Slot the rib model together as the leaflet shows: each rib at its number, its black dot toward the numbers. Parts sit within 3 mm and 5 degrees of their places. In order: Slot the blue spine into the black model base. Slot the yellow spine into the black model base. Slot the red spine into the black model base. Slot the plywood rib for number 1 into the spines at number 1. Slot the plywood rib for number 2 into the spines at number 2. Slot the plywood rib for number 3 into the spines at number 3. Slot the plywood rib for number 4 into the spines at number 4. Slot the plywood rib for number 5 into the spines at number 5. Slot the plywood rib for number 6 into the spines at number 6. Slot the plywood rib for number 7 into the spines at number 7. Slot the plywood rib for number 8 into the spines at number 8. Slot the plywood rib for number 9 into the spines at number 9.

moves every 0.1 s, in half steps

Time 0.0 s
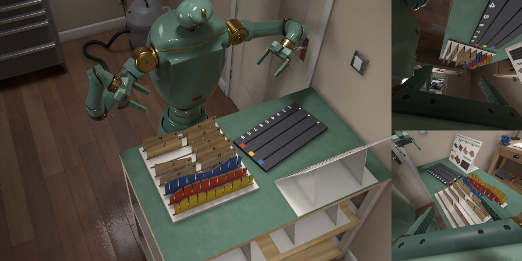C549 R451804555584554489498483401110e390843579 L582817620436557448558492419110e621823710

hold
R499494502e489492508 L499494502
R498482504e473472524 L499482502e500488500
R498468504e464452533 L498468504e497472501
R498454504498500499500e464438533 L498454504498500499500e498454504
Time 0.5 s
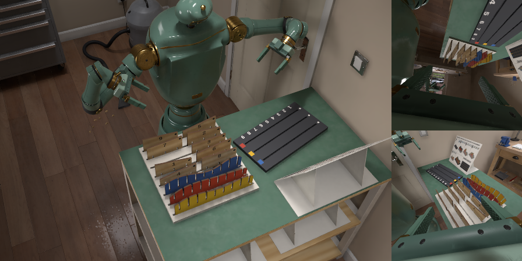C549 R451798555584554489498483401110e385836583 L582812620436557448558492419110e621820710

R498446504e467430527 L499446502e500442504
R499448502e474434522 L500448500e499440506
R500458500e482444520 L500458500e498446508
R498460499e486448517 L500458500e498446508
R498460499e487448516 L500460500e498446508
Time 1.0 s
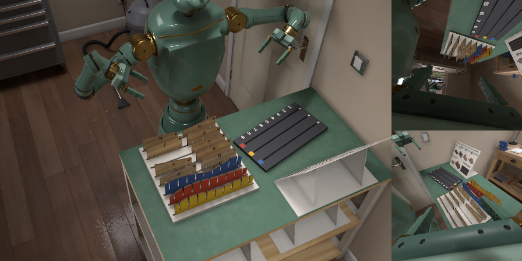C549 R451785556584554489498483401110e379819589 L582799620437557448558491419110e620804712

R500458500e488448514 L500460500e498446508
R500460500e488448514 L500460500e498446508
R501462498e488450514 L500462500e498444508
R501466498e491452513 L500464500e498446508
R500472500e492458514 L501470498500500500500e497454505
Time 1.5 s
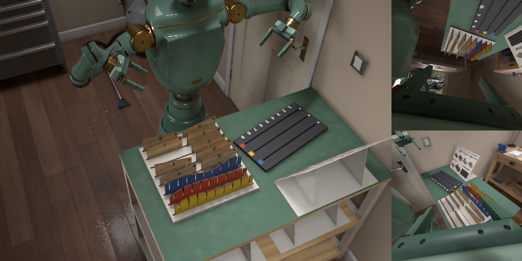C549 R451775555584554489498483401110e375805593 L582788620437557448558491419110e620789714

R500484500e493472512 L501484498e499472502
R500496500502500501500 Le499492502
hold
hold
hold
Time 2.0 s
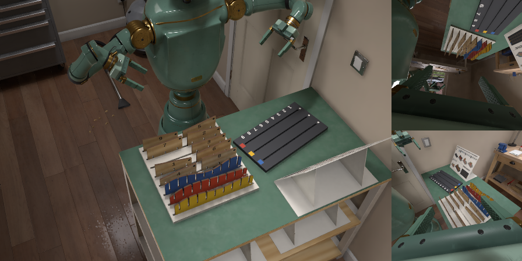C549 R451775555583554489498484401110e374801594 L582788620436557448558491419110e620785715

L499498502
R500498500 B502496495
B506487484
B511474469
B516462455
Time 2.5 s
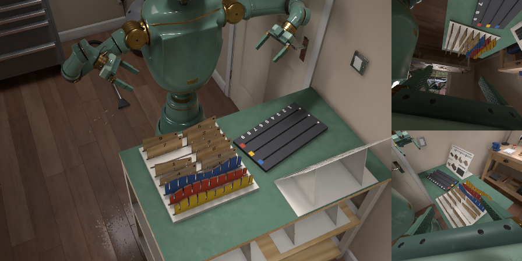C549 R439774552582554483491483402110e366801595 L574788607433557452553491416110e617785703

B520454445
B522448438
B522445435
B521447437
B520452443
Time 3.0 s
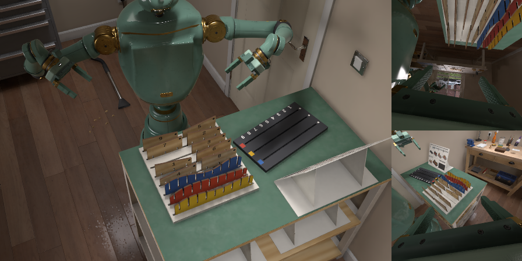C549 R389775544577554465469484406110e331801603 L533788567424557469532491406110e600785651

B517461454
B512473467
B507486483
hold
hold
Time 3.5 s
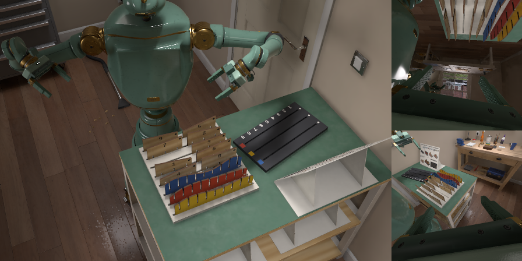C549 R372774544574554459461484409110e315801609 L518788555422557476524491403110e588785629

hold
hold
hold
hold
hold
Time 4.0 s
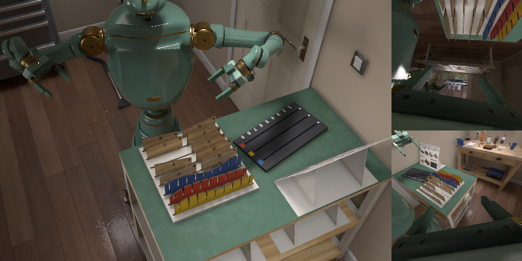C549 R372774544573554459461484409110e315801609 L518788555422557475524491403110e588785630

hold
hold
hold
E509501
E533505
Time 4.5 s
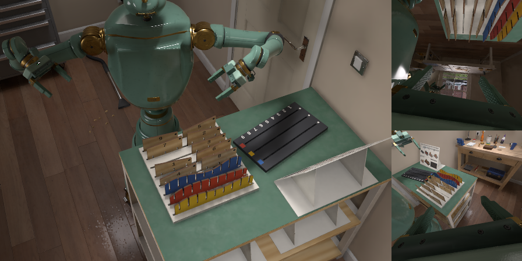C549 R372774544573554459461484409110e316801609 L518788555422557475524491403110e588785630

E566510
E599515
E622519
E632520
E625519
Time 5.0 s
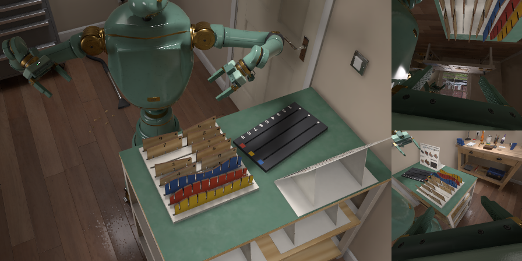C549 R372774544573554459461484409110e316801609 L518788555422557475524491403110e588785630

E603515
E570510
hold
hold
hold
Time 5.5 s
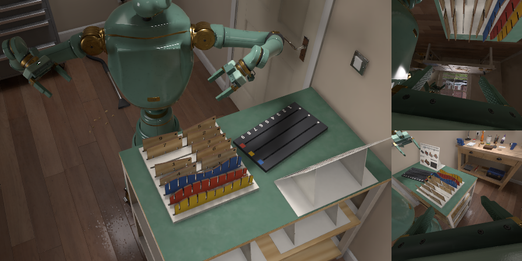C549 R372774544573554459461484409110e316801609 L518788555422557475524491403110e588785630

hold
hold
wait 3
L494494499500500504500
L488488496500498512500
L484482493500496519500e498514497
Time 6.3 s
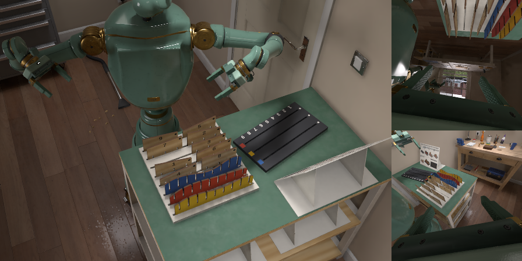C549 R372774544573554459461484409110e316801609 L517786555419552475525493404110e588786629

L479474489501496525500e499514494
L474462485503494531500e499518494
L472452482503492540500e496524490
L470442478506490548500e495528489
L474434473510488555500e494534487
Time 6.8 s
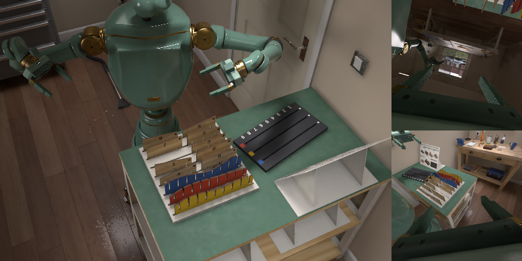C549 R372774544574554459461484409110e316801609 L509774550407522470532508406110e587791627

L483426468513486563500e493536488
L493422462518486568500e491542485
L503418456526486573500e488542477
L517422447532486579500e485542476
L531434439538486582500e483544475
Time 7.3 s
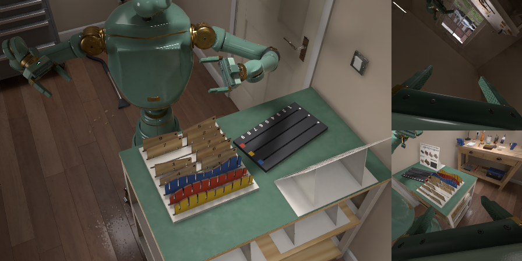C549 R372774544573554459461484409110e316801609 L510753538415469457524550417110e585801622

L539450429547488584500e481544472
L545472421557490585500
L546498411563492583500
L543526406568494580500
L532554403574496574500e472536461
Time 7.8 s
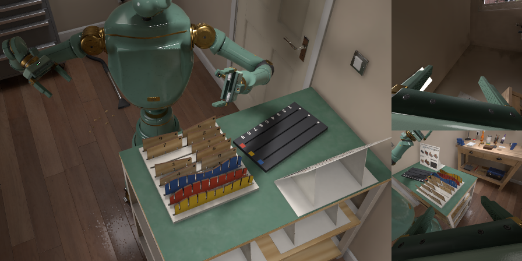C549 R372774544573554459461484409110e316801609 L522752515453452426473587460110e578812613

L516580408578496567500e470532459
L499606414582498558500e468530456
L484620428581498549500e465526454
L471630441582498539500e465520454
L459630460581500528500e467512454
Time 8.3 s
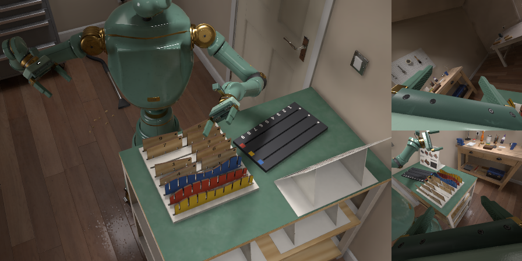C549 R372774544573554459461484409110e316801609 L519782494468500405433571523110e570819601

L452628480579504517500e469506453
L449620496573506509500e470502455
L448610511569508502500e468498456
L451598523565512495500e469496458
L458588531560514491500e470494459
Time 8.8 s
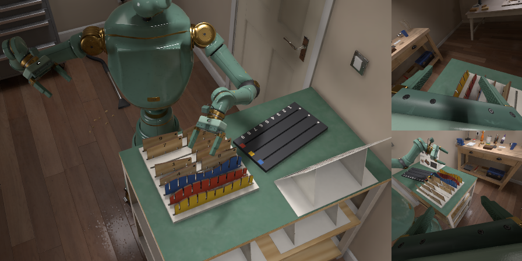C549 R372774544573554459461484409110e316801609 L505813496460555427433538564110e561820589

L469576533554516488500e470494462
L480564533548516487500e472492466
L488554531543516486500e476490468
L498546527538516486500e478490471
L505538523532516487500e481490477
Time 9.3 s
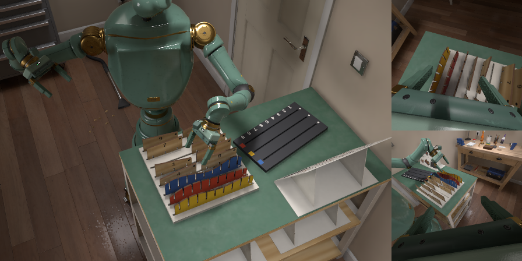C549 R372774544573554459461484409110e316801609 L501829504460583461448514584110e554818581

L509532518529514489500e483492480
L512526516523512491500e485494483
L510518513519512493500e487494487
L508514509514510496500e489494490
L506510506510506496500e493496493
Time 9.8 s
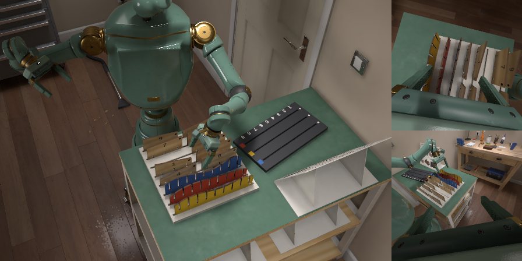C549 R372774544574554459461484409110e316801609 L504835507462591482458501591110e550817577

L503504505e497498495
L501500502502500499500
hold
hold
L507520503500500500460
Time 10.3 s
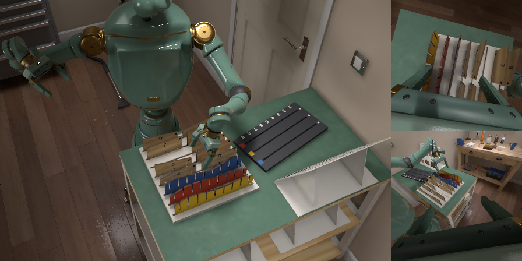C549 R372774544574554459461484409110e316801609 L504835507463591483459500591110e550816576

L511542503500498500460
L510560501500498500460
L504570502500498500460
L501562502500498500463e485538521
L500544500
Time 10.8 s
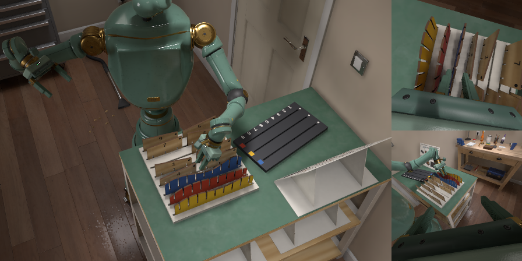C549 R372774544573554459461484409110e316801609 L506851508463591483457499590026e548825581

L500522500
hold
L501500502
hold
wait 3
L498518501
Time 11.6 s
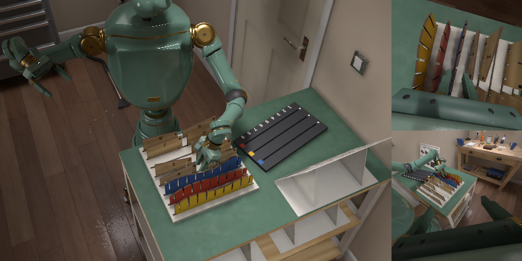C549 R372774544574554459461484409110e316801609 L506853508463591483457500590026e547827582

L499538498
L499556498498502501500
L500564500
L501556502
L498538501
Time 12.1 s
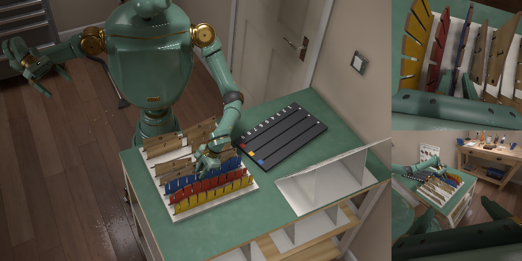C549 R372774544573554459461484409110e316801609 L506868507463591483458500591026e544832585

L498522501
hold
hold
L501498502500500500474
hold
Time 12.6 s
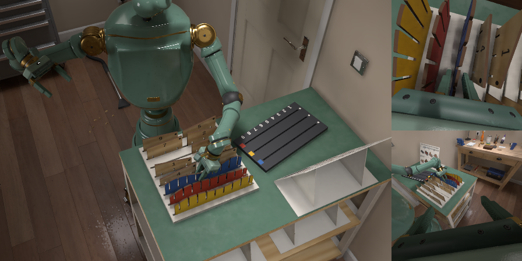C549 R372774544573554459461484409110e316801609 L505870507463591483458500591015e543833586

hold
hold
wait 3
L500478500
L500454500
L500428500e511478484
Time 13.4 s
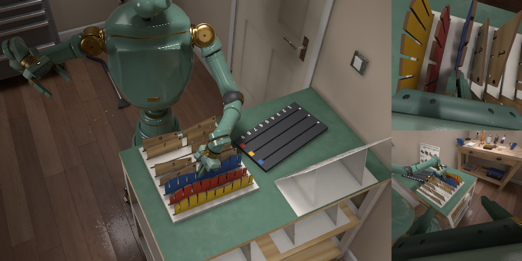C549 R372774544574554459461484409110e316801609 L506866507463591483458500591005e544831585

L501412502e514468480
L501398502e519456474
L507398503
L538424519502496499500
L571454536500494500500
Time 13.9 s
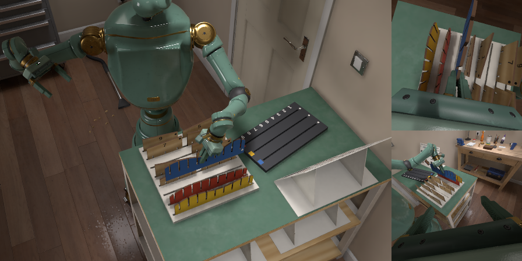C549 R372774544574554459461484409110e316801609 L507843508463591482458501591005e552821581

L590476548501494502500
L597486551501494502500e564490559
L597494551501494502500e558492563
L597498551502494499500e553488568
L597498551502494499500
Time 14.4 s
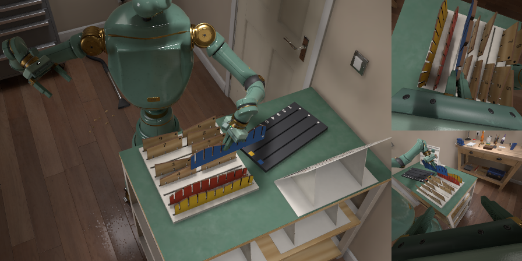C549 R372774544574554459461484409110e316801609 L534838522464591480452500588005e568818598

L598500553502494499500
L597500551500494500500
L597500551500494500500e534482566
L599500550502492499500e527482563
L597500551502492499500e525478560
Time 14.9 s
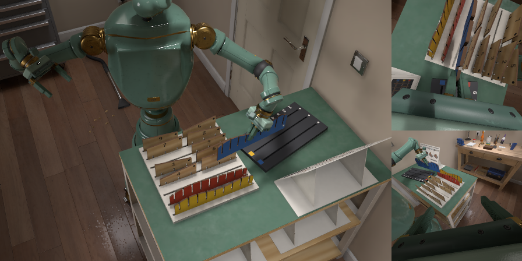C549 R372774544574554459461484409110e316801609 L560838536465591477446500584005e579813616

L598500553502494499500e521476557
L598502553502494499500e514480550
L597502551502494499500e510484543
L595504552502492499500e508490535
L594514550502492499500e502500527
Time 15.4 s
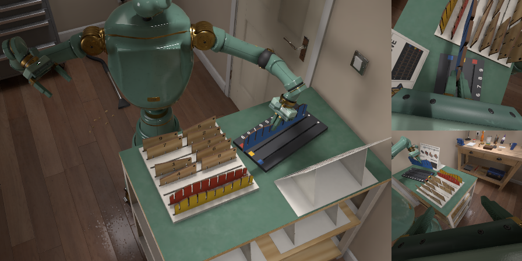C549 R372774544574554459461484409110e316801609 L586838550466591475442500581005e583808629

L590526548502494499500e496508517
L584546545502494499500
L574562541
L552578531501496497500
L532582518
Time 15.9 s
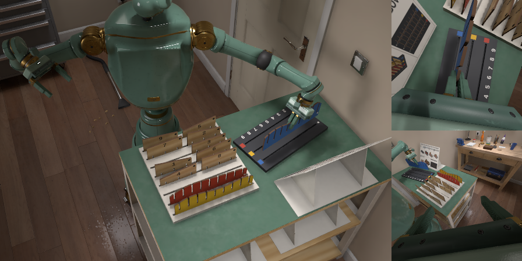C549 R372774544574554459461484409110e316801609 L607852560467591474438500579005e581813631

L514568508
L504548502
L498528501
L498512501
hold
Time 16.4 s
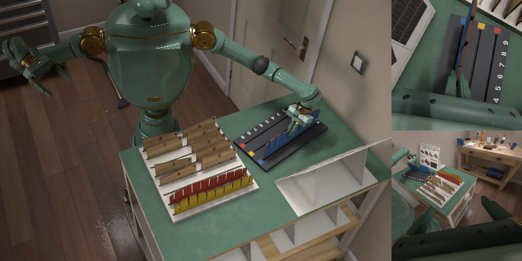C549 R372774544573554459461484409110e316801609 L609863561468591474438500578005e578819629

hold
hold
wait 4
L501498494
L500498488
L498500489499500503500
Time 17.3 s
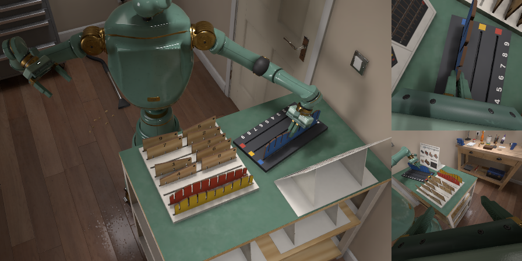C549 R372774544573554459461484409110e316801609 L609863560468591474438500578005e578819628

L497504495498500504500
L497508499
L498506501498500501500
L501506502
L502506503
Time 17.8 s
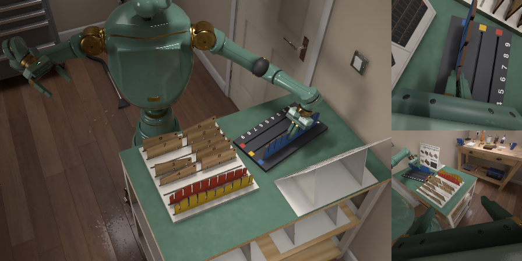C549 R372774544573554459461484409110e316801609 L609865560466590473438500578005e577819627

L505504504
L505502504
L502504503502500499500
L500506500502500496500
L500508500502500496500
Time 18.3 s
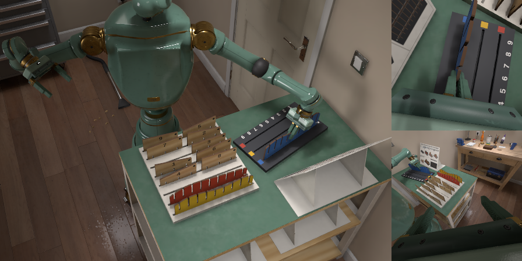C549 R372774544574554459461484409110e316801609 L609867560467591474438500578005e577820626

L498508501
L498506501502500499500
hold
hold
L500500500500500500520
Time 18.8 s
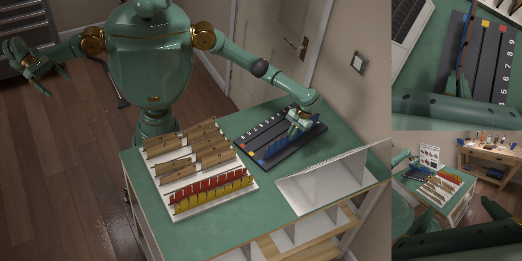C549 R372774544573554459461484409110e316801609 L609868560468591474438500578005e576820626

hold
hold
hold
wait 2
L500478500
L500454500e509486506
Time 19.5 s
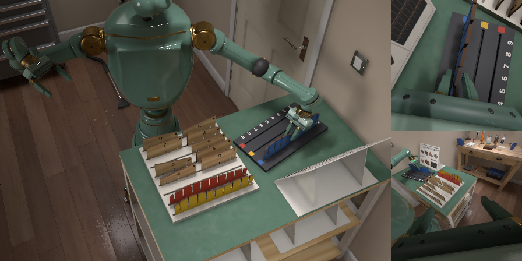C549 R372774544573554459461484409110e316801609 L609865560468591474438500578025e577820627

L501428502
L495414496
L467430473499504503500
L435456448499506503500
L420476434498506504500
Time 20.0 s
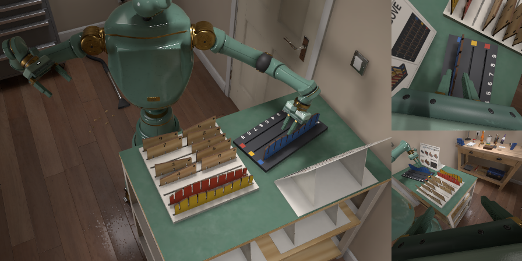C549 R372774544573554459461484409110e316801609 L600849552467591475440500580025e581813627

L415486430498506504500
L415492430498506504500e485518453
L414496428498506504500
L413498427496506505500
L411498428496506505500
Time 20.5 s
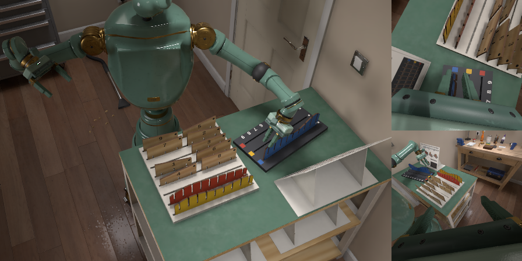C549 R372774544573554459461484409110e316801609 L576848533462589476444499583025e577817615

L415498430498506504500
L415498430497506502500e462520434
L415498430497506502500e457518433
L412498429497506502500e454512432
L415496430497506502500e452508433
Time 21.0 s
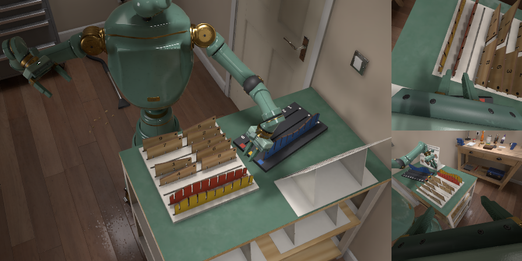C549 R372774544573554459461484409110e316801609 L553847514459588477450499586025e566820597

L415498430498506504500
L416498432498506504500
L416498432497506502500
L415502430497506502500
L416506432495504503500
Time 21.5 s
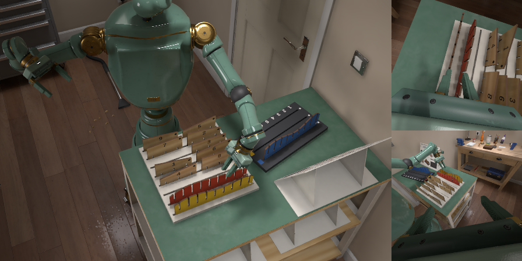C549 R372774544573554459461484409110e316801609 L530848495454586478455499589025e551819578

L424514437497504502500
L433520445497504502500
L453522461
L473524479497502499500
L490516492
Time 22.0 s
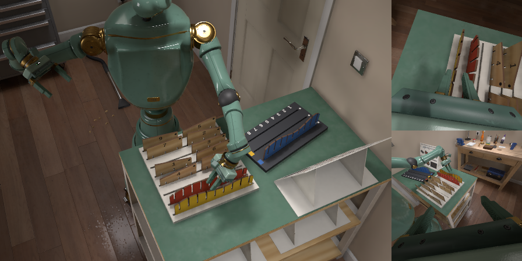C549 R372774544573554459461484409110e316801609 L516853484453585478458500591025e537814568

hold
hold
hold
L500500500
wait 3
L498514501
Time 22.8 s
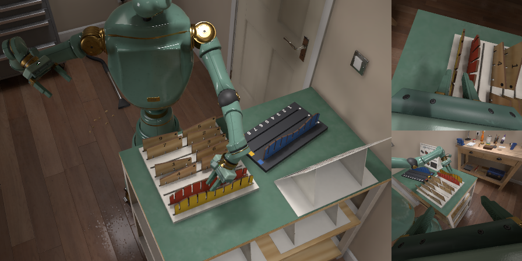C549 R372774544574554459461484409110e316801609 L516854484453585478458500591025e536814568

L497532499
L497548499
L497554499
L500546500
L500532500
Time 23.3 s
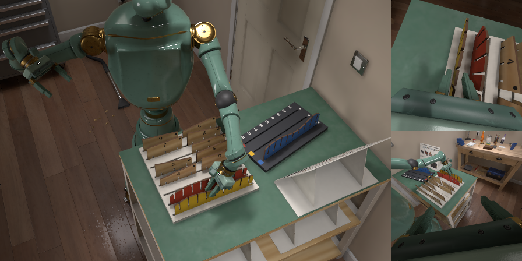C549 R372774544573554459461484409110e316801609 L515866483452585478458500591025e533816567

L500516500
hold
hold
L501498502500500500474
hold
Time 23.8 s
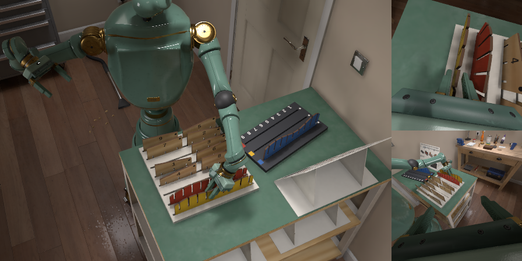C549 R372774544573554459461484409110e316801609 L515868483453585478458500591009e533816567

hold
hold
L500500500
hold
hold
L500478500
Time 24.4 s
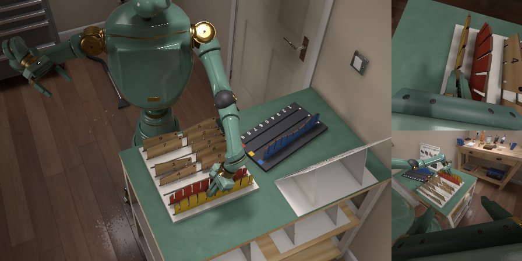C549 R372774544574554459461484409110e316801609 L515868483453585478458500591005e533816567

L500454500
L501426502
L501406502
L501396502
L507398507501500502500
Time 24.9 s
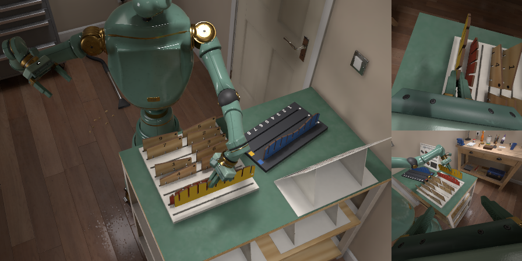C549 R372774544574554459461484409110e316801609 L516847483453585477458501591005e537813567

L530424533501498502500
L558456563501496502500
L574478579501494502500
L578490581501494502500
L575496581501496502500
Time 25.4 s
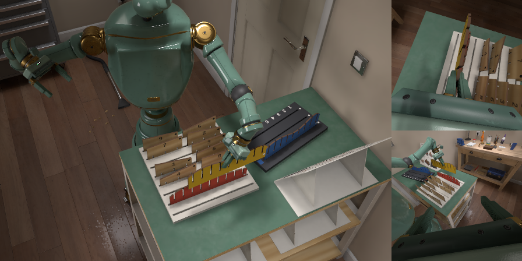C549 R372774544574554459461484409110e316801609 L531836499454585474453501588005e553817579

L573500582503496501500
L576500582503494501500e559508577
L579500583501494502500
L578500581501494502500
L576500582503494501500
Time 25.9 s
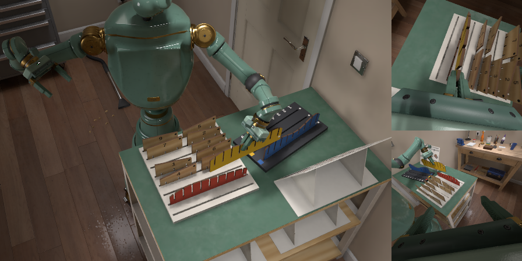C549 R372774544574554459461484409110e316801609 L551835521455585472448501585005e570819602

L575500581503496501500e541490583
L578500581501496502500e534490582
L579502583501494502500e527488582
L579500583502492499500e520486579
L579500583502494499500e514488573
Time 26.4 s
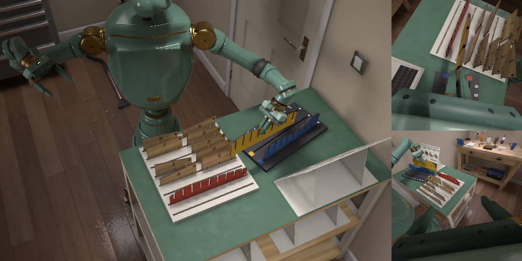C549 R372774544574554459461484409110e316801609 L572835543457585470443501582005e578817624

L576502582502494499500e509492565
L575512581503494501500e502500557
L574524579503494501500e494508548
L569540575502494499500e486520539
L562558567e480530529
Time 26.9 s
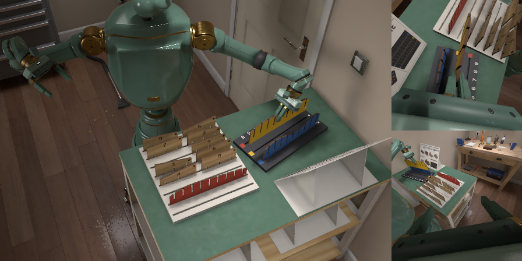C549 R372774544574554459461484409110e316801609 L592840564458585468439500579005e577819639

L545576550502496499500e474540511
L529584532e468544498
L515570517e473538491
L504550507
L501528502
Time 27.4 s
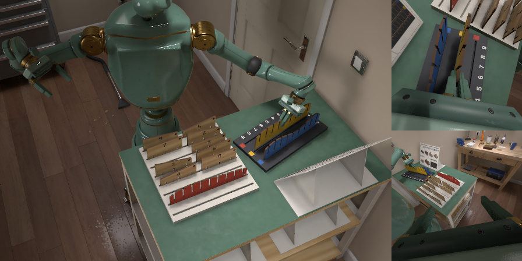C549 R372774544573554459461484409110e316801609 L599859571459585467438500578005e571828639

L500512500
hold
hold
hold
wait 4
L498506501499500503500
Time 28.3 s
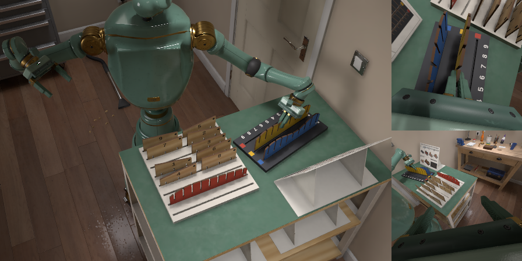C549 R372774544573554459461484409110e316801609 L599861571459585467438500578005e570829638

L497510499498500504500
L497510499
L500508500
L500506500
L501506502498500501500
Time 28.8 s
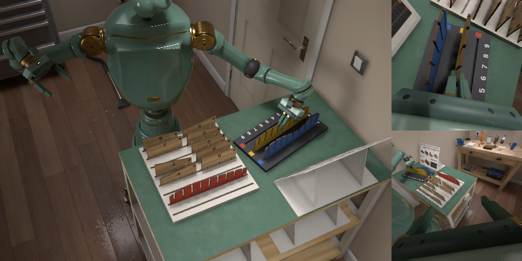C549 R372774544574554459461484409110e316801609 L599863571458585467438500578006e569831638

L505506504
L506504506
L502504503500500500500
L501506502503500498500
L500510500503500498500
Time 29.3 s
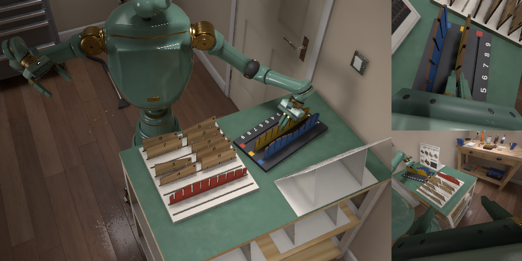C549 R372774544574554459461484409110e316801609 L599865571458584467438500578005e569831637

L498510501503500498500
hold
hold
L501504502502500499500
hold
hold
L500500500500500500500
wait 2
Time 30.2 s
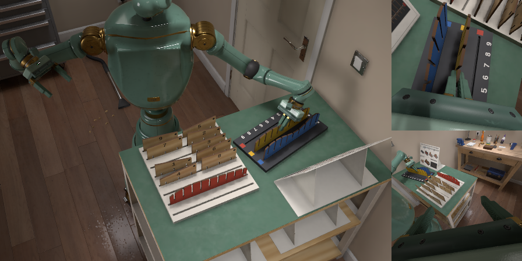C549 R372774544574554459461484409110e316801609 L599866571459585467438500578005e568832637

hold
L500498500
hold
hold
hold
L500500500500500500520
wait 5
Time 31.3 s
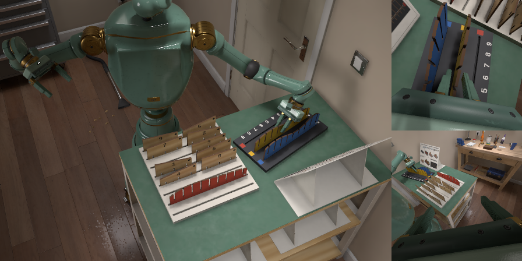C549 R372774544573554459461484409110e316801609 L599866571459585467438500578025e568832637

L499480503502500499500
L499458503
L498434501
L493418493
L466434467500504500500
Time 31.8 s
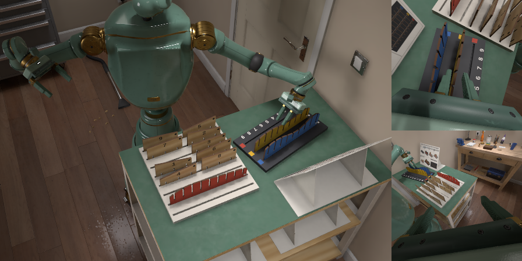C549 R372774544574554459461484409110e316801609 L598850570460586468438500578025e574824641

L437462443500506500500e508492479
L422480430498506501500e498508466
L420490427498508501500e497508460
L417494426498508501500e496508451
L417496426498506501500e493510446
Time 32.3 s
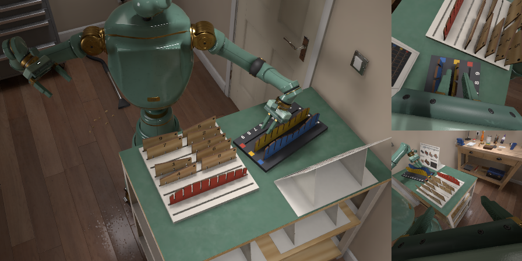C549 R372774544573554459461484409110e316801609 L576847551458586471443500582025e574824632

L417498426498506501500e488512442
L419498425498506501500e484512435
L419498425498506501500e478512429
L417498426497508499500e473512425
L416498425497508499500e466512422
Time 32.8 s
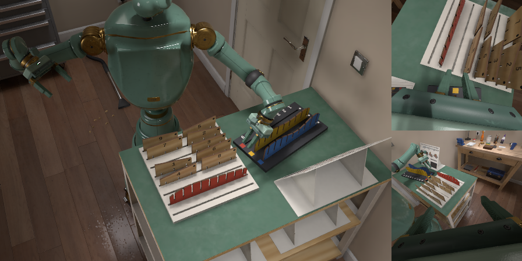C549 R372774544573554459461484409110e316801609 L554847531456586474449500586025e570827614

L419498425500506500500e459510422
L416498425500506500500e453508419
L416498425497506499500e447504422
L416502425497506499500e441502423
L420506427497508499500e436500426
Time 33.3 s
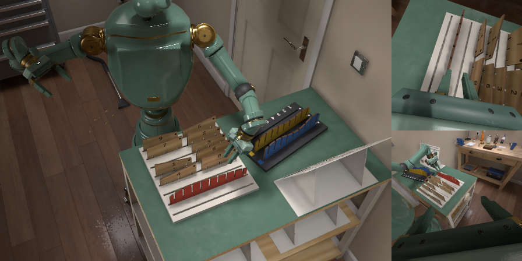C549 R372774544573554459461484409110e316801609 L532848511454586477454499589025e557828593

L426512433497506499500e436500434
L433518440499506498500
L451524458
L471524476
L487514489497500499500
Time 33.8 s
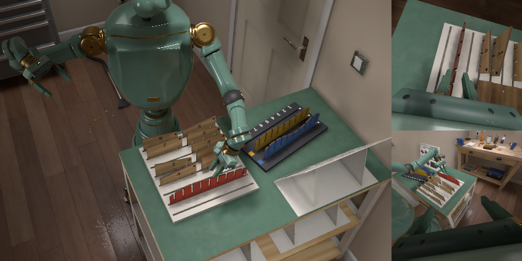C549 R372774544573554459461484409110e316801609 L519853500453586479457499590025e544827581

hold
L500500500
hold
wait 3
L503514501
L503532501
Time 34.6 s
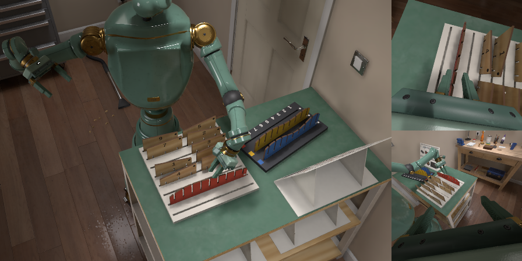C549 R372774544574554459461484409110e316801609 L519855499454586478457500590025e543828581

L503546501
L503552501
L501544502
L500530500
L500516500
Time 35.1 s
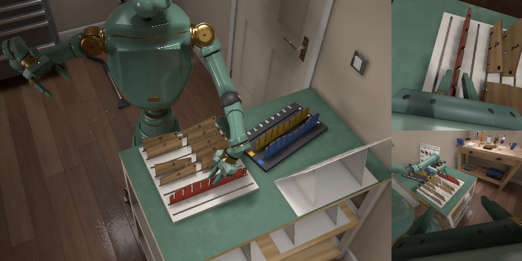C549 R372774544574554459461484409110e316801609 L520866499453586478458500591025e541831583

hold
L501500502500500500500
L501498502500500500474
hold
hold
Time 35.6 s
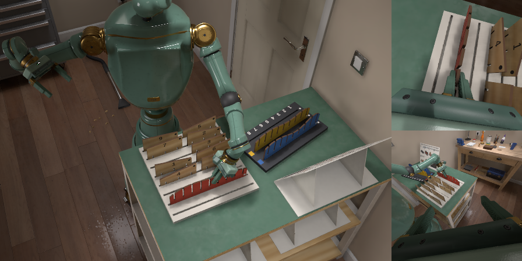C549 R372774544573554459461484409110e316801609 L520867499453586478458500591005e541831583

hold
hold
hold
L500478500
L500454500
L500428500
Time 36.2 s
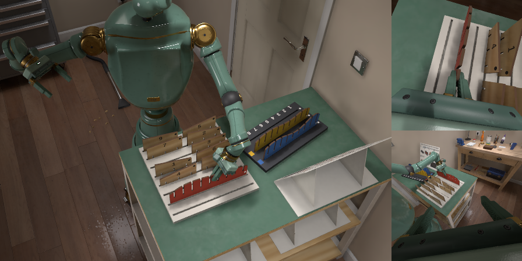C549 R372774544574554459461484409110e316801609 L520861499454586478457500590005e542830582

L500412500e513474483
L501398502
L507398507
L531424535501498502500
L556458564501496502500
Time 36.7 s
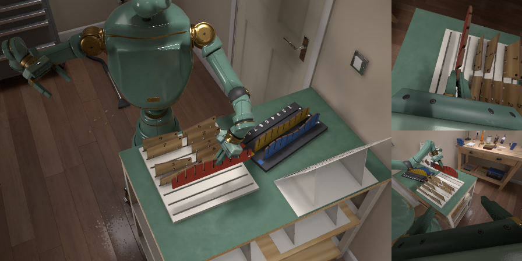C549 R372774544574554459461484409110e316801609 L524838504454586477456501590005e550822580

L569480582501494502500
L573488584501494502500e567506579
L571496581501496502500e556504580
L572500583501496502500e555498586
L573500584501494502500e553492590
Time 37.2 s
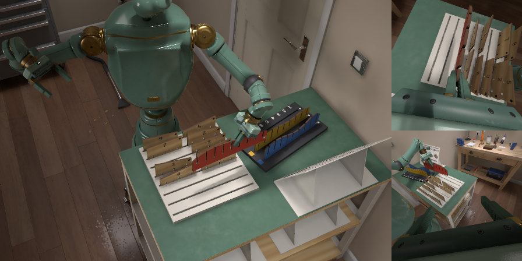C549 R372774544574554459461484409110e316801609 L543836526455586474451501587005e567823602

L573500584503494501500e545490589
L573500584503494501500e538488589
L572500583503494501500e528488588
L572500583500494500500e520490586
L572500583500496500500e512492582
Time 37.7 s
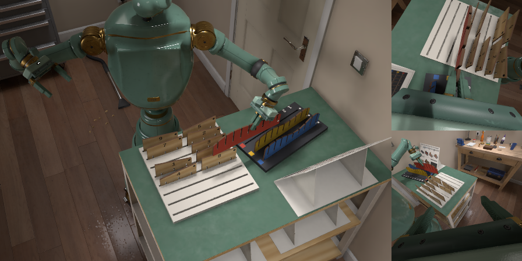C549 R372774544574554459461484409110e316801609 L563836549456585471446501584005e576822626

L573500584502496499500e505494574
L573500584502494499500e500494568
L573500584503494501500e498496565
L572502583503494501500
L571510581502494499500
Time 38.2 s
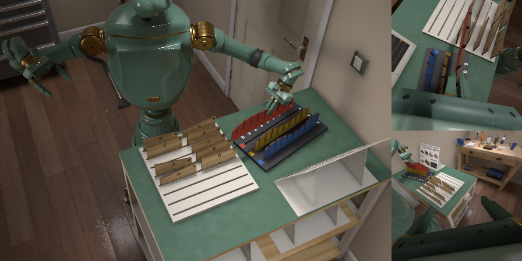C549 R372774544574554459461484409110e316801609 L582836571458585469442500581005e576821645

L568522580502494499500e492490559
L566538577500494500500e490490556
L560552571500494500500
L544570553
L528580534502498499500
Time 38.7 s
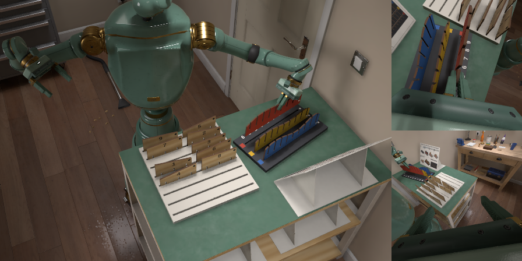C549 R372774544574554459461484409110e316801609 L597850588459585468438500579005e571823656

L515568517
L503546505
L499526503
L499512503
hold
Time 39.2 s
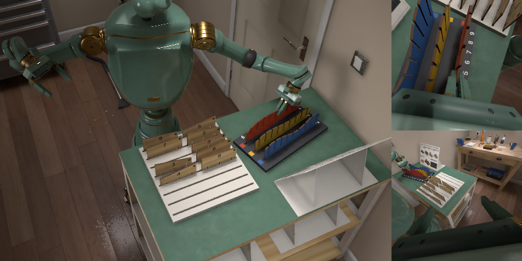C549 R372774544573554459461484409110e316801609 L598859590460586468438500578005e567829654

L500500500
hold
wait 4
L499508498499500503500
L498516497499500506500e494512487
L498514497
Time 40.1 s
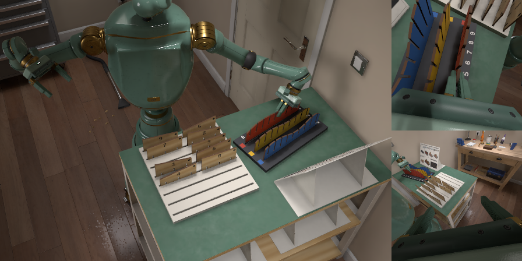C549 R372774544573554459461484409110e316801609 L598861589457585468438499578005e567830652

L499510498
L501506502
L502504503498500501500
L505504504
L505502504
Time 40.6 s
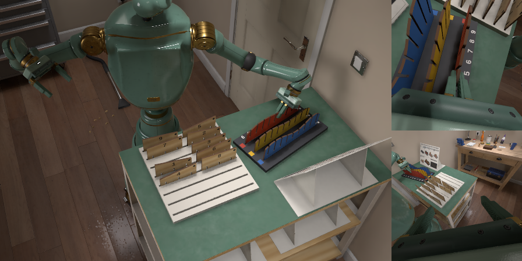C549 R372774544573554459461484409110e316801609 L598863589457584467438499578005e566831651

L502504503502500499500
L501506502502500496500
L500508500502500496500
L500508500
hold
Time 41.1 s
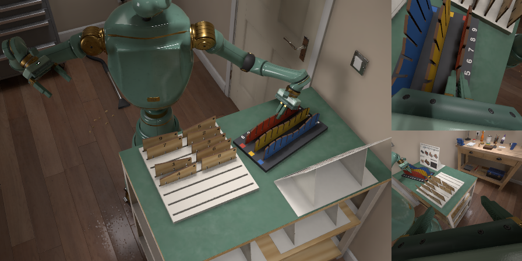C549 R372774544574554459461484409110e316801609 L598865589459586469438499578006e565832651

L501502502500500500500
hold
hold
L501500502
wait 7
L501500502500500500520
hold
hold
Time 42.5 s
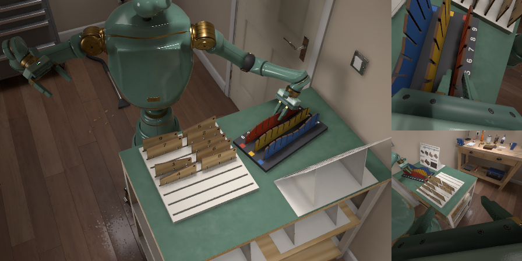C549 R372774544574554459461484409110e316801609 L598865589459586469438499578025e565832651

hold
hold
hold
hold
hold
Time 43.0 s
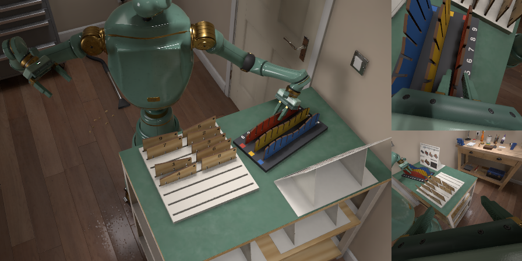C549 R372774544573554459461484409110e316801609 L598865589459586469438499578025e565832651

hold
R500494500 L500494500e506484510
R499482503e499480506 L501484502e515460524
R499470503e496464509 L502472503e518440529
R499460503e496454509 L499460503e517430527
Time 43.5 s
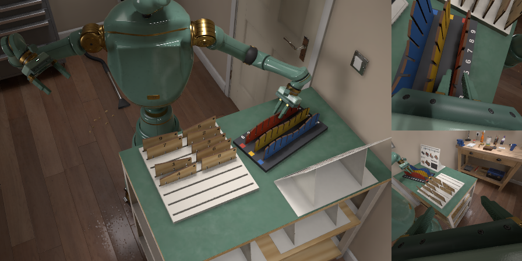C549 R372769544574554459461484409110e315797610 L598860589459586469438499578025e568825655

R498450501e496444509 L499450503e517426525
R500446500e495440508 L501446502e516428523
R500452500e497446507 L500452500e512436516
R500458500e499454506 L500458500e508444509
R500458500e500456507 L501458502e507448507
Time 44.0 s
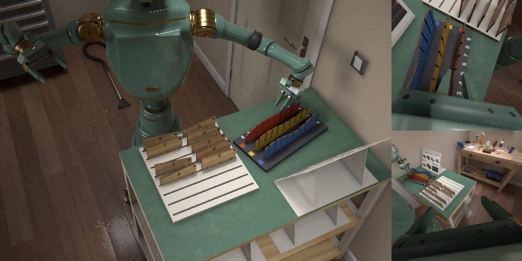C549 R372756544574554459461484409110e314782612 L598847589459586469438499579025e572806660

R500458500e499454506 L501458502e507448507
R500462500e499458506 L500462500e504450507
R500462500e499458506 L500462500e504452507
R500462500e499460506 L500462500e503454505
R500460500e499458506 L500460500e503452505
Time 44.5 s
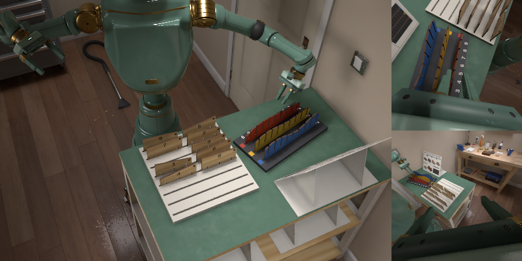C549 R372746544574554459461484409110e314769613 L598837589459586469438499579025e573793661

R500458500e499456506 L501458502e506448506
R500460500e499456506 L501460502e506448506
R500462500e500458504 L500462500e505452504
R499462498e499458503 L500460500e505452504
R499466498e499464503 L500466500e503454505
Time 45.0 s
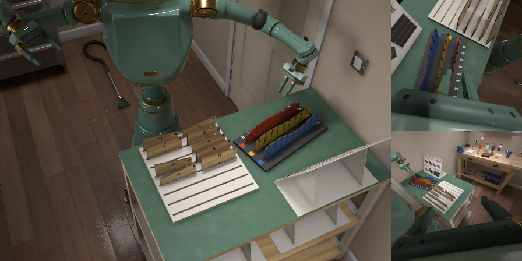C549 R372735544574554459461484409110e314757615 L598826589459586469438499579025e575779663

R500476500e502474503 L500476500e501460502
R500488500 L500488500e500476500
Le501490502
R500500500
hold
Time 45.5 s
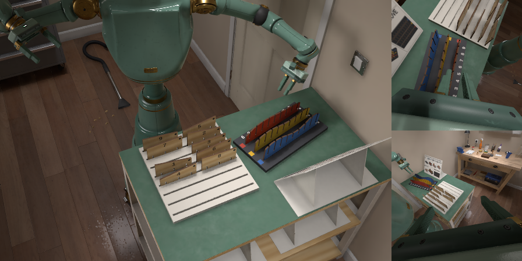C549 R372733544574554459461484409110e314754615 L598824589459586469438499579025e575773663

hold
L484488493
L466480483
L443480469500502500500
L426484459500504500500
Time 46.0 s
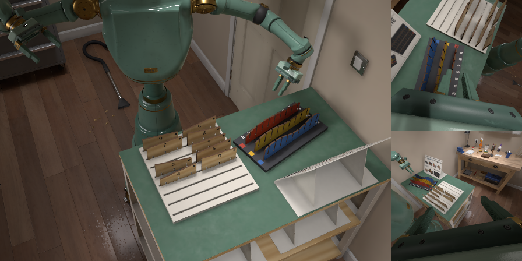C549 R372733544573554459461484409110e314754615 L589821584459586469439499579025e575773664

L414488452500506500500
L408492449500506500500
L407494447498506501500
L407498447498504501500
L405498448498504501500e508506463
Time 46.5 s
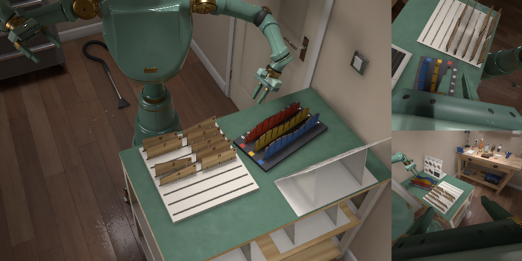C549 R372733544573554459461484409110e314754615 L564820571458586472443499582025e576773659

L405498448498506501500e510504454
L405496448500506500500e512502446
L407498447500504500500
L406498445498504501500
L404496446498506501500
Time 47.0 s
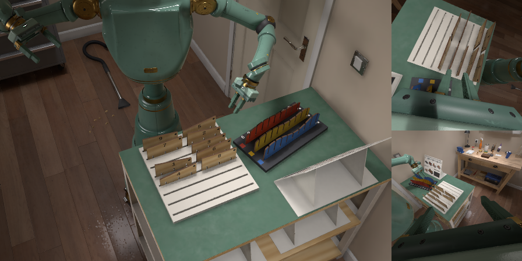C549 R372733544573554459461484409110e314754615 L538820557457586474447499585025e579774644

L404496446497506499500e475544424
L405498448497506499500e462554422
L405498448e455550419
L405498448500504500500e450544418
L405498448500506500500e443538418
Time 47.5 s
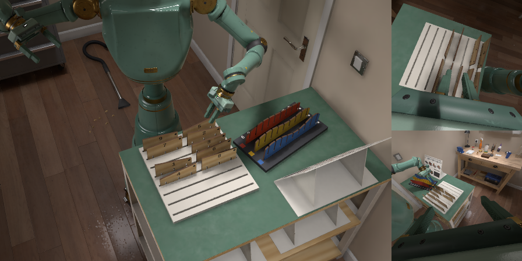C549 R372733544573554459461484409110e314754615 L512820543456586476451499587025e568787622

L405498448e439532420
L406498450497504499500e437526424
L406500450499506498500e432520427
L409510450499506498500e424518434
L412524453e423520447
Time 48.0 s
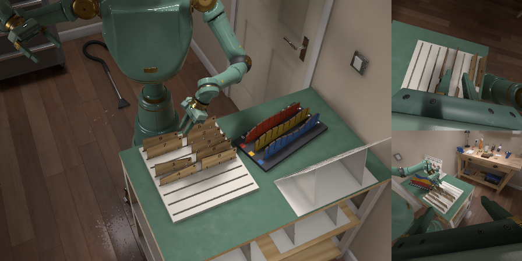C549 R372733544573554459461484409110e314754615 L487822529455587478455500589025e550793601

L419544456498504501500e422522461
L429562461e426522475
L443580469499502498500e433522487
L458590477499502498500e441522496
L470592486
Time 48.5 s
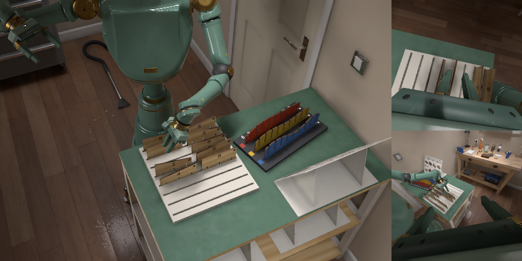C549 R372733544573554459461484409110e314754615 L470841520455587480458499591025e531799594

L483586492
L493568497
L500546500
L503524501
L503508501
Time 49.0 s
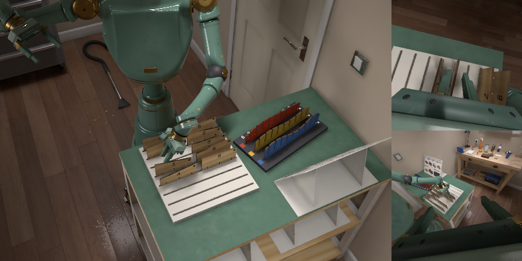C549 R372733544573554459461484409110e314754615 L469855519455587479457499590025e524801595

hold
hold
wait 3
L501518502
L501538502
L501556502
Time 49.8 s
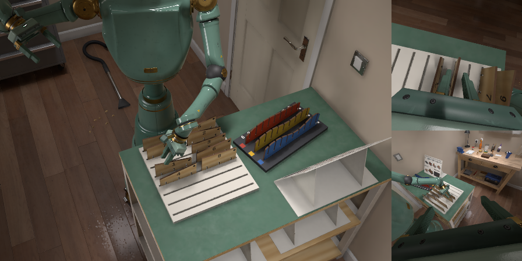C549 R372733544574554459461484409110e314754615 L469859519455587479457499590025e523802595

L501564502
L501556502
L501540502
L501520502
hold
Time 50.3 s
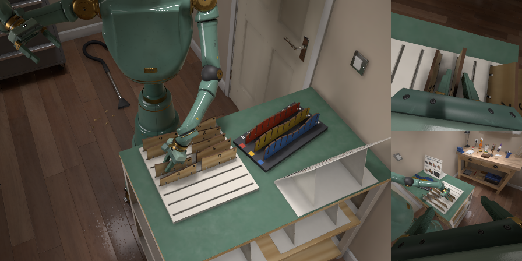C549 R372733544574554459461484409110e314754615 L469871519455587479457499590025e519802595

hold
L500500500499500498474
hold
hold
hold
L501498502
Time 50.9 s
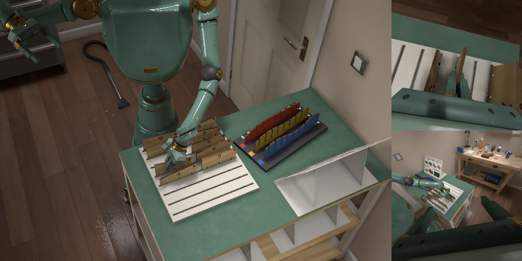C549 R372733544574554459461484409110e314754615 L469872519455587479457500590005e519802595

hold
hold
hold
L500478500
L500452500
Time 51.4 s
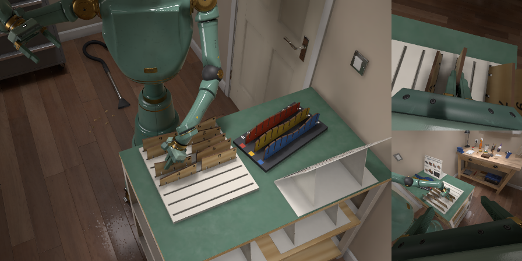C549 R372733544574554459461484409110e314754615 L469868519456587479457500590005e520802595

L500426500
L498408501501500502500
L503396501
L512396504501498502500
L544418518501488502500
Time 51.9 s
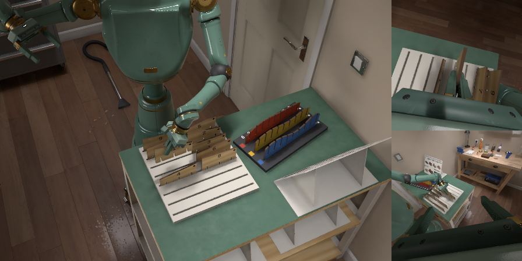C549 R372733544574554459461484409110e314754615 L471843520456587477455501589005e529800595

L575446531501478502500
L595468540501472502500e572504559
L603482542501468502500
L605494541501468502500
L604498540502470499500
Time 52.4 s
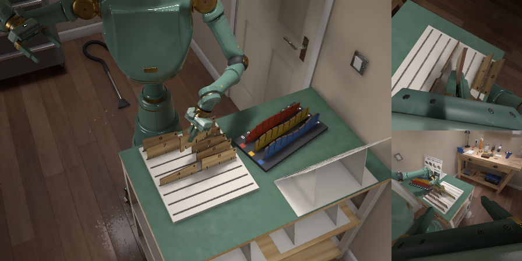C549 R372733544574554459461484409110e314754615 L498837531463587466432500574005e548800611

L605500541502470499500
L606500543500468500500e556482576
L607500545500468500500e551478579
L607502545500468500500
L603502542500468500500
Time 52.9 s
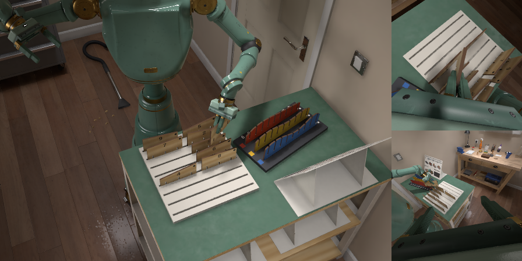C549 R372733544574554459461484409110e314754615 L526836542475587457414500551005e564794632

L606500543500468500500
L606500543502468499500e535458568
L604500544502470499500e525462564
L605502546500468500500e520462563
L607502545500468500500e513464560
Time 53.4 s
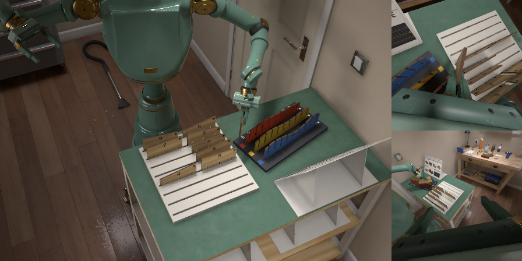C549 R372733544574554459461484409110e314754615 L555836554488586451403500523005e573782651

L605500546502468499500e505472553
L606502547502468499500e498480550
L605502546501468497500e493488546
L608502546501468497500e491492539
L606502547502468499500e489494532
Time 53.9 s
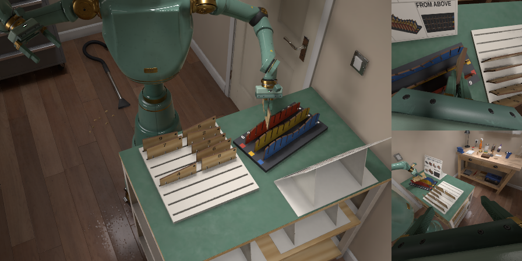C549 R372733544574554459461484409110e314754615 L584836566503587450400500494005e573776664

L605502548502468499500
L605502548502468499500
L606502547500468500500
L605502548500468500500
L606504550502468499500
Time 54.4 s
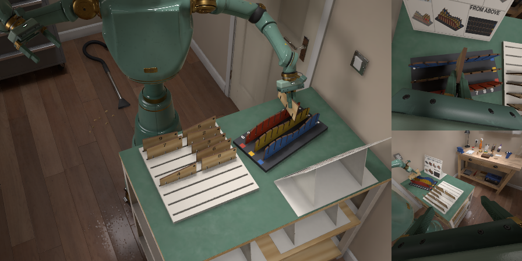C549 R372733544574554459461484409110e314754615 L613836579517587453406499465005e572775669

L605506548502468499500
L604506547502468499500
L599510547502468499500
L591518545501472497500
L564524531501480497500
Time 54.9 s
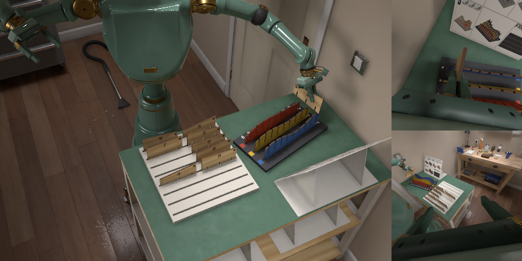C549 R372733544574554459461484409110e314754615 L639839591529587460419500441005e574774665

L535526519502488499500
L514518508
L503510501500498500500
L498504501
hold
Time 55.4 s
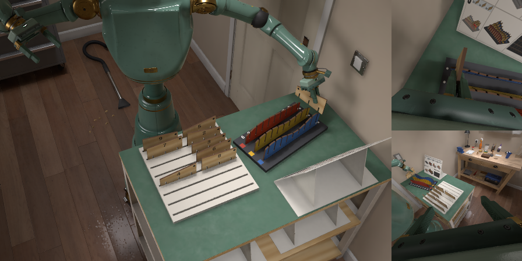C549 R372733544574554459461484409110e314754615 L642842592531587461421500438005e574776662

hold
hold
hold
L500500500
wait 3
L498502497498500501500
L499506494
L500508496
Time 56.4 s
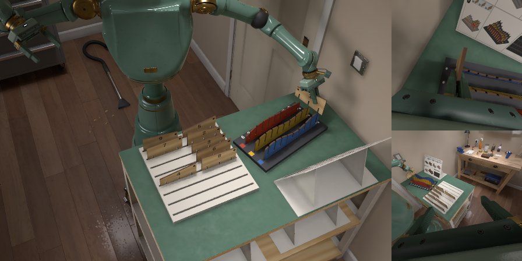C549 R372733544574554459461484409110e314754615 L642843592531587460421499438005e574776661

L499510498
L500510500
L500510500
L498510501
L498510501
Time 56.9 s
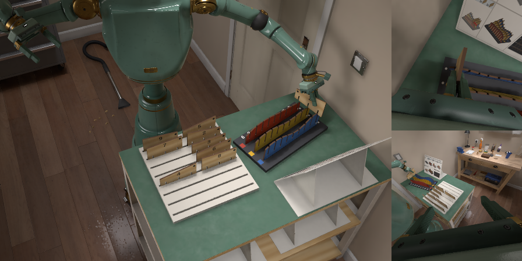C549 R372733544574554459461484409110e314754615 L642846591531587460421499438005e573778660

L500510500
L500510500
L500512500
L500512500
L500510500
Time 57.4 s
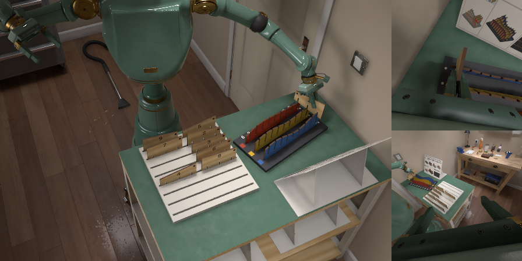C549 R372733544574554459461484409110e314754615 L642849591531587460421499438005e573779658

L501510502
L500510500
L498510501
L498510501
L500510500
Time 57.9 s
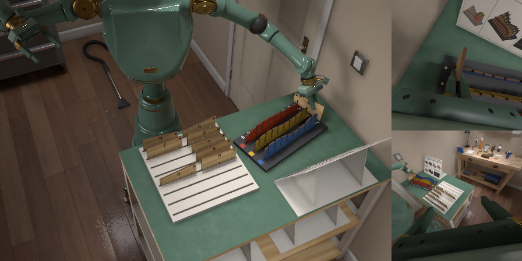C549 R372733544574554459461484409110e314754615 L642852591531587460421499438005e572781657

L500510500
L500510500
L498510501
L498510501
L500510500
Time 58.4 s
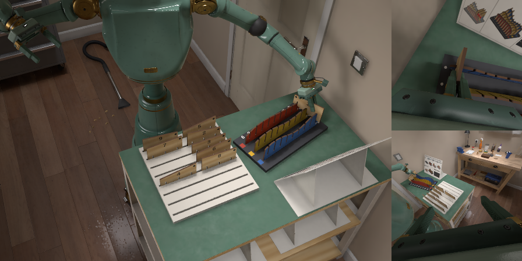C549 R372733544574554459461484409110e314754615 L642856592531587461422500438005e572782655

L499510498
L499510498
L500512500
L500512500
L498510501
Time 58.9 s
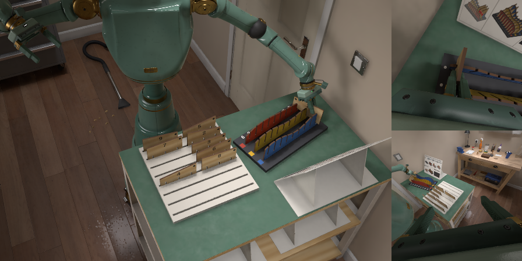C549 R372733544574554459461484409110e314754615 L642859591531587460422499438005e571784653

L498510501
L499510498
L499510498
L498512501
L498514501
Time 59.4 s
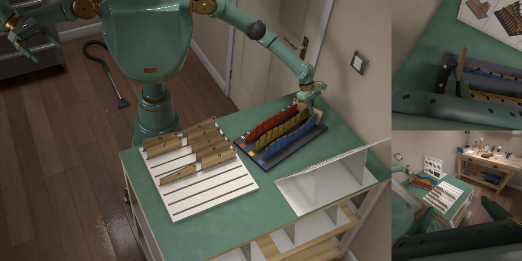C549 R372733544574554459461484409110e314754615 L642861592531587460422499438005e570785651

L501514497
L499512498
L499508498
L500510500
L500512500
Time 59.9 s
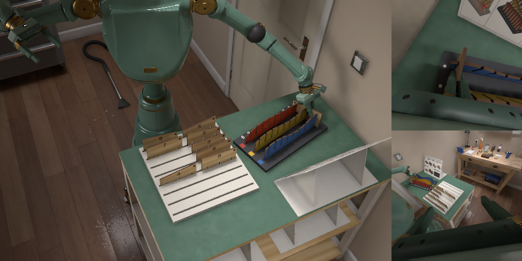C549 R372733544574554459461484409110e314754615 L642865592531587460422499438005e570787648

L499512498
L499510498
L499510498
L499510498
L499514498
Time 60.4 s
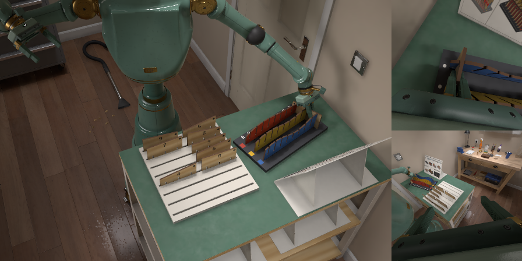C549 R372733544574554459461484409110e314754615 L642867592531586460422499438005e569788646

L502502499
hold
hold
hold
hold
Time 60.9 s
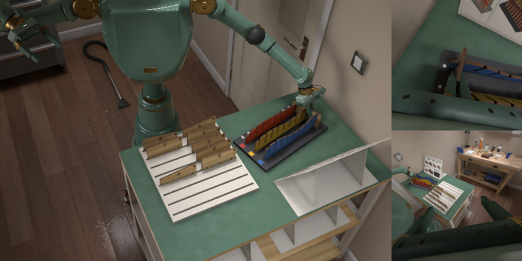C549 R372733544574554459461484409110e314754615 L642867592531586460422499438005e569788646

hold
L502500499
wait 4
L500500500
hold
hold
hold
L500500500500500500521
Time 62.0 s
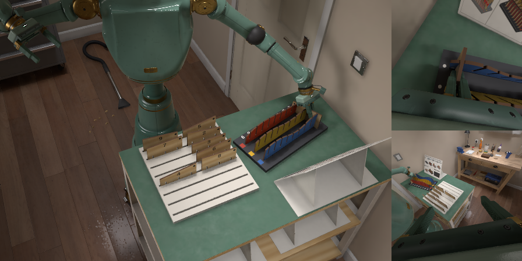C549 R372733544574554459461484409110e314754615 L642867592531587460422499438005e569788646

hold
hold
hold
hold
hold
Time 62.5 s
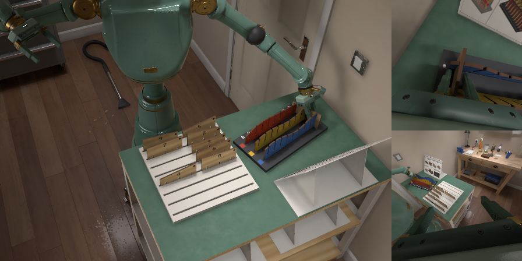C549 R372733544574554459461484409110e314754615 L642867592531587460422499438026e569788646

L500480500
L500458500
L501432502
L494418499500502500500
L459434490500516500500
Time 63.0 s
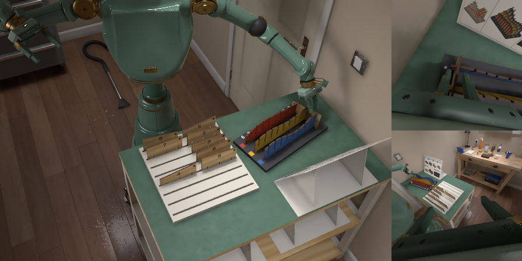C549 R372733544574554459461484409110e314754615 L642854591531587461421500438026e572781656

L423458481500528500500
L406476478501534502500
L402488478501538502500
L401494476498538501500
L399498477499538503500
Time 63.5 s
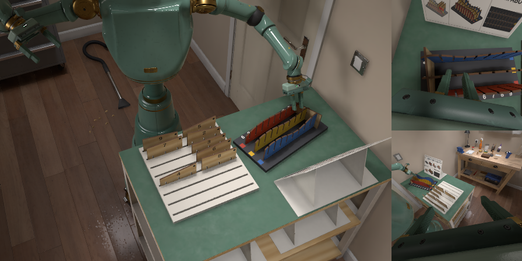C549 R372733544574554459461484409110e314754615 L618847586518587454406501465026e569778669

L399500477501538502500
L399500477500538500500e489504513
L399500477500538500500e492504510
L399500477501536502500e498502504
L400500479501536502500e499502498
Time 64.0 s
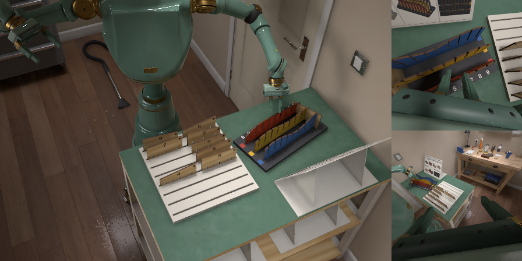C549 R372733544574554459461484409110e314754615 L591847580502587452400501499026e567778672

L400500479501538502500e501502494
L400500479501538502500
L400500479500538500500
L400498479500538500500
L401498481501538502500
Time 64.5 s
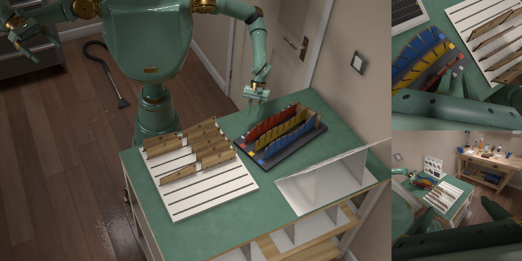C549 R372733544573554459461484409110e314754615 L564848575486588455406502533026e569779669

L400498479501538502500e508512467
L401500481501536502500e503520463
L401500481500536500500e502522457
L401498481500538500500e499524452
L401498481501538502500e492530449
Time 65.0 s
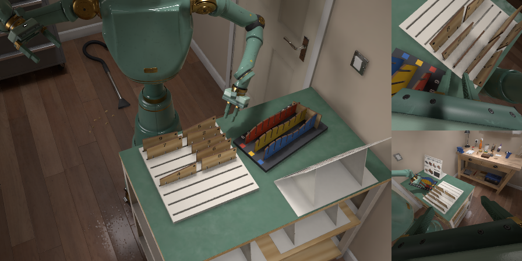C549 R372733544573554459461484409110e314754615 L537848570472589463422501563026e569784658

L402500482501536502500e485536446
L402504482502538499500e477542444
L402510482502538499500e469546442
L408516484501534502500e462544446
L422522487501528502500e460540454
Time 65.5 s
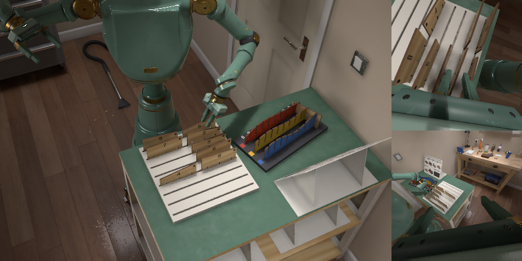C549 R372733544573554459461484409110e314754615 L511851565462589476448500585026e562795643

L445526491500520500500
L469524495500512500500
L487514498
L497504499
hold
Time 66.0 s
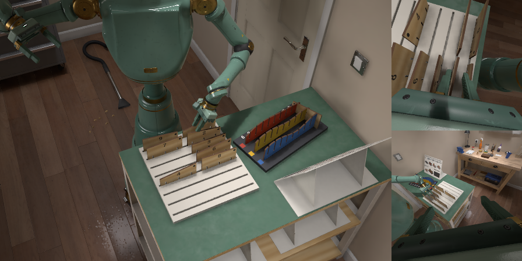C549 R372733544573554459461484409110e314754615 L502856563459589481457500590026e557800638

hold
hold
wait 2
L503516501
L504536500500502500500
L503550498
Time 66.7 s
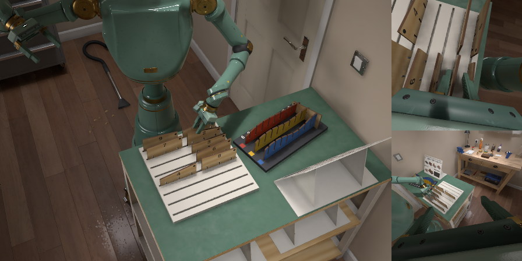C549 R372733544574554459461484409110e314754615 L503861563459589481458500591026e556801639

L503556498
L502550499
L501536502
L501518502
hold
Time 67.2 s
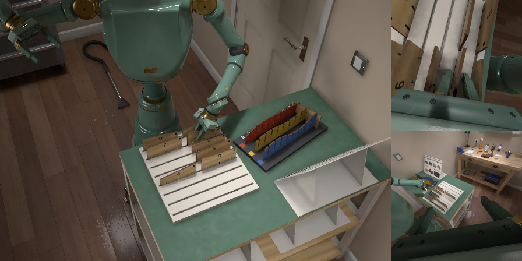C549 R372733544574554459461484409110e314754615 L503871563459589481458500591026e552804639

L500500500
L500500500500500500474
hold
hold
hold
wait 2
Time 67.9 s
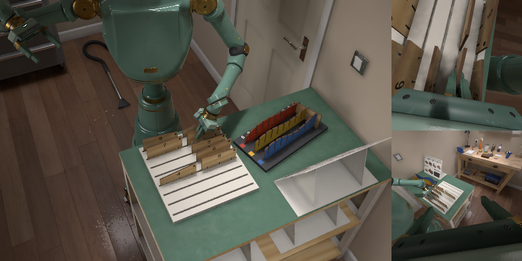C549 R372733544574554459461484409110e314754615 L503871563459589481458500591005e552804639

L500478500
L500454500e512490504
L500432500e523484503
L500414500e533478496
L500402500e538472489
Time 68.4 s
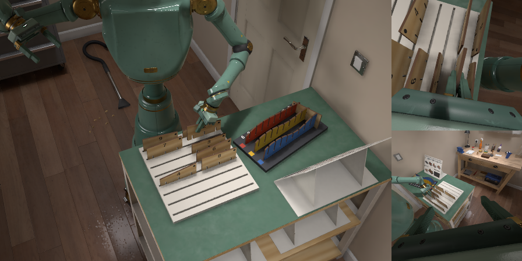C549 R372733544574554459461484409110e314754615 L503857563459589481458500591005e556800639

L507400500500498500500e541466487
L535418504500486500500e548458506
L565440510501474502500e551450530
L584462514501468502500e547446546
L591480515500464500500e540446553
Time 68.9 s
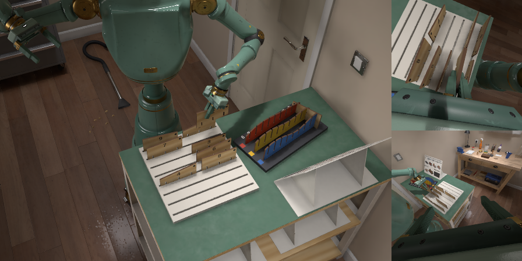C549 R372733544574554459461484409110e314754615 L515837565463589474443500582005e569788643

L593490514500462500500e532450556
L592494512500464500500e522456552
L593498514502464499500e514462550
L594500515502464499500e505470551
L591502515499464498500e497480549
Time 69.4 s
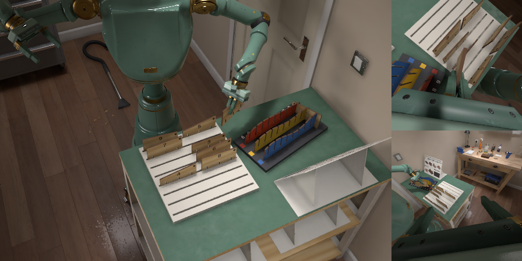C549 R372733544574554459461484409110e314754615 L540835568473589463419499558005e575777658

L591502515499462498500e490490546
L594500515502462499500e487496541
L594500515502464499500e488498533
L594502515501464497500
L592502516501464497500
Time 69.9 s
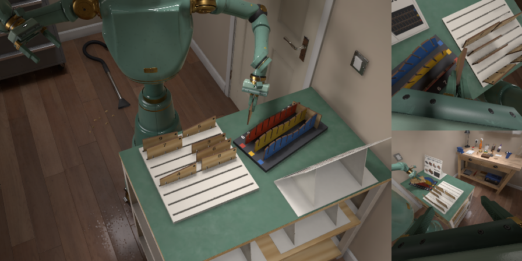C549 R372733544574554459461484409110e314754615 L566835572487589456404500527005e572775668

L592502516500464500500
L593502518500462500500
L593502518502462499500
L592500516501462497500
L592500516501464497500
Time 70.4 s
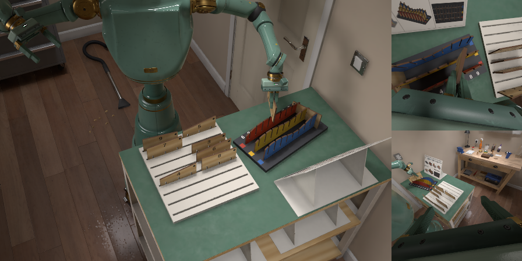C549 R372733544574554459461484409110e314754615 L591835577503589455400500493005e571774671

L591500519500464500500
L591500519500464500500e501508490
L591502519501464497500
L591504519501462497500
L590506517502462499500
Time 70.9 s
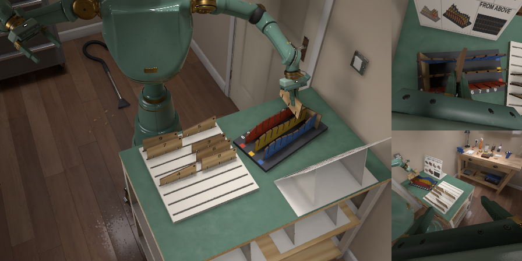C549 R372733544574554459461484409110e314754615 L616836582518589458409500459005e572775668

L586510518502466499500
L578514516501470497500
L556520510499478498500
L532522506500486500500
L512516504
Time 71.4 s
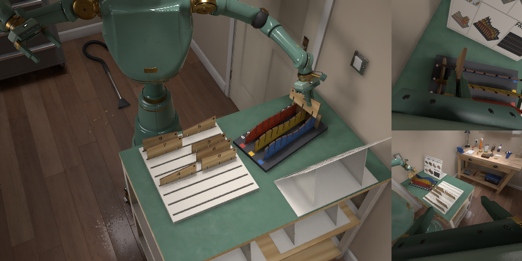C549 R372733544574554459461484409110e314754615 L634840585528589464421500439005e574776660

hold
L498502501
hold
hold
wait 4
L500502500
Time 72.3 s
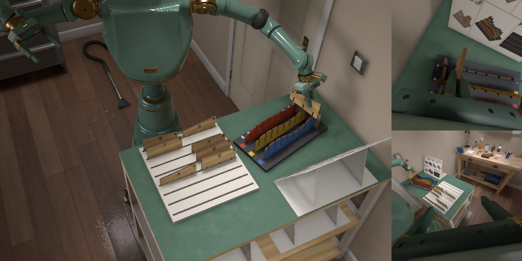C549 R372733544574554459461484409110e314754615 L634841585528589464421500438005e574776660

L500504500
L498506501498498501500
L498508501
L500510500
L500510500
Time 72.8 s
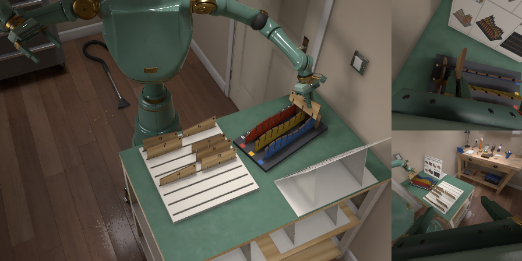C549 R372733544574554459461484409110e314754615 L634843585528589464422499438005e574778659

L498512501
L498512501
L498512501
L500510500
L500510500
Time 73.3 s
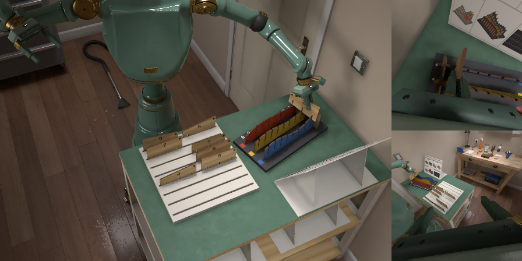C549 R372733544574554459461484409110e314754615 L634847585528589464422499438005e573779659

L500510500
L500510500
L500510500
L498510501
L498510501
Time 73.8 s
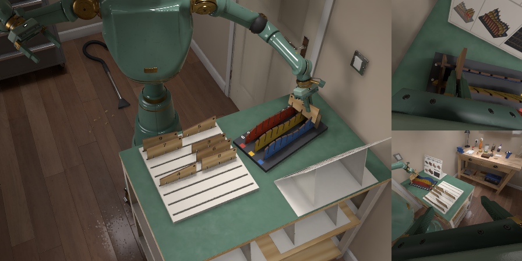C549 R372733544574554459461484409110e314754615 L634850585528589464422499438005e572780657

L500510500
L500510500
L500510500
L498510501
L498510501
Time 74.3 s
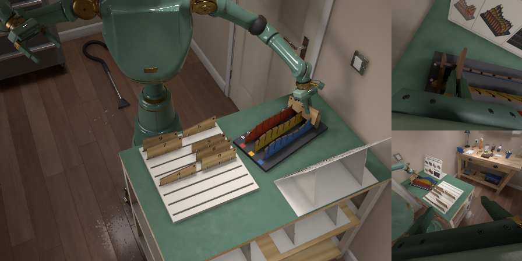C549 R372733544574554459461484409110e314754615 L634853585528589464422499438005e572782656

L500510500
L499510498
L500510500
L500512500
L499510498
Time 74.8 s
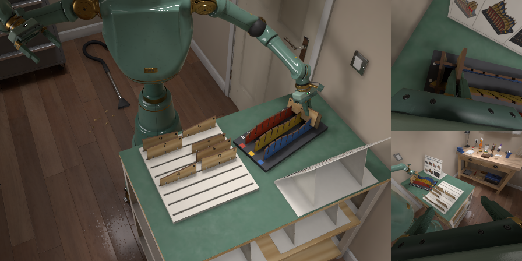C549 R372733544574554459461484409110e314754615 L634856585528589464422499438005e571783655

L498510501
L498510501
L500510500
L499510498
L497512499
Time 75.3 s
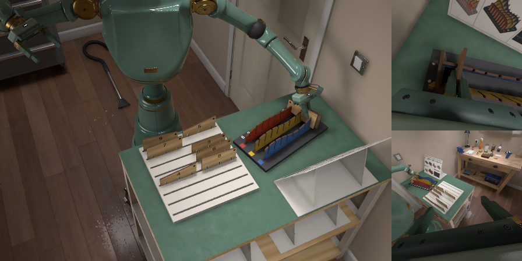C549 R372733544574554459461484409110e314754615 L634859585528589464422499437005e570785653

L498512501
L498510501
L499512498
L501512497
L499510498
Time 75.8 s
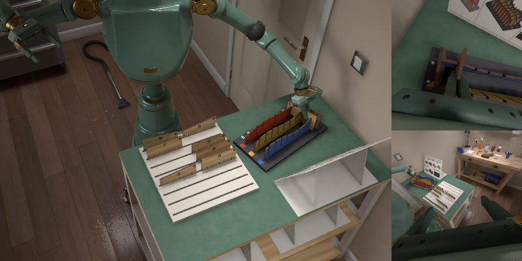C549 R372733544574554459461484409110e314754615 L634862586528589464422499437005e570786651

L499510498499502498500
L499510498
L499510498
L499512498500500500500
L499512498
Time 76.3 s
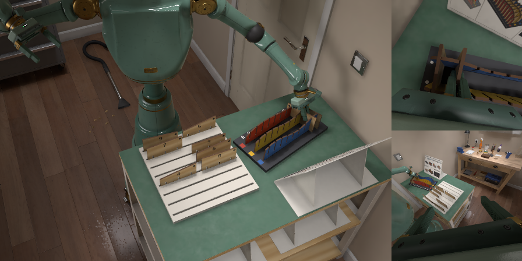C549 R372733544574554459461484409110e314754615 L634865586528589464422499438005e569788650

L499510498
L499510498
L499512498
L499518498
L502502499
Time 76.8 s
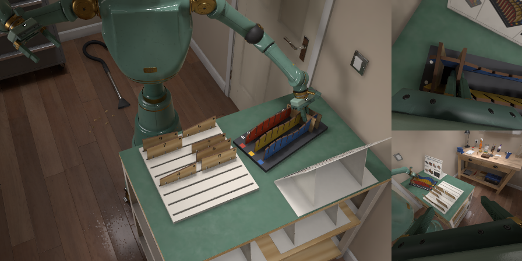C549 R372733544574554459461484409110e314754615 L634867586529588463422500438006e568788648

hold
L501500497
hold
hold
hold
L500500500
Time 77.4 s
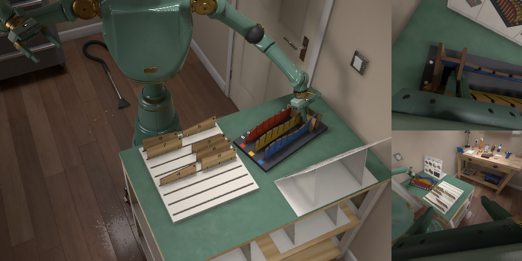C549 R372733544574554459461484409110e314754615 L634867586528589464422500438005e569788649

hold
hold
hold
L502500499500500500521
hold
L500500500
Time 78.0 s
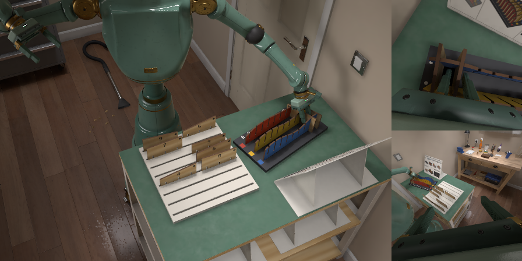C549 R372733544573554459461484409110e314754615 L635867585528589464422499438026e569788648

hold
hold
hold
L500480500
L499456498
L500432500
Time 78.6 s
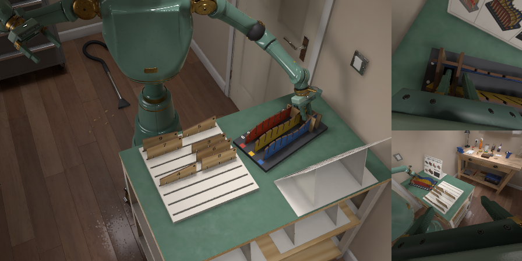C549 R372733544574554459461484409110e314754615 L634860585528589464422500438026e570786652

L493420500500502500500
L463436490500516500500
L430460477500530500500
L415480472499536503500
L411490473499536503500
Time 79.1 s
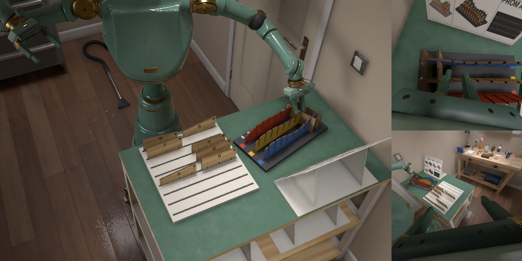C549 R372733544574554459461484409110e314754615 L619848581520589459410500456026e572779662

L411494473498536501500
L411496473498538501500
L411498473500538500500e494504506
L411500473501538502500e496506500
L411500473499538503500
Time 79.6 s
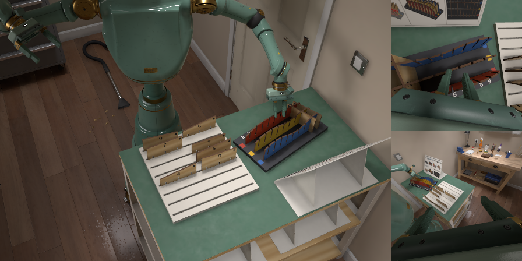C549 R372733544573554459461484409110e314754615 L595847574505589455401500489026e570780665

L412500474498536501500
L410500475498536501500
L410500475499538503500
L412498474501538502500
L412498474500536500500
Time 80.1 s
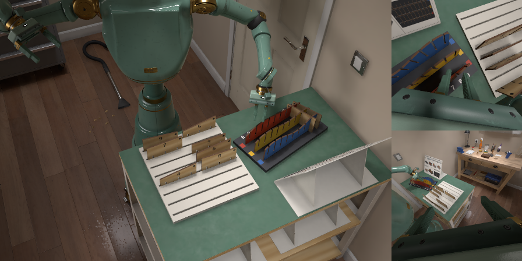C549 R372733544573554459461484409110e314754615 L571847567489589455403500524026e571780662

L413500476498536501500e500512474
L411500477498538501500e500516469
L411498477499538503500e500516465
L413498476501536502500
L413498476500536500500
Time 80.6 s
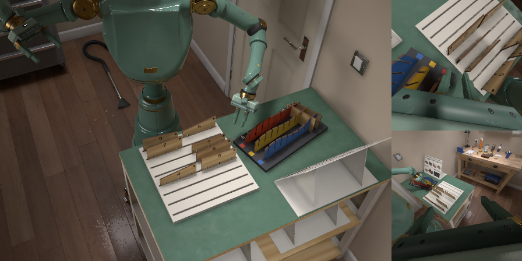C549 R372733544573554459461484409110e314754615 L547848561475589462417500555026e571784653

L411498477498536501500
L412498479498536501500
L412502479500536500500e477534451
L414506478500536500500e470538448
L414510478501536502500e467536445
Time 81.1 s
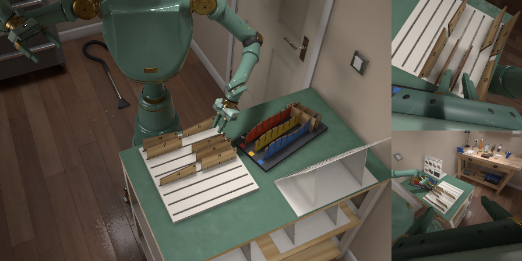C549 R372733544573554459461484409110e314754615 L523849555463589472440500580026e566792640

L420516481501534502500e464534449
L430522485498530501500e461530456
L450524488498522501500e468524470
L471524494500512500500
L487516498
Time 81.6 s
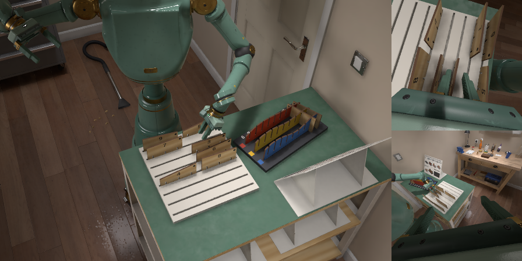C549 R372733544574554459461484409110e314754615 L509855551458589481458500591026e557799630

L497504499500502500500
hold
hold
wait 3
L500520500
L500542500
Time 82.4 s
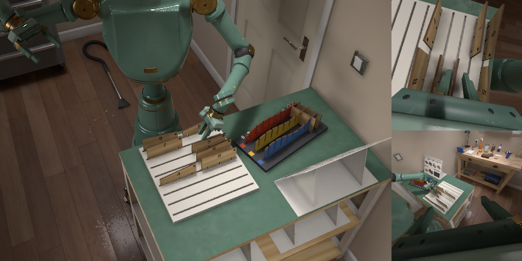C549 R372733544574554459461484409110e314754615 L509857551458589481458500591026e556800629

L498562501
L500570500
L501560502
L501542502
L501522502
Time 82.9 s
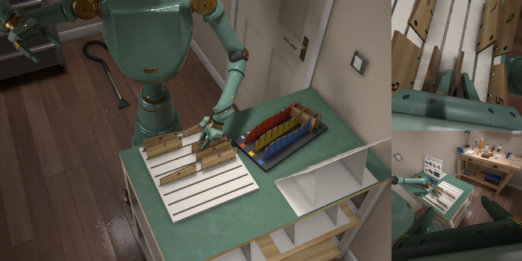C549 R372733544574554459461484409110e314754615 L509873551457589481458499591026e550804629

L500506500
hold
L500500500499500498474
hold
hold
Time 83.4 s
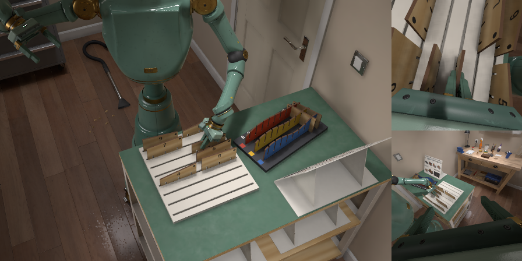C549 R372733544574554459461484409110e314754615 L509874551458589481458500591005e549804629

hold
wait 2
L500478500
L500454500
L500430500e525484506
L501412502501500502500e531478505
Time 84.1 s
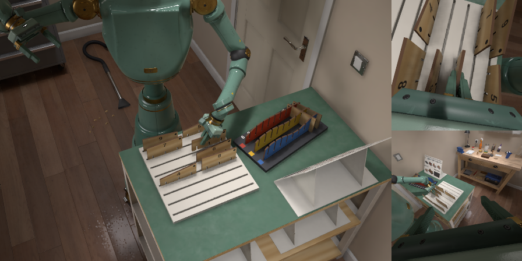C549 R372733544574554459461484409110e314754615 L509865551459589480458501591005e553802630

L503400501501498502500
L508398502501496502500
L535420507501484502500
L566444511501472502500
L580466516500466500500e544462548
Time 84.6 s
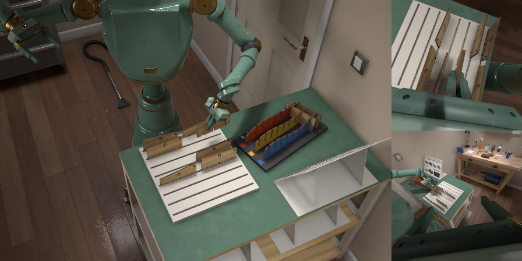C549 R372733544574554459461484409110e314754615 L516842553461589476447500585005e565792633

L583480517500464500500e535466554
L581488518500464500500e530464552
L583494517500462500500e524464551
L584498519500462500500e519468550
L583500520500464500500e514472545
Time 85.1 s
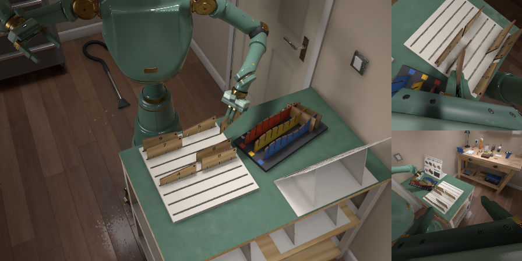C549 R372733544574554459461484409110e314754615 L539839557471588463421500562005e573783647

L585500520502464499500e510474543
L585500520502462499500e503480540
L584500519501462497500e498486539
L585502520501464497500
L585502520500464500500
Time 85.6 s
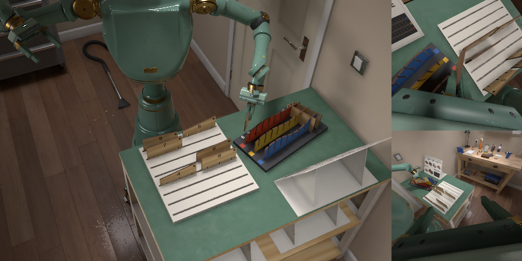C549 R372733544574554459461484409110e314754615 L562839563485589456405500531005e574777658

L584502522500462500500
L583500520499462498500
L584500522501462497500e490506518
L584500522502464499500e491506512
L584500522502464499500
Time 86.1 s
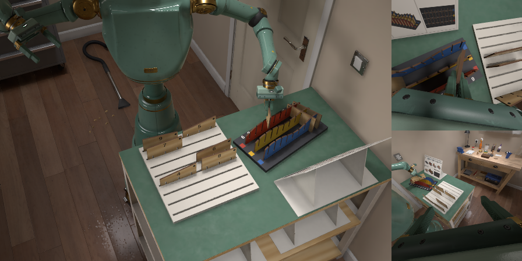C549 R372733544574554459461484409110e314754615 L585839568501589454400500497005e572777664

L584500522502464499500
L584502522500462500500
L585502523499462498500
L583502524501462497500
L583506524502462499500
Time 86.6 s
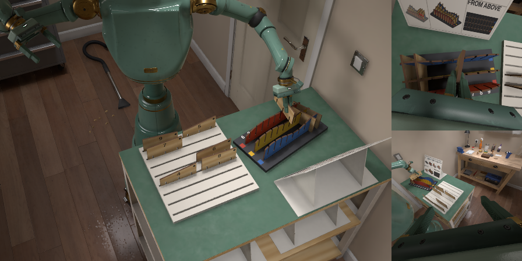C549 R372733544574554459461484409110e314754615 L606839574516588456406500466005e572778664

L582510523502464499500
L575518520500468500500
L567526518499470498500
L540532511501482497500
L512534504
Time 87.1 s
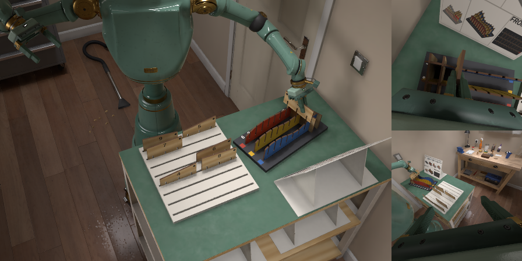C549 R372733544574554459461484409110e314754615 L626845579529589464421500438005e572780659

L498522501
L497510499
hold
hold
hold
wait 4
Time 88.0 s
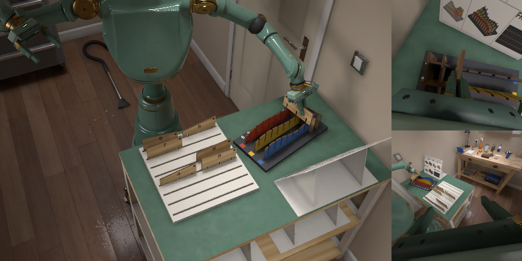C549 R372733544574554459461484409110e314754615 L626848579529589464421500438005e572781658

L500502500
L501504502498500501500
L499506503
L499508503
L500510500
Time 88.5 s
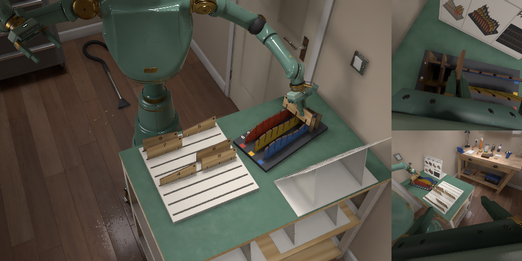C549 R372733544574554459461484409110e314754615 L626850580529588463421500438005e571782658

L500510500
L500510500
L500512500
L498512501
L498510501
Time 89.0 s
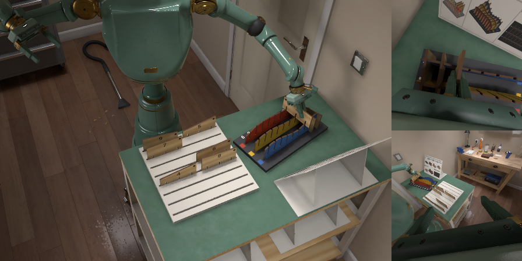C549 R372733544574554459461484409110e314754615 L626853579529588463421500438005e570783656

L500510500
L500510500
L500510500
L500510500
L500510500
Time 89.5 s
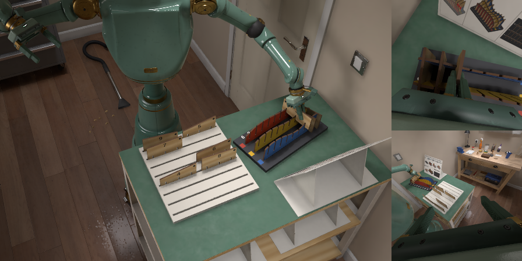C549 R372733544574554459461484409110e314754615 L626856579529588463422500438005e570785655

L498510501
L498510501
L500510500
L500510500
L500510500
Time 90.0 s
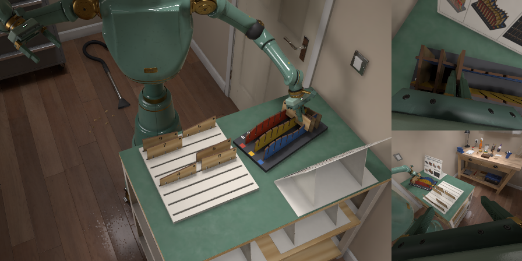C549 R372733544574554459461484409110e314754615 L626859579529588463422500438005e569786654

L498510501
L498510501
L499510498
L499510498
L500510500
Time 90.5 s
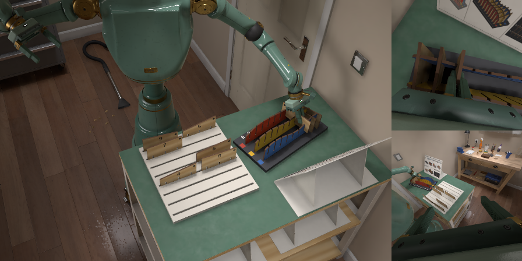C549 R372733544574554459461484409110e314754615 L627862579529588463422500438005e568788652

L498510501
L498510501
L499512498
L501514497
L499512498
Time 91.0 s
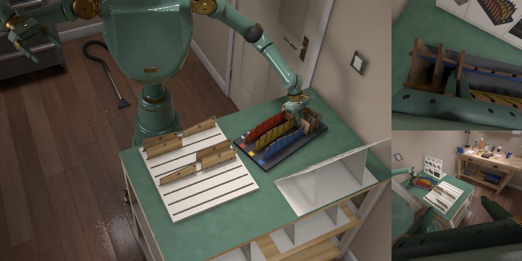C549 R372733544574554459461484409110e314754615 L626866580529589463422500438005e567789651

L499510498
L499510498
L499510498
L499510498
L499510498
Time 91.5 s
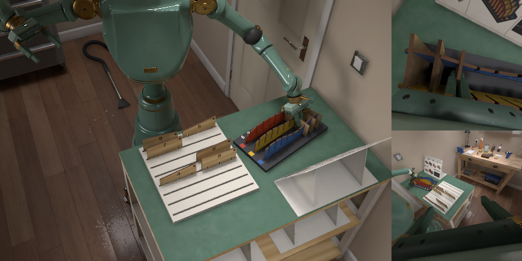C549 R372733544574554459461484409110e314754615 L626869580529589463422500438005e567790649

L499510498
L499510498
L500500500
hold
hold
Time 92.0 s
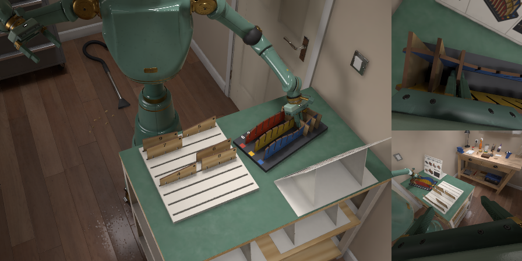C549 R372733544573554459461484409110e314754615 L626869580529588463422500438005e566790649

hold
hold
hold
L499500498500500500521
hold
hold
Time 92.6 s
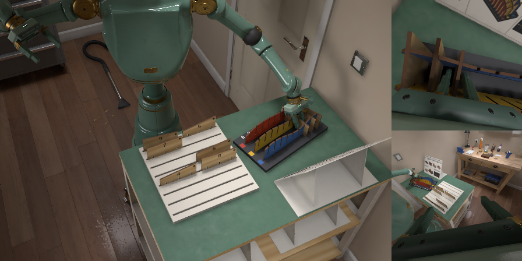C549 R372733544574554459461484409110e314754615 L626870579529588463422500438026e566791649

hold
hold
L502498499
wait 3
L498478501
L500454500
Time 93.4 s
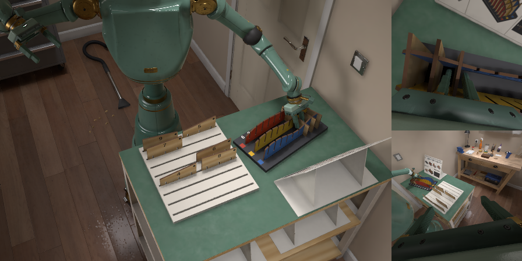C549 R372733544574554459461484409110e314754615 L626868579529588463422499438026e567790650

L501432502501500502500
L496418500501502502500
L469426484500512500500
L438446468500524500500
L417468457503532501500
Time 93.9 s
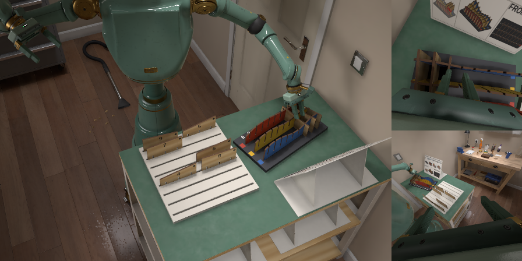C549 R372733544574554459461484409110e314754615 L619849576526588461416500445026e571782658

L407484451503536501500
L400494448503538501500
L399498449503538501500
L399498449503538501500
L399498449503538501500e498514471
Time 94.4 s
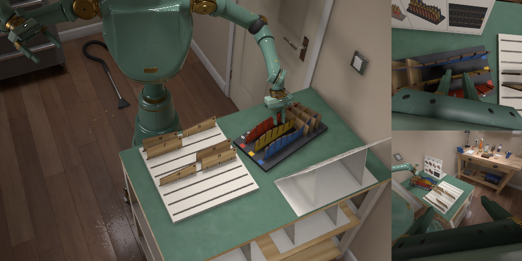C549 R372733544573554459461484409110e314754615 L593847563512590458403502476026e572782655

L401500450503538501500
L400500451503538501500
L400498451503538501500
L400498451503538501500
L400498451503538501500
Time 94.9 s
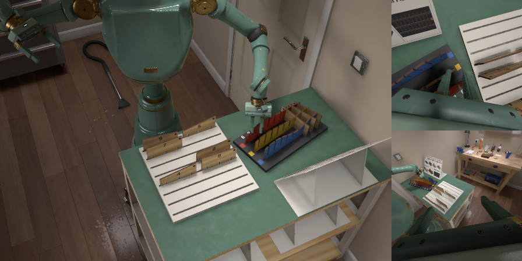C549 R372733544573554459461484409110e314754615 L566847549498591459401503512026e571786644

L401500453503538501500e475530445
L401500453502538499500e469532442
L402498455502538499500e467528438
L402498455503538501500e464526433
L404498454503536501500
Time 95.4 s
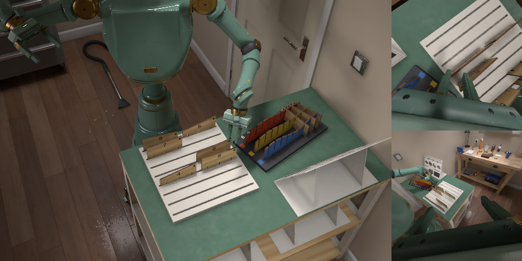C549 R372733544573554459461484409110e314754615 L539848537485592465411503546026e562794627

L404498454502536499500
L402498455502536499500
L403498456503536501500
L405500455504538500500
L405504455502538499500
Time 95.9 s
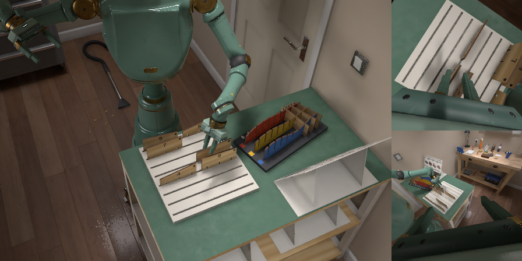C549 R372733544573554459461484409110e314754615 L512848524474593475433501574026e549797606

L407508456502536499500
L413516462502532499500
L425522466502528499500
L448526476502520499500
L471526487500510500500
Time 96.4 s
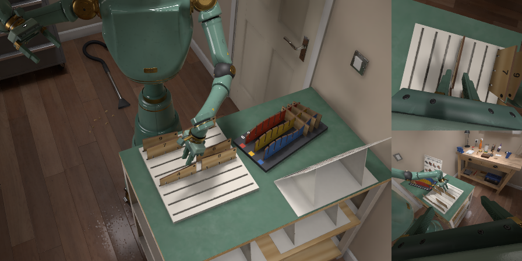C549 R372733544573554459461484409110e314754615 L491853514469594486456500590026e531795590

L489516497498504501500
L500504500
L503500501
hold
hold
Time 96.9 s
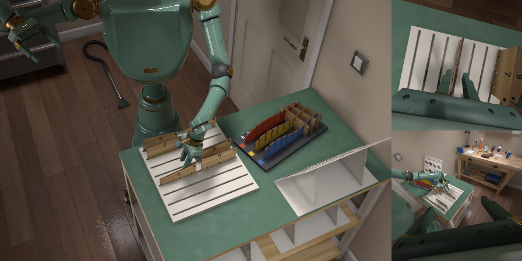C549 R372733544574554459461484409110e314754615 L489855513469594486458500591026e529795589

hold
hold
L499520503
L497542502
L497562502
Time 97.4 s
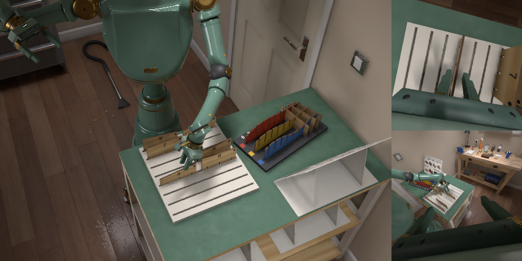C549 R372733544574554459461484409110e314754615 L489862514469594486458500591026e528796589

L498570501
L498560501
L500542500499498498500
L503522501
hold
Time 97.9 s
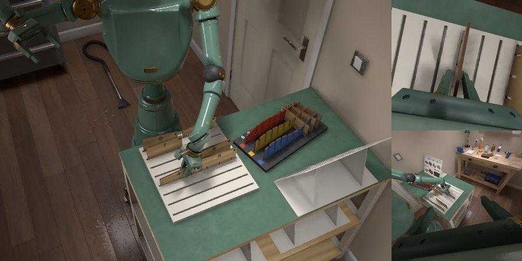C549 R372733544574554459461484409110e314754615 L489874514469594486457500590026e521796588

hold
L498498501500500500474
hold
hold
hold
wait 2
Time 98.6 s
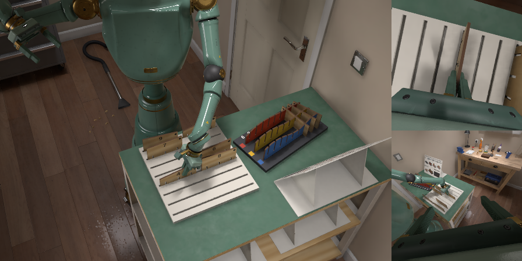C549 R372733544574554459461484409110e314754615 L489874514469594485457500590005e521796588

L500478500
L500454500
L501430502
L501412502
L503400501
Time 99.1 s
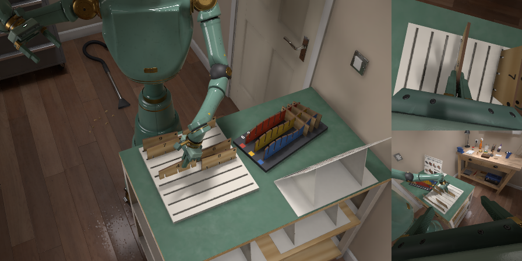C549 R372733544574554459461484409110e314754615 L489857514470594485457501590005e528796590

L507400503501498502500
L533418520501486502500
L562442537501472502500
L581464549501466502500
L587480550503464501500e565506564
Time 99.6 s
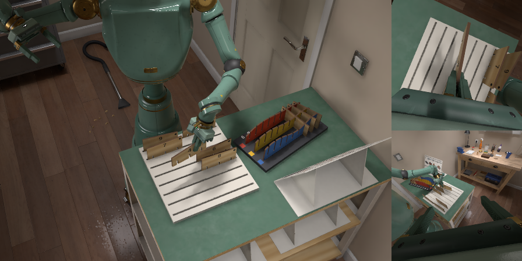C549 R372733544574554459461484409110e314754615 L503839522473594478439501579005e543796598

L587490550503464501500
L585496551503462501500
L587500550501462502500
L588502552500462500500
L588502552500462500500e547484572
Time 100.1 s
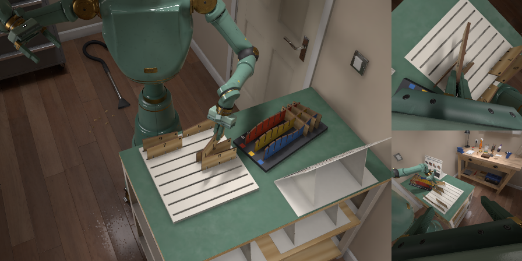C549 R372733544574554459461484409110e314754615 L526839536482594470415500553005e559794617

L588500552500464500500e541480571
L587500550502464499500e542474568
L585500551502464499500e540470565
L585500551500464500500e535466565
L588502552500462500500e530462564
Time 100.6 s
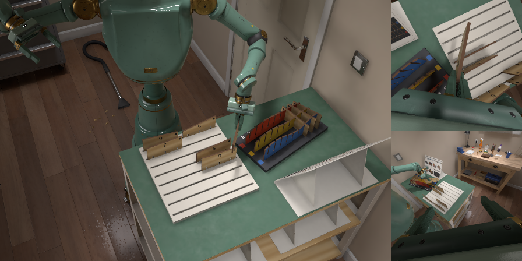C549 R372733544574554459461484409110e314754615 L550838549493594466402500521005e570787636

L588502552502462499500e526462562
L586500553502464499500e521464557
L586500553500464500500e516468556
L586500553500464500500e507474554
L586500553502462499500e500480549
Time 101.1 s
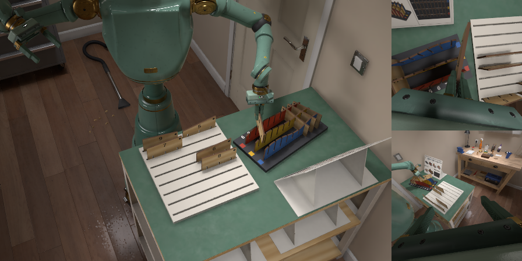C549 R372733544574554459461484409110e314754615 L574838563504594466401499487005e576778653

L587500554502462499500e495488545
L587502554502462499500
L586504555501462497500
L587506554501462497500
L585510554502464499500
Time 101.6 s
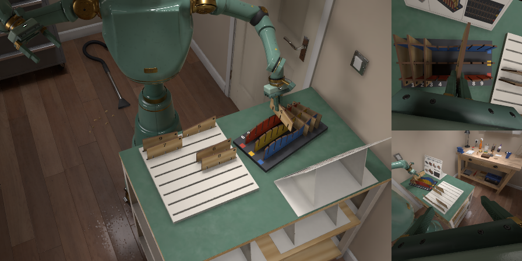C549 R372733544574554459461484409110e314754615 L597839578516594469412500453005e573775664

L577520549500466500500
L567530544500470500500
L540536527502482499500
L512536509
L500526500
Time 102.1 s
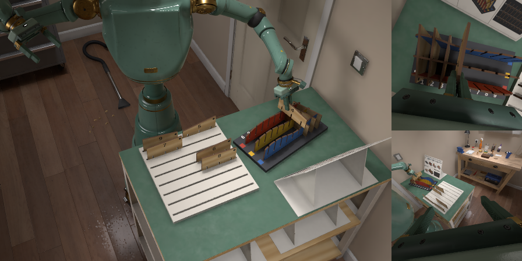C549 R372733544574554459461484409110e314754615 L609847585521594473421500438005e571778666

L497510499
hold
hold
L500500500
hold
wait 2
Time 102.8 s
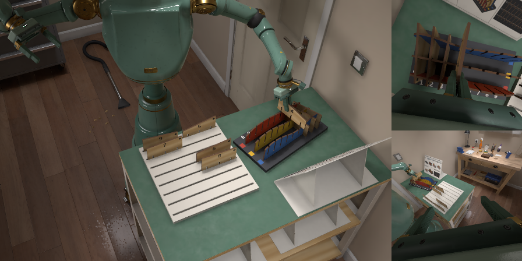C549 R372733544574554459461484409110e314754615 L609848585521594473421500438005e571779665

hold
L498502501
L498504501500498500500
L498506501
L498508501
L500510500
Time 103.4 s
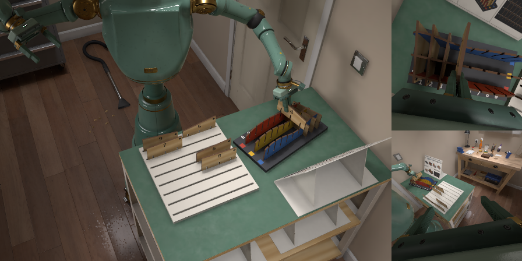C549 R372733544574554459461484409110e314754615 L609850585522594474422500438005e570780665

L500510500
L498510501
L498510501
L500510500
L500510500
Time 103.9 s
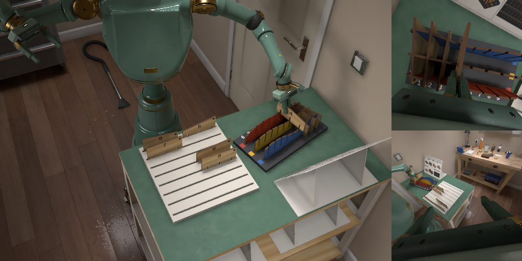C549 R372733544574554459461484409110e314754615 L609853585522594474422501438005e569781664

L500510500
L500510500
L500510500
L500510500
L498510501
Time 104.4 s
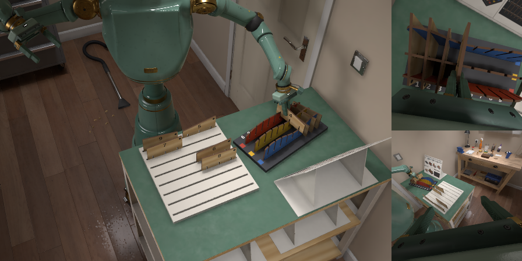C549 R372733544574554459461484409110e314754615 L609856585522594474422500438005e569783663

L498510501
L500512500
L500512500
L500510500
L498508501
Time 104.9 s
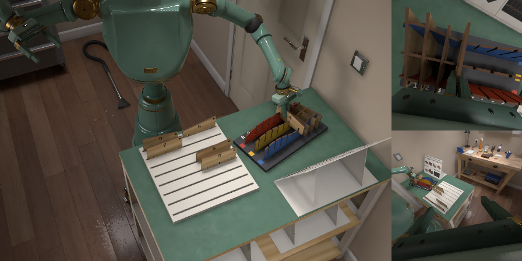C549 R372733544574554459461484409110e314754615 L609859586522594474422500438005e568784662

L498510501
L499510498
L499510498
L499510498
L497510499
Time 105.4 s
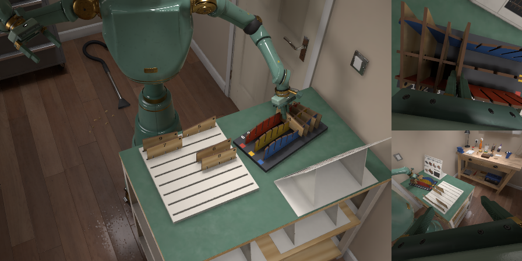C549 R372733544574554459461484409110e314754615 L609862586522594474422501438005e567786662

L497510499
L497512499
L499512498
L499514498
L499510498
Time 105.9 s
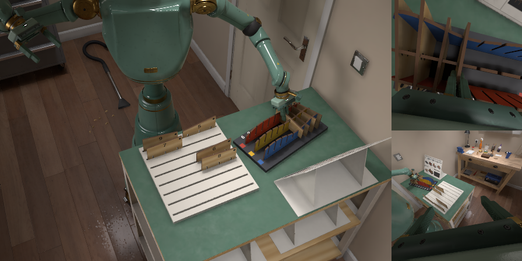C549 R372733544574554459461484409110e314754615 L609865586522594474422501437005e566787660

L499510498
L499510498
L499510498
L499512498
L499510498
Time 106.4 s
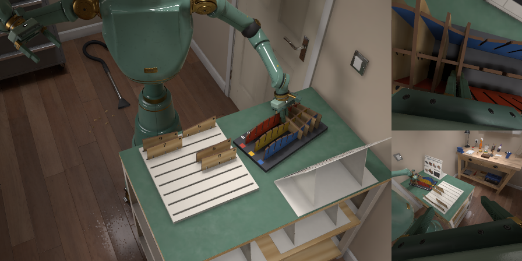C549 R372733544574554459461484409110e314754615 L609868586522594474422500437005e565788659

L499510498
L499510498
L498510497
L498514497
L502500499
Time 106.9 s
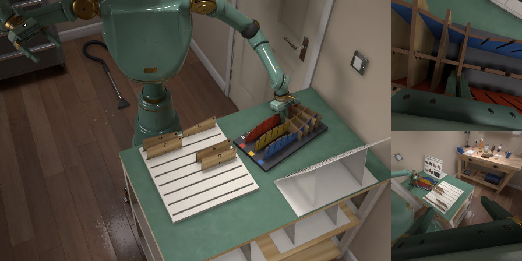C549 R372733544574554459461484409110e314754615 L609869586522594473422501437005e565789658

L499500498
hold
L499500498
hold
hold
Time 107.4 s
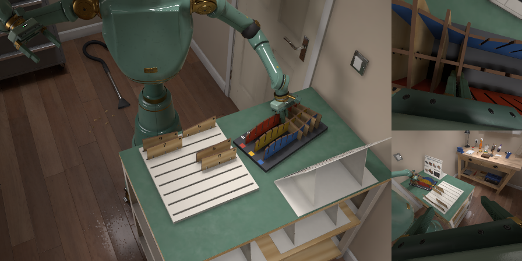C549 R372733544574554459461484409110e314754615 L609869586522594474422500437005e565789659

L499500498501500502521
hold
L499500498
hold
hold
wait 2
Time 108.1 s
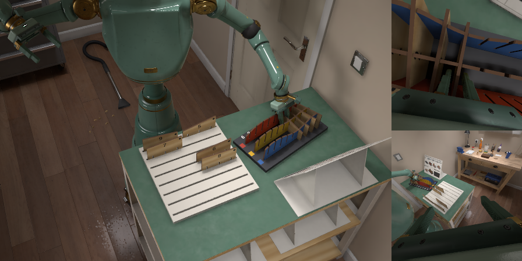C549 R372733544574554459461484409110e314754615 L609869586521594474422500437026e565789658

L500480500
L500456500
L501432502
L497418502500502500500
L476430499498514501500
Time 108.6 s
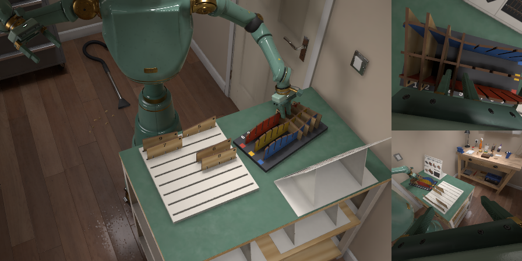C549 R372733544574554459461484409110e314754615 L608856586521594474422500438026e569782664

L453452496498526501500
L440472494498532501500
L433484494497534502500
L431492495497536502500
L431496495497538502500e492498517
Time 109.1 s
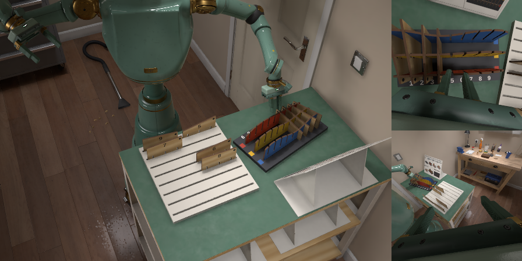C549 R372733544574554459461484409110e314754615 L592848584512594467407499463026e569777671

L430496496497538502500e492500514
L430498496497536502500
L430498496497536502500
L430498496498536501500
L430500496498536501500
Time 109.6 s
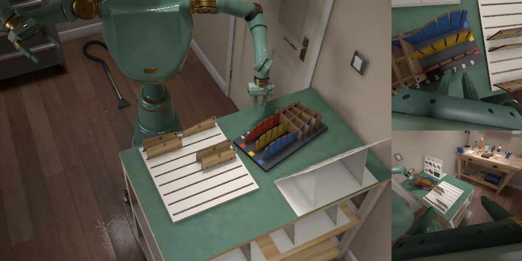C549 R372733544574554459461484409110e314754615 L573848583499593463400498497026e568776673

L430500496497538502500
L431498495497538502500
L430498496497536502500
L430498496497536502500e502504492
L431498498497536502500
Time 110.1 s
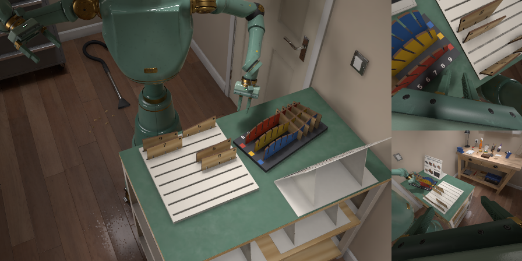C549 R372733544573554459461484409110e314754615 L554848582485592463405497532026e569776672

L431500498497536502500
L431498498497536502500
L431498498497536502500
L431500498497536502500
L432502500498536501500
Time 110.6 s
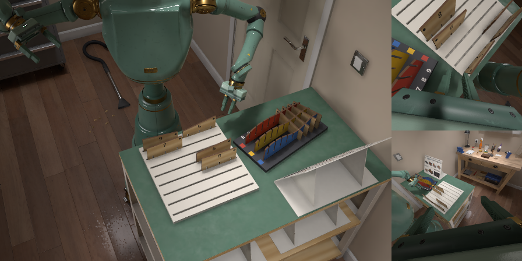C549 R372733544573554459461484409110e314754615 L535848582472590468422498562026e571778666

L432502500498536501500e497522472
L432506500497536502500
L432510500497536502500
L436516499497534502500
L443520499498530501500
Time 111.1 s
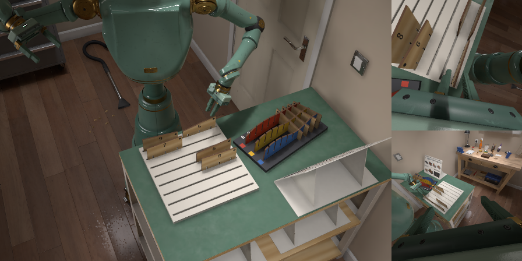C549 R372733544573554459461484409110e314754615 L517851582462590477447499585026e569785657

L458522500498522501500
L475522501498514501500
L489514502
L498504501500502500500
hold
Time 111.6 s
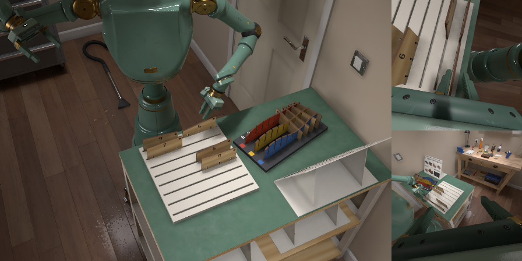C549 R372733544573554459461484409110e314754615 L510855582459589481458500591026e566790654

L500498500
hold
hold
L500500500
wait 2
L504518500e489510505
L506540499
L504558500
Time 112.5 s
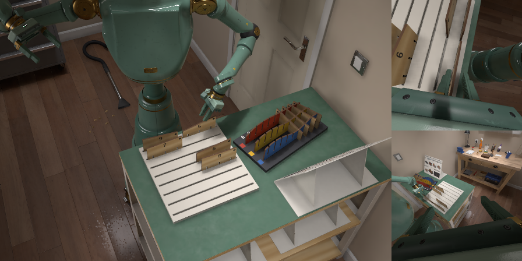C549 R372733544574554459461484409110e314754615 L511859581459589481457500590026e564792655

L503566498500502500500
L503558498
L501540502
L501520502
hold
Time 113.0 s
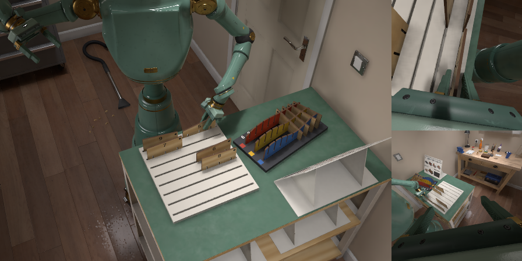C549 R372733544574554459461484409110e314754615 L511872581459589482458499591026e559796654

hold
L500498500499500498474
hold
hold
hold
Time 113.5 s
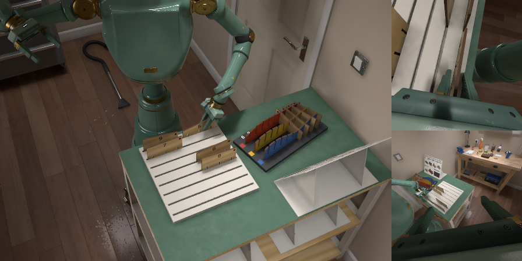C549 R372733544574554459461484409110e314754615 L511872581459589481458500591026e559796654

L500500500
hold
hold
hold
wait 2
L500480500
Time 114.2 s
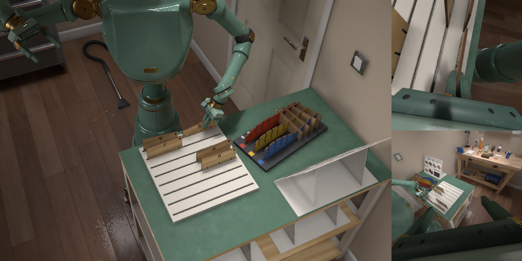C549 R372733544574554459461484409110e314754615 L511872581459589481458500591005e559797654

L500456500e516486507
L500430500e528474507
L501412502e538464500
L502400499501500502500e544456494
L505402497501498502500
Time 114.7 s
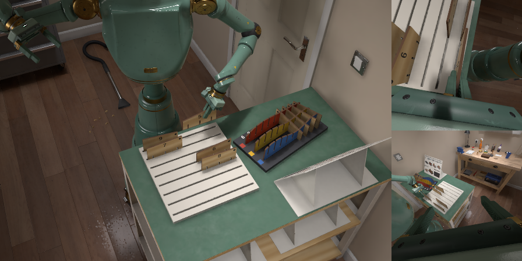C549 R372733544574554459461484409110e314754615 L512853581460589481458500591005e567789654

L526422484501484502500
L548448471501470502500
L560468463498466501500
L562482464498464501500e510484508
L563488466500462500500e504492510
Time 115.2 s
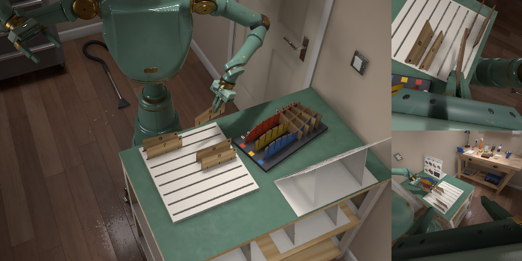C549 R372733544574554459461484409110e314754615 L524839574465589471437500577005e574779654

L561492470500464500500e501494509
L563494473499464498500e501494509
L564496475499464498500e499498510
L564498477500464500500e496502509
L564500482500462500500
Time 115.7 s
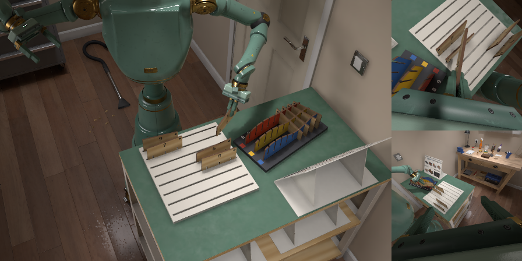C549 R372733544574554459461484409110e314754615 L541837566476589461414500551005e574778657

L563500487501462497500
L562500490501464497500
L564500494500464500500
L564500498500464500500
L563500504500464500500e489510516
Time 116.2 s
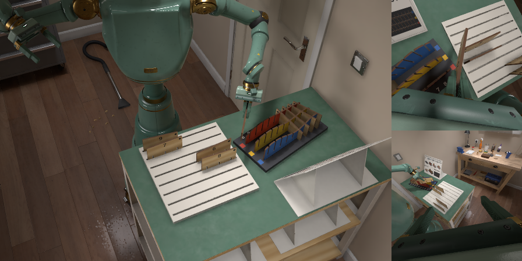C549 R372733544574554459461484409110e314754615 L558838564491589455402500519005e573778659

L564500508499464498500
L563500511499464498500
L562500513502464499500
L564500520502462499500
L563500522500464500500
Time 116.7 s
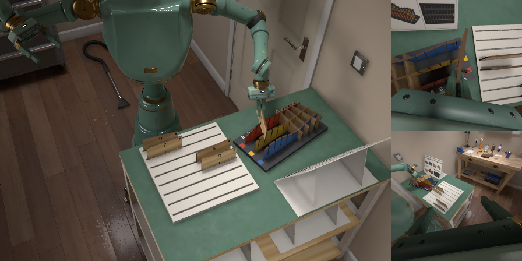C549 R372733544574554459461484409110e314754615 L576838567507589455401500484005e570780664

L562502525499464498500
L563504527499464498500
L563506530500464500500
L562508532502464499500
L559512532502464499500
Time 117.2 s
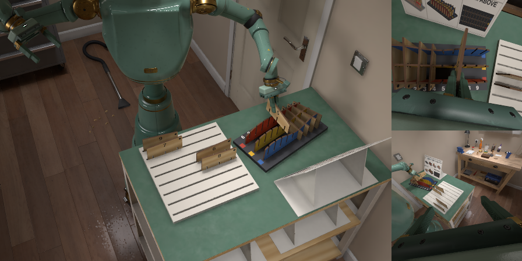C549 R372733544574554459461484409110e314754615 L593839575522589460413500451005e567782668

L553516529500468500500e483518503
L533524520499480498500
L515528509
L504522502
L500510500500500500500
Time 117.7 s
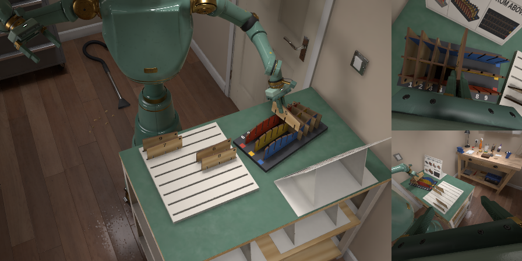C549 R372733544574554459461484409110e314754615 L601845579528589464421500438005e564786668

hold
hold
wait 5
L500502500
L499504498503498501500
L499506498
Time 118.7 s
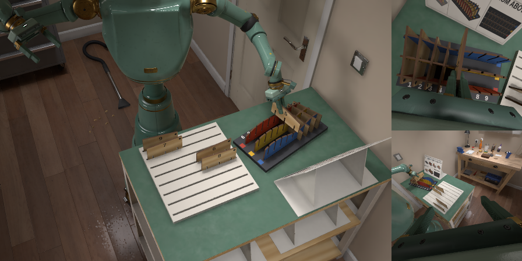C549 R372733544574554459461484409110e314754615 L601846579528589465422500438005e564786667

L500508500
L500510500
L500510500
L498512501
L498512501
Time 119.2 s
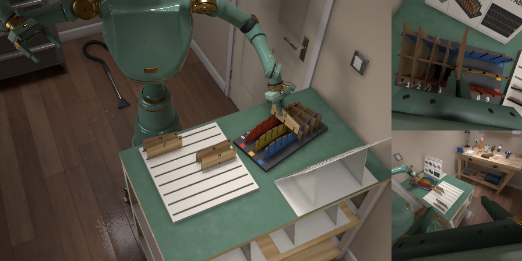C549 R372733544574554459461484409110e314754615 L601849579528589466422501438005e563787666

L500510500
L500510500
L500510500
L500510500
L500510500
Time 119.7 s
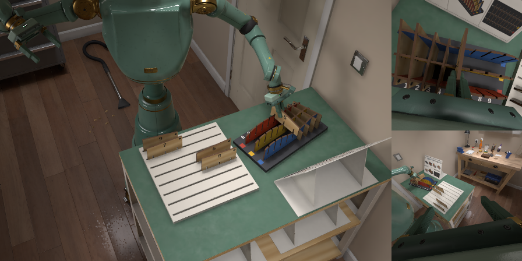C549 R372733544574554459461484409110e314754615 L601852579528589465422501437005e563789665

L498510501
L498510501
L500510500
L500512500
L499512498
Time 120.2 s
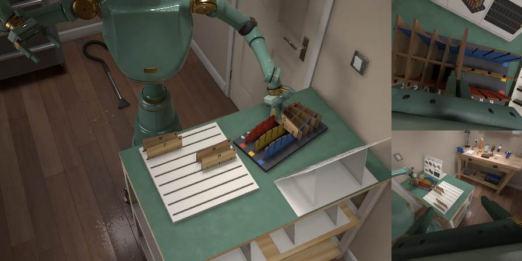C549 R372733544574554459461484409110e314754615 L601855579529589465422501437005e562790665

L499510498
L498510501
L498510501
L500510500
L499510498
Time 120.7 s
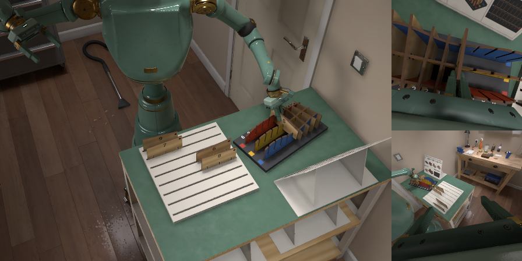C549 R372733544574554459461484409110e314754615 L601858579529589465422501437005e561791664

L497512499
L497512499
L499510498
L499510498
L499512498
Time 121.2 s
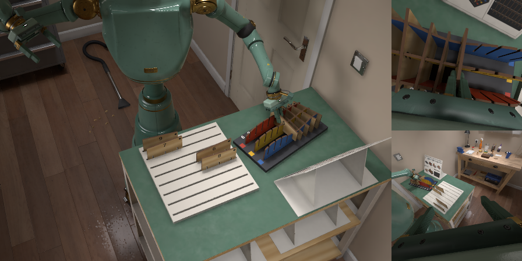C549 R372733544574554459461484409110e314754615 L602862579529589465422501437005e560792663

L497510499
L497514499
L499516498
L499512498
L499510498
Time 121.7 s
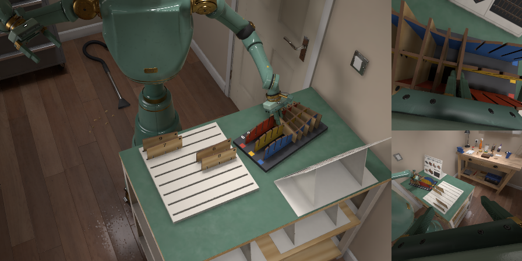C549 R372733544573554459461484409110e314754615 L602865579528589466422501437005e560793662

L499510498
L499510498
L499512498
L499512498
L499510498
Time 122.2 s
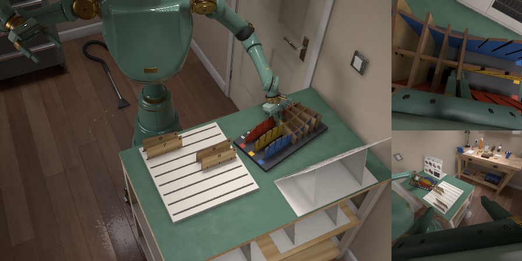C549 R372733544574554459461484409110e314754615 L602868579528589465422501437005e559794661

L500500500
L499498498
hold
hold
hold
hold
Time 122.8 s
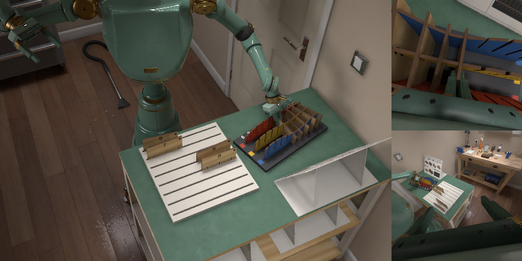C549 R372733544574554459461484409110e314754615 L602868579529589465422501437005e559795661

L499498498500500500520
hold
hold
L500500500
hold
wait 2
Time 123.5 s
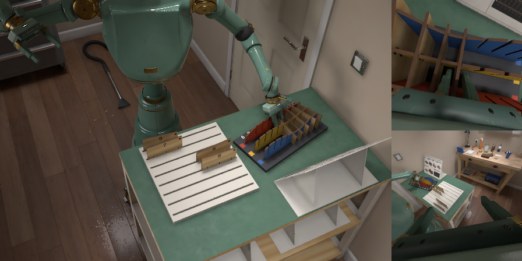C549 R372733544574554459461484409110e314754615 L601868579529589465422501437025e559795661

L500496500
L500480500
L500458500
L501432502
L497418499501502502500
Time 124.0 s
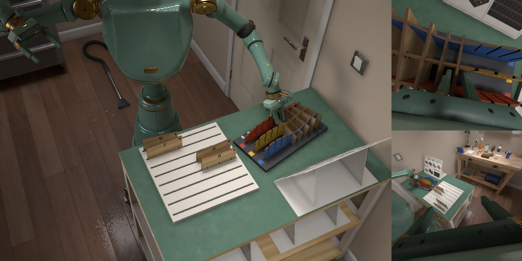C549 R372733544574554459461484409110e314754615 L601859579529589465422501437025e561791664

L482434490501514502500
L463460478500528500500
L454478474498534501500
L449488475498536501500
L448492476498538501500
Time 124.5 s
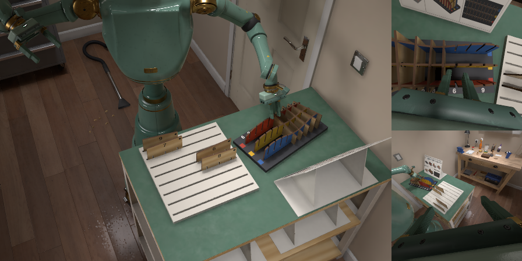C549 R372733544574554459461484409110e314754615 L592848574519589459409500458025e566785666

L448494473498538501500
L447496474498536501500
L448496476500536500500
L448498476500536500500
L449498475499536503500
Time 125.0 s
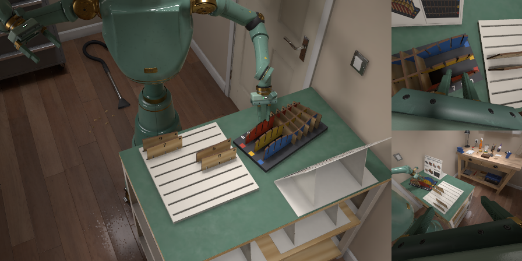C549 R372733544574554459461484409110e314754615 L577847567504589455400500491025e570782662

L448498476499536503500
L449498477498536501500e509498476
L449498477498536501500e506502475
L449500477498538501500
L449500477498538501500
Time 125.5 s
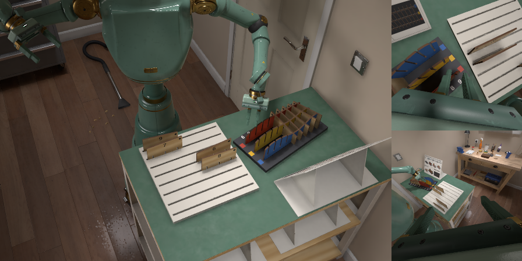C549 R372733544573554459461484409110e314754615 L563847560488589455403500526025e573781655

L448498476498536501500
L449498477500536500500
L447498479501536502500
L447500479499536503500
L449502477498536501500
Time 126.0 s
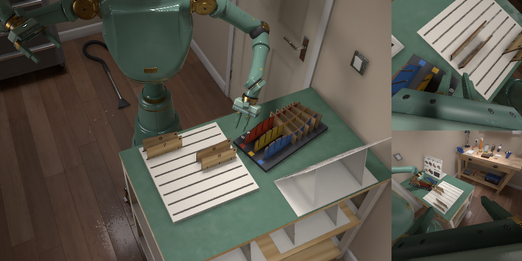C549 R372733544573554459461484409110e314754615 L549847554473588462418499557025e573783645

L450504479498536501500
L450506479498536501500
L448508480498536501500
L451510481500536500500
L454514482500534500500
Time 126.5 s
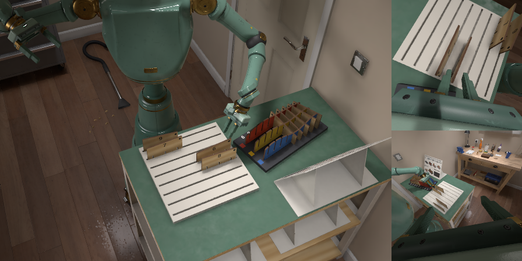C549 R372733544573554459461484409110e314754615 L535850549461588473442500582025e569789634

L459516483500530500500
L471520487500522500500
L481520493500514500500
L492512498
L498504501
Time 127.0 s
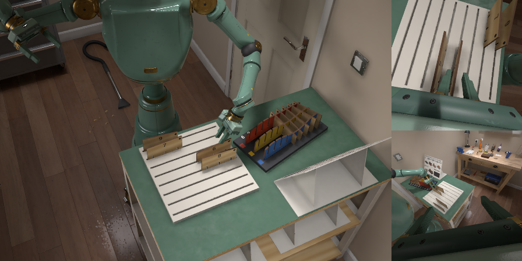C549 R372733544573554459461484409110e314754615 L528855546457588480458500591025e564793626

hold
hold
hold
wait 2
L500516500e487514501
L497534499
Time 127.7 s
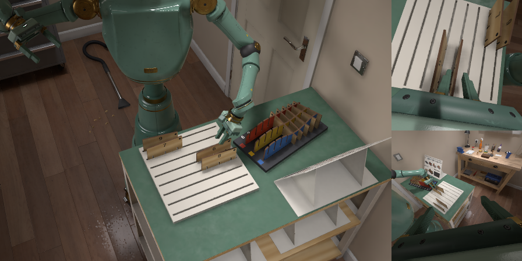C549 R372733544574554459461484409110e314754615 L528857546457588480458500591025e562794627

L497550499
L500558500
L500550500
L500534500
L500518500
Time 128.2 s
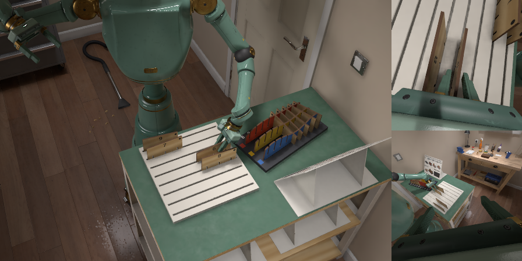C549 R372733544574554459461484409110e314754615 L527870545457588480458499591025e556799625

hold
L500500500
L501500502498500501474
hold
hold
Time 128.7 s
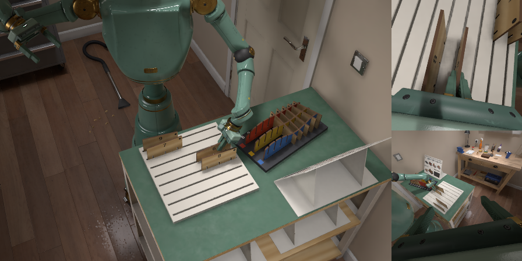C549 R372733544574554459461484409110e314754615 L527870545456588480458500591005e556799625

hold
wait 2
L500478500
L500454500
L500432500
L500414500
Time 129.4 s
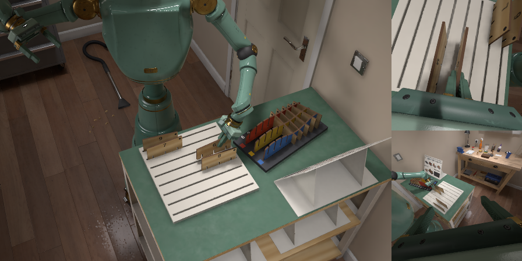C549 R372733544574554459461484409110e314754615 L527861545457588479458500591005e560796626

L500402500
L504400502501498502500
L519424507501484502500
L536450513501472502500e530470533
L545470517501466502500
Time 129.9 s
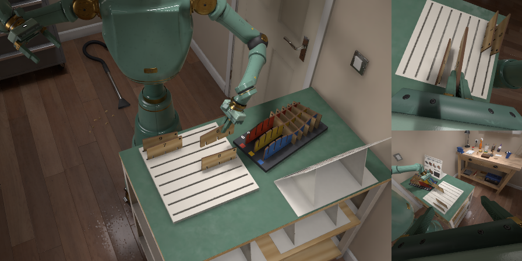C549 R372733544574554459461484409110e314754615 L531839547459588475448500585005e571786631

L545482517500464500500
L545488517500464500500
L545492517500464500500
L545492517500464500500
L546494518500464500500
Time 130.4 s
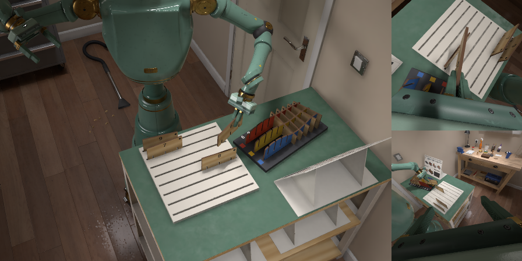C549 R372733544574554459461484409110e314754615 L544836551470588463422500563005e577778642

L546496518500464500500e507482538
L546498518500464500500
L546500518500464500500
L546500518499464498500
L548500520499464498500
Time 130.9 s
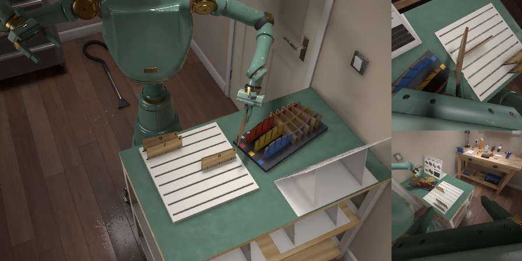C549 R372733544574554459461484409110e314754615 L557835556484588454405500532005e578774652

L548500520500464500500
L546500521500464500500
L546500518500464500500e484514528
L546500518500464500500
L546500521502464499500
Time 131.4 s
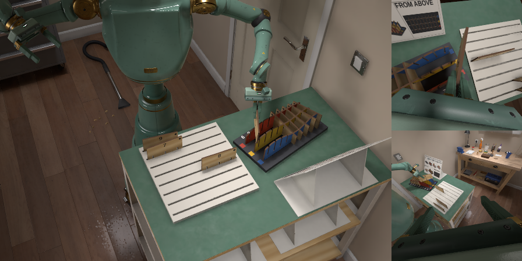C549 R372733544574554459461484409110e314754615 L570835561500587451400499499005e575776660

L546502521502464499500
L545502519499464498500
L546504521499464498500
L546504521500464500500
L546506521500464500500
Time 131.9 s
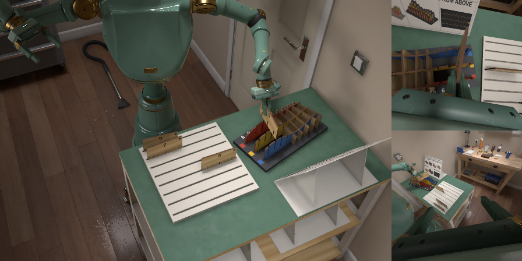C549 R372733544574554459461484409110e314754615 L582836567517587454406500465005e571779664

L547508523500464500500
L543510521500466500500
L538512519500470500500
L527516514501478497500
L513520506501488497500
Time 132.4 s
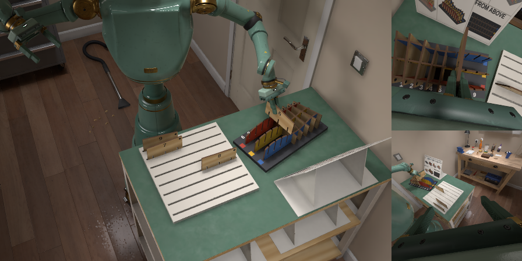C549 R372733544574554459461484409110e314754615 L593840572529587461420500439005e567784665

L504516502500496500500
L501508502
hold
hold
hold
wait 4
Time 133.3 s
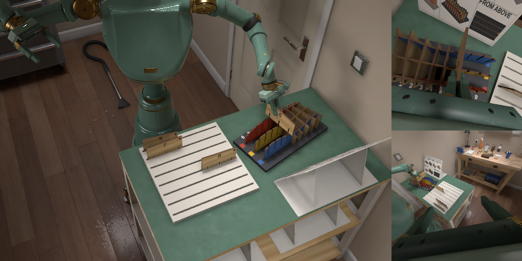C549 R372733544574554459461484409110e314754615 L594842573530587462421500438005e566785665

L500502500
L497504499502498499500
L497506499
L500508500
L500510500
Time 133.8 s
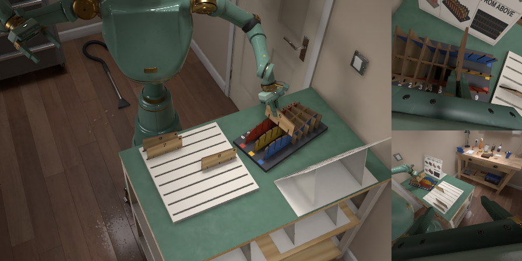C549 R372733544574554459461484409110e314754615 L594844573531588463422500437005e566786664

L500510500
L500510500
L500510500
L498510501
L498510501
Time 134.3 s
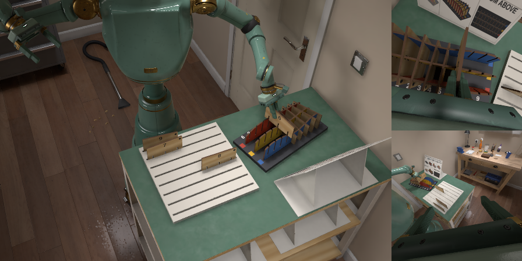C549 R372733544574554459461484409110e314754615 L594847573531588463422501437005e565787664

L500510500
L500510500
L500512500
L500510500
L500510500
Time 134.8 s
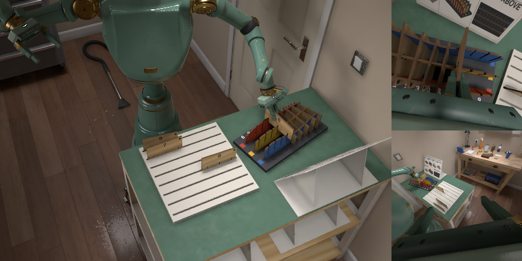C549 R372733544574554459461484409110e314754615 L594850573531588463422501437005e564788663

L498510501
L498510501
L500510500
L500510500
L500510500
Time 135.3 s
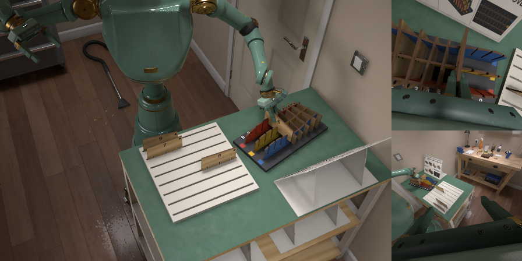C549 R372733544574554459461484409110e314754615 L594853573531588463422501437005e563789663

L500510500
L500510500
L497510499
L497510499
L498512501
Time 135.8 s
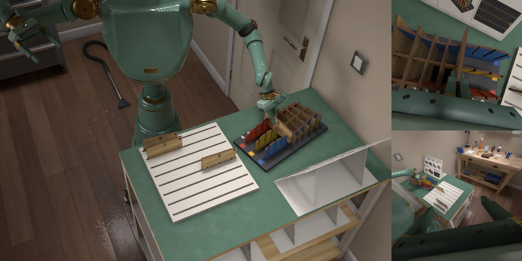C549 R372733544574554459461484409110e314754615 L594856573531587463422501437005e562791662

L500512500
L499510498
L499510498
L497510499
L497510499
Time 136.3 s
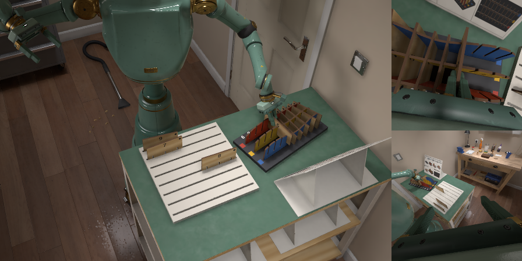C549 R372733544574554459461484409110e314754615 L594859573531588463422501437005e561792661

L497510499
L499512498
L499514498
L499512498
L499510498
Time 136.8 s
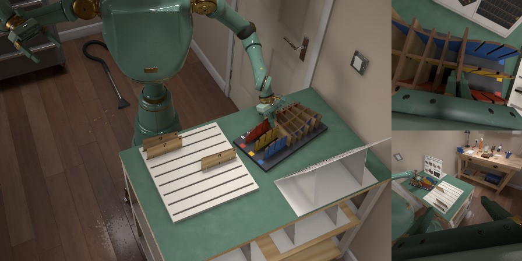C549 R372733544574554459461484409110e314754615 L594863573531588463422501437005e561793661

L497510499
L499510498
L499512498
L499512498
L499510498
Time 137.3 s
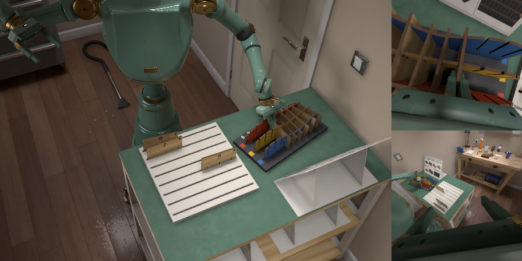C549 R372733544574554459461484409110e314754615 L594866573531588463422500437005e560794660

L499510498
L499510498500500500500
L499514498
L502500499500500500500
L499500498
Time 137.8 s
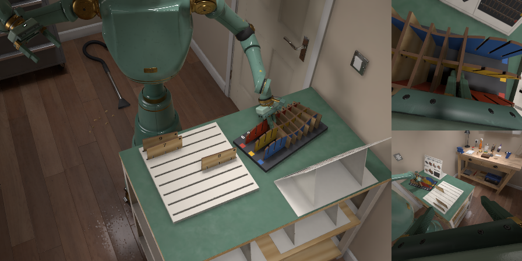C549 R372733544574554459461484409110e314754615 L594866573531587462422500437005e559794660

hold
hold
hold
hold
L500500500
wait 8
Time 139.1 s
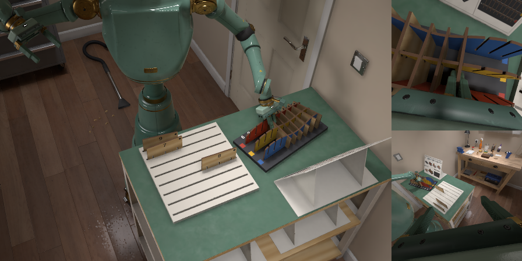C549 R372733544574554459461484409110e314754615 L594866573531587462422500437005e559794660

L500500500500500500520
hold
hold
hold
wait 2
L500480500
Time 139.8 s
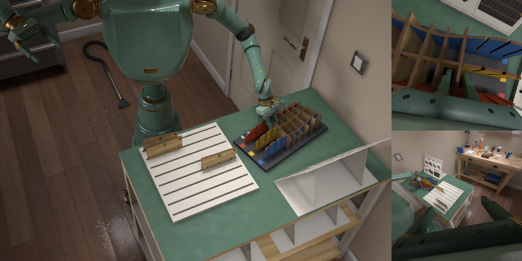C549 R372733544574554459461484409110e314754615 L594866573531587462422500437025e559794660

L499456498501500502500
L499432498
L494420499500504500500
L465438493500516500500
L433462482500528500500
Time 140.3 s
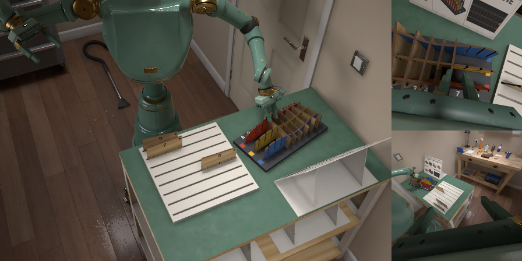C549 R372733544574554459461484409110e314754615 L588849572527588460417500444025e564788664

L416478478500534500500
L415488480500536500500
L413494481501538502500
L415496480499538503500
L413498481498538501500
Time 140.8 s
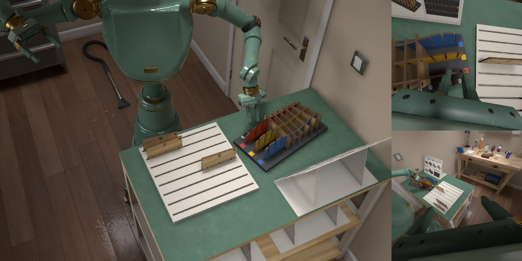C549 R372733544574554459461484409110e314754615 L565847566512588453403500475025e566786663

L413500481500536500500
L413498481500536500500
L414498482499538503500
L416498481499538503500
L416500481500536500500
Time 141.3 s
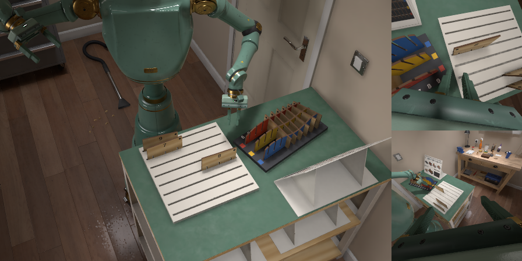C549 R372733544573554459461484409110e314754615 L542847561496588452400501510025e566789656

L414500482500536500500
L412498483499536503500
L412498483499538503500
L415498484500538500500
L418498485500536500500
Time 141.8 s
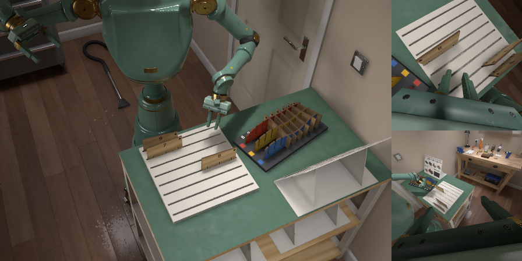C549 R372733544573554459461484409110e314754615 L518847556480588456410501543025e563794645

L417498483499536503500e473528456
L415498484499536503500
L416498486500536500500
L416498486500536500500
L416502486500536500500
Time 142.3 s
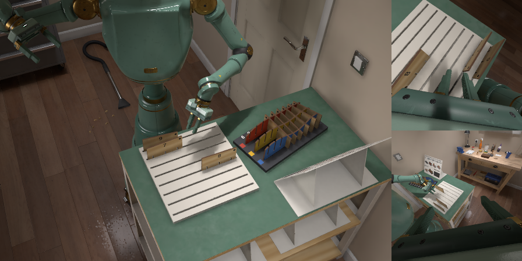C549 R372733544573554459461484409110e314754615 L495847552466588466430500571025e555801632

L416506486500536500500
L419510486500536500500
L424514488500534500500
L433520490499530503500
L452524494499520503500e461512479
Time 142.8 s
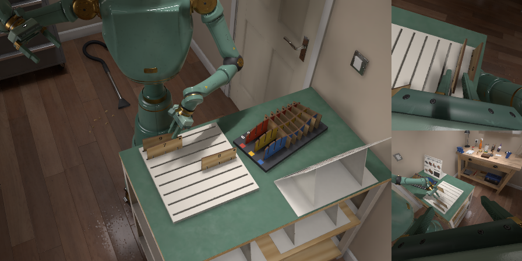C549 R372733544573554459461484409110e314754615 L474852548457587478455500589025e544805618

L470524497500512500500
L487514498
hold
hold
hold
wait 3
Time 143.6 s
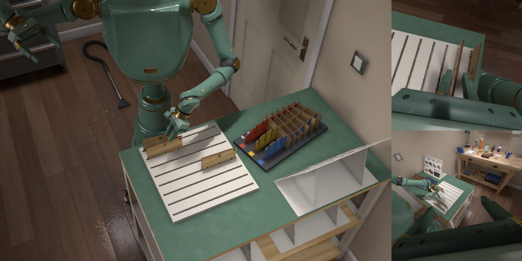C549 R372733544574554459461484409110e314754615 L472854548456588479458500591025e540807617

L502516503
L501534506
L500550504
L500556504
L501548502
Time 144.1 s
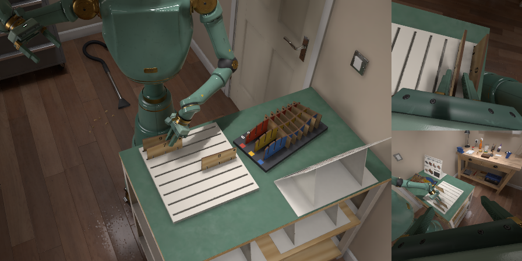C549 R372733544574554459461484409110e314754615 L472866549456588480458500591025e538808618

L501534502
L501518502
hold
hold
L500498500500500500474
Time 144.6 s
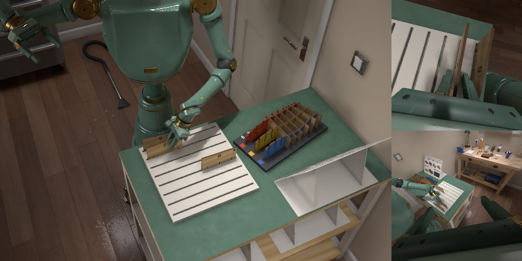C549 R372733544574554459461484409110e314754615 L472869549456588480457500591025e537809619

hold
hold
hold
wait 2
L500480500
L500456500
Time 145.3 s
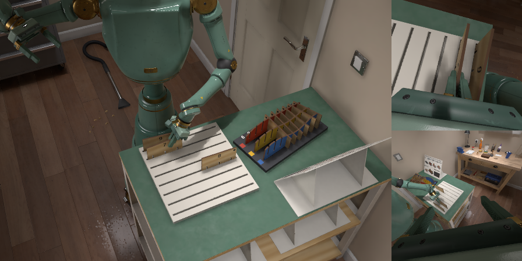C549 R372733544574554459461484409110e314754615 L472867549456588479457500590005e537808619

L501430502
L500412500
L500402500
L506400501501498502500e522484482
L533418503501486502500
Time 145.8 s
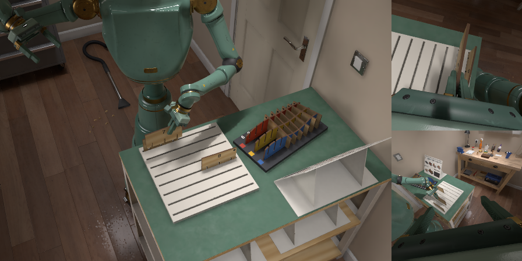C549 R372733544574554459461484409110e314754615 L473844549456587479457500590005e543805615

L558440507500474500500
L573462509500468500500
L579478510500464500500
L579488510501462502500
L579492510500464500500e537482552
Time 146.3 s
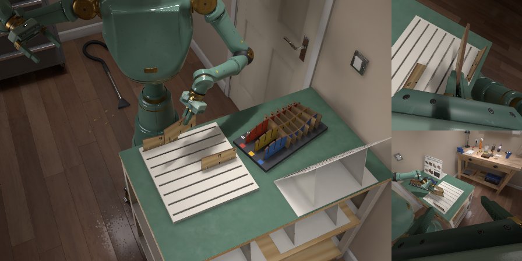C549 R372733544574554459461484409110e314754615 L492834552464587467432500573005e556799625

L578496509500464500500
L579500510500464500500
L580500512500464500500
L580500512500464500500
L579500510500464500500
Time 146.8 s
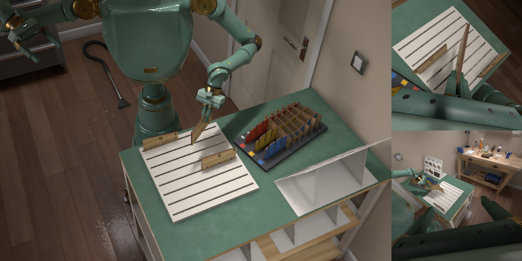C549 R372733544574554459461484409110e314754615 L513834554477587457411500546005e566792638

L578500513500464500500e518478545
L579500515499464498500
L581502514501462497500
L580502512502462499500
L580502512500464500500
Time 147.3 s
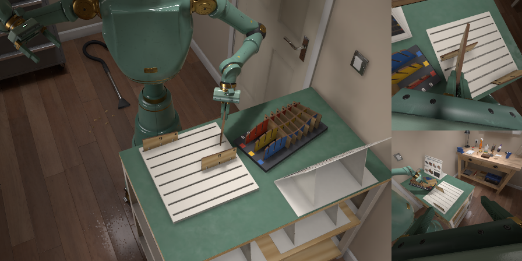C549 R372733544574554459461484409110e314754615 L535834558493587452401500513005e571786649

L581500514500464500500
L579500515500464500500e501490532
L580500516499464498500
L580502516501464497500
L579502515502462499500
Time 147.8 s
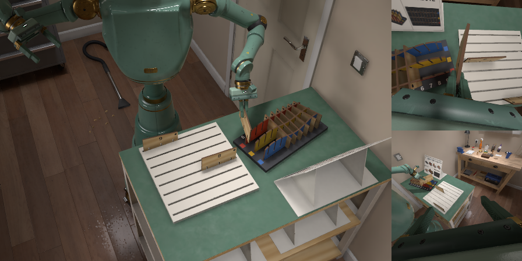C549 R372733544574554459461484409110e314754615 L557834561510587452402500479005e572782658

L579502515500462500500
L580506516500464500500
L578508516502464499500
L575510515501466497500
L567514513499470498500
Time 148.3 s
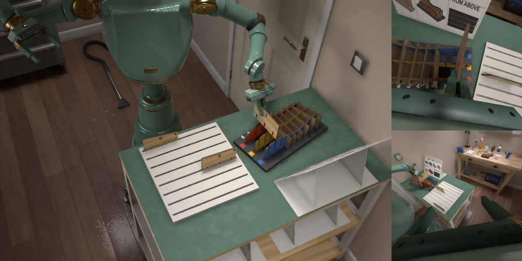C549 R372733544574554459461484409110e314754615 L576835565524587458413500450005e570782661

L546520510500478500500
L526520505500486500500
L511514503
L503508501
hold
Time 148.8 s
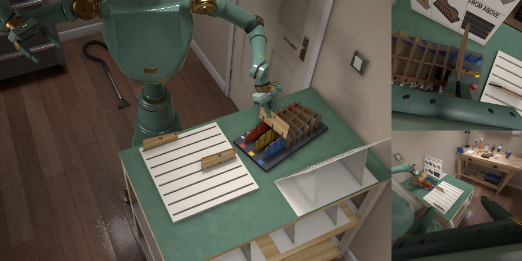C549 R372733544574554459461484409110e314754615 L586840567530587461422500438005e568785660

hold
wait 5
L498500501
L498504501
L498506501
L498508501
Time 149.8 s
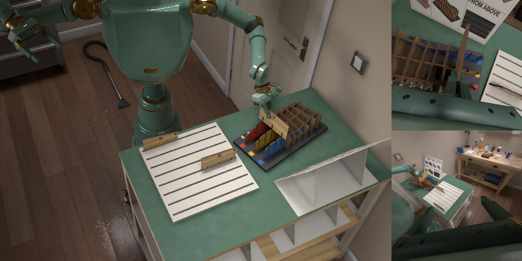C549 R372733544574554459461484409110e314754615 L585841567530587461422500438005e568785660

L498510501
L500510500
L500510500
L500510500
L500510500
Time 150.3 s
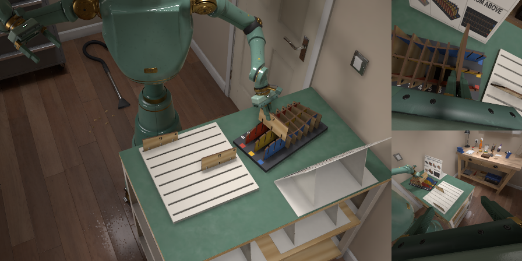C549 R372733544574554459461484409110e314754615 L585844567530587461422500438005e567786660

L498510501
L498510501
L501510502
L501510502
L500510500
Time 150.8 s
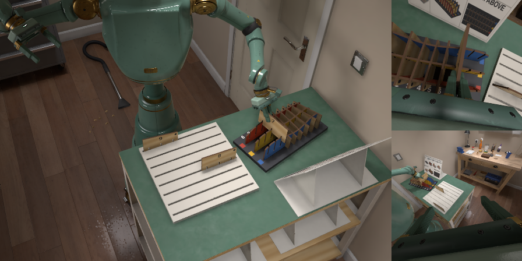C549 R372733544574554459461484409110e314754615 L585847567530587461422500438005e566788660

L500510500
L498510501
L498510501
L500510500
L500510500
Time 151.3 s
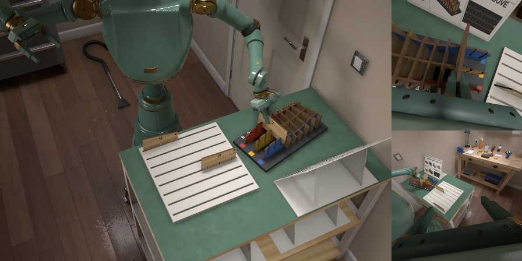C549 R372733544574554459461484409110e314754615 L585850567531587461422500438005e565789660

L499512498
L499512498
L498510501
L498510501
L498510501
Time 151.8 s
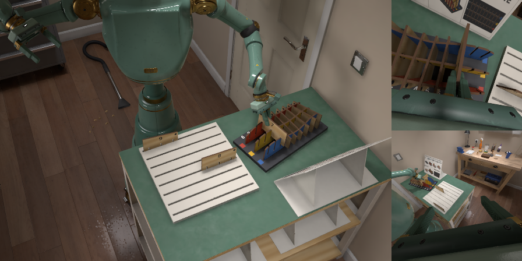C549 R372733544574554459461484409110e314754615 L585853567530587461422500438005e564790659

L499510498
L499510498
L499510498
L498510501
L498510501
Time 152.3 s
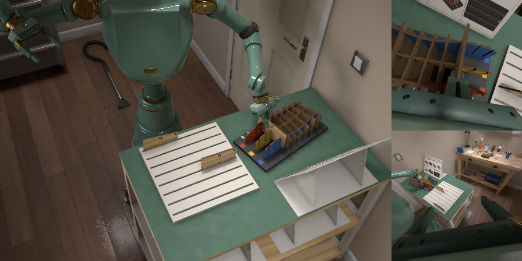C549 R372733544574554459461484409110e314754615 L586856567530587461422500438005e563791659

L497510499
L499510498
L497512499
L497510499
L497510499
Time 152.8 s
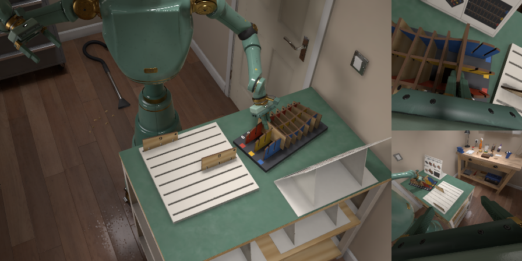C549 R372733544574554459461484409110e314754615 L586859567531587461422500438005e562793658

L497510499
L497512499
L497512499
L497510499
L497510499
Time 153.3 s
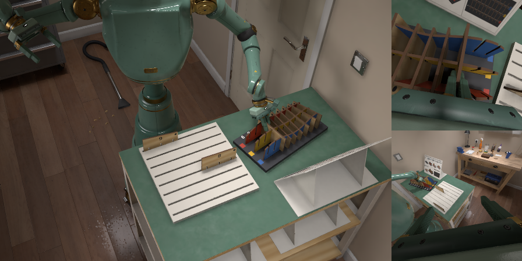C549 R372733544574554459461484409110e314754615 L586862567531587461422500438005e561794657

L497510499
L497510499
L497512499
L497512499
L497512499
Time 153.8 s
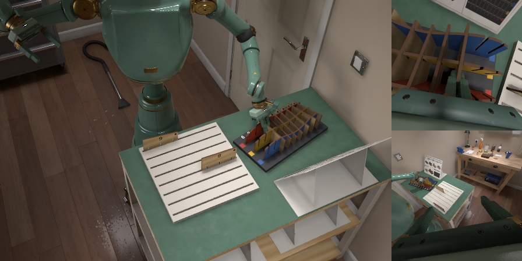C549 R372733544574554459461484409110e314754615 L586865567531587461422500437005e560795657

hold
L497500499
hold
hold
hold
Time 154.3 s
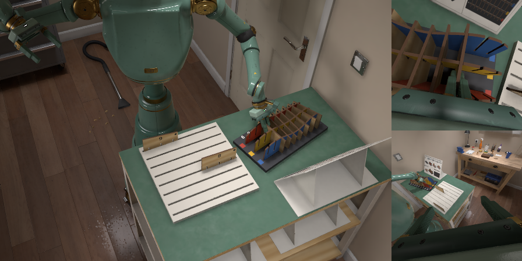C549 R373733544573554459461484409110e314754615 L586865567531587461422500438005e560795657

hold
hold
L500500500500500500500
hold
hold
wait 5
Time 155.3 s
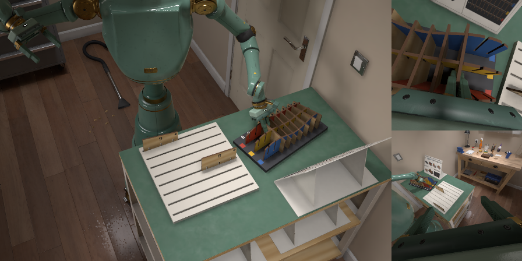C549 R372733544574554459461484409110e314754615 L586865567531587461422500437005e560795657

L500500500500500500520
hold
hold
hold
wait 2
L498478501
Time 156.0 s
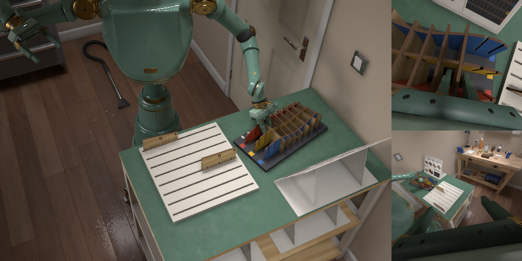C549 R372733544574554459461484409110e314754615 L586865567531587461422500437025e560795657

L497454499503502501500
L493434497503504501500
L490426492500510500500
L475444482500522500500
L459470471500532500500
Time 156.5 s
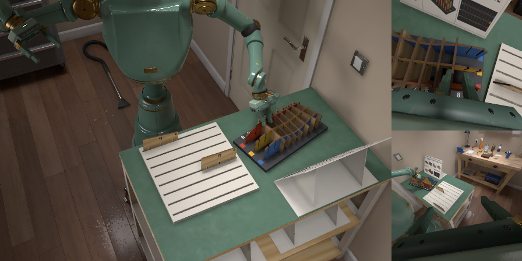C549 R372733544574554459461484409110e314754615 L582849565527587459416500445025e566788659

L452486468500536500500
L451492466498538501500
L452494468499540503500
L452494471501538502500
L452496471500538500500
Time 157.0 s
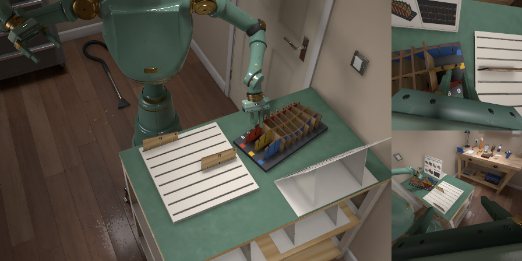C549 R372733544574554459461484409110e314754615 L569847556511587453403500477025e571785653

L451496469498538501500
L451498469498538501500
L452498471500538500500
L452498471500540500500
L450498472498540501500
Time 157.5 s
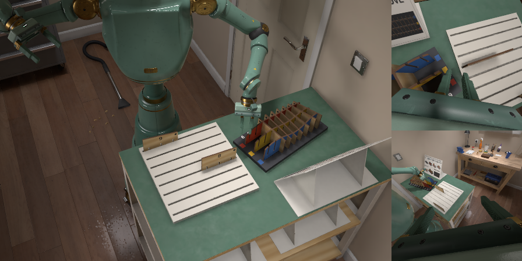C549 R372733544573554459461484409110e314754615 L556847548494587452401501514025e573784644

L450498472499538503500
L450498472501538502500
L453498473500538500500
L453500473500538500500
L451502474500538500500
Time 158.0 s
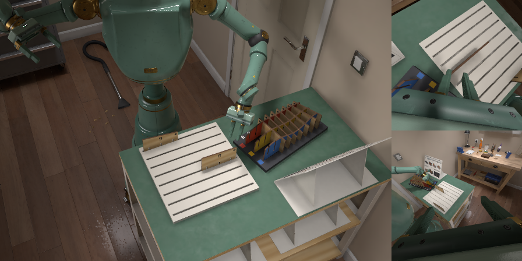C549 R372733544573554459461484409110e314754615 L542847540477587457413500549025e571786633

L451502474500538500500
L451502474500538500500
L452504475500538500500
L454508474500538500500
L454512474500536500500
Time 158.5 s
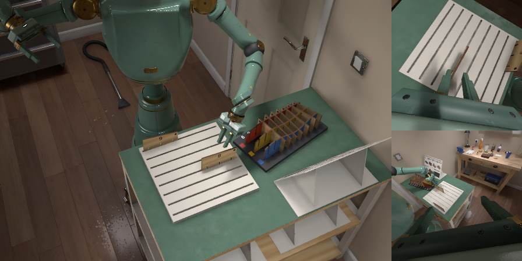C549 R372733544573554459461484409110e314754615 L529849533463587469436500577025e565790620

L456516478500534500500
L461518479500532500500
L472520484500524500500
L482522490500514500500
L491514496498506501500
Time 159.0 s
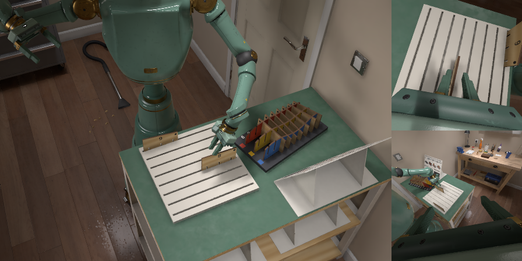C549 R372733544573554459461484409110e314754615 L520854528456587479457500590025e557793610

hold
hold
hold
hold
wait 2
L499514498
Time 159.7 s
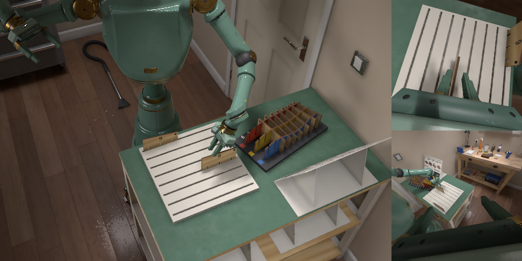C549 R372733544574554459461484409110e314754615 L519855528455587479458500591025e556794610

L498532497
L496546498
L497550499
L500544500
L500530500
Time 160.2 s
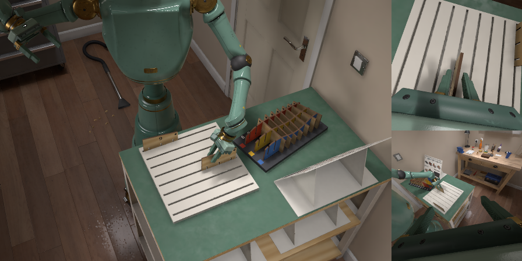C549 R372733544574554459461484409110e314754615 L519866527455587479458500591025e551797608

L500516500
hold
hold
L501498502502500499475
hold
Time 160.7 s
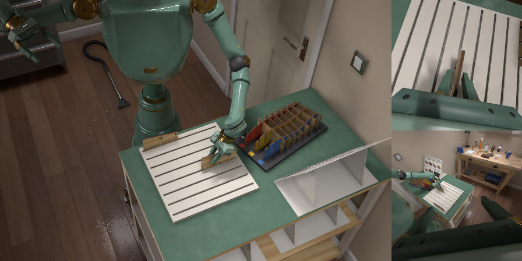C549 R372733544574554459461484409110e314754615 L519868527455587479458500591012e549798607

hold
hold
L500500500
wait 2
L500478500
L500452500
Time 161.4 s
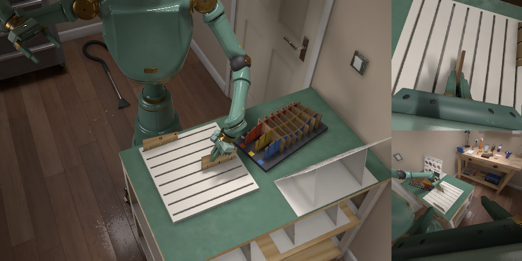C549 R372733544574554459461484409110e314754615 L519865527456587479457500590005e550797607

L500426500e528486511
L501408502
L504398502500498500500
L511402503500492500500
L526426505501480502500
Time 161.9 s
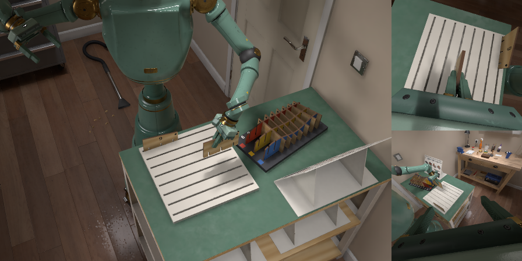C549 R372733544574554459461484409110e314754615 L521841528458588477453501588005e561790610

L540454511499468503500
L548472513499462503500
L549482515501462502500
L551488514500462500500
L551490514500462500500
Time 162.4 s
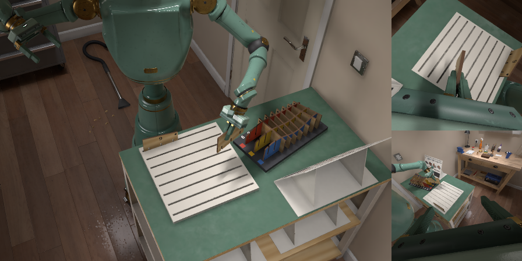C549 R372733544574554459461484409110e314754615 L534834531467587463425500567005e570785620

L551492514500464500500
L551494514500464500500
L549498515500462500500
L550498516500462500500
L550498516500462500500e509490530
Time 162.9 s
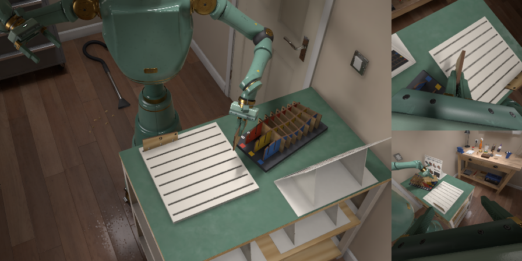C549 R372733544574554459461484409110e314754615 L548833535482587454407500536005e575780629

L550500516502462499500
L550500516502462499500
L550500516500462500500
L550500516500462500500
L551502518500462500500
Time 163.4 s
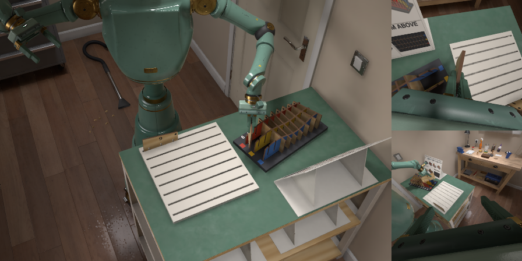C549 R372733544574554459461484409110e314754615 L561833539499587451400499501005e577777636

L551502518500462500500
L551502518501462497500
L552502520501462497500
L551504518500464500500
L551506518500462500500
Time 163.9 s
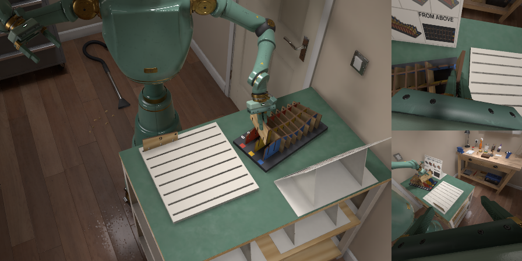C549 R372733544574554459461484409110e314754615 L574834544515587453405500469005e578775640

L549506519502462499500
L548508520502464499500
L544512518500466500500
L533514512500474500500
L520514509500484500500
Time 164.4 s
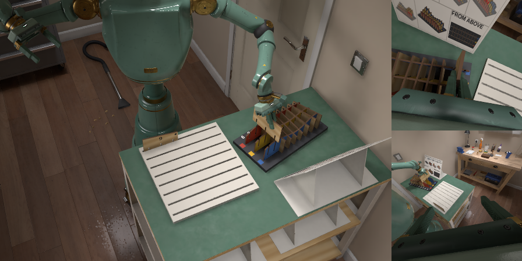C549 R372733544574554459461484409110e314754615 L587837548529587461420500439005e577778641

L508510505
L502508503
hold
L500500500
hold
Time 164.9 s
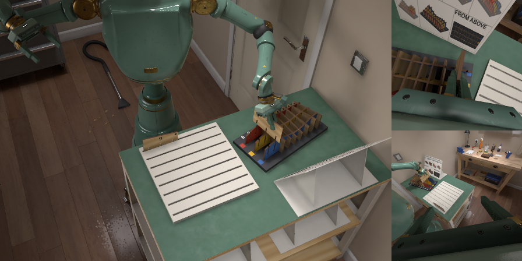C549 R372733544574554459461484409110e314754615 L587839549530587461421499438005e576779642

hold
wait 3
L498500501500498500500
L498504501
L498506501
L500508500
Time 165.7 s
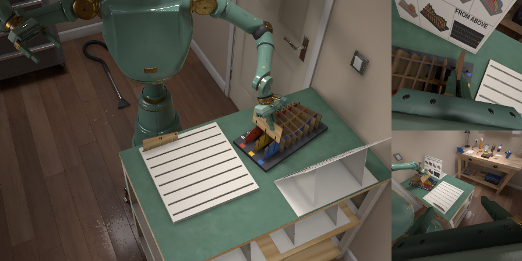C549 R372733544574554459461484409110e314754615 L587840549530587461422499438005e576779641

L500510500
L500510500501500497500
L500510500
L500510500500500500500
L498510501
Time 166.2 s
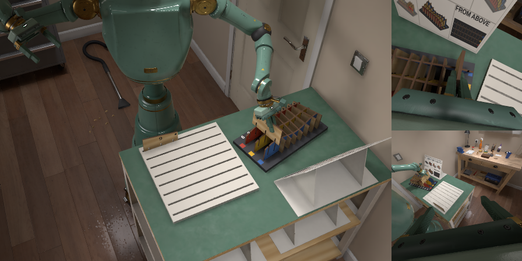C549 R372733544574554459461484409110e314754615 L587843549531587461422500438005e575781641

L498510501
L500510500
L500510500
L500510500
L498510501
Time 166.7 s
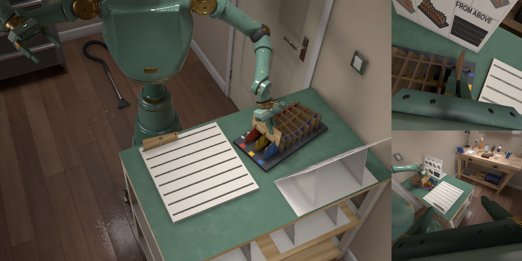C549 R372733544574554459461484409110e314754615 L587846549531587461422500438005e573783641

L498510501
L498510501
L500510500
L500510500
L500510500
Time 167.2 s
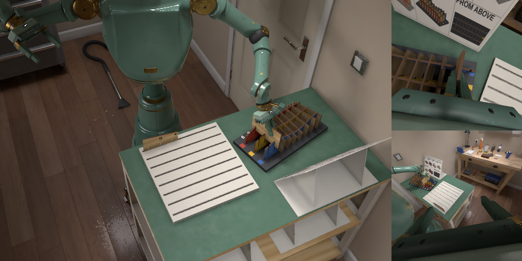C549 R372733544574554459461484409110e314754615 L587849549531587461422500437005e572785640

L498510501
L498510501
L500510500
L500510500
L500510500
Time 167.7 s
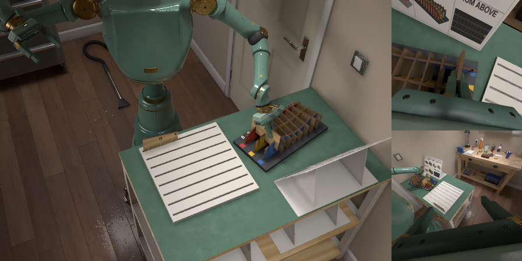C549 R372733544574554459461484409110e314754615 L587852549531587462422500437005e571786640

L500510500
L500510500
L498510501
L498510501
L498510501
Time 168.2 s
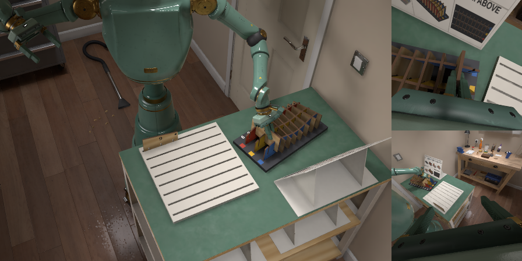C549 R372733544574554459461484409110e314754615 L587855549531587462422500437005e570788640

L500510500
L500512500
L500512500
L498510501
L498510501
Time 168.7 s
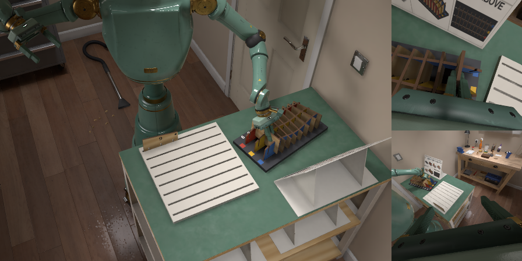C549 R372733544574554459461484409110e314754615 L587858549531587461422500437005e569789639

L498512501
L498510501
L498510501
L498512501
L498510501
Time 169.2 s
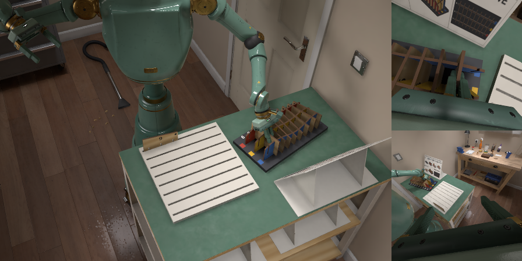C549 R372733544574554459461484409110e314754615 L587862549531587461422500437005e567790639

L498510501
L498510501
L498510501
L497510499
L497510499
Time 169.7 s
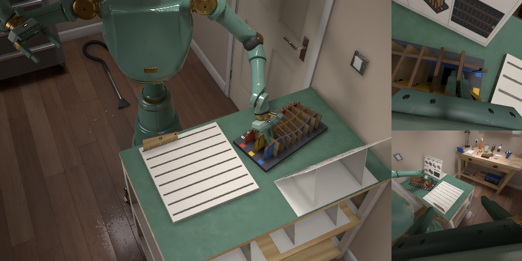C549 R372733544574554459461484409110e314754615 L587864549531587462422500437005e566792638

L497514502
L500500500
L498500501
hold
hold
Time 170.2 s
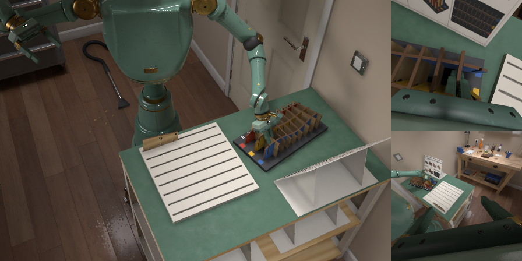C549 R372733544574554459461484409110e314754615 L587864549531587461422500437005e566792638

hold
hold
L497500499501500502520
hold
L498500501
hold
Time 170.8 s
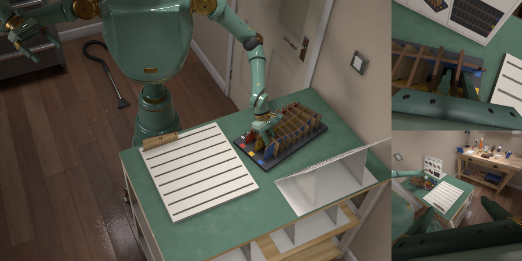C549 R372733544574554459461484409110e314754615 L587864549531587462422500437025e566792638

L501498502
hold
hold
L500480500
L500456500
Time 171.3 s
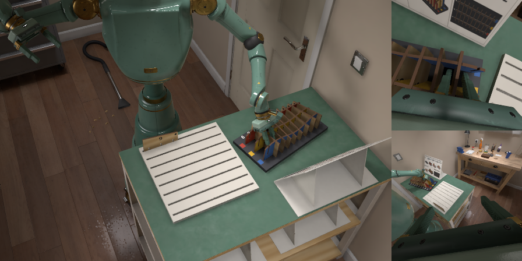C549 R372733544574554459461484409110e314754615 L587861549531587462422500437025e567791638

L497436502500502500500
L487426501500506500500
L453442500500518500500
L422466499500530500500
L407484501500536500500
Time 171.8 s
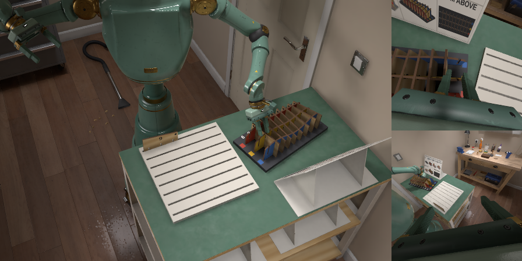C549 R372733544574554459461484409110e314754615 L575847549524587457413500451025e572784642

L405490502502536499500
L407496501501536502500
L406498499501538502500
L404498500500538500500
L405498502500536500500
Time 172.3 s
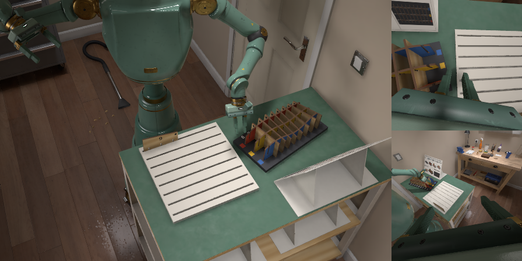C549 R372733544573554459461484409110e314754615 L552846549511587452402501480025e571786642

L405500502501536502500
L407500501501536502500
L405500502501536502500
L406498504500536500500
L406498504498536501500
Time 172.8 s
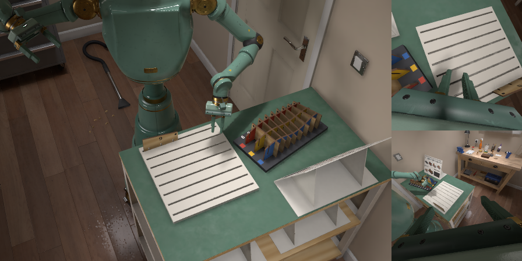C549 R372733544573554459461484409110e314754615 L523847550493587452402501518025e566792638

L406498504501536502500
L406498504501536502500
L406498504500536500500
L407498505500536500500
L407498505501536502500
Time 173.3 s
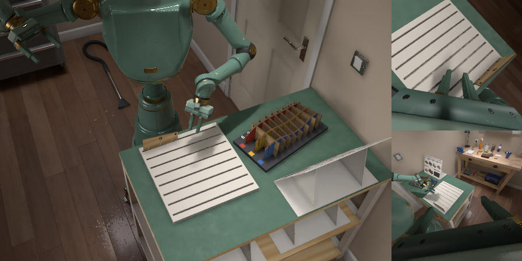C549 R372733544573554459461484409110e314754615 L497846551477588458413501550025e558798630

L407498505501536502500
L407498505500536500500
L408500507500536500500
L408502507500536500500
L408506507501536502500
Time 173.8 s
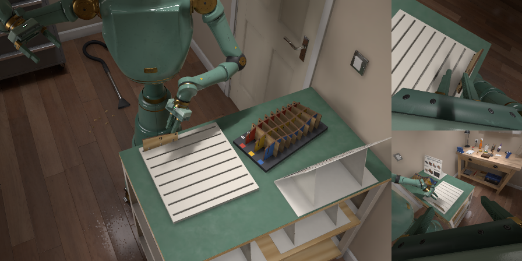C549 R372733544573554459461484409110e314754615 L472847553464588469435501576025e547804619

L410512506501536502500
L417522506500534500500
L429528506500530500500
L449528505500520500500
L473526502500510500500
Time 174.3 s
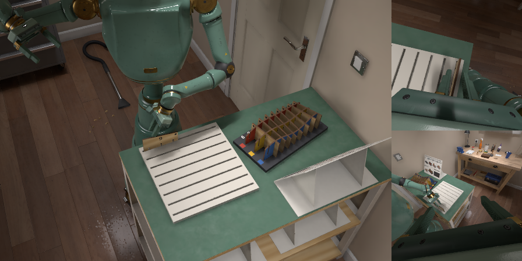C549 R372733544573554459461484409110e314754615 L453854554458588479457500590025e534806610

L489516502
L498506501
hold
hold
hold
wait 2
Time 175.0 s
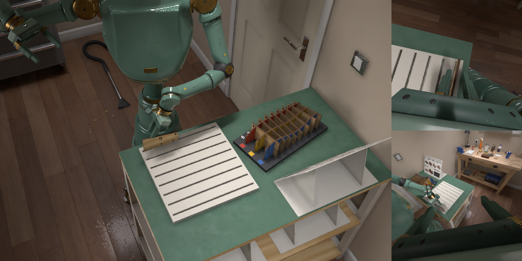C549 R372733544574554459461484409110e314754615 L452856554457588480457500590025e532807609

L502516503
L503536505
L503552505
L502558503
L503552501498500501500
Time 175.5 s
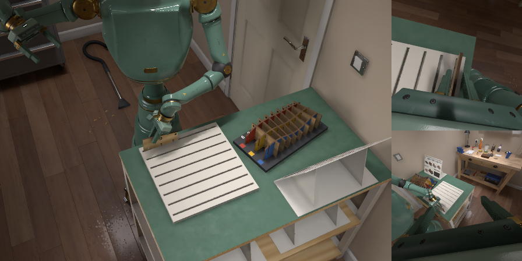C549 R372733544574554459461484409110e314754615 L453868555457588480457500590025e531808612

L503536501
L500518500
hold
hold
L501498502500500500475
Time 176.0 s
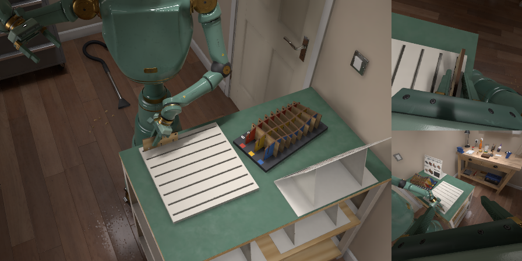C549 R372733544574554459461484409110e314754615 L453871554457588479457500590025e530809612

hold
hold
L500500500
hold
hold
L500480500
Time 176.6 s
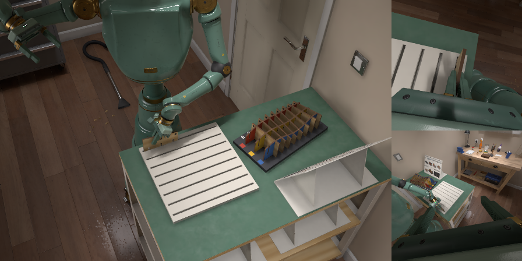C549 R372733544574554459461484409110e314754615 L453871555457588479457500590005e530809612

L500456500
L507430500500498500500
L516412500500494500500
L530406496501488502500
L548410494503480501500
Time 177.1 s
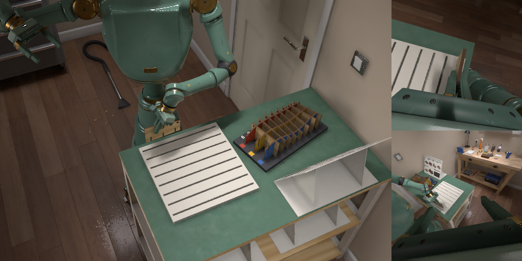C549 R372733544574554459461484409110e314754615 L458849554458588476451500587005e537806611

L566418490502472499500
L580432489500468500500e548484517
L587454489500464500500
L590472490500462500500
L591486489500462500500
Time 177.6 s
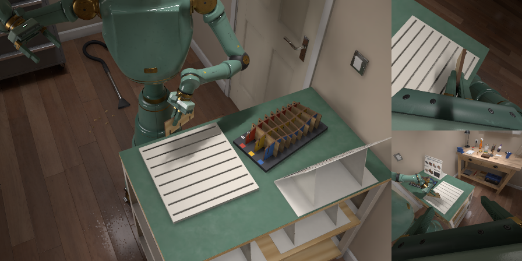C549 R372733544574554459461484409110e314754615 L480835551467588464426500567005e550801616

L591496489500464500500
L591500489500462500500
L590500490500462500500
L591500491502464499500
L591500491502464499500
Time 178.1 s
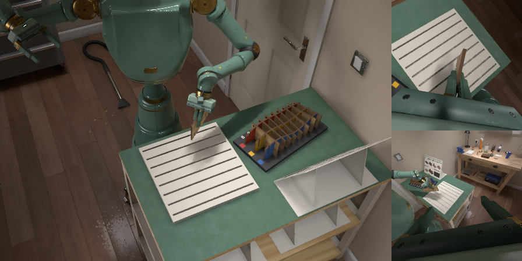C549 R372733544574554459461484409110e314754615 L505835548481588456408500538005e562795626

L591500491499462498500
L591500491499462498500
L589500492500464500500
L589500492500464500500e517482525
L591500491499462498500
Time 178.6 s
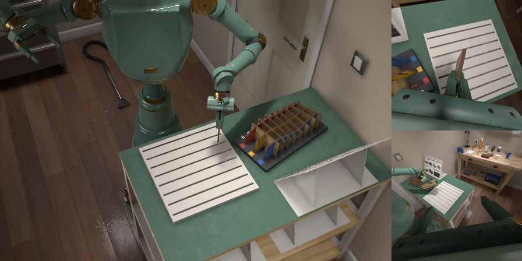C549 R372733544574554459461484409110e314754615 L530835546498587452400500504005e569789633

L592502493501462497500
L590502494502464499500
L590500494500464500500
L590500494500462500500
L590500494500462500500
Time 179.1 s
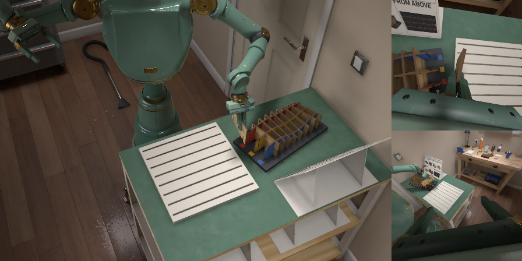C549 R372733544574554459461484409110e314754615 L555835544515588454405499469005e573784636

L590504494499464498500
L591508496499464498500
L585512497500464500500
L577514495502468499500
L552520496501478497500
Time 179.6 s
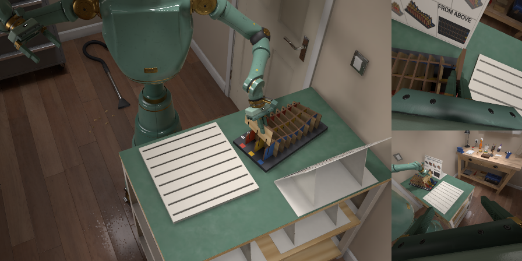C549 R372733544574554459461484409110e314754615 L577839542528588461420500441005e573783635

L525524499499488498500
L508518502
L501508502
hold
hold
L500500500
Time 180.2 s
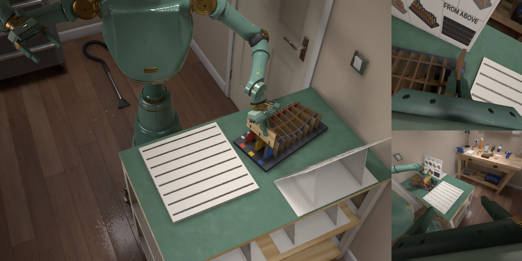C549 R372733544574554459461484409110e314754615 L579842542530587462422500438005e572785635

hold
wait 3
L498500501
L499504503501500502500
L499508503
L501508502
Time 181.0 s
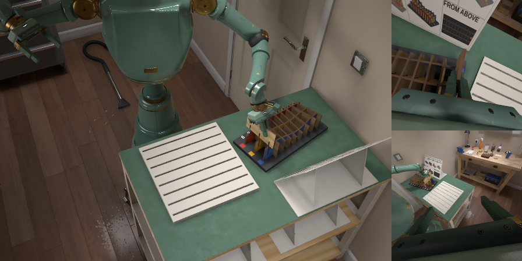C549 R372733544574554459461484409110e314754615 L579843543529588462422499438005e571786635

L500510500
L498510501
L498510501
L500510500
L500510500
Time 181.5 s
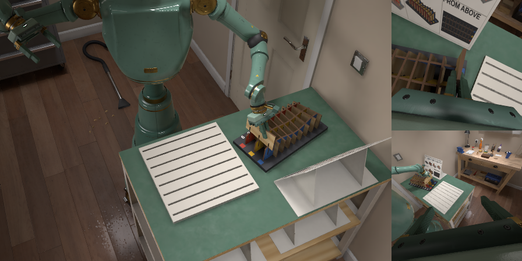C549 R372733544574554459461484409110e314754615 L579846543529588462422500438005e570787635

L500510500
L501510502
L501510502
L498510501
L498510501
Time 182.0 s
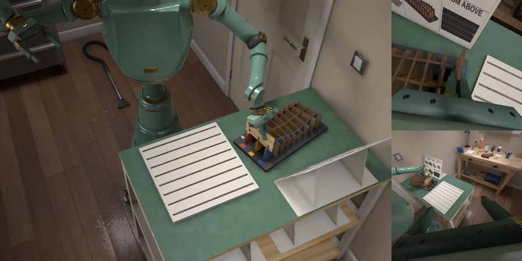C549 R372733544574554459461484409110e314754615 L579849543529588462422499438005e569788635

L500510500
L500510500
L500510500
L498510501
L498510501
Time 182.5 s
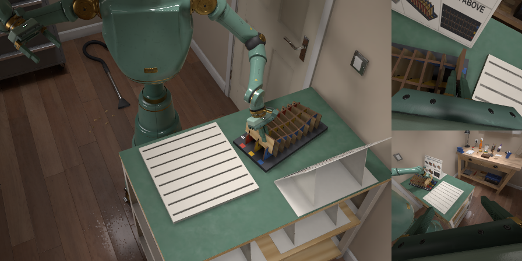C549 R372733544574554459461484409110e314754615 L579852543530588462422500438005e568789634

L500510500
L500510500
L500510500
L500510500
L500510500
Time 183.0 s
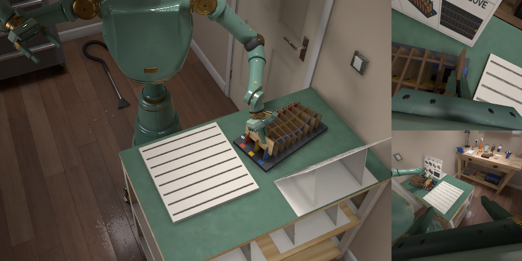C549 R372733544574554459461484409110e314754615 L579856543530588462422500438005e567790634

L498510501
L498510501
L500510500
L500510500
L500510500
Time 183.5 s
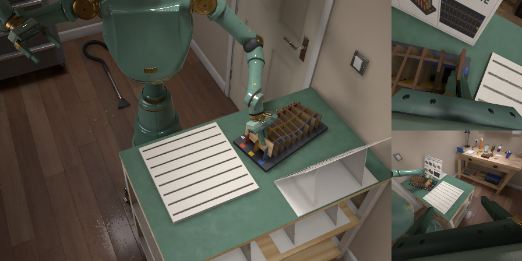C549 R372733544574554459461484409110e314754615 L579859543530588462422500438005e566792633

L498510501
L498510501
L498512501
L499510498
L499510498
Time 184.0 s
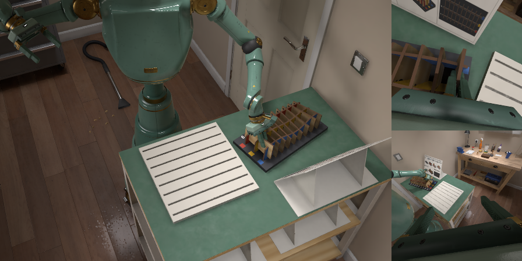C549 R372733544574554459461484409110e314754615 L579862543530588462422500438005e565793633

L500510500
L498510501
L498510501
L499510498
L499510498
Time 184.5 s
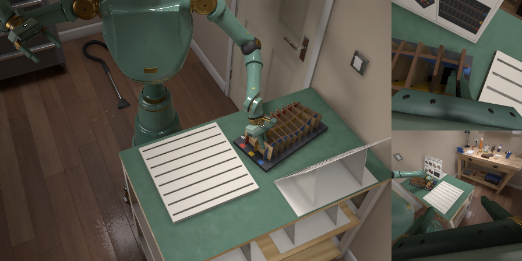C549 R372733544574554459461484409110e314754615 L579865543530588462422500438005e564794632

L498510501
L498512501
L497512499
L499510498
L498514501
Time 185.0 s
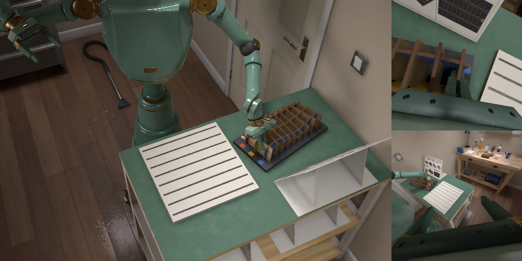C549 R372733544574554459461483409110e314754615 L579867543530588462422500437005e563795632

L498518501
L500500500
hold
hold
hold
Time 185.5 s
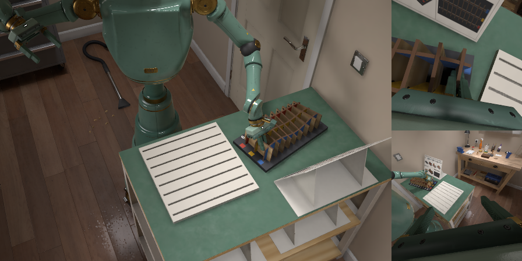C549 R372733544573554459461484409110e314754615 L580867543530588462422500438005e563795632

hold
hold
L499500498500500500521
hold
hold
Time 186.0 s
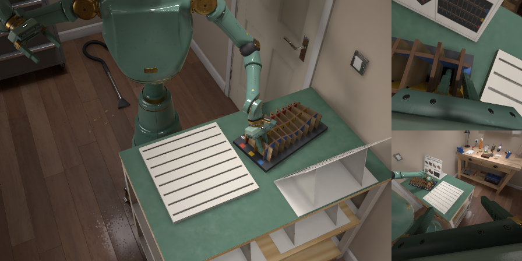C549 R372733544574554459461484409110e314754615 L579867542530588462422500437026e562795632

hold
hold
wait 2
L499482503
L501464502
L501444502
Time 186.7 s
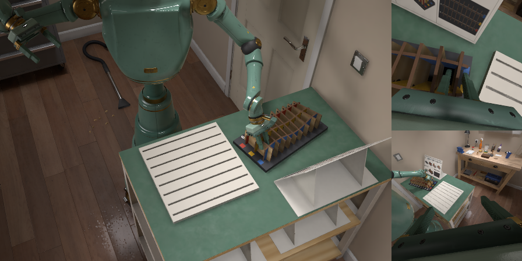C549 R372733544574554459461484409110e314754615 L579862543530588462422500438026e564794633

L500430500
L498418504
L495412510
L483416527
L471428541
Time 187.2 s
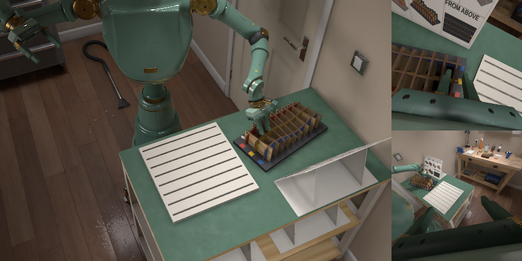C549 R372733544574554459461484409110e314754615 L576840547530588462422500438026e572785638

L465444547
L465460547
L472474538
L482486528
L492494514
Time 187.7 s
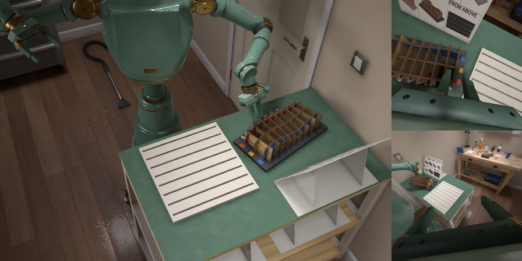C549 R372733544574554459461484409110e314754615 L569831557530588462421500438026e576778646

hold
hold
hold
hold
hold
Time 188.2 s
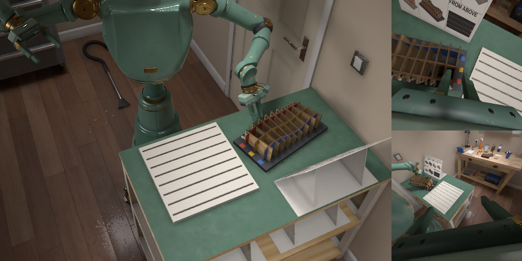C549 R372733544574554459461484409110e314754615 L569831557530588462422500438026e576778646

hold
hold
hold
hold
hold
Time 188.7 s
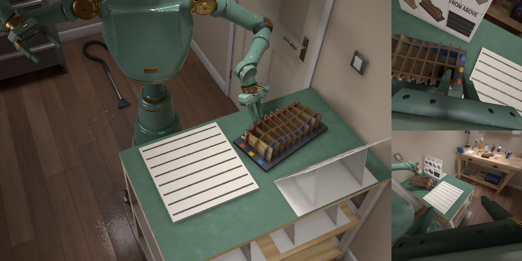C549 R372733544574554459461484409110e314754615 L569831557530588462422500438026e576778646

done
